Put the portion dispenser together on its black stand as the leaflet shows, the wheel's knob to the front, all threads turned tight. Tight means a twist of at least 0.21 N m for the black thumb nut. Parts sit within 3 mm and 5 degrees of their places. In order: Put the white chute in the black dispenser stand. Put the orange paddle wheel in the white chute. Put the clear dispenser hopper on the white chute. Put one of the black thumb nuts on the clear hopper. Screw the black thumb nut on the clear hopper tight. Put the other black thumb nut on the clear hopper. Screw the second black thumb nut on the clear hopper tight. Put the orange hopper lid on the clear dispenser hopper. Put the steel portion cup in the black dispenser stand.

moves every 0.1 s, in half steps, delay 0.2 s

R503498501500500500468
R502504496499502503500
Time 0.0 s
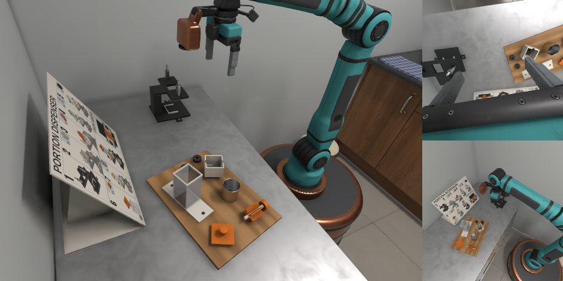C540 R512586442500600500552500415110

R502512489497504507500
R503530472495506515500
R505548453492510524500
R507566438490516533500
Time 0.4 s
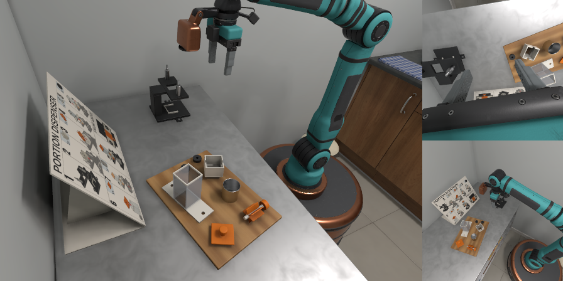C540 R512588440497600499550501414078

R509576430488518537500
R508582425486520540500
R506586422487520542500
R509586422485520543500
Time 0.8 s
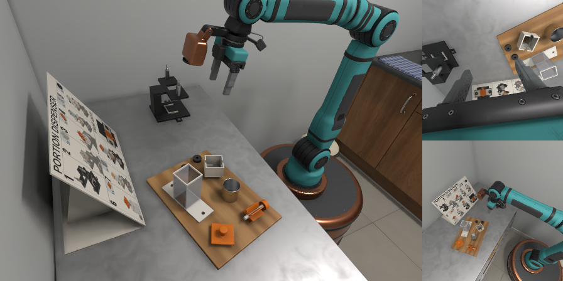C540 R513601429476597495541505409078

R509586422485520543500
R510582427485520543500
R508580432485520543500
R508576435487520542500
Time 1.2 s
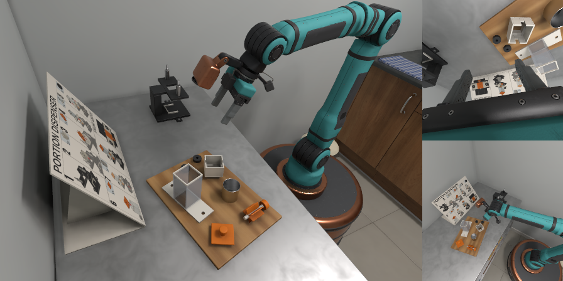C540 R514617415452587492527506404078

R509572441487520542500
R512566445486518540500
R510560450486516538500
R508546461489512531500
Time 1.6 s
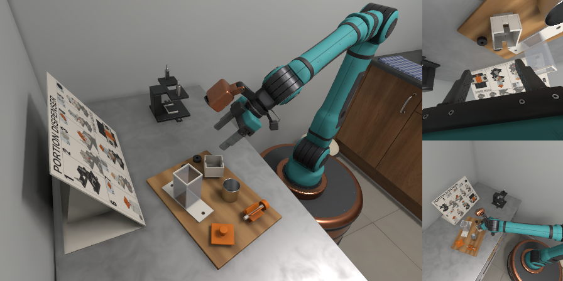C540 R515630405431572494513504401078

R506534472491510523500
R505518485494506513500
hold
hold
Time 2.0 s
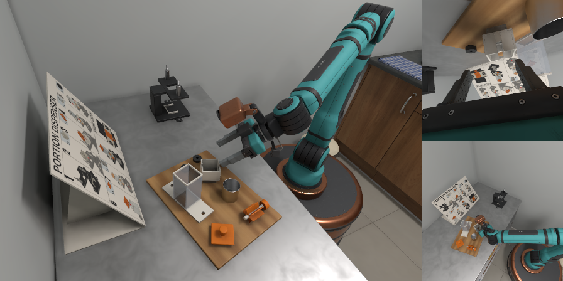C540 R516637399420560495507500400078

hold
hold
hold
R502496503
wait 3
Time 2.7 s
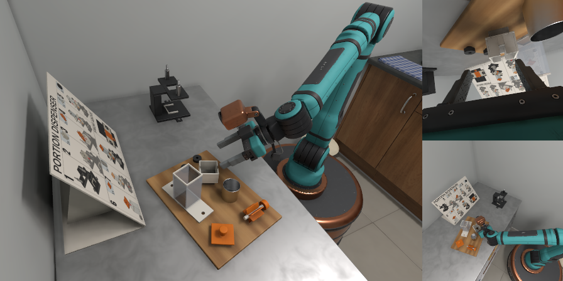C540 R516637399420559495506500400078

hold
R498498497
R493498490
R486498478501500502500
R482498469
R483498470499500503500
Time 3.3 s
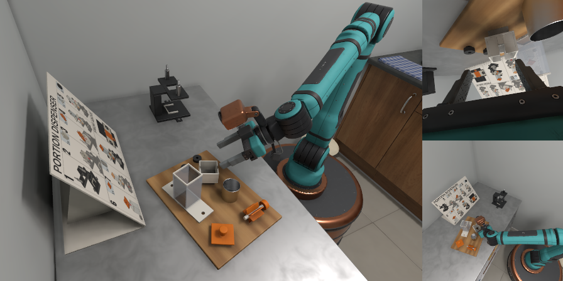C540 R516637398420559495506500400078

R487498477
R493496490
hold
hold
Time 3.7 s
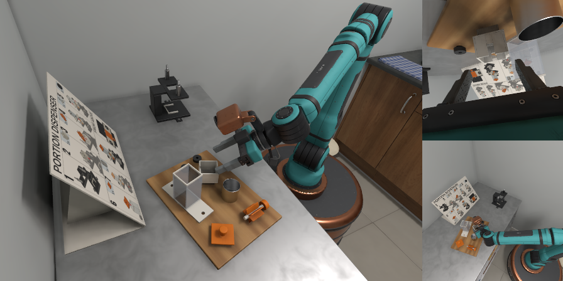C540 R513637393419558495506500400078

hold
R496506501
R490516499
R480532499
R473542499
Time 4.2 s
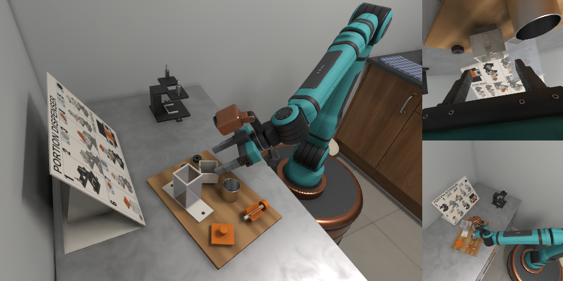C540 R512638392419558495506500400078

R471542500
R474536500
R481526500
R487520502
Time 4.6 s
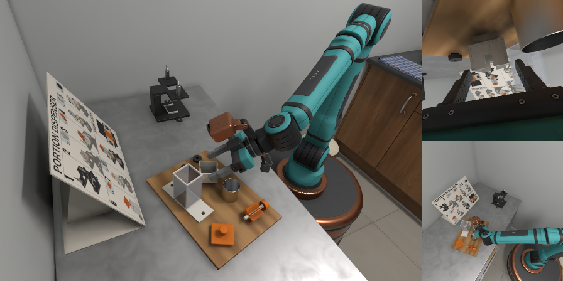C540 R507645392419558495506500400078

hold
hold
R500498500
hold
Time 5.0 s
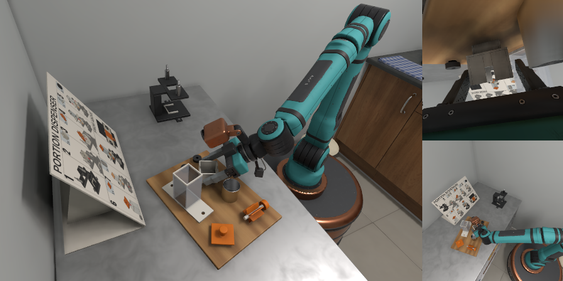C540 R505648392419558495506500400078

hold
R501498502
R501498502500500500460
R501498502500500500460
R501498502500500500460
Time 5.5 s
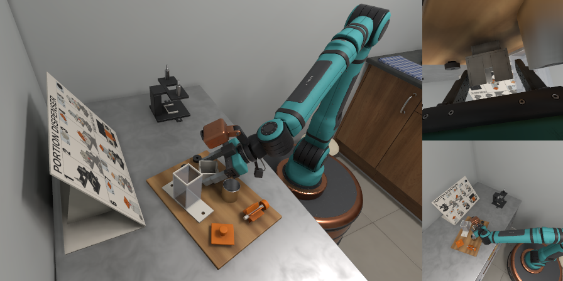C540 R505648392419558495506500400072

R501498502500500500460
R501498502500500500490
R501498502500500500490
R501498502500500500490
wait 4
R501486502
R502472506
R499452527500498500500
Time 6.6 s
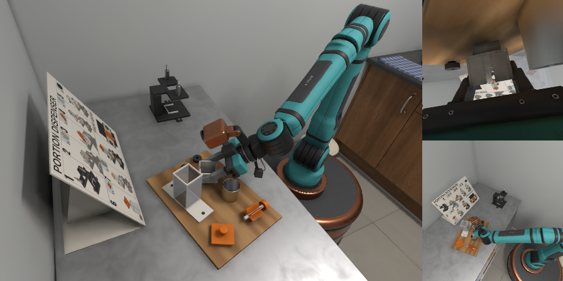C540 R505648392419558495506500400055

R494442557500496500500
R489434586500492500500
R489434603498490501500
R488436613498488501500
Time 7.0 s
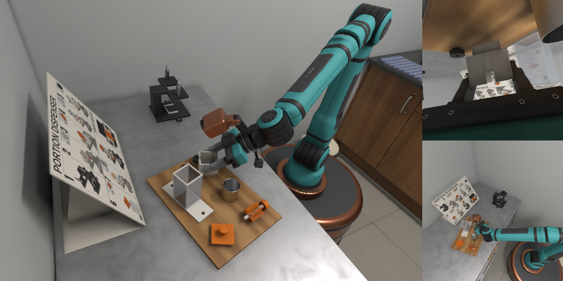C540 R504640399419559493509500400055

R487442619500488500500
R487448623501490502500
R487452623501490502500
R490456624501492502500
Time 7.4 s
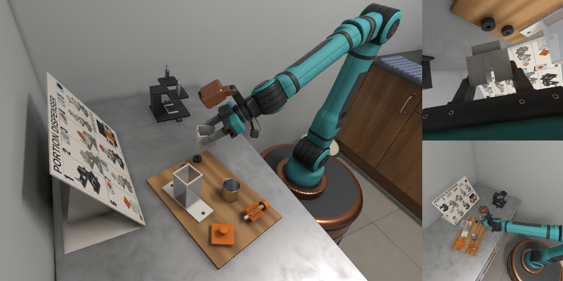C540 R501630419420559487516500401055

R491458625500490500500
R490462624500492500500
R489464622501492502500
R490466619501492502500
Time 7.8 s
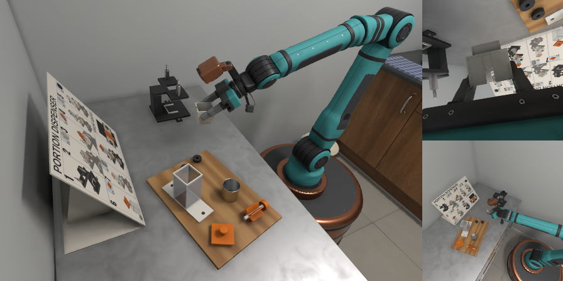C540 R499623441421558482522499402055

R489468622501492502500
R486468624500490500500
R478470624502490499500
R465476621503488501500
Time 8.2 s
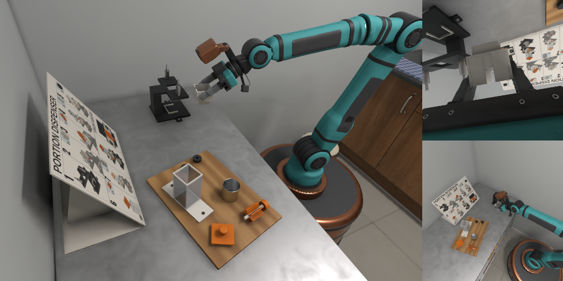C540 R497617462422558478527499404055

R450482617503488501500
R429496599501486502500
R409508576500486500500
R399522542500486500500
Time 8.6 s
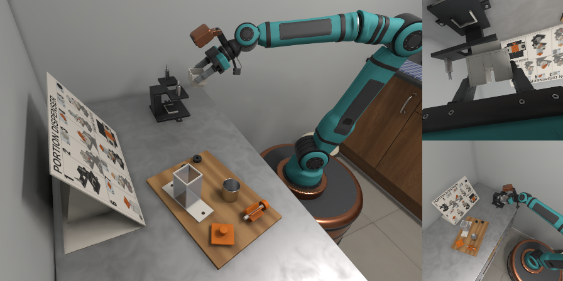C540 R489614482424558472534500406055

R402526514500488500500
R424522497501490502500
R450516490
R477508491
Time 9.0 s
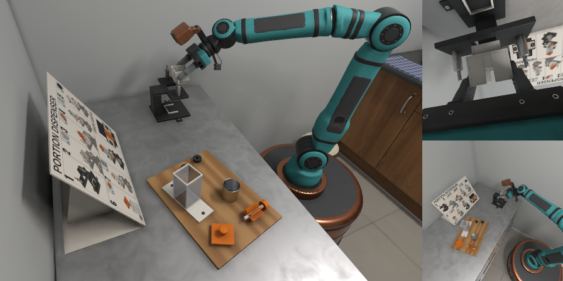C540 R472618487426559466542500409055

hold
hold
hold
hold
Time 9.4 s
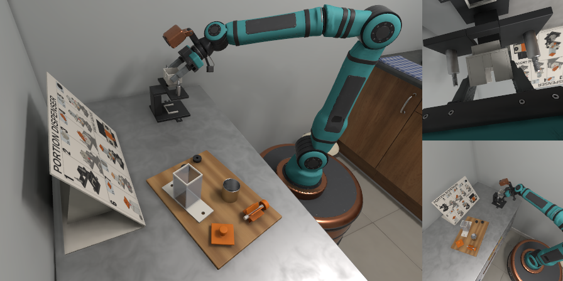C540 R469620486426558466543501410055

hold
hold
R503496498
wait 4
R502502499
R502506499497500499500
R501510497
R502510499
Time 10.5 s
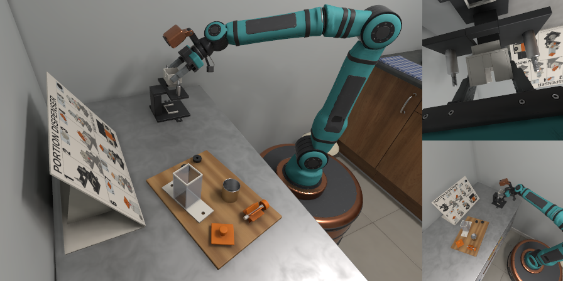C540 R469620486426558466543501410055

R503510498
R504510499
R504510499
R503508501
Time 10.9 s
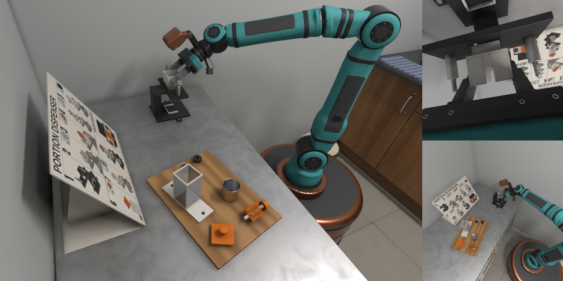C540 R468622486427558465543499410055

R503508501
R502508499
R502508499
R502508499
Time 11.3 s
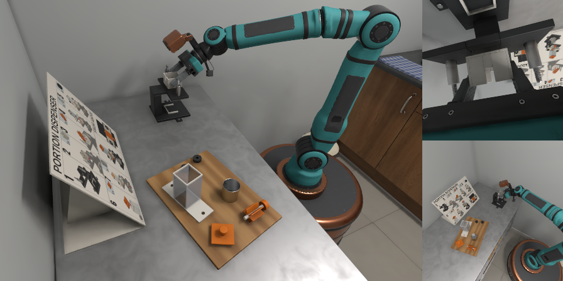C540 R469624486427558465543499410055

R503506501
hold
hold
hold
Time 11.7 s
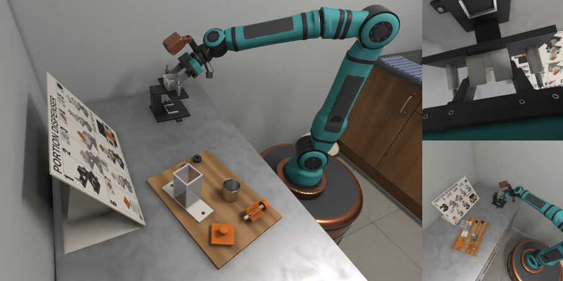C540 R468626486426558465543500410055

R502498499500500500511
hold
hold
hold
R506494501
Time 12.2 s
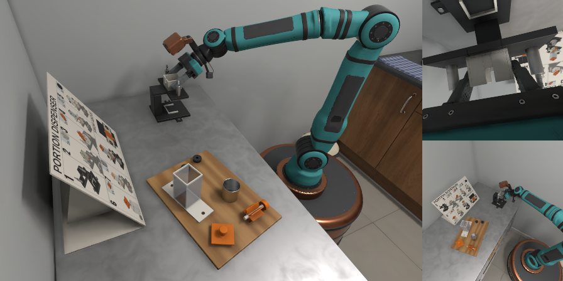C540 R468626486427558465543500410066

R512484504
R522472507
R535456513
R551450519500498500500
R577454523
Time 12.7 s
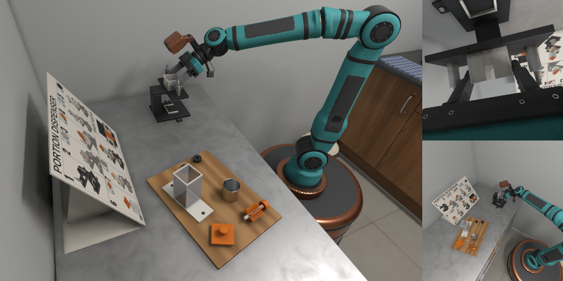C540 R470624487426558465543499410066

R596466511500496500500
R603488475500496500500
R599506435500494500500
R587518407502494499500
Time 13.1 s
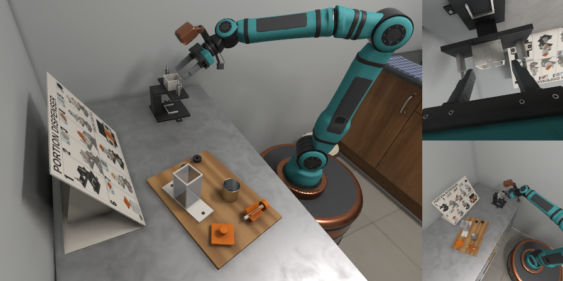C540 R483617490427558464544499410066

R579522394502492499500
R571524389500492500500
R567526387500492500500
R566526385500494500500
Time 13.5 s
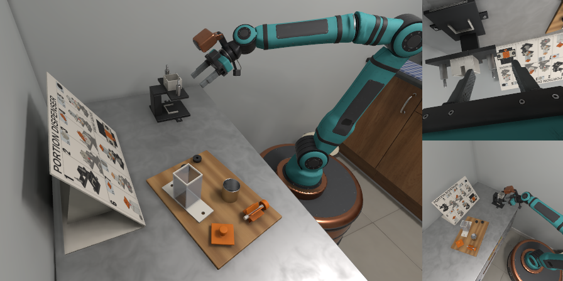C540 R498620474428558462547500412066

R562526383500494500500
R562524383498494501500
R560526384497492499500
R562524383497492499500
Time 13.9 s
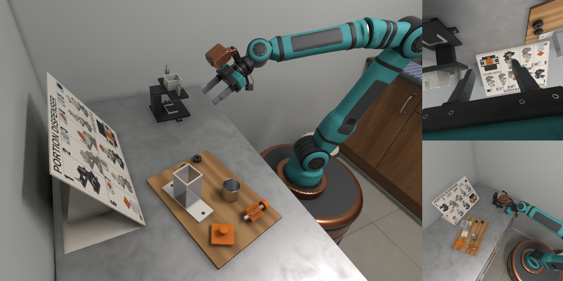C540 R509625454430558460550501413066

R562524383499492498500
R564524382500492500500
R564524382
R564522382500494500500
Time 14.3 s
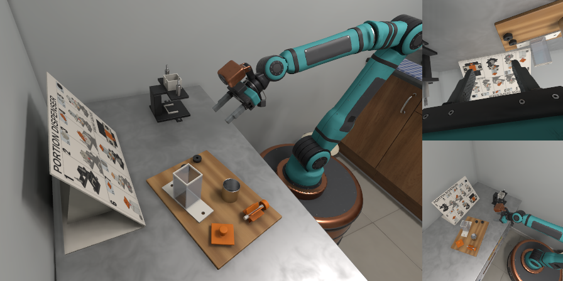C540 R520629433431558457553500415066

R563520380497494499500
R564520382499492498500
R565522381
R565522381500494500500
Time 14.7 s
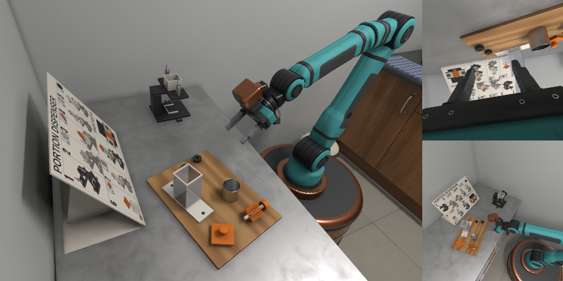C540 R530634413432558455556501417066

R565520381498494501500
R566520382497492499500
R564518386
R559516397499494498500
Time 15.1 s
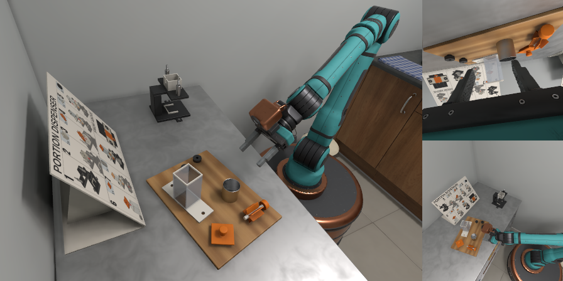C540 R541638393434558453559501419066

R549514411
R539510432500496500500
R527506454
R515502476
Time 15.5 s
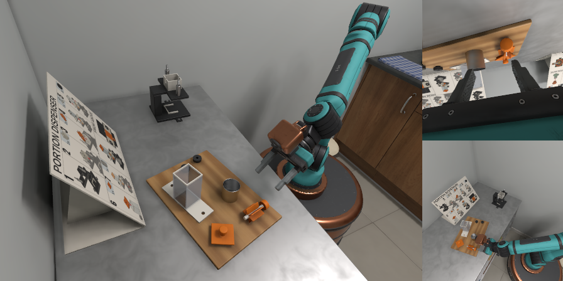C540 R551641375435558451561500421066

hold
hold
hold
hold
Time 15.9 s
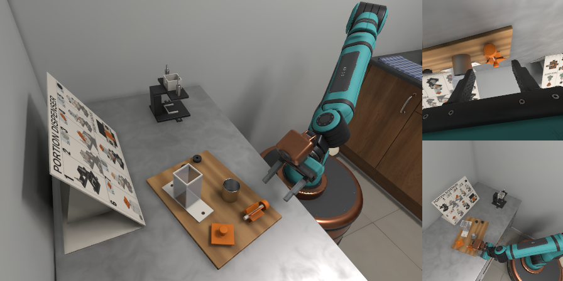C540 R554641371436558450561500421066

hold
hold
R499498503
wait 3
R497504499500500500482
R492514495
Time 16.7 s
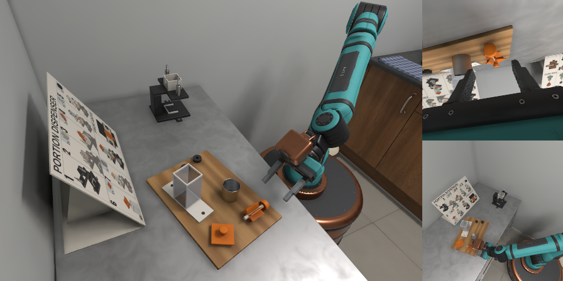C540 R553642371436558450562500421066

R483530489
R477542484
R476544482
R480538484
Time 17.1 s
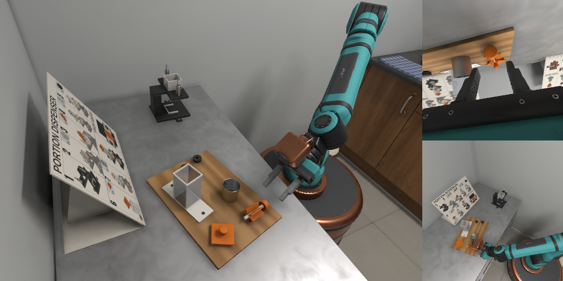C540 R551645370436558450562500421048

R485528488
R490518492
R495510496
hold
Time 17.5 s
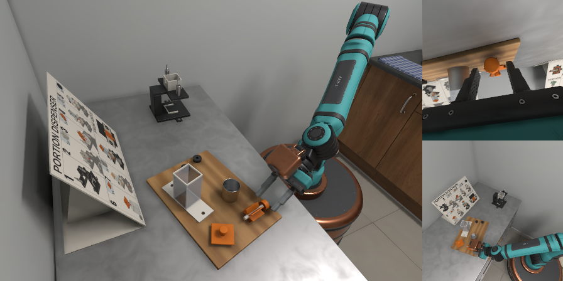C540 R548652367436558450562500421048

hold
hold
R501498502500498500460
R499498503500498500460
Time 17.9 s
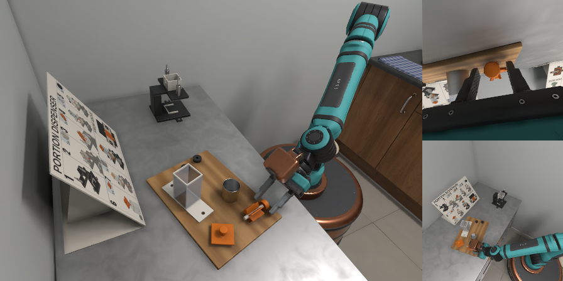C540 R547653366436558450562500421048

R499498503500500500462
hold
R501496502
hold
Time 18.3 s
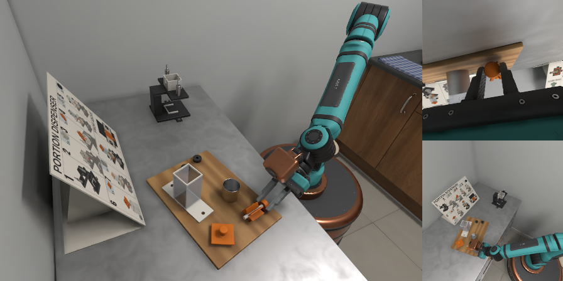C540 R547653366436559450562500421026

hold
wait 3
R501486502
R502470503
R496444512
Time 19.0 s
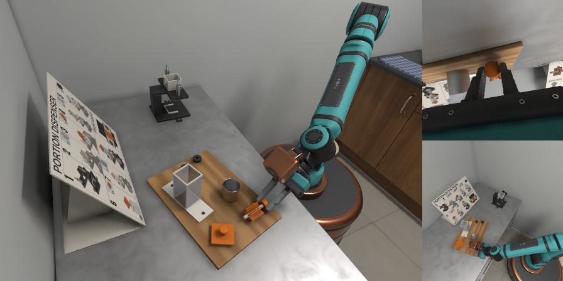C540 R547652366436559450562500421026

R489424527
R472414552
R460414574498502501500
R448424592498506501500
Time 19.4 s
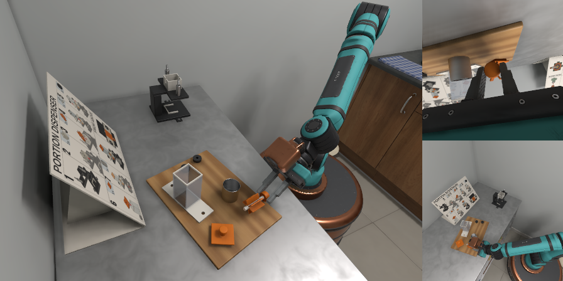C540 R545641370436559450562500421026

R443430599
R441438603500508500500
R440440606500508500500
R440442606501508502500
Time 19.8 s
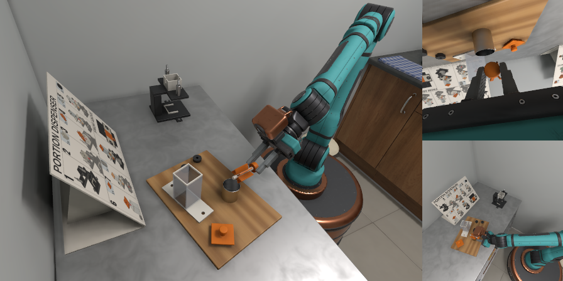C540 R536629386435558451560499420026

R440442606501508502500
R440444606501508502500
R439446607501508502500
R439446607501508502500
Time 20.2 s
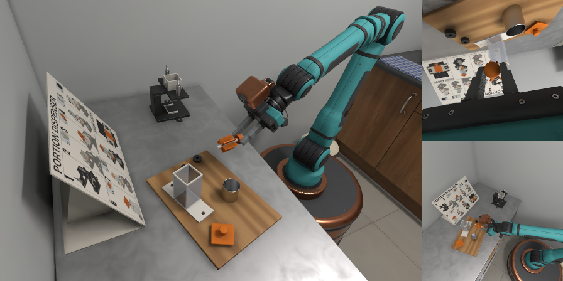C540 R525619404433558454556499417026

R439446607503508501500
R440450609502508499500
R438452610502508499500
R437458613501508502500
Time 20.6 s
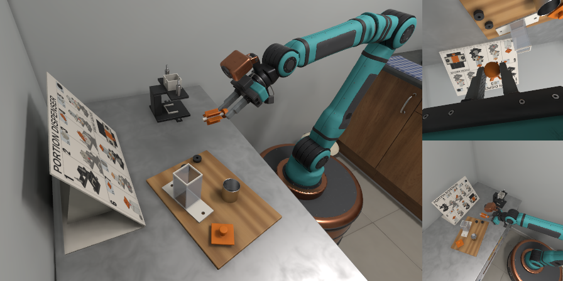C540 R514610423431559457553500415026

R439462614501508502500
R440468616501508502500
R438474617500508500500
R439482619502508499500
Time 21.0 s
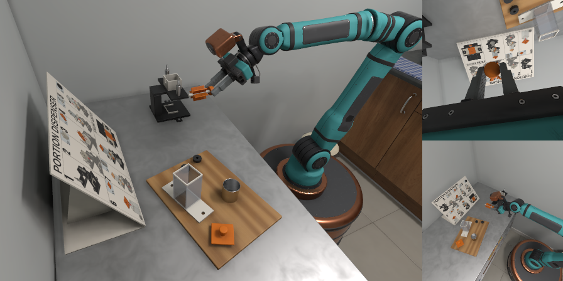C540 R504604442430558459550499413026

R439492619502508499500
R442502619
R443514621501506502500
R446528619503506501500
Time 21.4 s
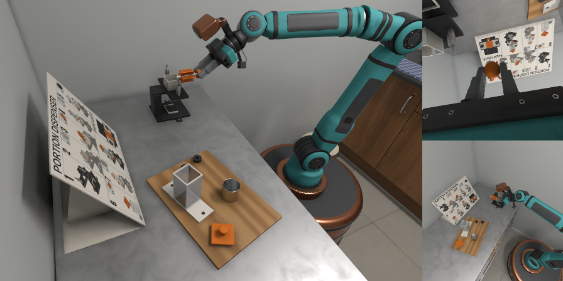C540 R493601462428558462546499411026

R451540616502506499500
R458550604502506499500
R465552590
R476546566
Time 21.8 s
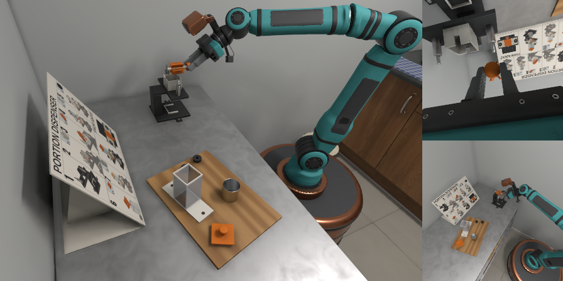C540 R484607483427559464544500410026

R485534543
R495518522
R501506509
hold
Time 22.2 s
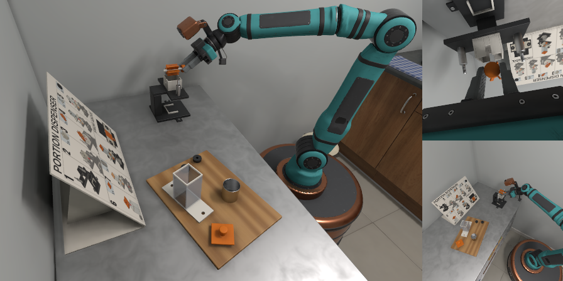C540 R480614492427559465543500410026

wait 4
R503496498
hold
hold
hold
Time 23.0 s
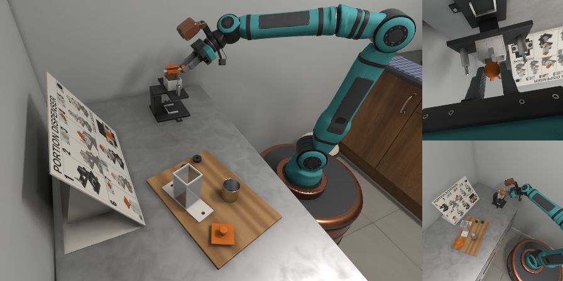C540 R480614492427559465543500410026

R502498499
R502502499
R503508498500498500500
R503512498
R503512498
R502512499
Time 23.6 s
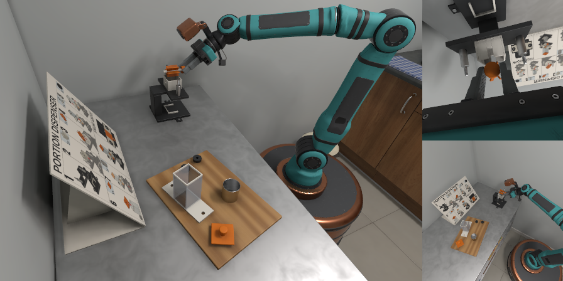C540 R480615492427559465543500410026

R503512501
R503512501
R503512501
R503510501
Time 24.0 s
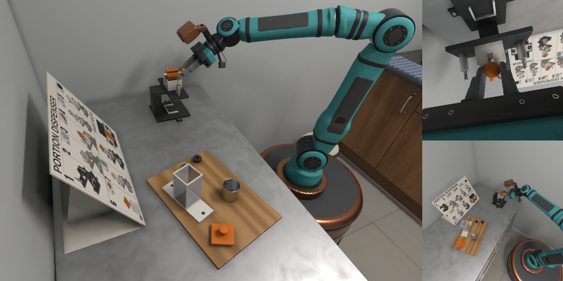C540 R480618491427559465544500410026

R502510499
R502510499
R502512499
R503512501
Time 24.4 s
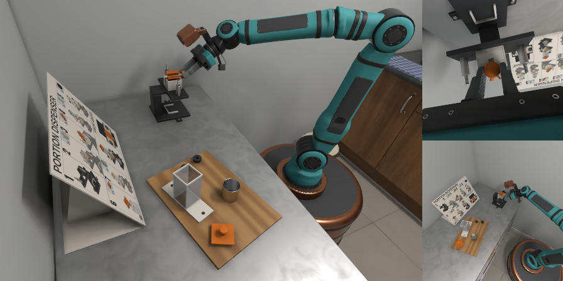C540 R480620491427559465544500410026

R503512501
R503512501
R503512501
R503510501
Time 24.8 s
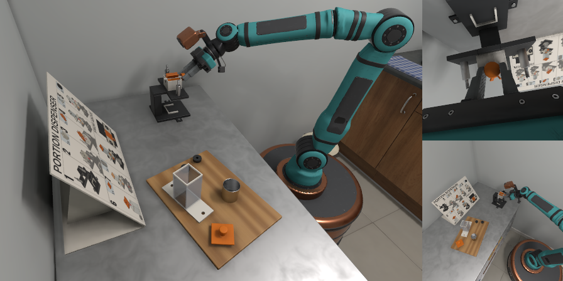C540 R480623491427559465544500410026

hold
hold
hold
R502498499500500500540
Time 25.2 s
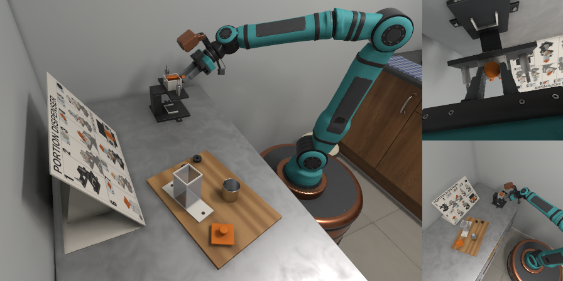C540 R481625492427559465544500410026

R502498499500500500540
R502498499500500500540
R503496501500500500533
hold
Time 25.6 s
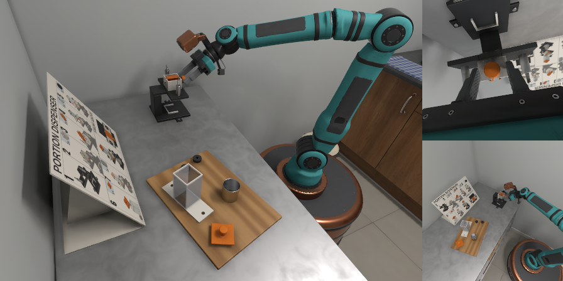C540 R480625491427559465544500410066

hold
hold
R508492502
R516486506
R532474505
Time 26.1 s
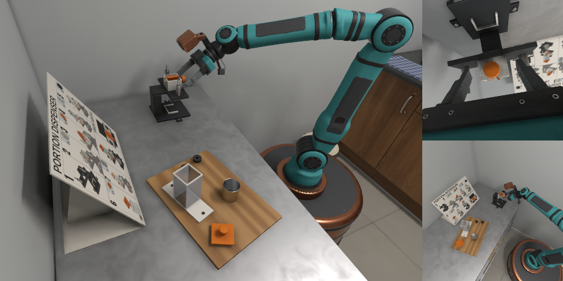C540 R481625492427559465544500410080

R545464499500498500500
R553462468501494502500
R555470431499490503500
R549482396498486501500
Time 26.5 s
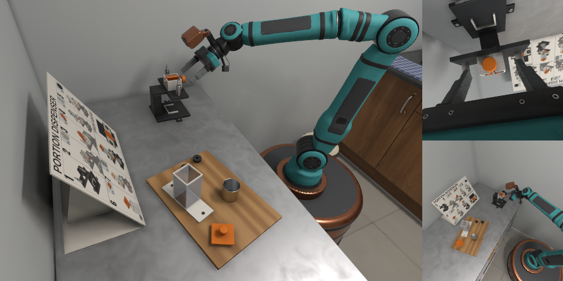C540 R487620491428559464545500410080

R544490381498486501500
R535496374498488501500
R530498370498488501500
R524500369498490501500
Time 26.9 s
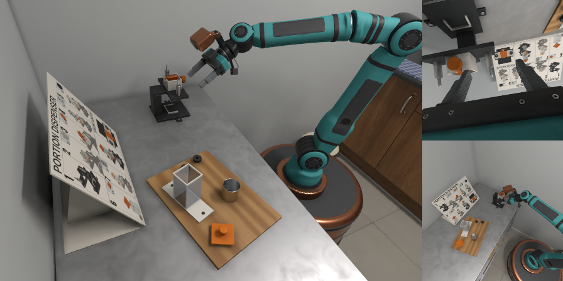C540 R494618472430558459551500414080

R521502367498490501500
R516504368498490501500
R516506368498490501500
R512506368498490501500
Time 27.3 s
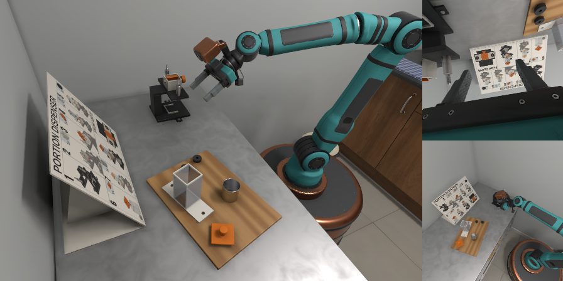C540 R498618449432558455556500417080

R512508368498490501500
R509508367498490501500
R507510369498490501500
R506508367498488501500
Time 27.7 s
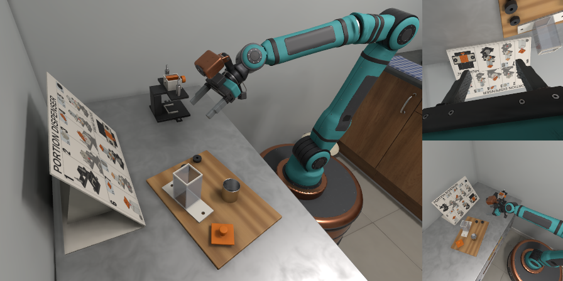C540 R499620426434557451560500420080

R505508365498488501500
R503510366498488501500
R503510366497488502500
R502510375497488502500
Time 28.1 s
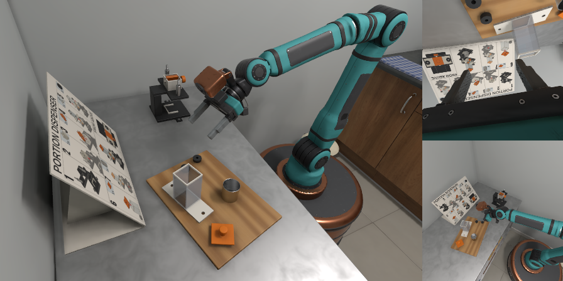C540 R500622403437557447565501424080

R501510385498488501500
R500508409498490501500
R499504433497492499500
R502500463
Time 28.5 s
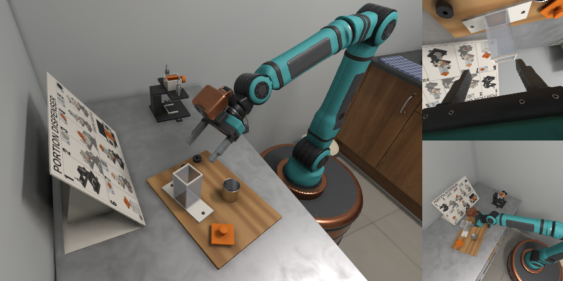C540 R500624382440556442570501428080

hold
R502496496
hold
hold
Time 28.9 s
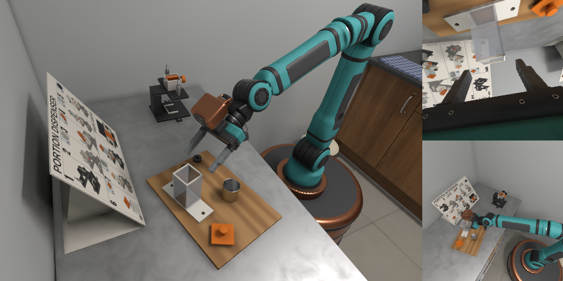C540 R500624378442556441571500430080

hold
hold
R501498502
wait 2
R496508498
R489522490
R480544480501500502500
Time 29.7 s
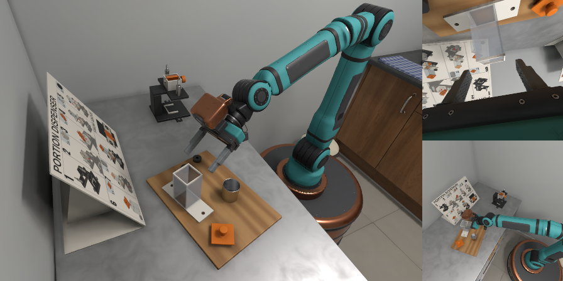C540 R500625378442556441571500430080

R472558473
R471562471
R472558475
R477546479
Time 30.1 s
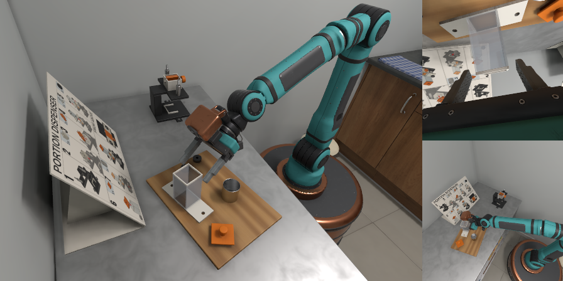C540 R495634373442556441571501430080

R482536483
R488528486
R491524489
R494514494
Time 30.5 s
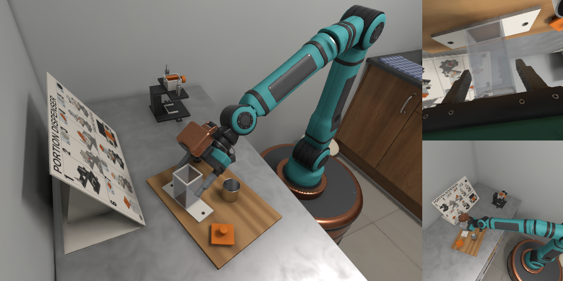C540 R492641370441555441571501430080

hold
hold
hold
R501498502500500500460
R501498502500500500460
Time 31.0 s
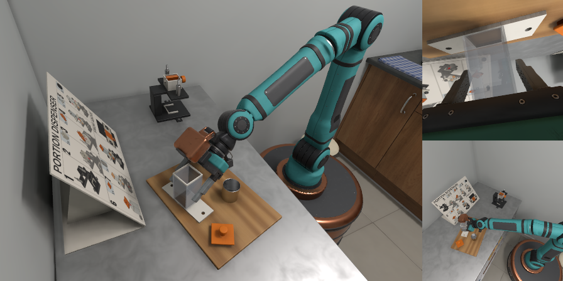C540 R491644369441555441571501430080

R501498502500500500460
R503498501500500500490
R503498501500500500490
R503498501500500500490
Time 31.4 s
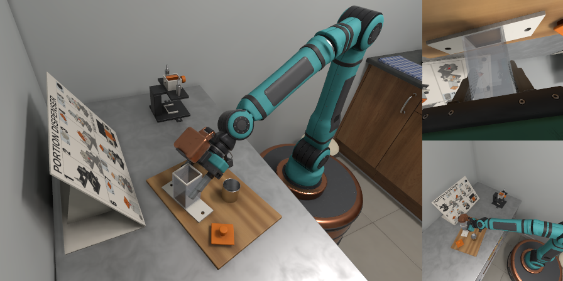C540 R491644369441555441571500430056

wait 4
R501484502
R499470506
R494448528500504500500
R490434554500510500500
R484424585500514500500
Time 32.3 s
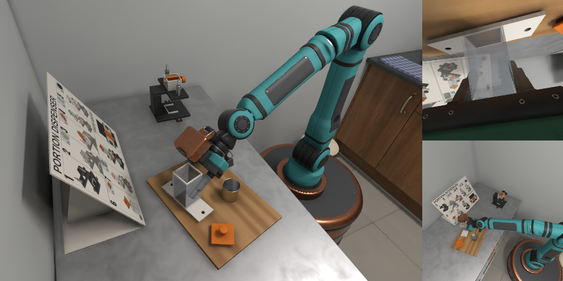C540 R491641369442556441571501430056

R480424604500516500500
R474426617500516500500
R472430618500514500500
R472432618500514500500
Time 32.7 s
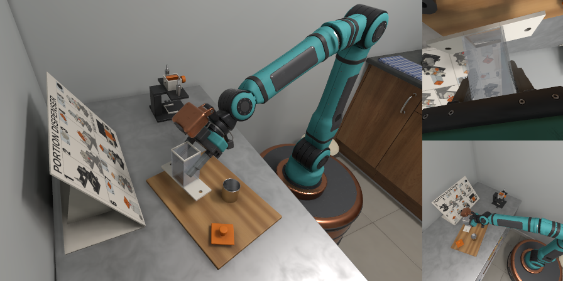C540 R488629383437556445566500425056

R472432618501514502500
R473432620501512502500
R472432621501512502500
R472434621500512500500
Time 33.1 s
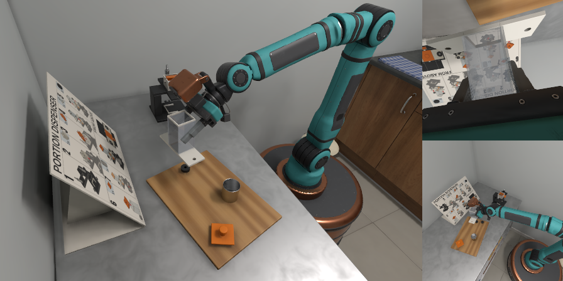C540 R483617404433556451559500420056

R472436621500512500500
R473440623500512500500
R474442625501512502500
R475450626501512502500
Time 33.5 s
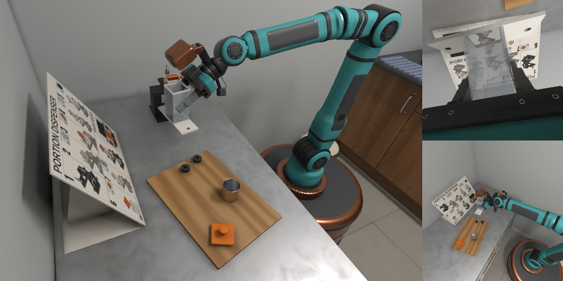C540 R478606425430556455554500416056

R476458631500512500500
R477466632500510500500
R479474636500508500500
R481486635501508502500
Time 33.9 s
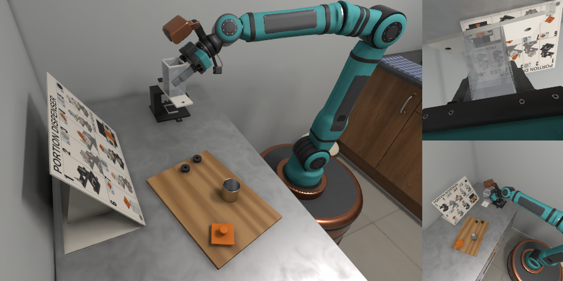C540 R473598447427556460548499412056

R483498635501508502500
R487510626
R491518614502504499500
R495518587
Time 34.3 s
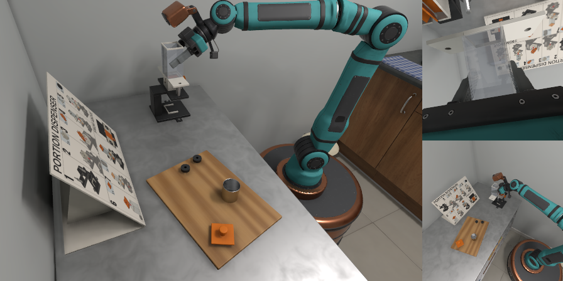C540 R470596471425555463544500410056

R498514559
R500506529500502500500
hold
R502498503
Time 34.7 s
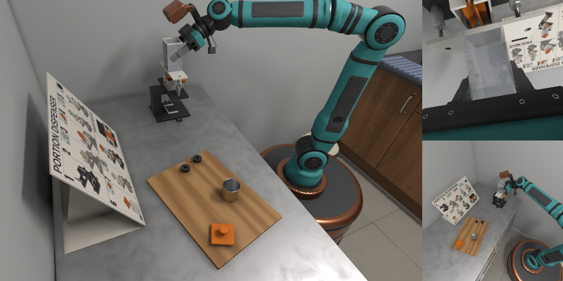C540 R469599485425556464543500410056

hold
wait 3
R505496497
hold
hold
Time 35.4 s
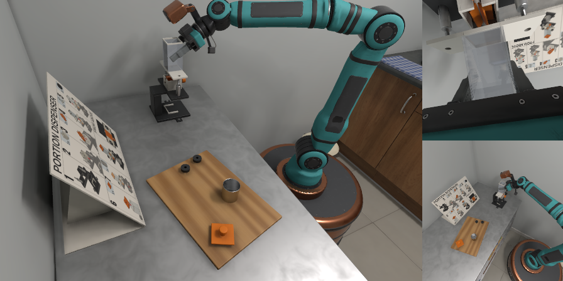C540 R468600486425556464543500410056

hold
hold
R502500499
R499504498501500502500
R499508498
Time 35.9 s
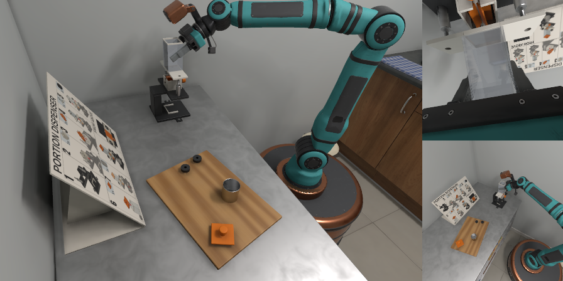C540 R469600486425556464543500410056

R499508498
R500508500
R502508499
R503510501
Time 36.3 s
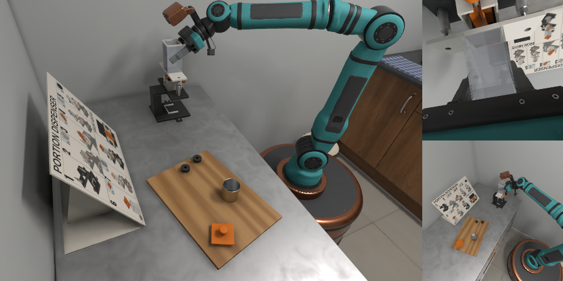C540 R468601486425556465543500410056

R503510501
R503510501
R502508499
R503508498
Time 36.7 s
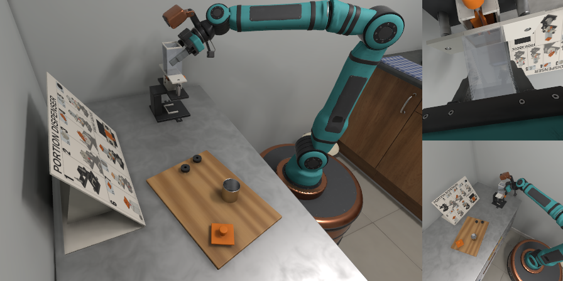C540 R468604486425556465543500410056

R504508499
R503510501
R503510501
R502510499
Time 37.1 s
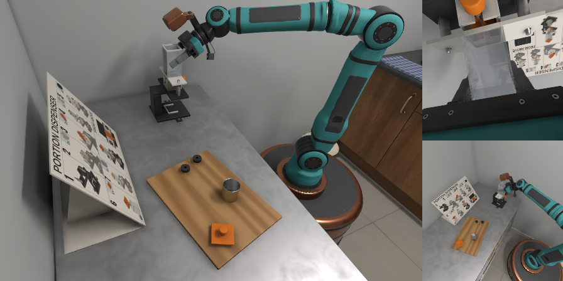C540 R468606486425556465543500410056

hold
R503502501
R503500501
hold
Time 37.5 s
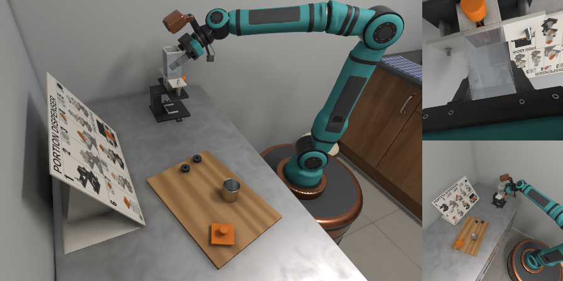C540 R468607486425555465543500410056

hold
R503496501500500500500
hold
hold
hold
R502498499500500500512
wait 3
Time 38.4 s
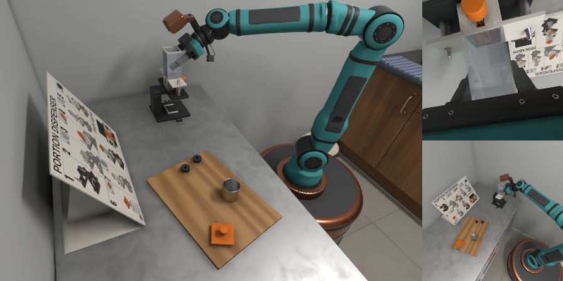C540 R468607486425556465543500410068

R506496501
R513494506
R525490510
R540484517
R556480523
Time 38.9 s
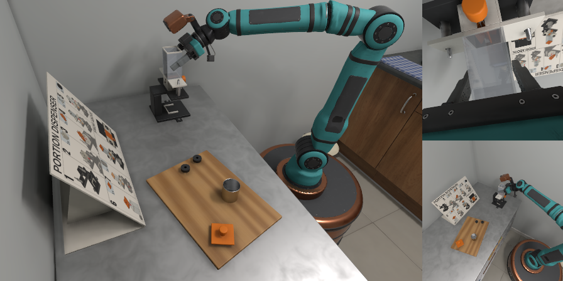C540 R469607486425556465543500410068

R570486526501496502500
R581500526502490499500
R589526511502482499500
R593548492501474497500
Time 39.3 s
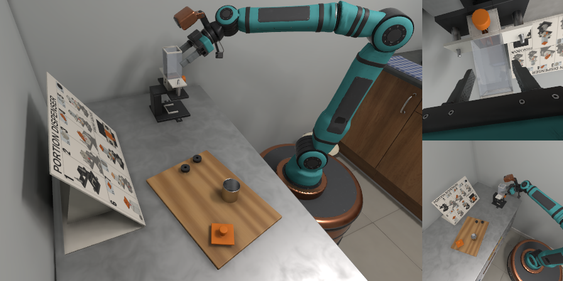C540 R480605491425555463545501411068

R583562455502470499500
R568562422502470499500
R554560396501472497500
R545554387501474497500
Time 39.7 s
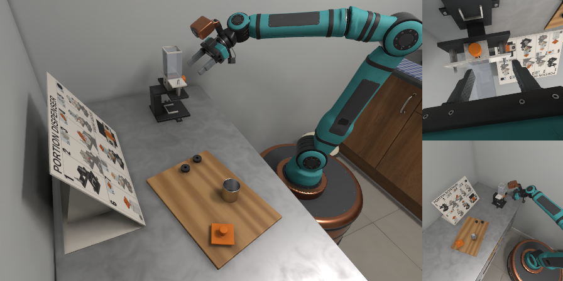C540 R494615485432556452559501419068

R541550384501476497500
R538548382499478498500
R534546380499478498500
R528546379499478498500
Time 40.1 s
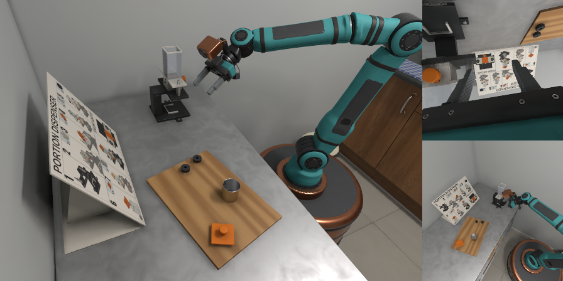C540 R502624465441557443570501428068

R522546376501476497500
R517546376501474497500
R507546376500474500500
R501544377500472500500
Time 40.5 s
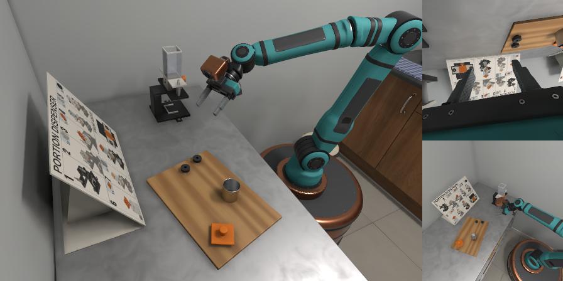C540 R505633444450558436579501438068

R492542386499474498500
R486536399499474498500
R484526424499480498500
R486516449500486500500
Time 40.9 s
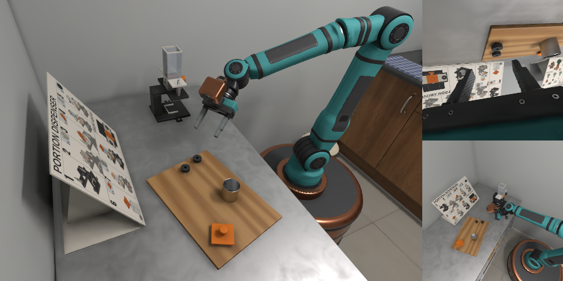C540 R505641424460559429587500451068

R492506474
hold
hold
hold
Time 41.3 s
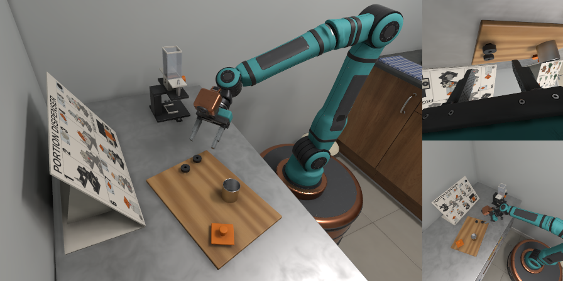C540 R503643417465559427590500457068

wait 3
R501498502
hold
hold
R500498500
hold
hold
R499504496500498500480
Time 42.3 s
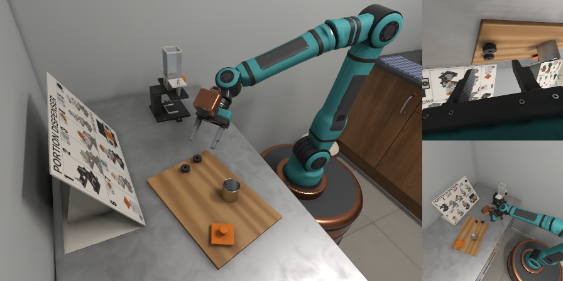C540 R502643417465559427590500457068

R497514492
R491530482
R488542474499498498500
R489544472
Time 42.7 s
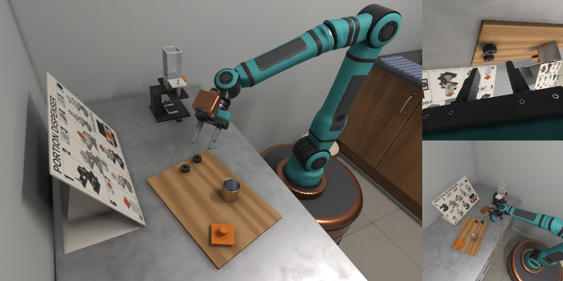C540 R502645416465559427590500457048

R492538477
R495526484
R495520489
hold
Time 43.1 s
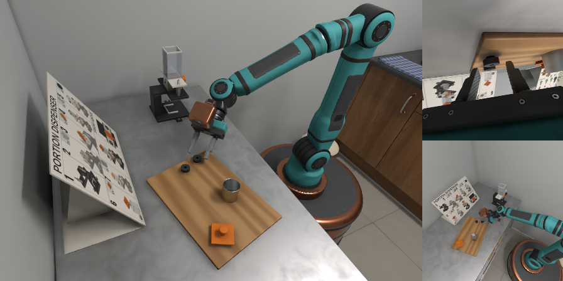C540 R499653411467559426591499458048

hold
R502498499
hold
hold
R503498501500500500460
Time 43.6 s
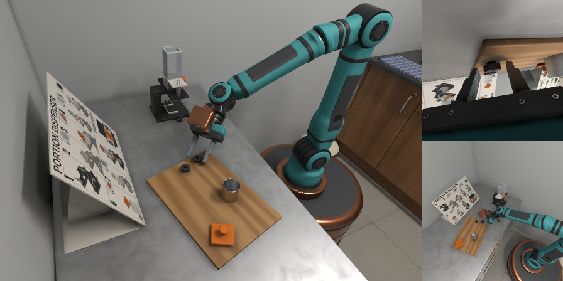C540 R499654410466559426591499458048

R503498501500500500460
R503498501500500500467
hold
hold
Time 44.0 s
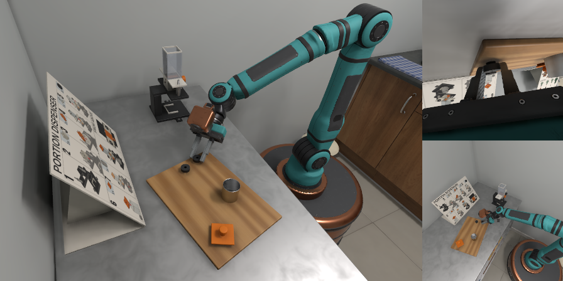C540 R499654410467559426591499458028

hold
R500486500
R503472505
R508458531
R516452564
R517450596499502503500
R515454614501504502500
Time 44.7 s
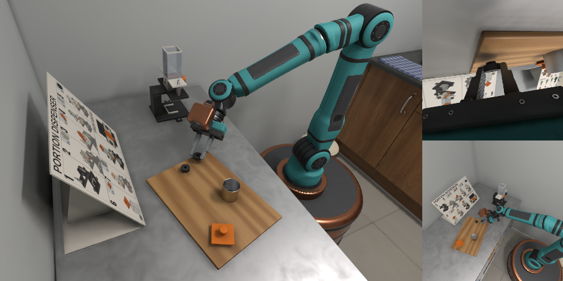C540 R500650413467559426591499458028

R509452623500510500500
R501452626502514499500
R495448628502518499500
R489448626502518499500
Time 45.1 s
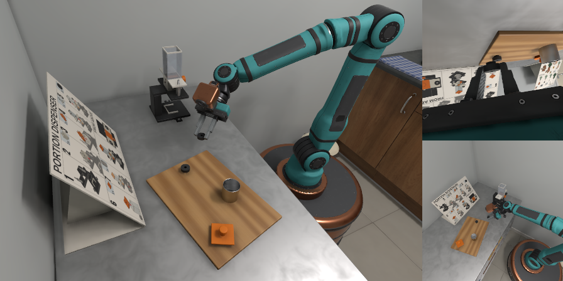C540 R502641433464558427589500455028

R487446626501520502500
R485446627501522502500
R485446627501522502500
R482446626502522499500
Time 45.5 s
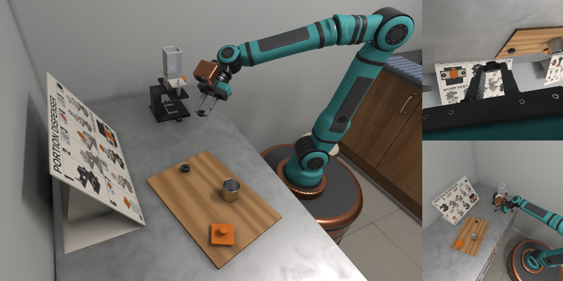C540 R500633455456558432584500446028

R480446626502524499500
R478446627502524499500
R474444625501526502500
R467444625501526502500
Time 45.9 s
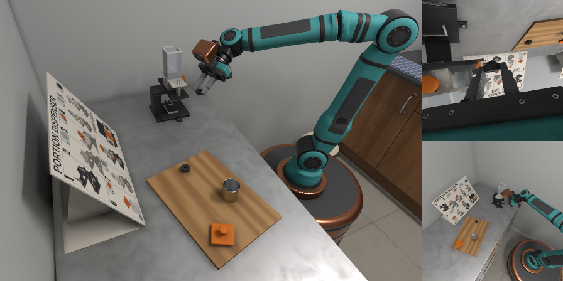C540 R497624476448559438576499435028

R453444619500528500500
R438446610502530499500
R414456585502532499500
R395468555503532501500
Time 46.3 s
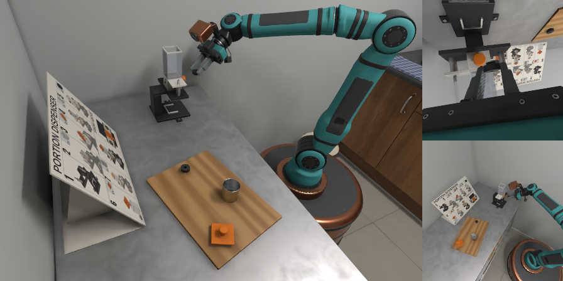C540 R490614498439559447565499424028

R387482514501526502500
R395496482499520503500
R422502468499512503500
R450502471499508503500
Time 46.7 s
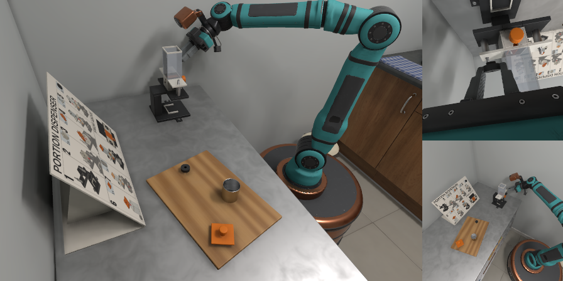C540 R473609506431560458551499414028

R476500482
hold
hold
hold
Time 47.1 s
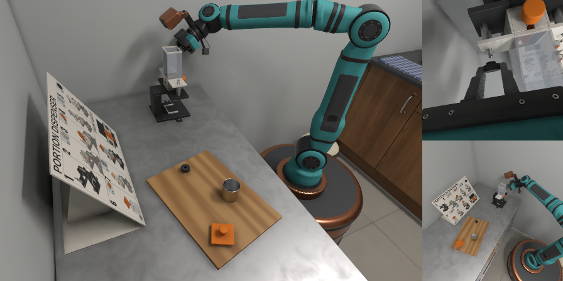C540 R464610502429559462547500412028

hold
hold
hold
R503496498
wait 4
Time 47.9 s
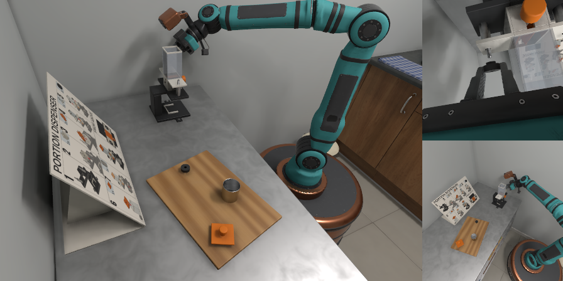C540 R464610502429559461547500412028

R502502499
R502508499
R502512499
R502512499
R502510499
R502510499
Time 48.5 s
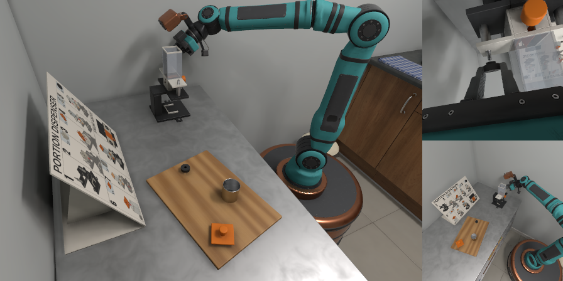C540 R463612502429559461547500412028

R503510501
R503512501
R503508501
hold
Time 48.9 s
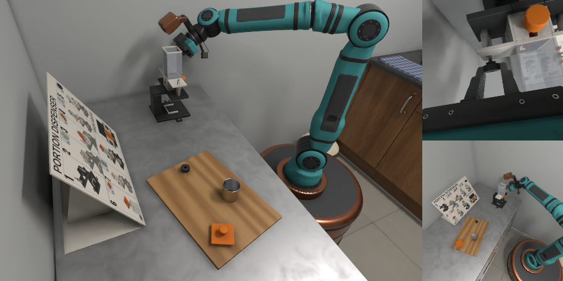C540 R463614502429559461547500412028

hold
R502500499500500500510
R502500499500500500504
hold
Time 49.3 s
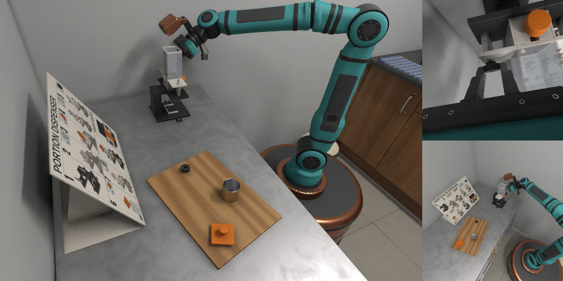C540 R463615502429559461547500412031

hold
R504496499
R504496499495500508500
R504498499491500515500
R504498499485500524500
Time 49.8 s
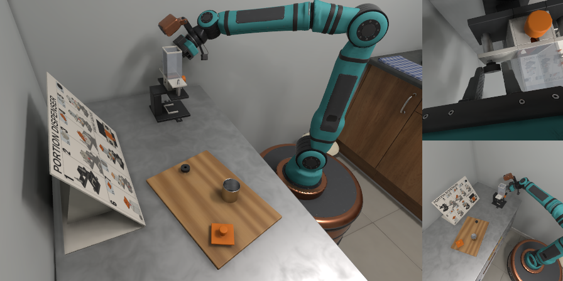C540 R463616502429558461547499412032

R506500501481500529500
R506498501479502533500
R507498503479502533500
R507498503481502529500
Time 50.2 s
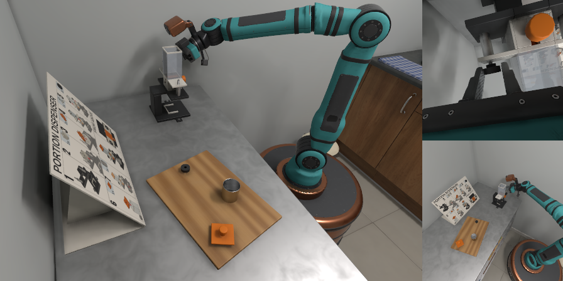C540 R464616502420542456548498412032

R505498504486500523500
R505496508493500514500
R498496508
R476496496
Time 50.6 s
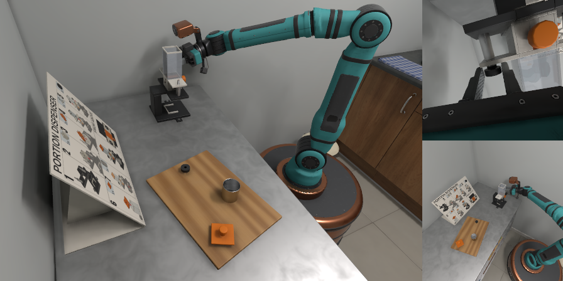C540 R464616502415525453547497412032

R452498481
R443498475
R450498475
R476498478
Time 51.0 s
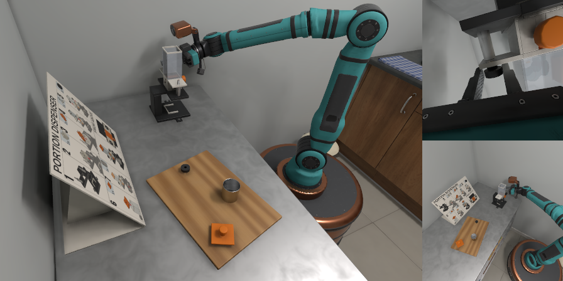C540 R459616500415524453548497412033

R501498483
R533498500
R555496519
R562496526
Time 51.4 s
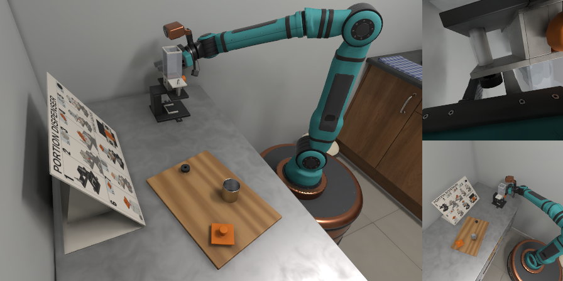C540 R456616497415524453547497412033

R551496524
R529496522
R504496517
R471498500
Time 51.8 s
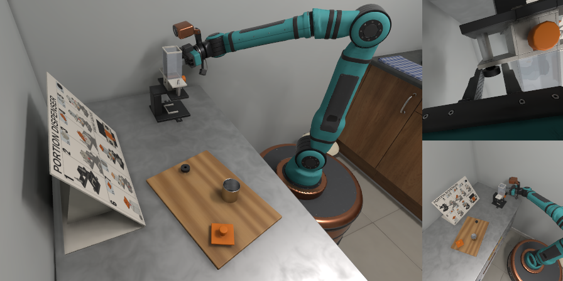C540 R465616502415524453547497412032

R447500482
R440500475
R451498477
R477498479
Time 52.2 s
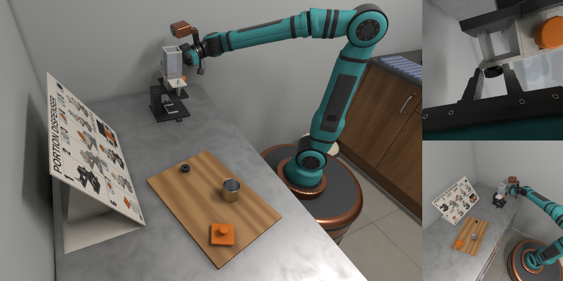C540 R458616499415524453548497412034

R501498483
R531498499
R554496517
R562496526
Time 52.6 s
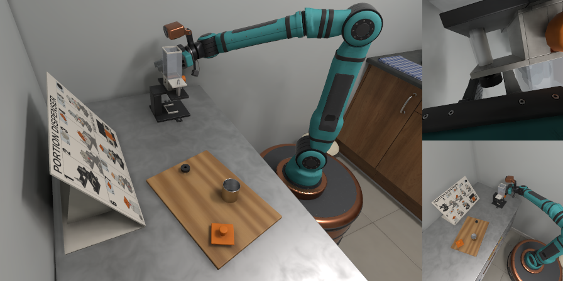C540 R456616497415524453547497412032

R553496523
R529496522
R504498517
R473498499
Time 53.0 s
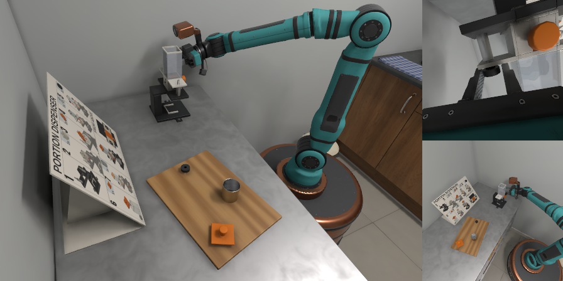C540 R465616502415524454547497412032

R450498482
R442498473
R451498477
R474498479
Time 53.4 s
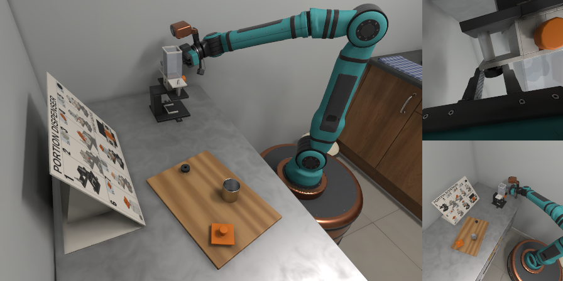C540 R459616500415524453548497412033

R501498483
R532498498
R556496516
R562496526
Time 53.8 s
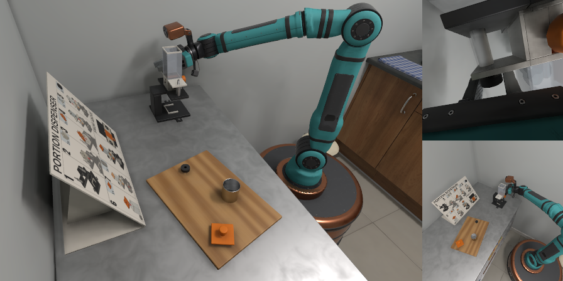C540 R456616497415524453547497412034

R552494525
R529496522
R504496517
R471498500
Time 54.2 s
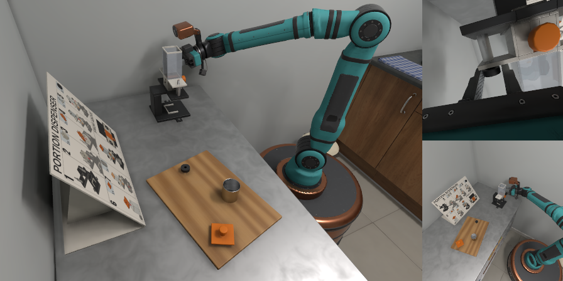C540 R465616502415524454547497412032

R449498483
R443498475
R451498477
R474498479
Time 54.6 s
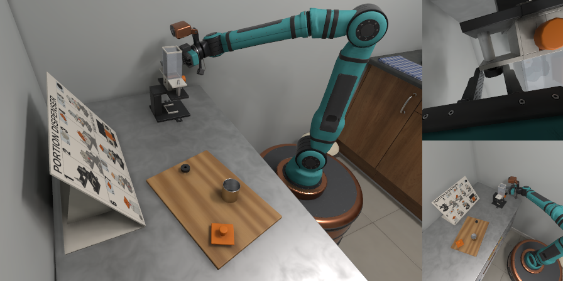C540 R459616500415524453548497412034

R501498483
R531498499
R554496517
R562496526
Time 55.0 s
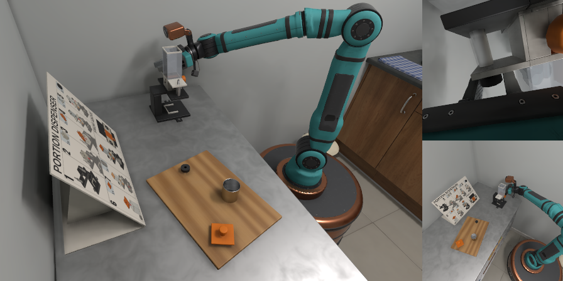C540 R456616497415524453547497412032

R553496523
R529496522
R504496517
R474496500
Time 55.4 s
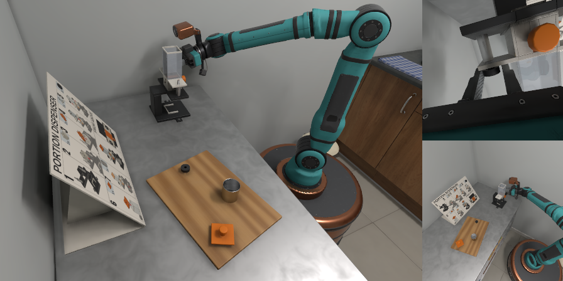C540 R465616502415524454547497412032

R450498482
R442498473
R450498475
R476498478
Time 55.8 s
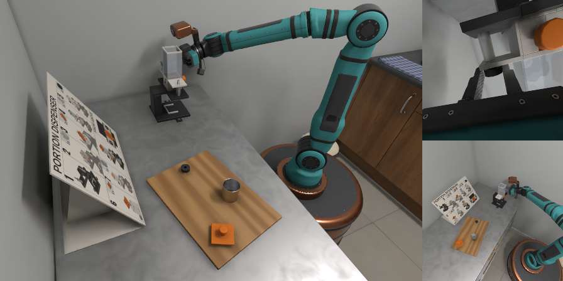C540 R459616500415524453548497412033

R501498483
R533498500
R554496517
R562496526
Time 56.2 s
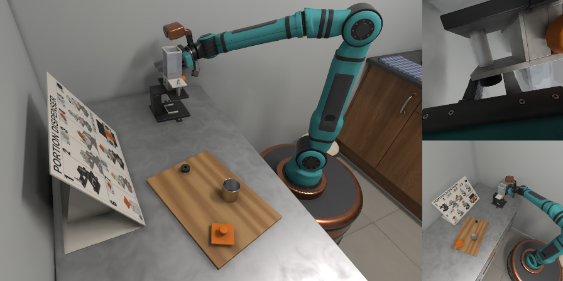C540 R456616497415524453547497412033

R553496523
R529496515
R510496508
R501496504
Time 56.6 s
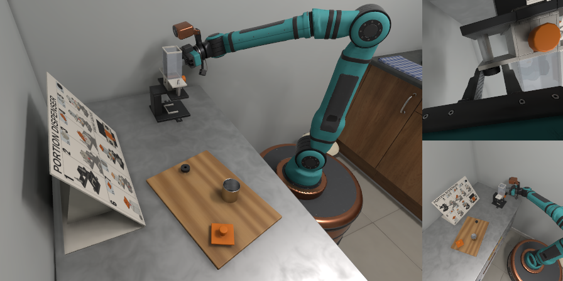C540 R465616502415524454547497412033

hold
hold
hold
R502498506
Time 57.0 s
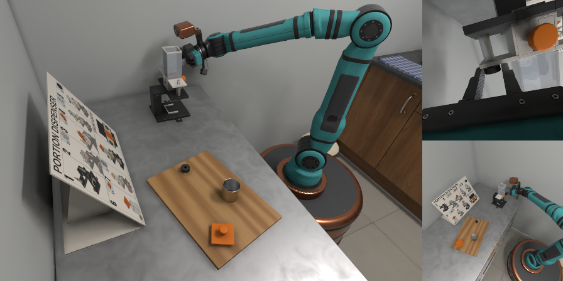C540 R464616502415524453547497412032

R498496508
R477496498
R455496482498502501500
R443498475
R448500475
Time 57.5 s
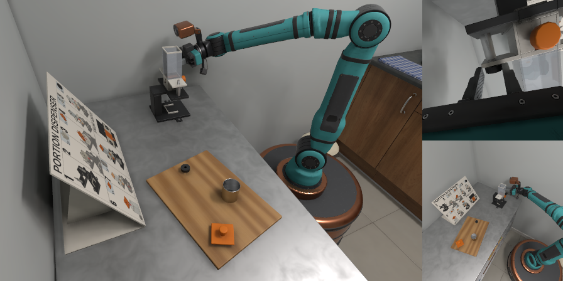C540 R463616502415524453548497412034

R471500478
R490500480
R521498496500500500500
R550496515
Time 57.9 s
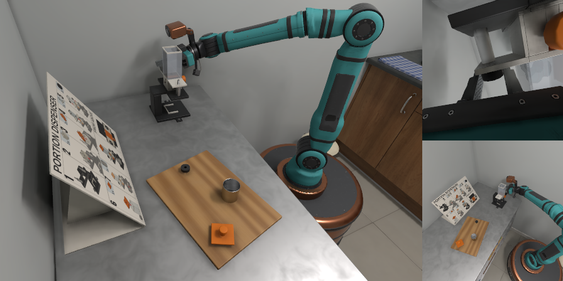C540 R456616498415524453547496412032

R565494527
R558494527
R531496522
R510498520
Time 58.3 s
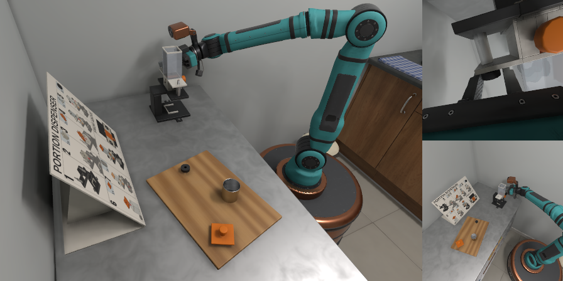C540 R462616501415524453547496412033

R475498502
R450498485
R441498476
R446500476
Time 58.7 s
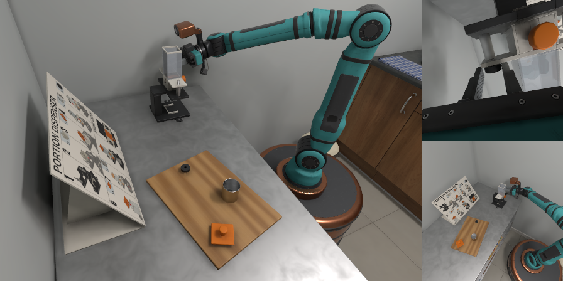C540 R463616502415524453548496412034

R466500477
R492500481
R524498496
R551496517
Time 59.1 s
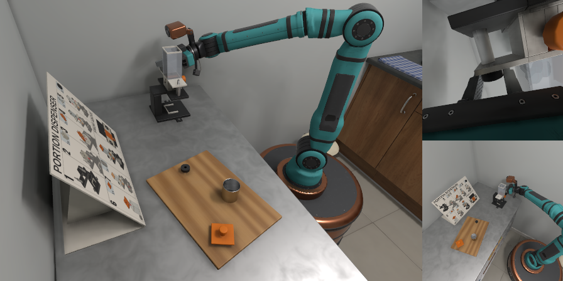C540 R456616498415524453547496412032

R565494527
R557494525
R533496524
R509498521
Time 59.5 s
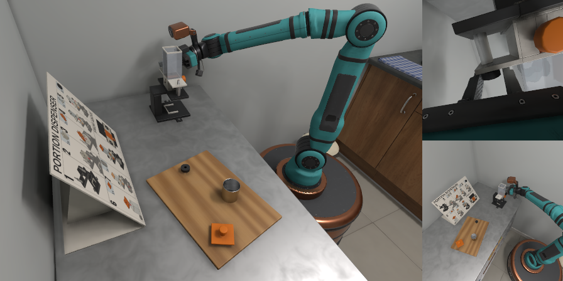C540 R462616501415524453547496412034

R478496503
R451498484
R439500473
R445502474
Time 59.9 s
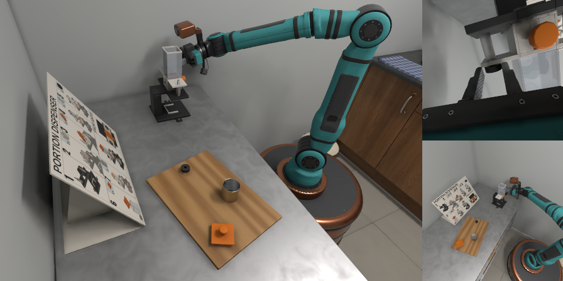C540 R463616502415524453548496412033

R466500477
R489500479
R514498493
R536496508
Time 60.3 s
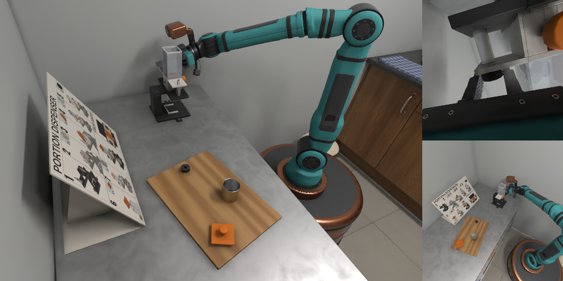C540 R456616498415524453547496412032

R543494515
R541496516
R525494512
R512496511
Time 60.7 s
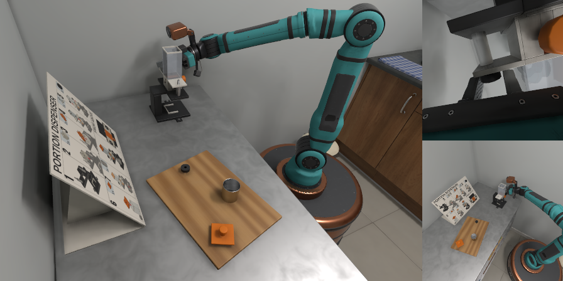C540 R460616499415524453547496412034

hold
hold
hold
hold
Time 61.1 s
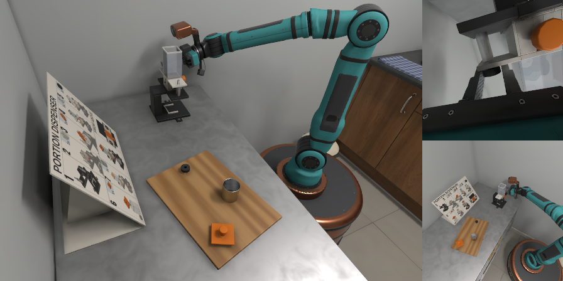C540 R462616501415524453547496412032

hold
R503498501500500500492
hold
hold
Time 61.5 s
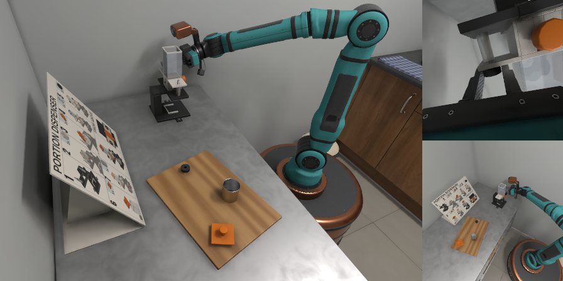C540 R462616501415524453547496412032

hold
R503498501500502500492
R501498502500508500500
R499496503500516500500
R501496504500522500500
R501496504500526500500
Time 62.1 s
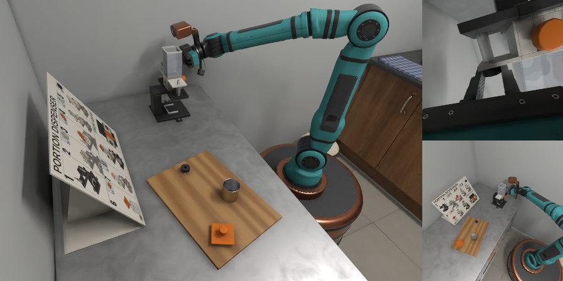C540 R461616501414524454546496411029

R501496504500526500500
R502496503500524500500
R502496503500516500500
hold
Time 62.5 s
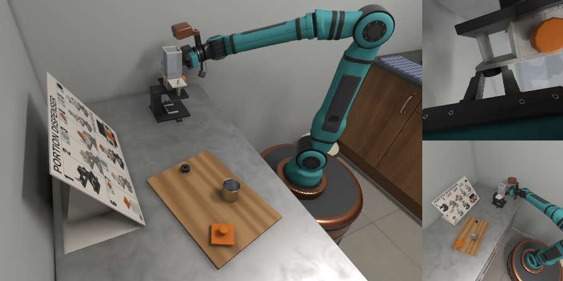C540 R461616501409524467533497406029

hold
hold
R503498501500500500500
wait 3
R503498501500500500510
R503498501500500500505
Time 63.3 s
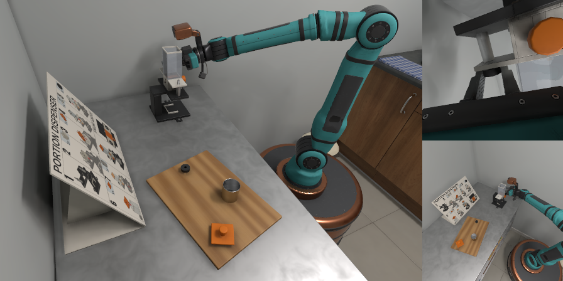C540 R461616501407524472529497404029

hold
hold
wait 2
R514492503
R528486506
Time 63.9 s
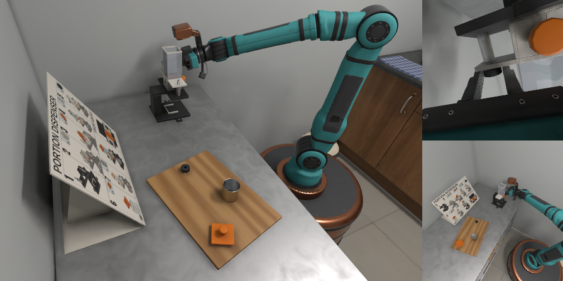C540 R461616501407524472529497404034

R550482510500498500500
R570480509503492498500
R595484502506482494500
R613490493509472492500
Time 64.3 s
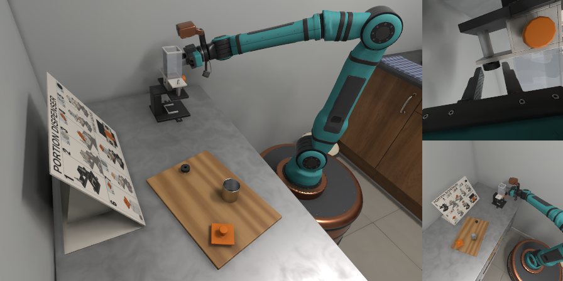C540 R468614503408525470530497405034

R613504462511464491500
R607514430511462491500
R582526399510464489500
R563532385510466489500
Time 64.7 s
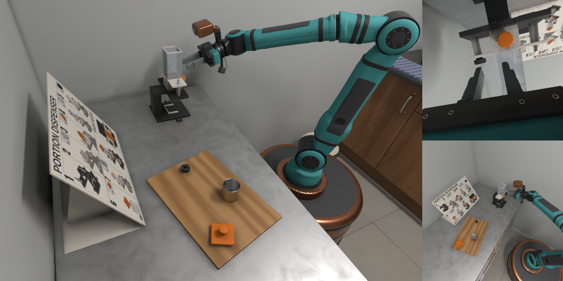C540 R487614498416531456547501412034

R548534376508470490500
R538534372507472493500
R532534369507474493500
R527534370507476493500
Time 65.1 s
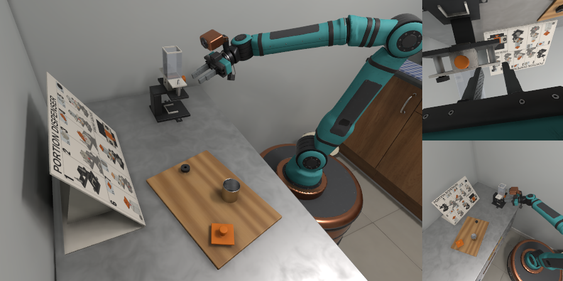C540 R496620477427538444562502421034

R523534370506476494500
R520534370506476494500
R514536369506474494500
R508538370507474493500
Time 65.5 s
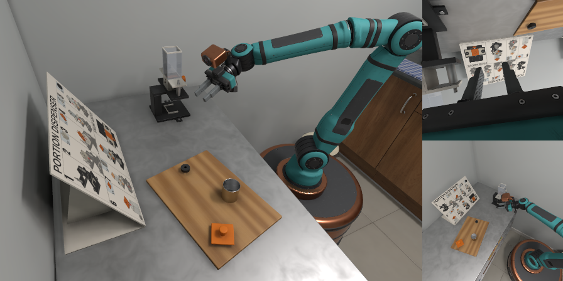C540 R500626455437543436572503431034

R501538370507472493500
R495538372507472493500
R488540372507470493500
R480540374507468493500
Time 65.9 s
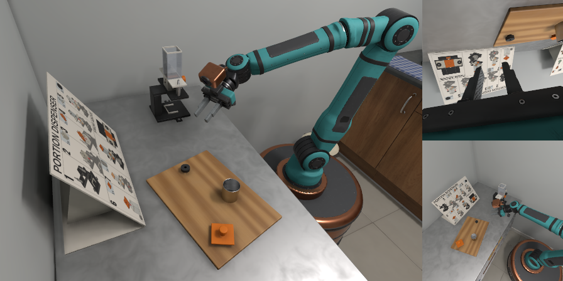C540 R500633432449549429582503443034

R472536384507468493500
R470534400507470493500
R472524425506476494500
R479516449504482495500
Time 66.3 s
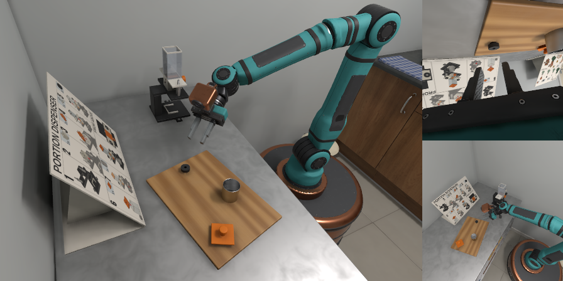C540 R496640412465555424591501459034

R488506474
hold
hold
hold
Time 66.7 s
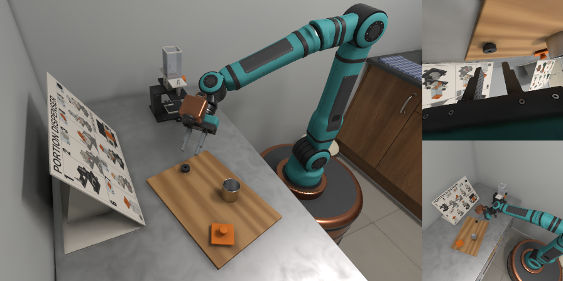C540 R493643406472557423594500466034

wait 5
R499506496500500500514
R496514491
R492530481
R491540475
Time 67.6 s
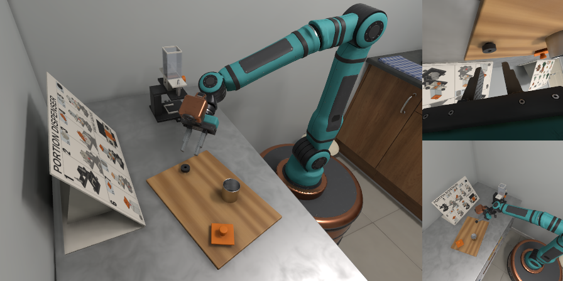C540 R493643405472557423594500466048

R491544475
R492538477
R495528482500498500500
R498518487
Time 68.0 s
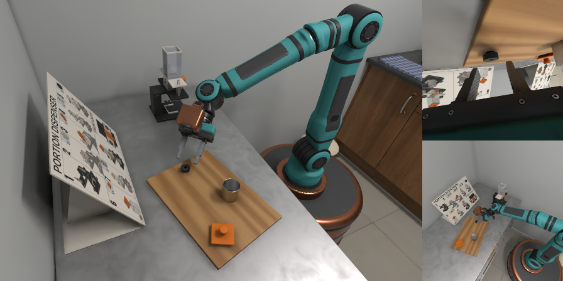C540 R491651401472557423594500466048

R500510493
hold
hold
hold
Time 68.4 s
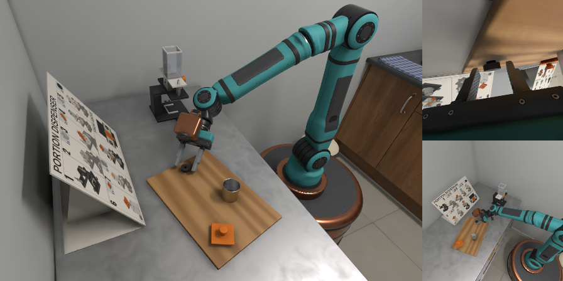C540 R490654399473557423594500467048

R501498502500500500460
R501498502500500500460
R502498499500500500460
R502498499
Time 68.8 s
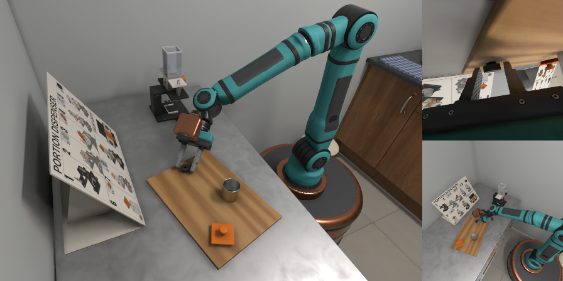C540 R490654399473557423594500467029

hold
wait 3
R501484502
R501468504501502502500
R495444525501512502500
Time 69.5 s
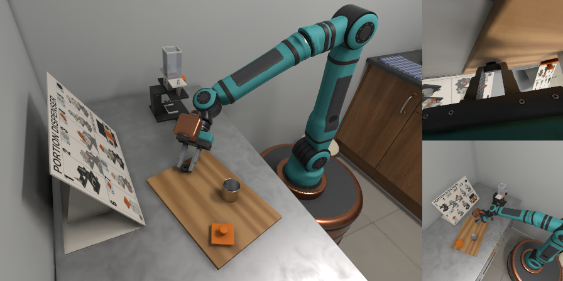C540 R490654399473557423594500467029

R488426548500522500500
R481412577498534501500
R479408595500540500500
R476410609501542502500
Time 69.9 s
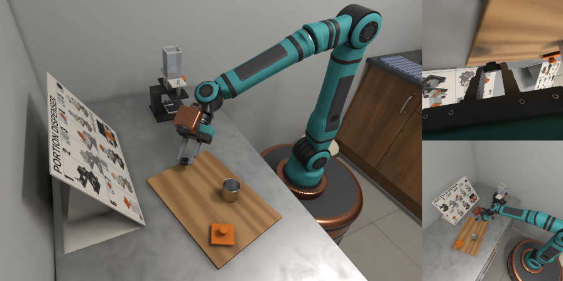C540 R489645404467557425592500460029

R476414614501542502500
R478418617501542502500
R480420619500544500500
R482422622500544500500
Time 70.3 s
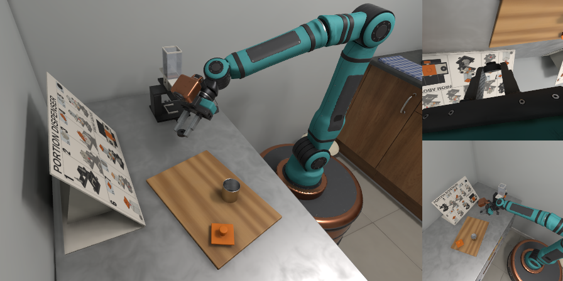C540 R484630422450557435579500439029

R480426626500542500500
R482434629501542502500
R481442632501540502500
R484456630501538502500
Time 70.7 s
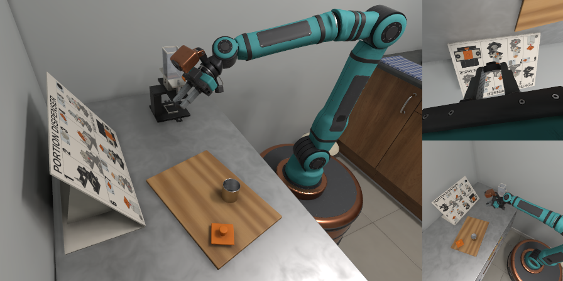C540 R481617444436557449561499421029

R489474622503534501500
R493490595502526499500
R498498566502518499500
R499502534
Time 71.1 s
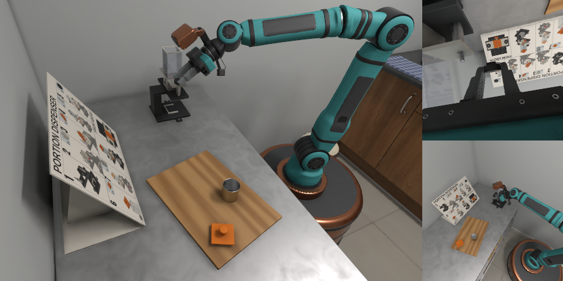C540 R478610466426557464543499410029

R500500514
hold
hold
R503498501
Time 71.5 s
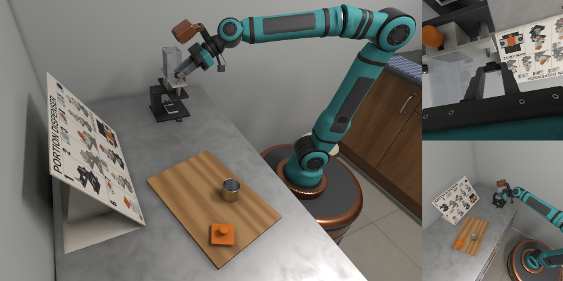C540 R477610472424557469538500407029

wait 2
R503500501
R503504501501500502500
R503508501
R503512501
R503512501
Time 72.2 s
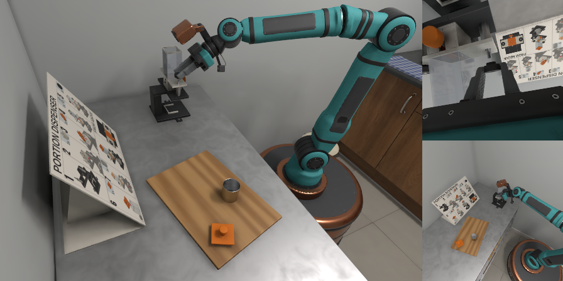C540 R477611472424557469538500407029

R503512501
R502510499
R502510499
R502510499
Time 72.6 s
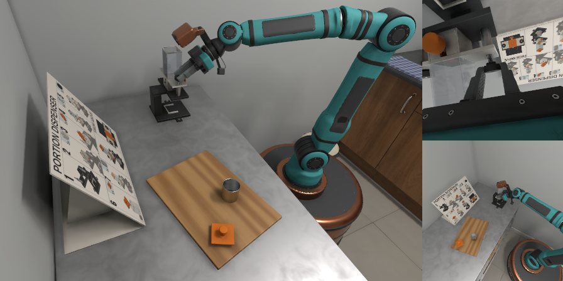C540 R478614472424557469538500407029

R503508501
hold
hold
R503498501
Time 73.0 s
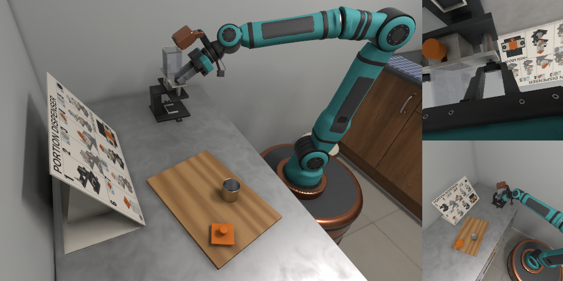C540 R477615472424557469538500407029

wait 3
R503498501500500500510
R502498499500500500503
hold
hold
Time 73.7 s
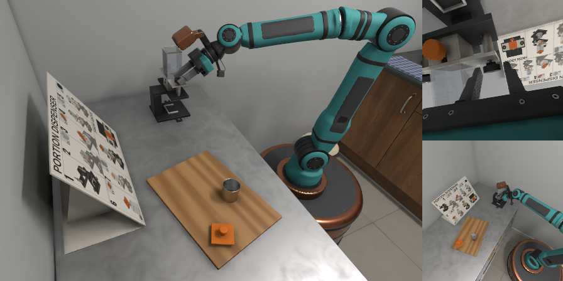C540 R477615472424557469538500407035

hold
R503498501499500506500
R503500501496498512500
R504500499493498522500
R506498501490498528500
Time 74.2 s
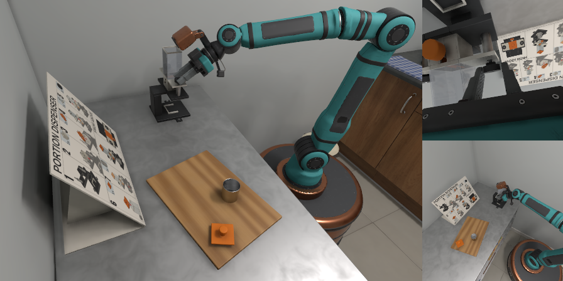C540 R477615472423556469538500407032

R506498501489500534500
R506500501489500534500
R506500501491500530500
R506500501493500526500
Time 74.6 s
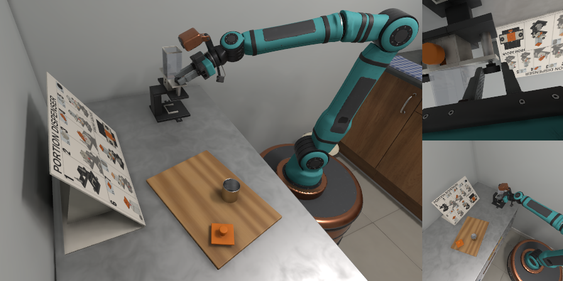C540 R478615472415540465539501408032

R505498504494500520500
R504496509495500515500
R497496509
R472496497
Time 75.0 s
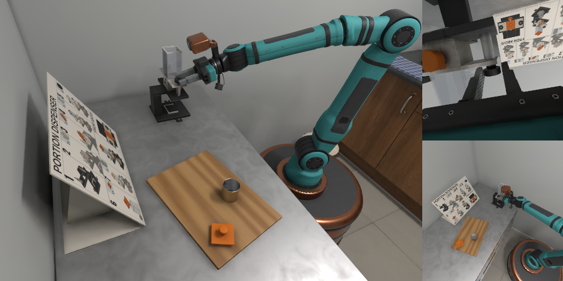C540 R478616472410526464538503408032

R450496485
R441498479
R450498482
R475498480
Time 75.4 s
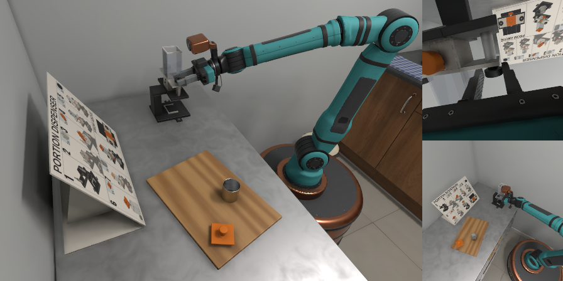C540 R474616471410524463539503408034

R502498484
R535498499
R559496514
R565496519
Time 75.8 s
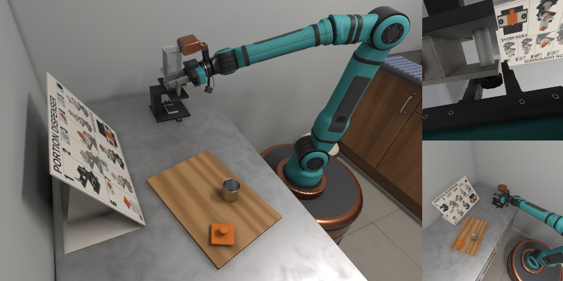C540 R469616468410524464538503408033

R553496518
R528496517
R503496515
R468498502
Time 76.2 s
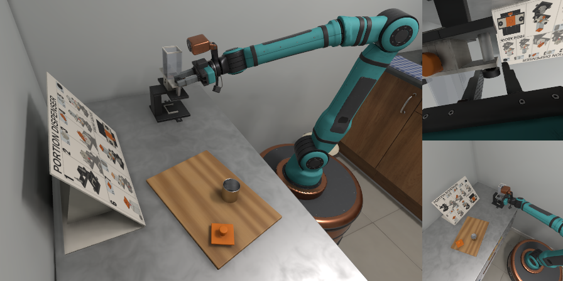C540 R478616472410524464538503408033

R445498486
R439498480
R452498481
R477498479
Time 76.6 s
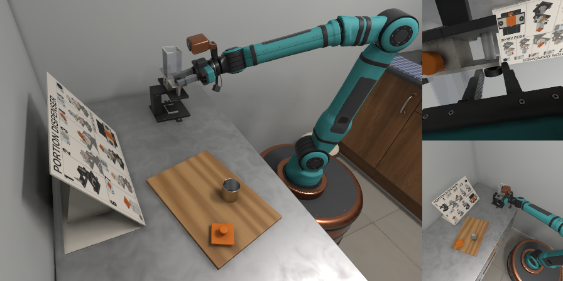C540 R473616471410524463539503408033

R503498483
R537496498
R559496514
R565496519
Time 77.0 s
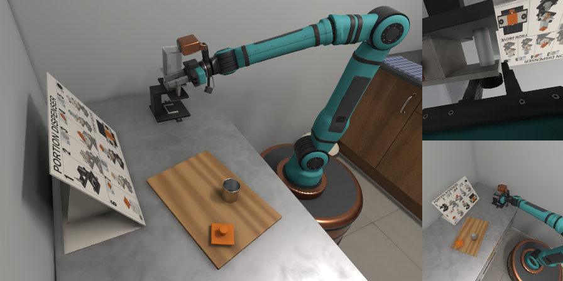C540 R469616468410524464538503408033

R553496518
R529496519
R503496515
R472498501
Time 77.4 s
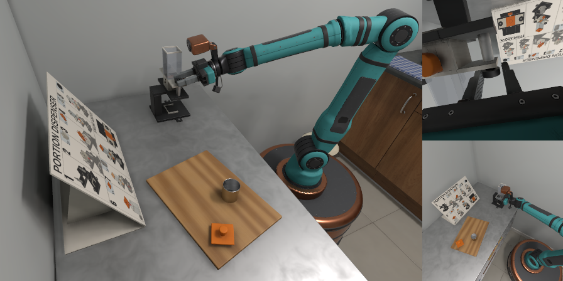C540 R478616472410524464538503408033

R448498486
R439498480
R452498481
R475498480
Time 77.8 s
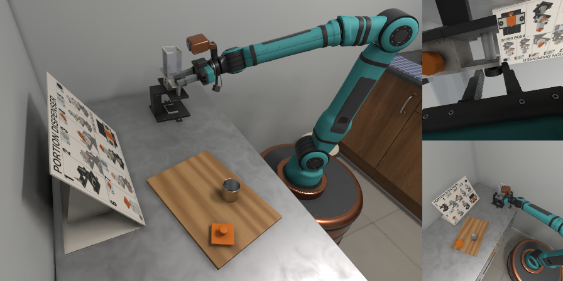C540 R473616471410524463539503408033

R503498483
R535498499
R559496514
R565496519
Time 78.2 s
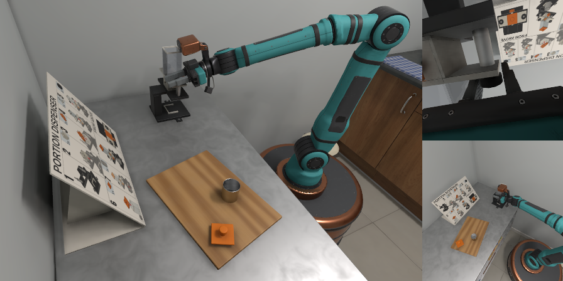C540 R469616468410524464538503408033

R553496518
R529496519
R503496515
R471498503
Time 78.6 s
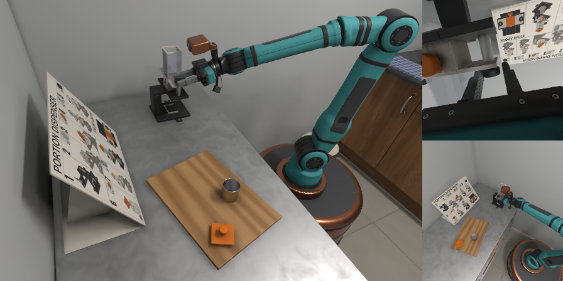C540 R478616472410524464538503408033

R446498487
R439498480
R451498480
R477498479
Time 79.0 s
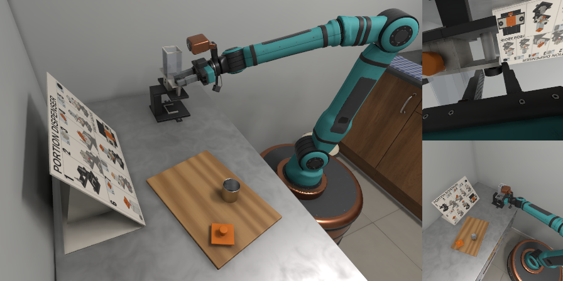C540 R473616471410524463539503408034

R503498483
R537498498
R559496514
R565496519
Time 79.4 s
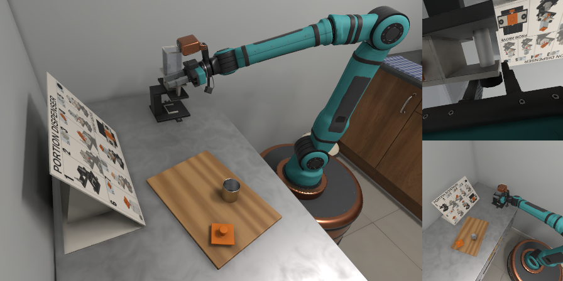C540 R469616468410524464538503408034

R553496518
R529498519
R503498515
R469498501
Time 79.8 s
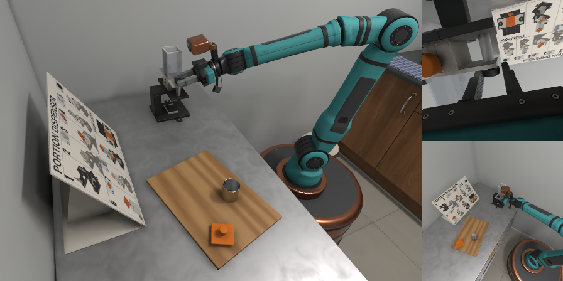C540 R478616472410524464538503408033

R445498486
R439498480
R452498481
R478498481
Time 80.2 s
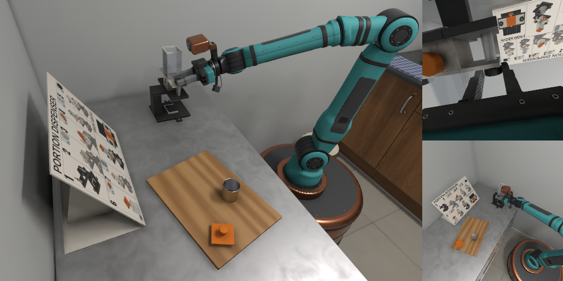C540 R473616471410524463539503408033

R503498483
R535496499
R559496514
R565496519
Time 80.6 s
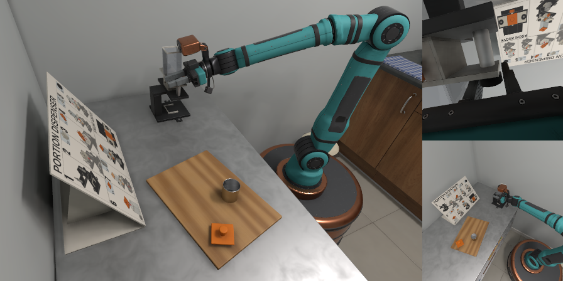C540 R469616468410524464538503408033

R554496517
R529496512
R510496508
hold
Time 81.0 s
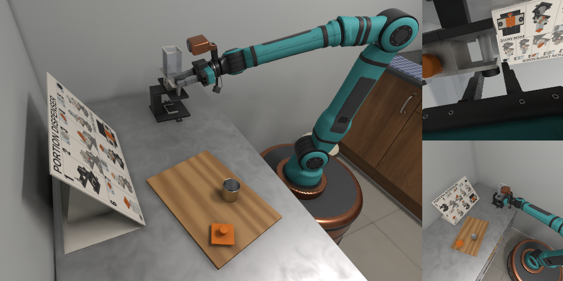C540 R478616472410524464538503407033

hold
hold
hold
hold
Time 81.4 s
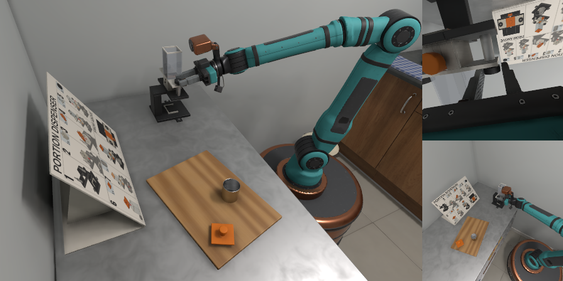C540 R478616472410524464538503408032

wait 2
R503496508
R500494512502502499500
R478494503
R454496487
R439496483
R443498482
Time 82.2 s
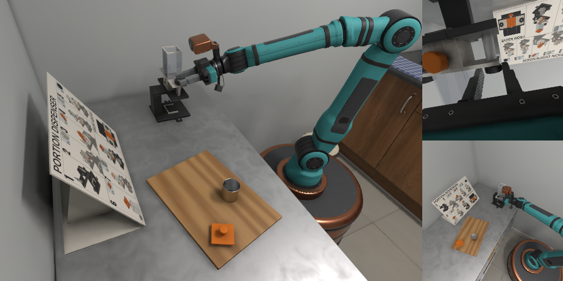C540 R477616472410525464538504408033

R468498480
R492500481
R526498495
R555496512
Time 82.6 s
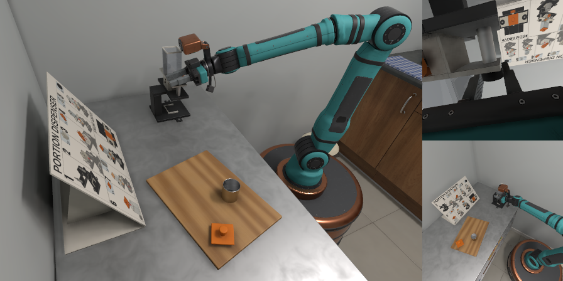C540 R469616469410525464538504407032

R566494521
R559496521
R535498520
R508498519
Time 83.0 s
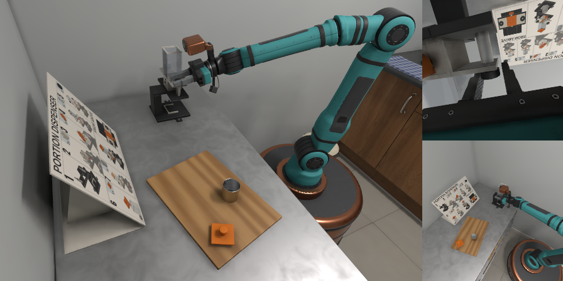C540 R476616471410524464538504407033

R476498506
R447498489
R437498481
R445500481
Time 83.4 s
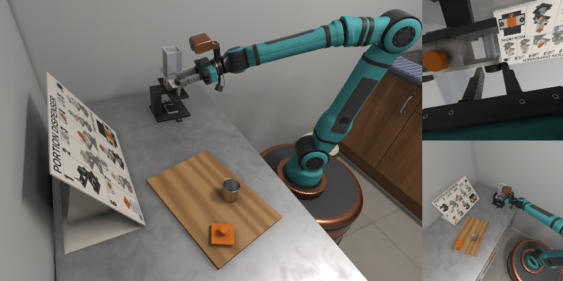C540 R477616472410524464538504408033

R471498481
R490498480
R524498494
R555496512
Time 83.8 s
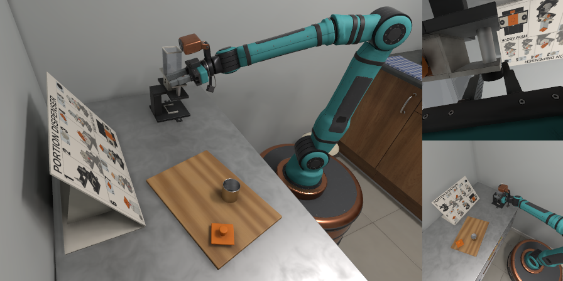C540 R469616469410525464538504407032

R566496521
R559496521
R538496521
R510498520
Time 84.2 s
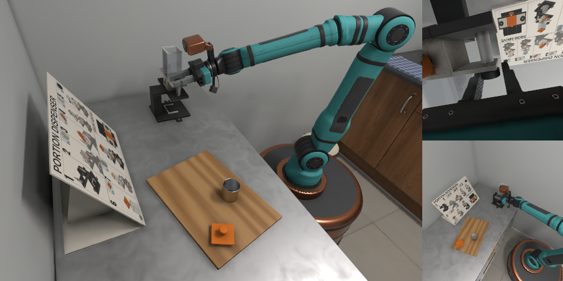C540 R476616471410524464538504407033

R474496505
R446500490
R437498481
R445500481
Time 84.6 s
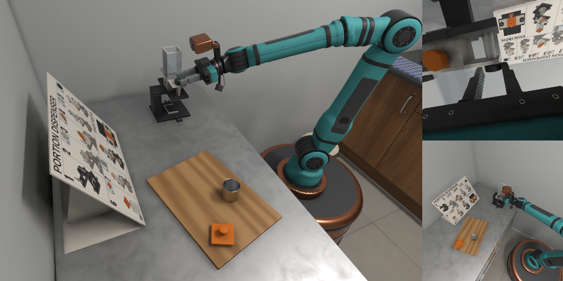C540 R477616472410524464538504408033

R466498481
R489498479
R518498491
R541494504
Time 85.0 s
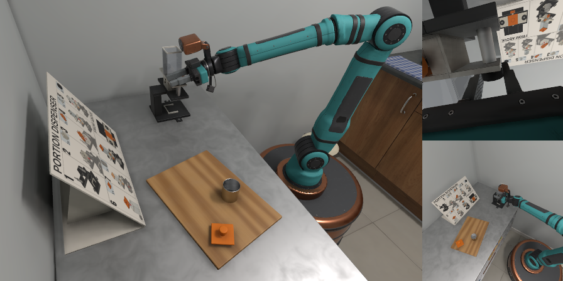C540 R469616469410525464538504407032

R546496513
R541496511
R527496511
R514496510
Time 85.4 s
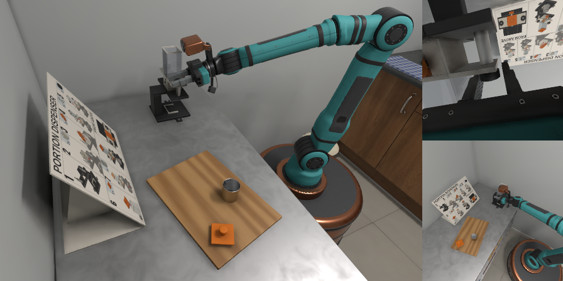C540 R473616470410524464538504407033

R505498508
hold
hold
hold
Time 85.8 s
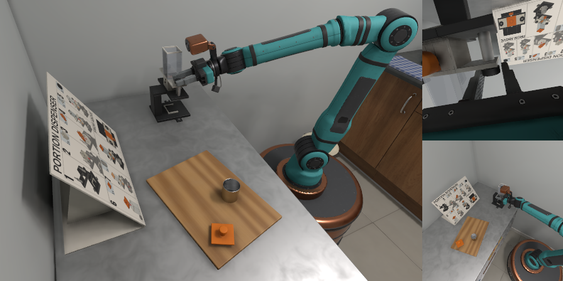C540 R476616471410524464538504407032

R502496499500500500492
hold
R502498499500500500492
hold
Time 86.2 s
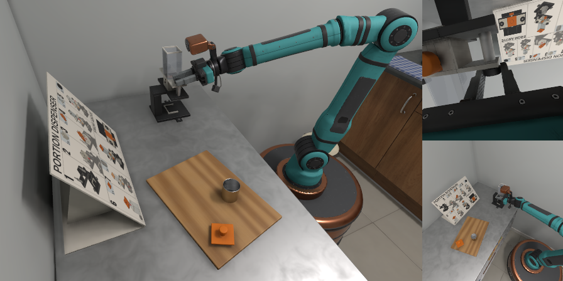C540 R476616471410525464538504407028

R501496502500500500492
R500496500501506502500
R498496501499514503500
R499494503499522503500
R499494503499524503500
R499494506501524502500
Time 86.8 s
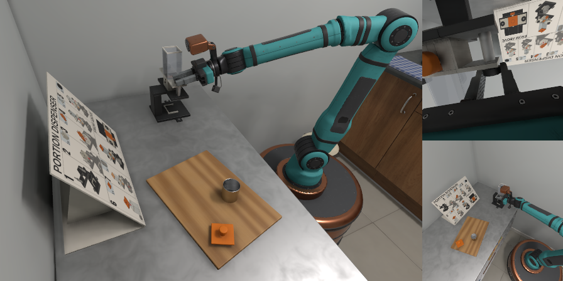C540 R475616471408524468533504406028

R501496504500524500500
R502496503
hold
R504496502502504499500
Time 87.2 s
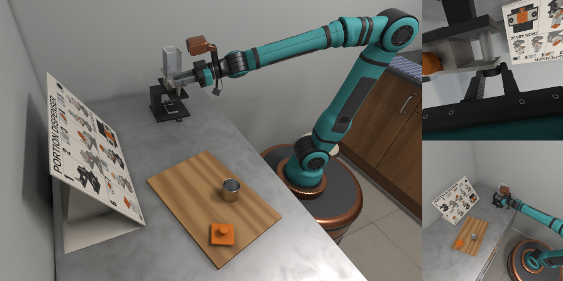C540 R475616472405524481520504402028

hold
hold
hold
R503498501500500500500
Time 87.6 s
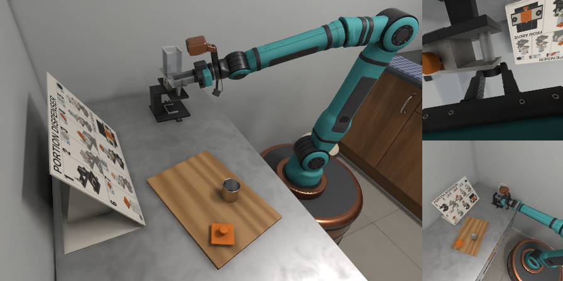C540 R475616472405524483519503402028

hold
hold
hold
R503498501
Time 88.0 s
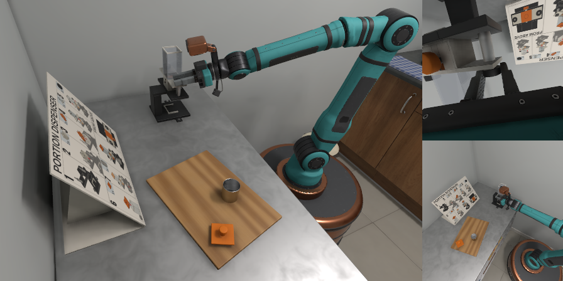C540 R475616472405524483519503402028

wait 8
R503498501500500500510
R503498501500500500506
hold
hold
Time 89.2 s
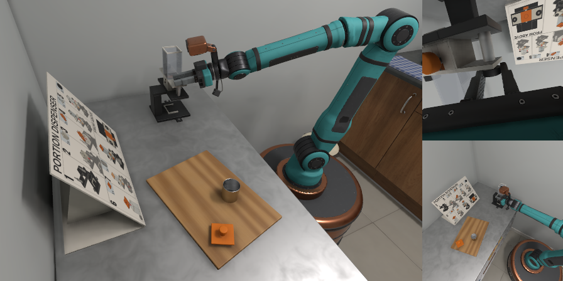C540 R475616472405524483519503402038

R506494501
R517490503500502500500
R525482502
R527470494500500500500
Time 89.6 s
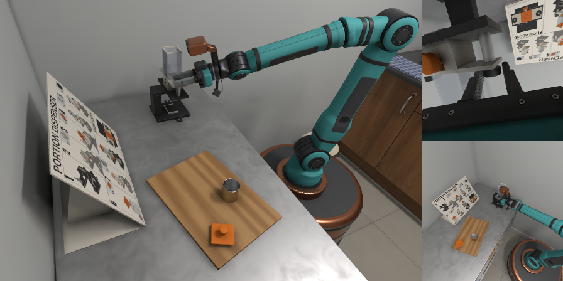C540 R475616472405524483519503402034

R514464477502494499500
R494468454503486498500
R483478430505478497500
R486494409505470497500
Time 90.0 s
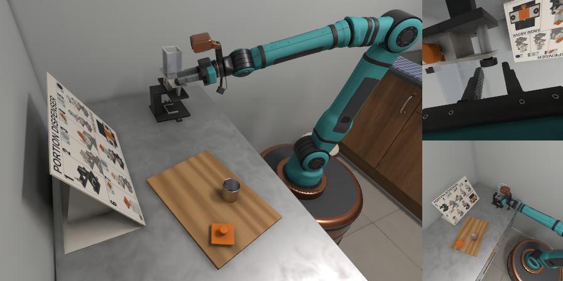C540 R478611470405525482520504402034

R500504395507462496500
R514514386507458496500
R522518383508456495500
R524522384507454493500
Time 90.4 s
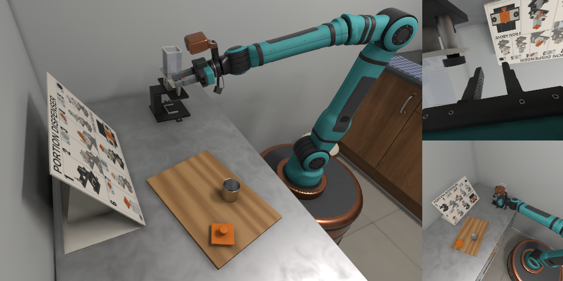C540 R476611454410528466537507407034

R526522383507454493500
R530524385507452493500
R530524385508454495500
R532524388508454495500
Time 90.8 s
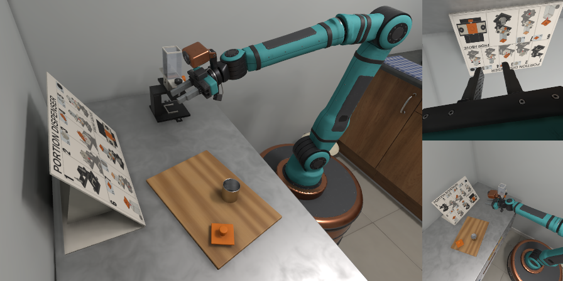C540 R480615434423533446560509421034

R534524387506454494500
R535524389506452494500
R535524389506452494500
R536524390507454493500
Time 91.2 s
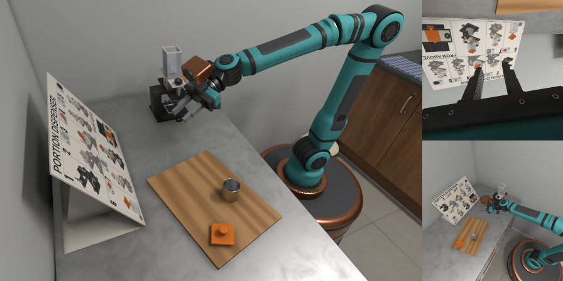C540 R485619414441539429579510440034

R539526391507454493500
R541526392507454493500
R543526393507452496500
R545526394506452494500
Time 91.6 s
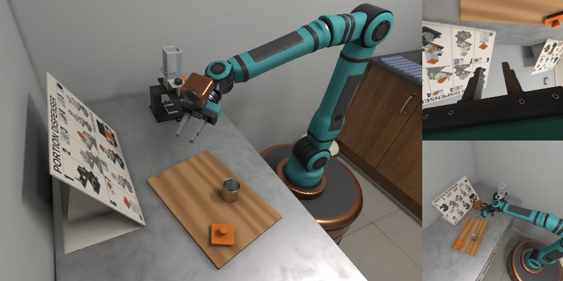C540 R491624395464545418593509464034

R548528394506454494500
R552528397507454493500
R556528399506454494500
R560530401506454494500
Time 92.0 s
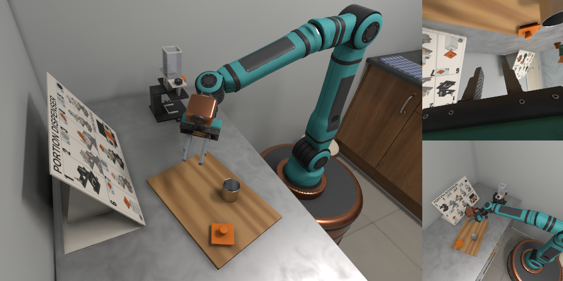C540 R498630376489550414599507491034

R562530405506456494500
R566530411506458494500
R563528425506464494500
R551520447502472496500
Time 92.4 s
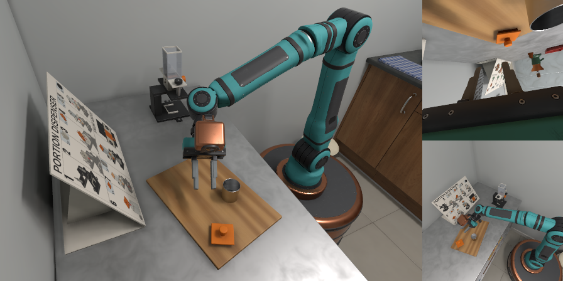C540 R508635359513554417598503517034

R537510469501482497500
R520504487
hold
hold
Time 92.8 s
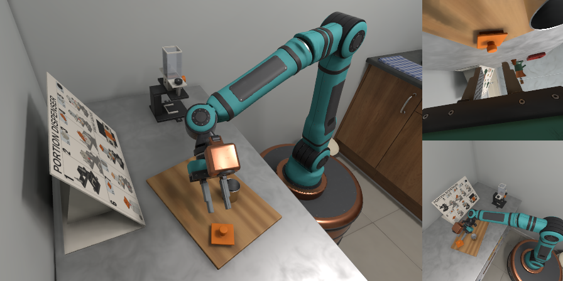C540 R516639350527555421595500532034

hold
R502504496500498500510
R503514491
R507530481
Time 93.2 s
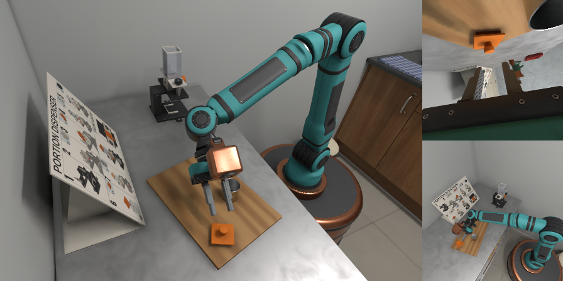C540 R517640349528555421594500533042

R509540473
R510542472
R508538476
R508528483
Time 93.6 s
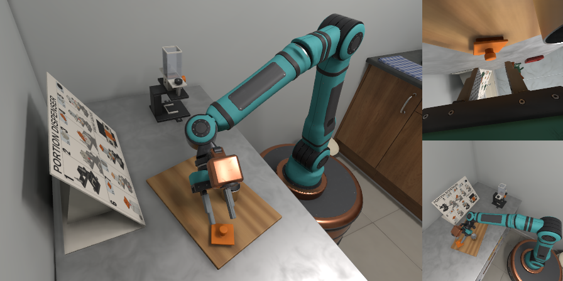C540 R518646345528555422594500534044

R507520488
R506510494
hold
hold
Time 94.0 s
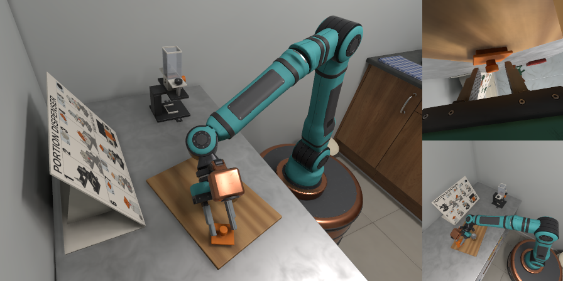C540 R519651342528555422594500534044

hold
R501498502500500500460
R501498502500500500460
R501498502500500500462
hold
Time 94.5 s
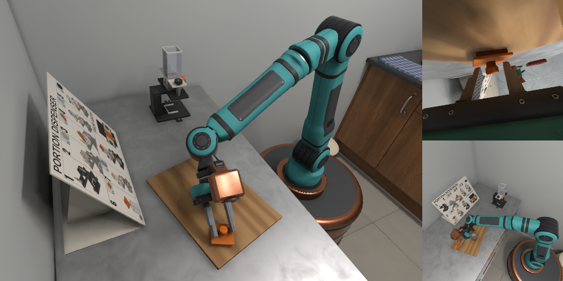C540 R519651342528555422594500534021

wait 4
R501484502
R499470506
R492448524500504500500
R482434550500506500500
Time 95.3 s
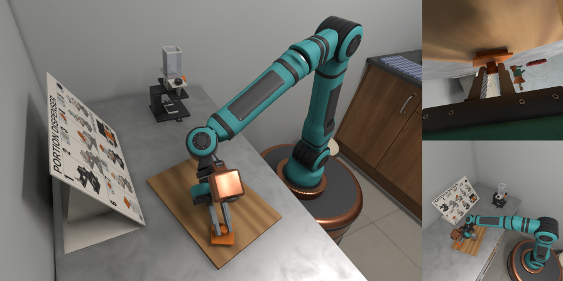C540 R519649342528555422594500534020

R472424578498512501500
R465422597498516501500
R462426606500520500500
R462430611500522500500
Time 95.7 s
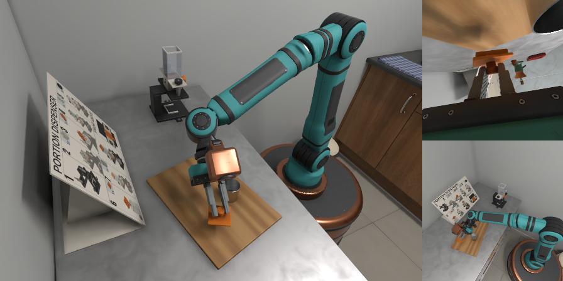C540 R515637353523555420596500528020

R461434612503524501500
R462434613501524502500
R462434613501526502500
R460434614500526500500
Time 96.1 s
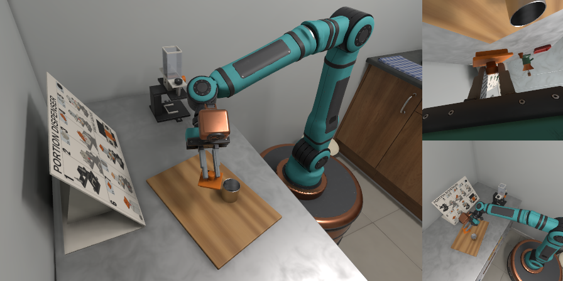C540 R508626373512555418599500515020

R460434614500526500500
R460436614502526499500
R463436615500528500500
R463436615501528502500
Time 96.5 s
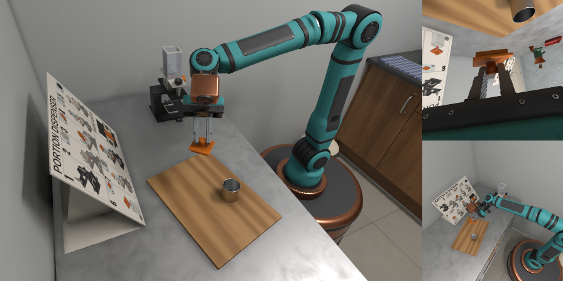C540 R501614393500555416600500499020

R461436616501528502500
R460438617503526501500
R460438617502528499500
R461440619500528500500
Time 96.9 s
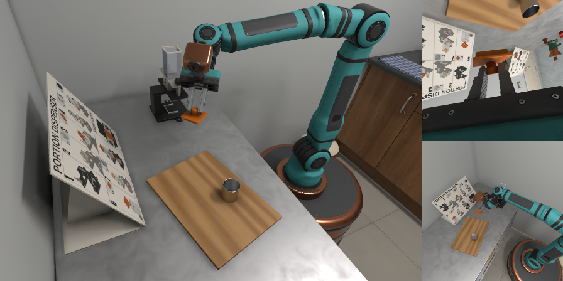C540 R494604413486555418599500483020

R462442621500528500500
R460444622501528502500
R460448622501530502500
R458452623501530502500
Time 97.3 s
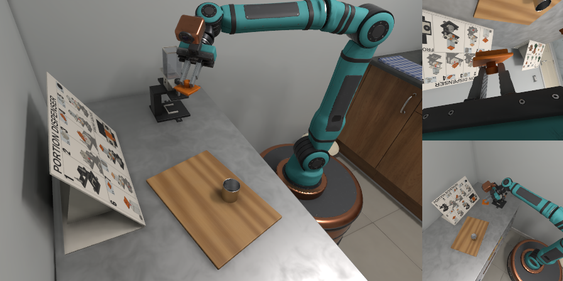C540 R487594434473555421594499467020

R460456624500530500500
R457462628502530499500
R458470630502532499500
R458478630501532502500
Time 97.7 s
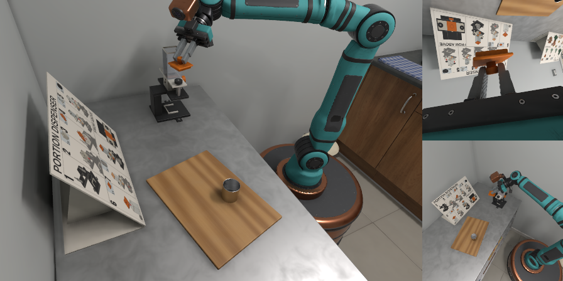C540 R479586456460555427587499451020

R461488623501532502500
R464498612501530502500
R472506585502524499500
R481510558502516499500
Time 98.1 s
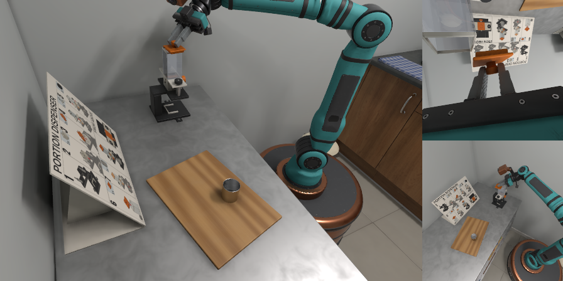C540 R472584478447555436576499436020

R491506530
R499504513501504502500
R502500503
hold
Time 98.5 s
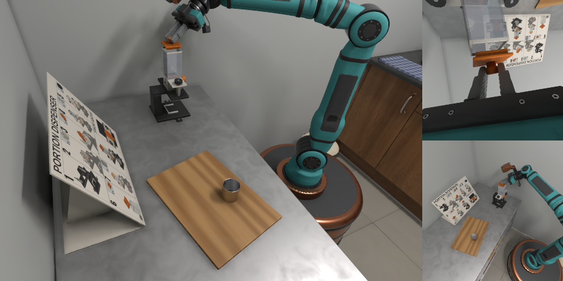C540 R470585486443556440572499430020

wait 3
R503496498
R502496496
hold
R503498498
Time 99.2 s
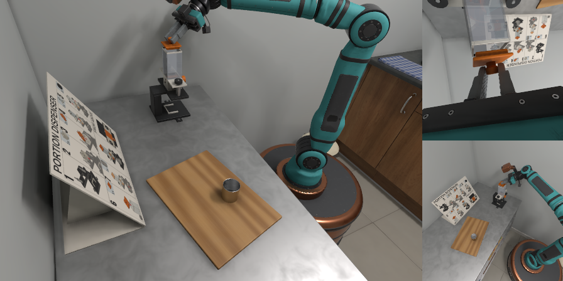C540 R470585486442556440571499430020

hold
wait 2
R504498499
R507502503497500499500
R509504503
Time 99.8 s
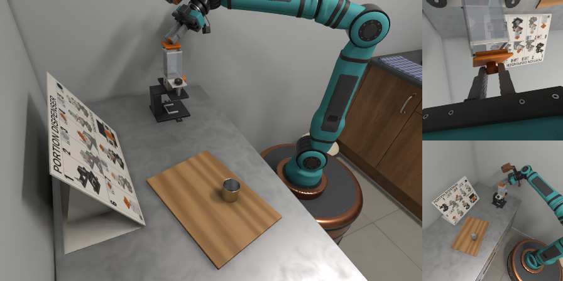C540 R470585485442556440572499430020

R507508503
R506508501
R503508498
R502508499
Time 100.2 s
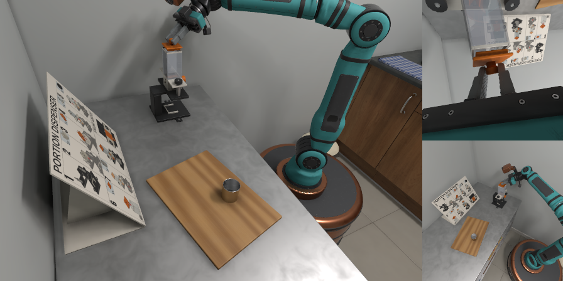C540 R470587486442555440571498430020

R503508498
R503508501
hold
hold
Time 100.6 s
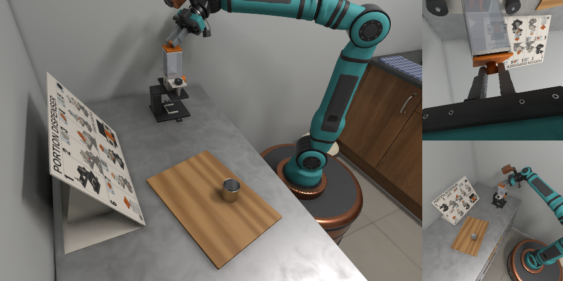C540 R470589486442555440572498430020

hold
R502500499500500500540
R502500499500500500540
R503498498500500500540
R504496499500500500522
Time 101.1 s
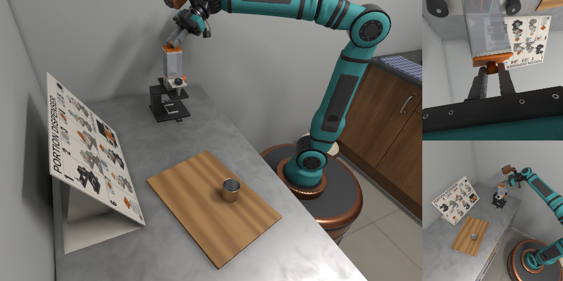C540 R470589486442555440572499430039

hold
hold
R504496499
R510488505
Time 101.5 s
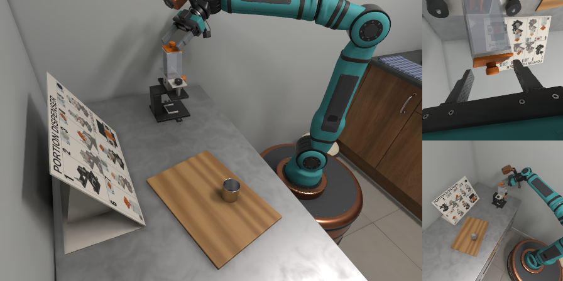C540 R470589486442555440572499430072

R518478510
R534468509
R552466495
R571476463
R581494430498498501500
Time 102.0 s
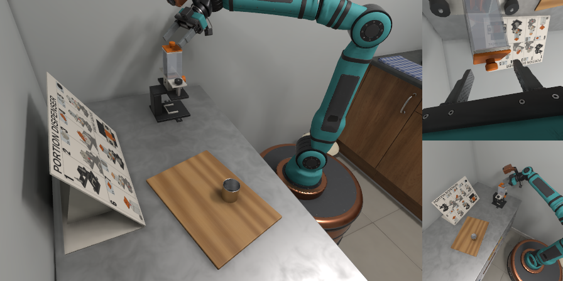C540 R474586487442555440572498430072

R581514404498496501500
R574530394498492501500
R566542392497490502500
R560550391495490503500
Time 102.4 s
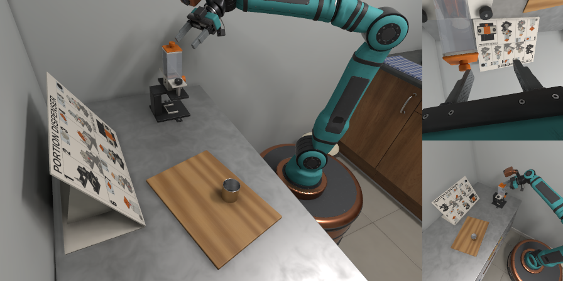C540 R487586475443554439572498431072

R556554389496488505500
R552558390496488505500
R548560390495486503500
R546562391495486503500
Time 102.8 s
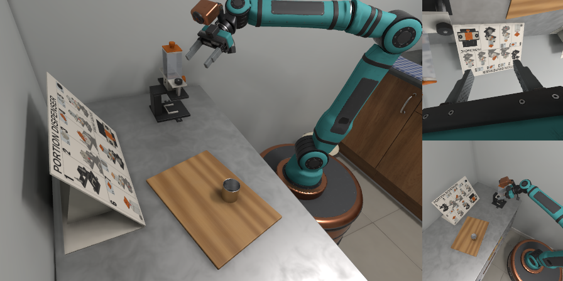C540 R497595456445552434577499436072

R546562391495486503500
R546562391495488503500
R546562391495488503500
R546562391495490503500
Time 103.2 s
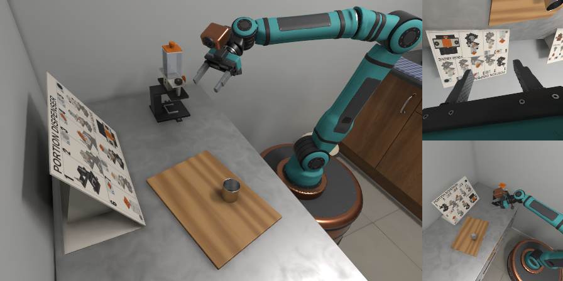C540 R504606437450549429581499442072

R548560390497490502500
R549560392497492502500
R549558392497492502500
R549560392497492502500
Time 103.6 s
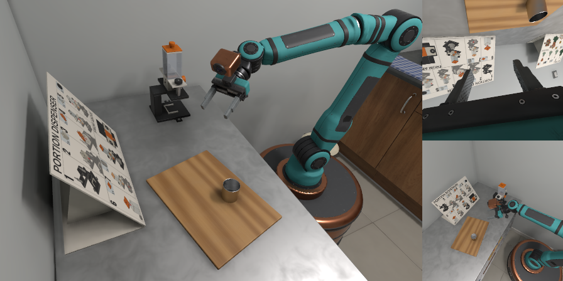C540 R512617417453547425585499447072

R550558391
R549556392498494501500
R545552401
R541544413498496501500
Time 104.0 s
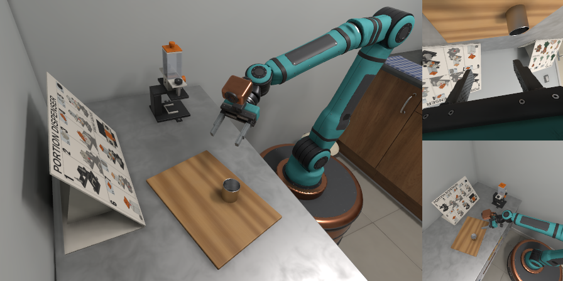C540 R520628398455545423586500450072

R531534434498496501500
R523524454
R511510476
R506502491
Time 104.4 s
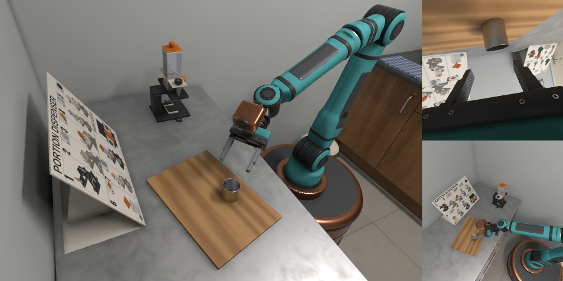C540 R527636384457544422587500452072

hold
hold
hold
hold
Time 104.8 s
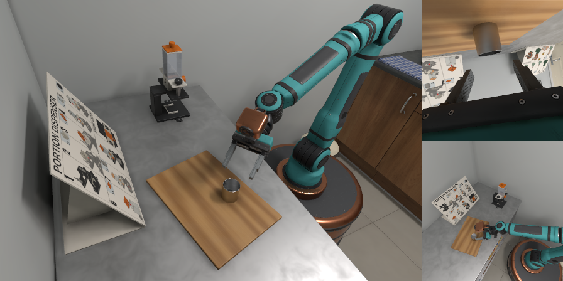C540 R528637382457544421588500452072

hold
hold
R499498503
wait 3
R499504496
R496514491
R491530482
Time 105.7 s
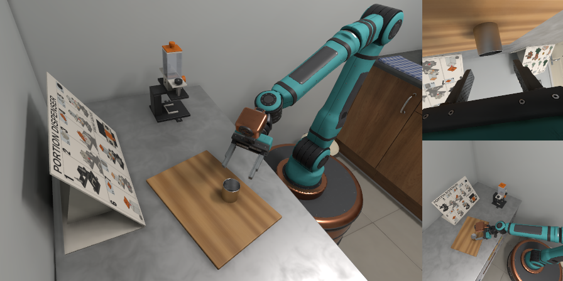C540 R528637382457544421588500452072

R487542477
R488544474498500501500
R490538478
R493528486
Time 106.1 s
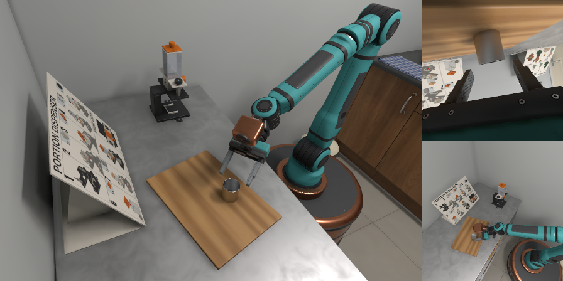C540 R526643378457544421588500452072

R493518490
R497510495
hold
hold
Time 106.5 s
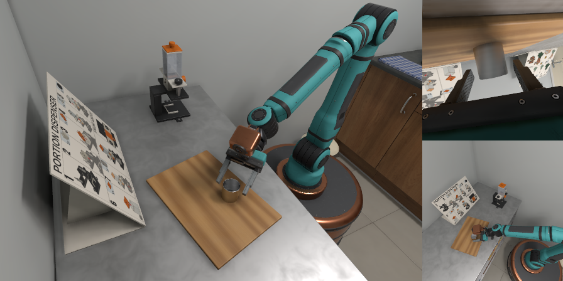C540 R524648375457543421588500452072

hold
R503498501500500500460
R501498502500500500460
R501498502500500500460
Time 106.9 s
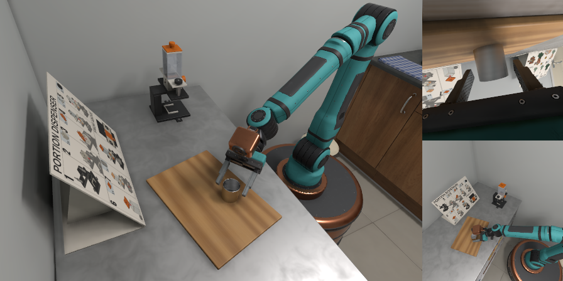C540 R524648375457543421588500452059

R501496502500500500490
R501496502500500500490
R503496501500500500490
R501498502
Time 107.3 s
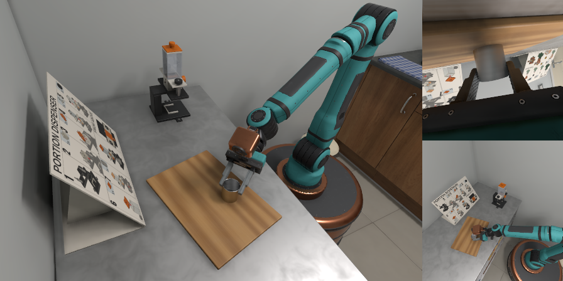C540 R524648375457544421588500452049

hold
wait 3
R503486501
R501474504500502500500
R495462529500508500500
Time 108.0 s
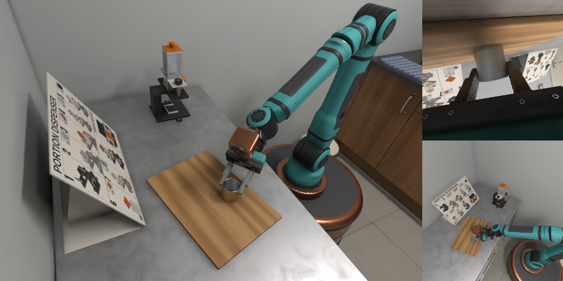C540 R524648375457544421588500452049

R489462560500516500500
R479468595500520500500
R470480615500524500500
R463490627500524500500
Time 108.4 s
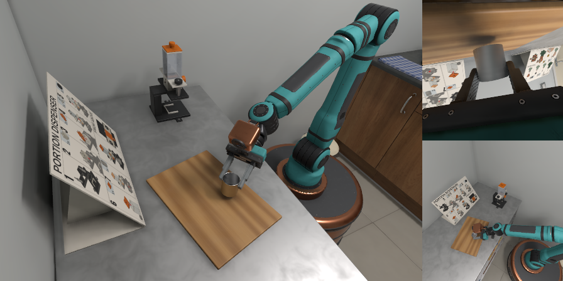C540 R523643381453544423585500448049

R462496628500526500500
R463496629501526502500
R463498629501526502500
R461498631501524502500
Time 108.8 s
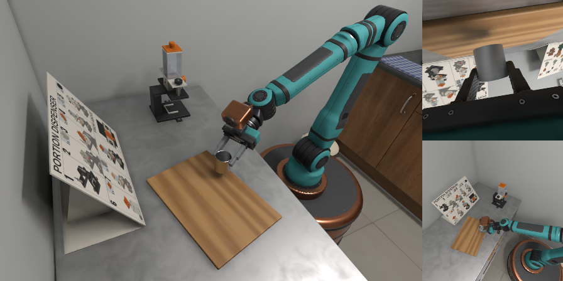C540 R517641403443544430577499436049

R460500629500524500500
R460500629500524500500
R460498629500524500500
R458498630503524501500
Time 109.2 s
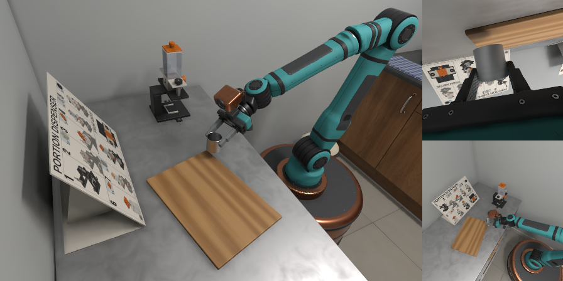C540 R510641425434543439567499426049

R457500628503522501500
R455502628502522499500
R453504626500520500500
R452504624500518500500
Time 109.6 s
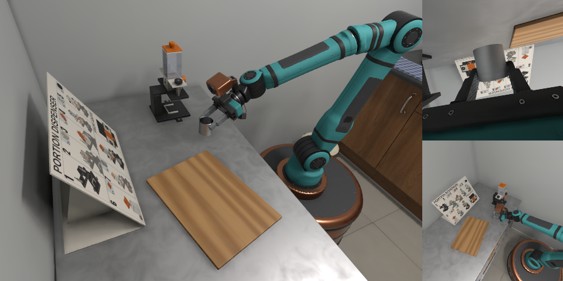C540 R503641448426544448557500418049

R451504625501518502500
R448506625501516502500
R447508620500514500500
R448510610500510500500
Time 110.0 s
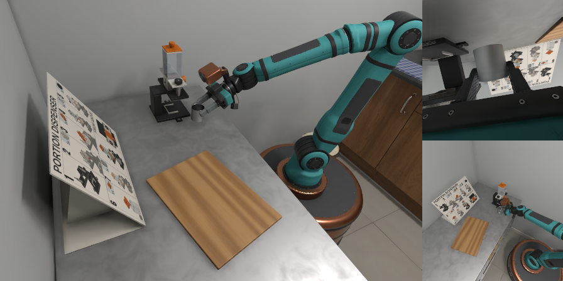C540 R494642469421544456548499412049

R450510595500508500500
R459508572
R472506549
R486500526
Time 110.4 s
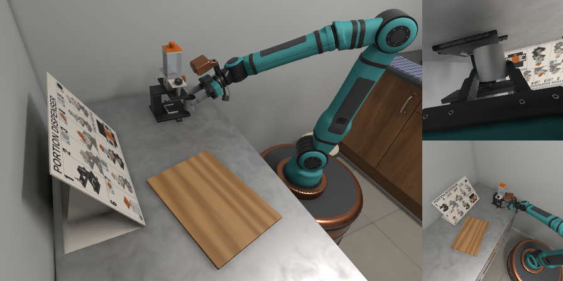C540 R485644488419544461543499410049

hold
hold
R502498499
hold
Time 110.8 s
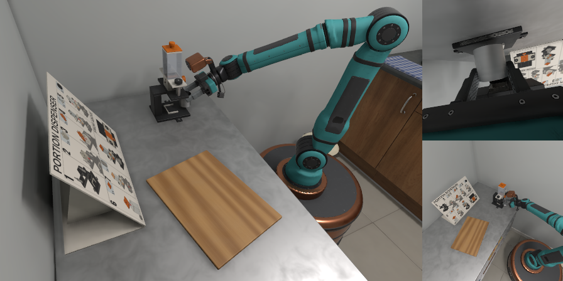C540 R482645493419544462542499409049

hold
hold
R503498498
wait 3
R502496499
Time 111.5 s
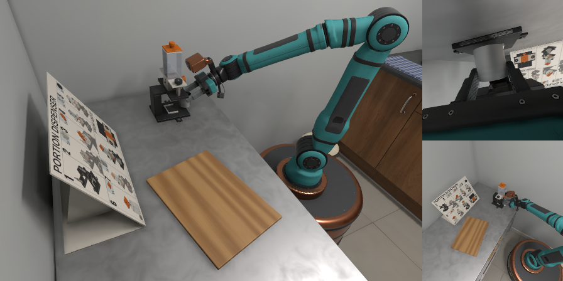C540 R482645492419544462542499409049

R498498497
R494498494
R491500494501500502500
R490500495
R490500495
R490498495
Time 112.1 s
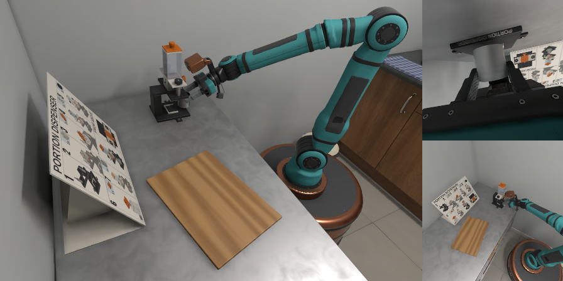C540 R481645491419544462542500409049

R490498495
R491498494501500502500
R490498492
R494502494
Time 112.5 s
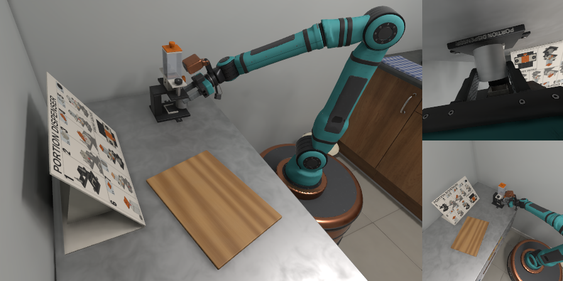C540 R479646491418543462542500409049

R496504498
R500508500
R502508499
R503508501
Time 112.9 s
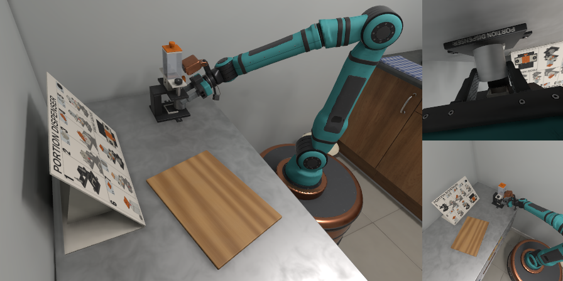C540 R477647490418543462542501409049

hold
hold
hold
R502498499500500500511
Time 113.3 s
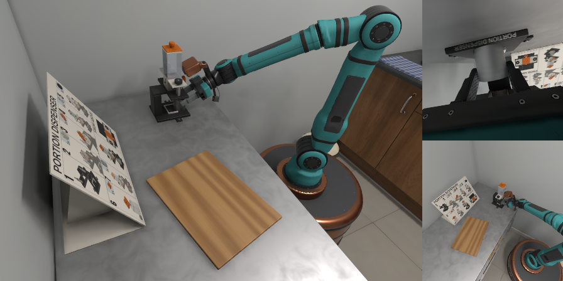C540 R477648490418543462542500409049

hold
hold
hold
R506498501
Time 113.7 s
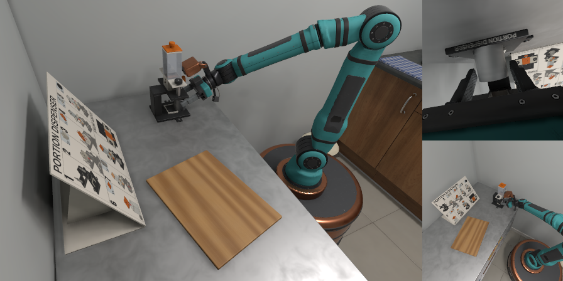C540 R477648490418543462542500409060

R512498504
R523500509
R533500514
R541502519502500499500
R538502518
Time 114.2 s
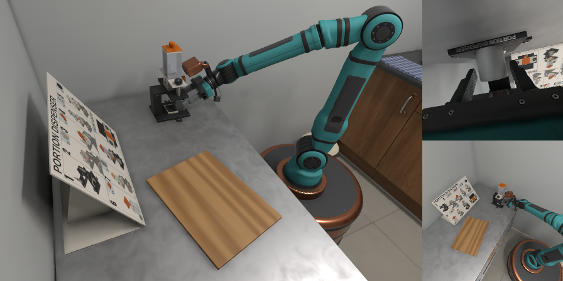C540 R480649491418543462542500409060

R530500514
hold
hold
hold
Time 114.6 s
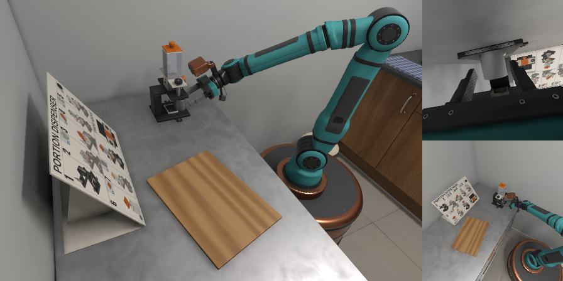C540 R485649494418544462543501409060

R503498501500500500460
hold
hold
hold
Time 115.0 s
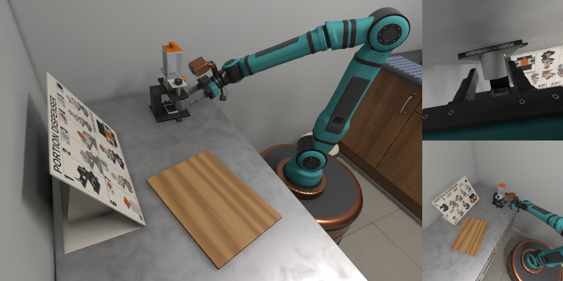C540 R486649494419544462543501409033

hold
R496496498
R490496495498500501500
R482496490
R478498488497500502500
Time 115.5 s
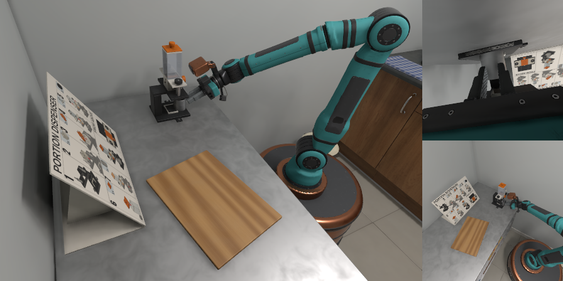C540 R485649494418544462542501409020

R478496488498500504500
R481496489498500504500
R485496491498500504500
R488496493
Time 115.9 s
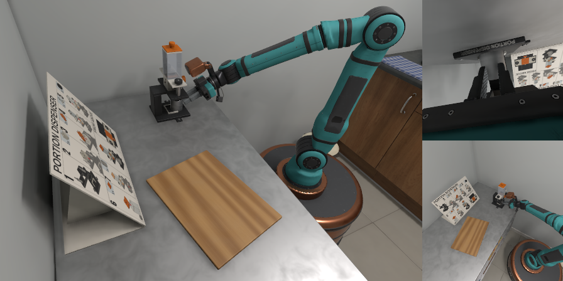C540 R481649492418542461542500409020

R490496495
R492496495499500503500
hold
hold
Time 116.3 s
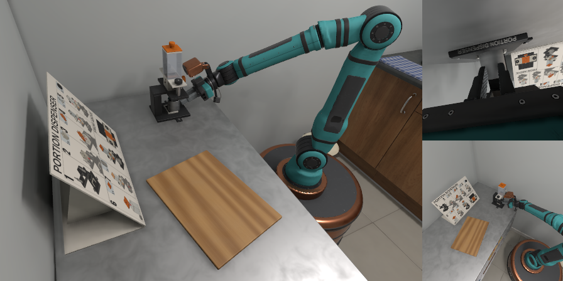C540 R478649491417541461542500409020

hold
R515498505500500500530
R528496510
R550484518501500497500
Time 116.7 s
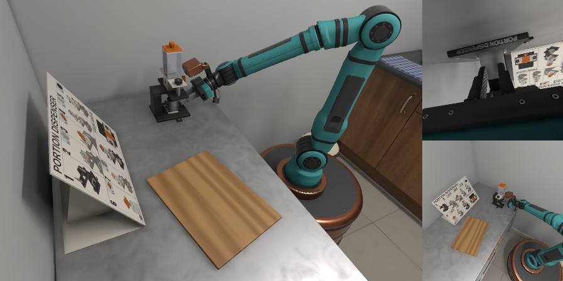C540 R478649491417540461542500409028

R566468521503500493500
R583442517507500486500
R590422510508500480500
R589410509510500479500
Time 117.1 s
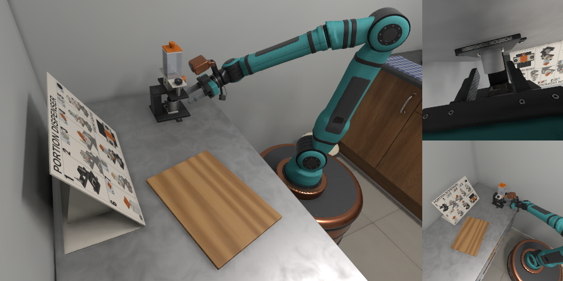C540 R488645494419544461543499410050

R581414507510500482500
R561434506507500486500
R543454503
R523476502
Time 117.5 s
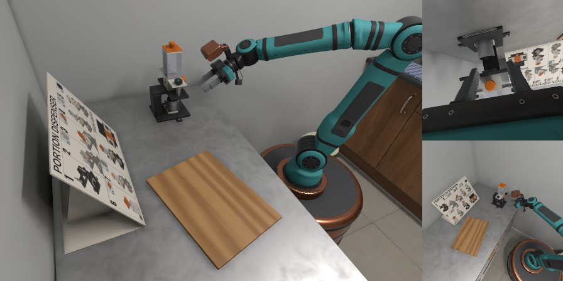C540 R503630495424554464543500410050

hold
hold
R501498502
hold
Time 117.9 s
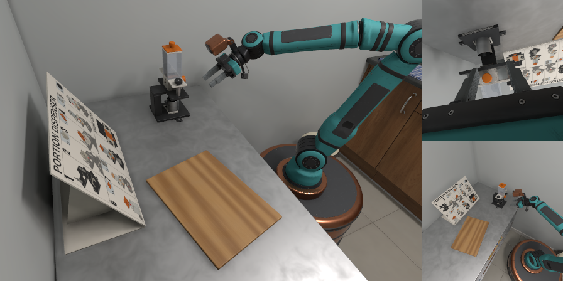C540 R505627495425556464543499409050

hold
hold
hold
R501498502
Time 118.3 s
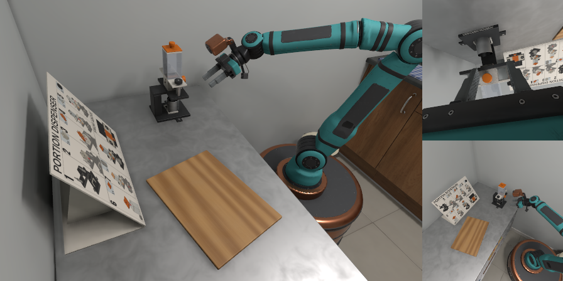C540 R505627495425556464543500410050

hold
hold
hold
hold
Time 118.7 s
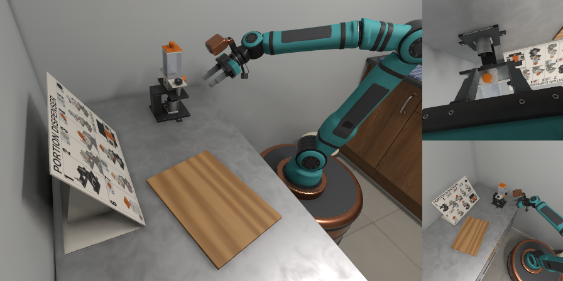C540 R505627495425556464543500410050

done
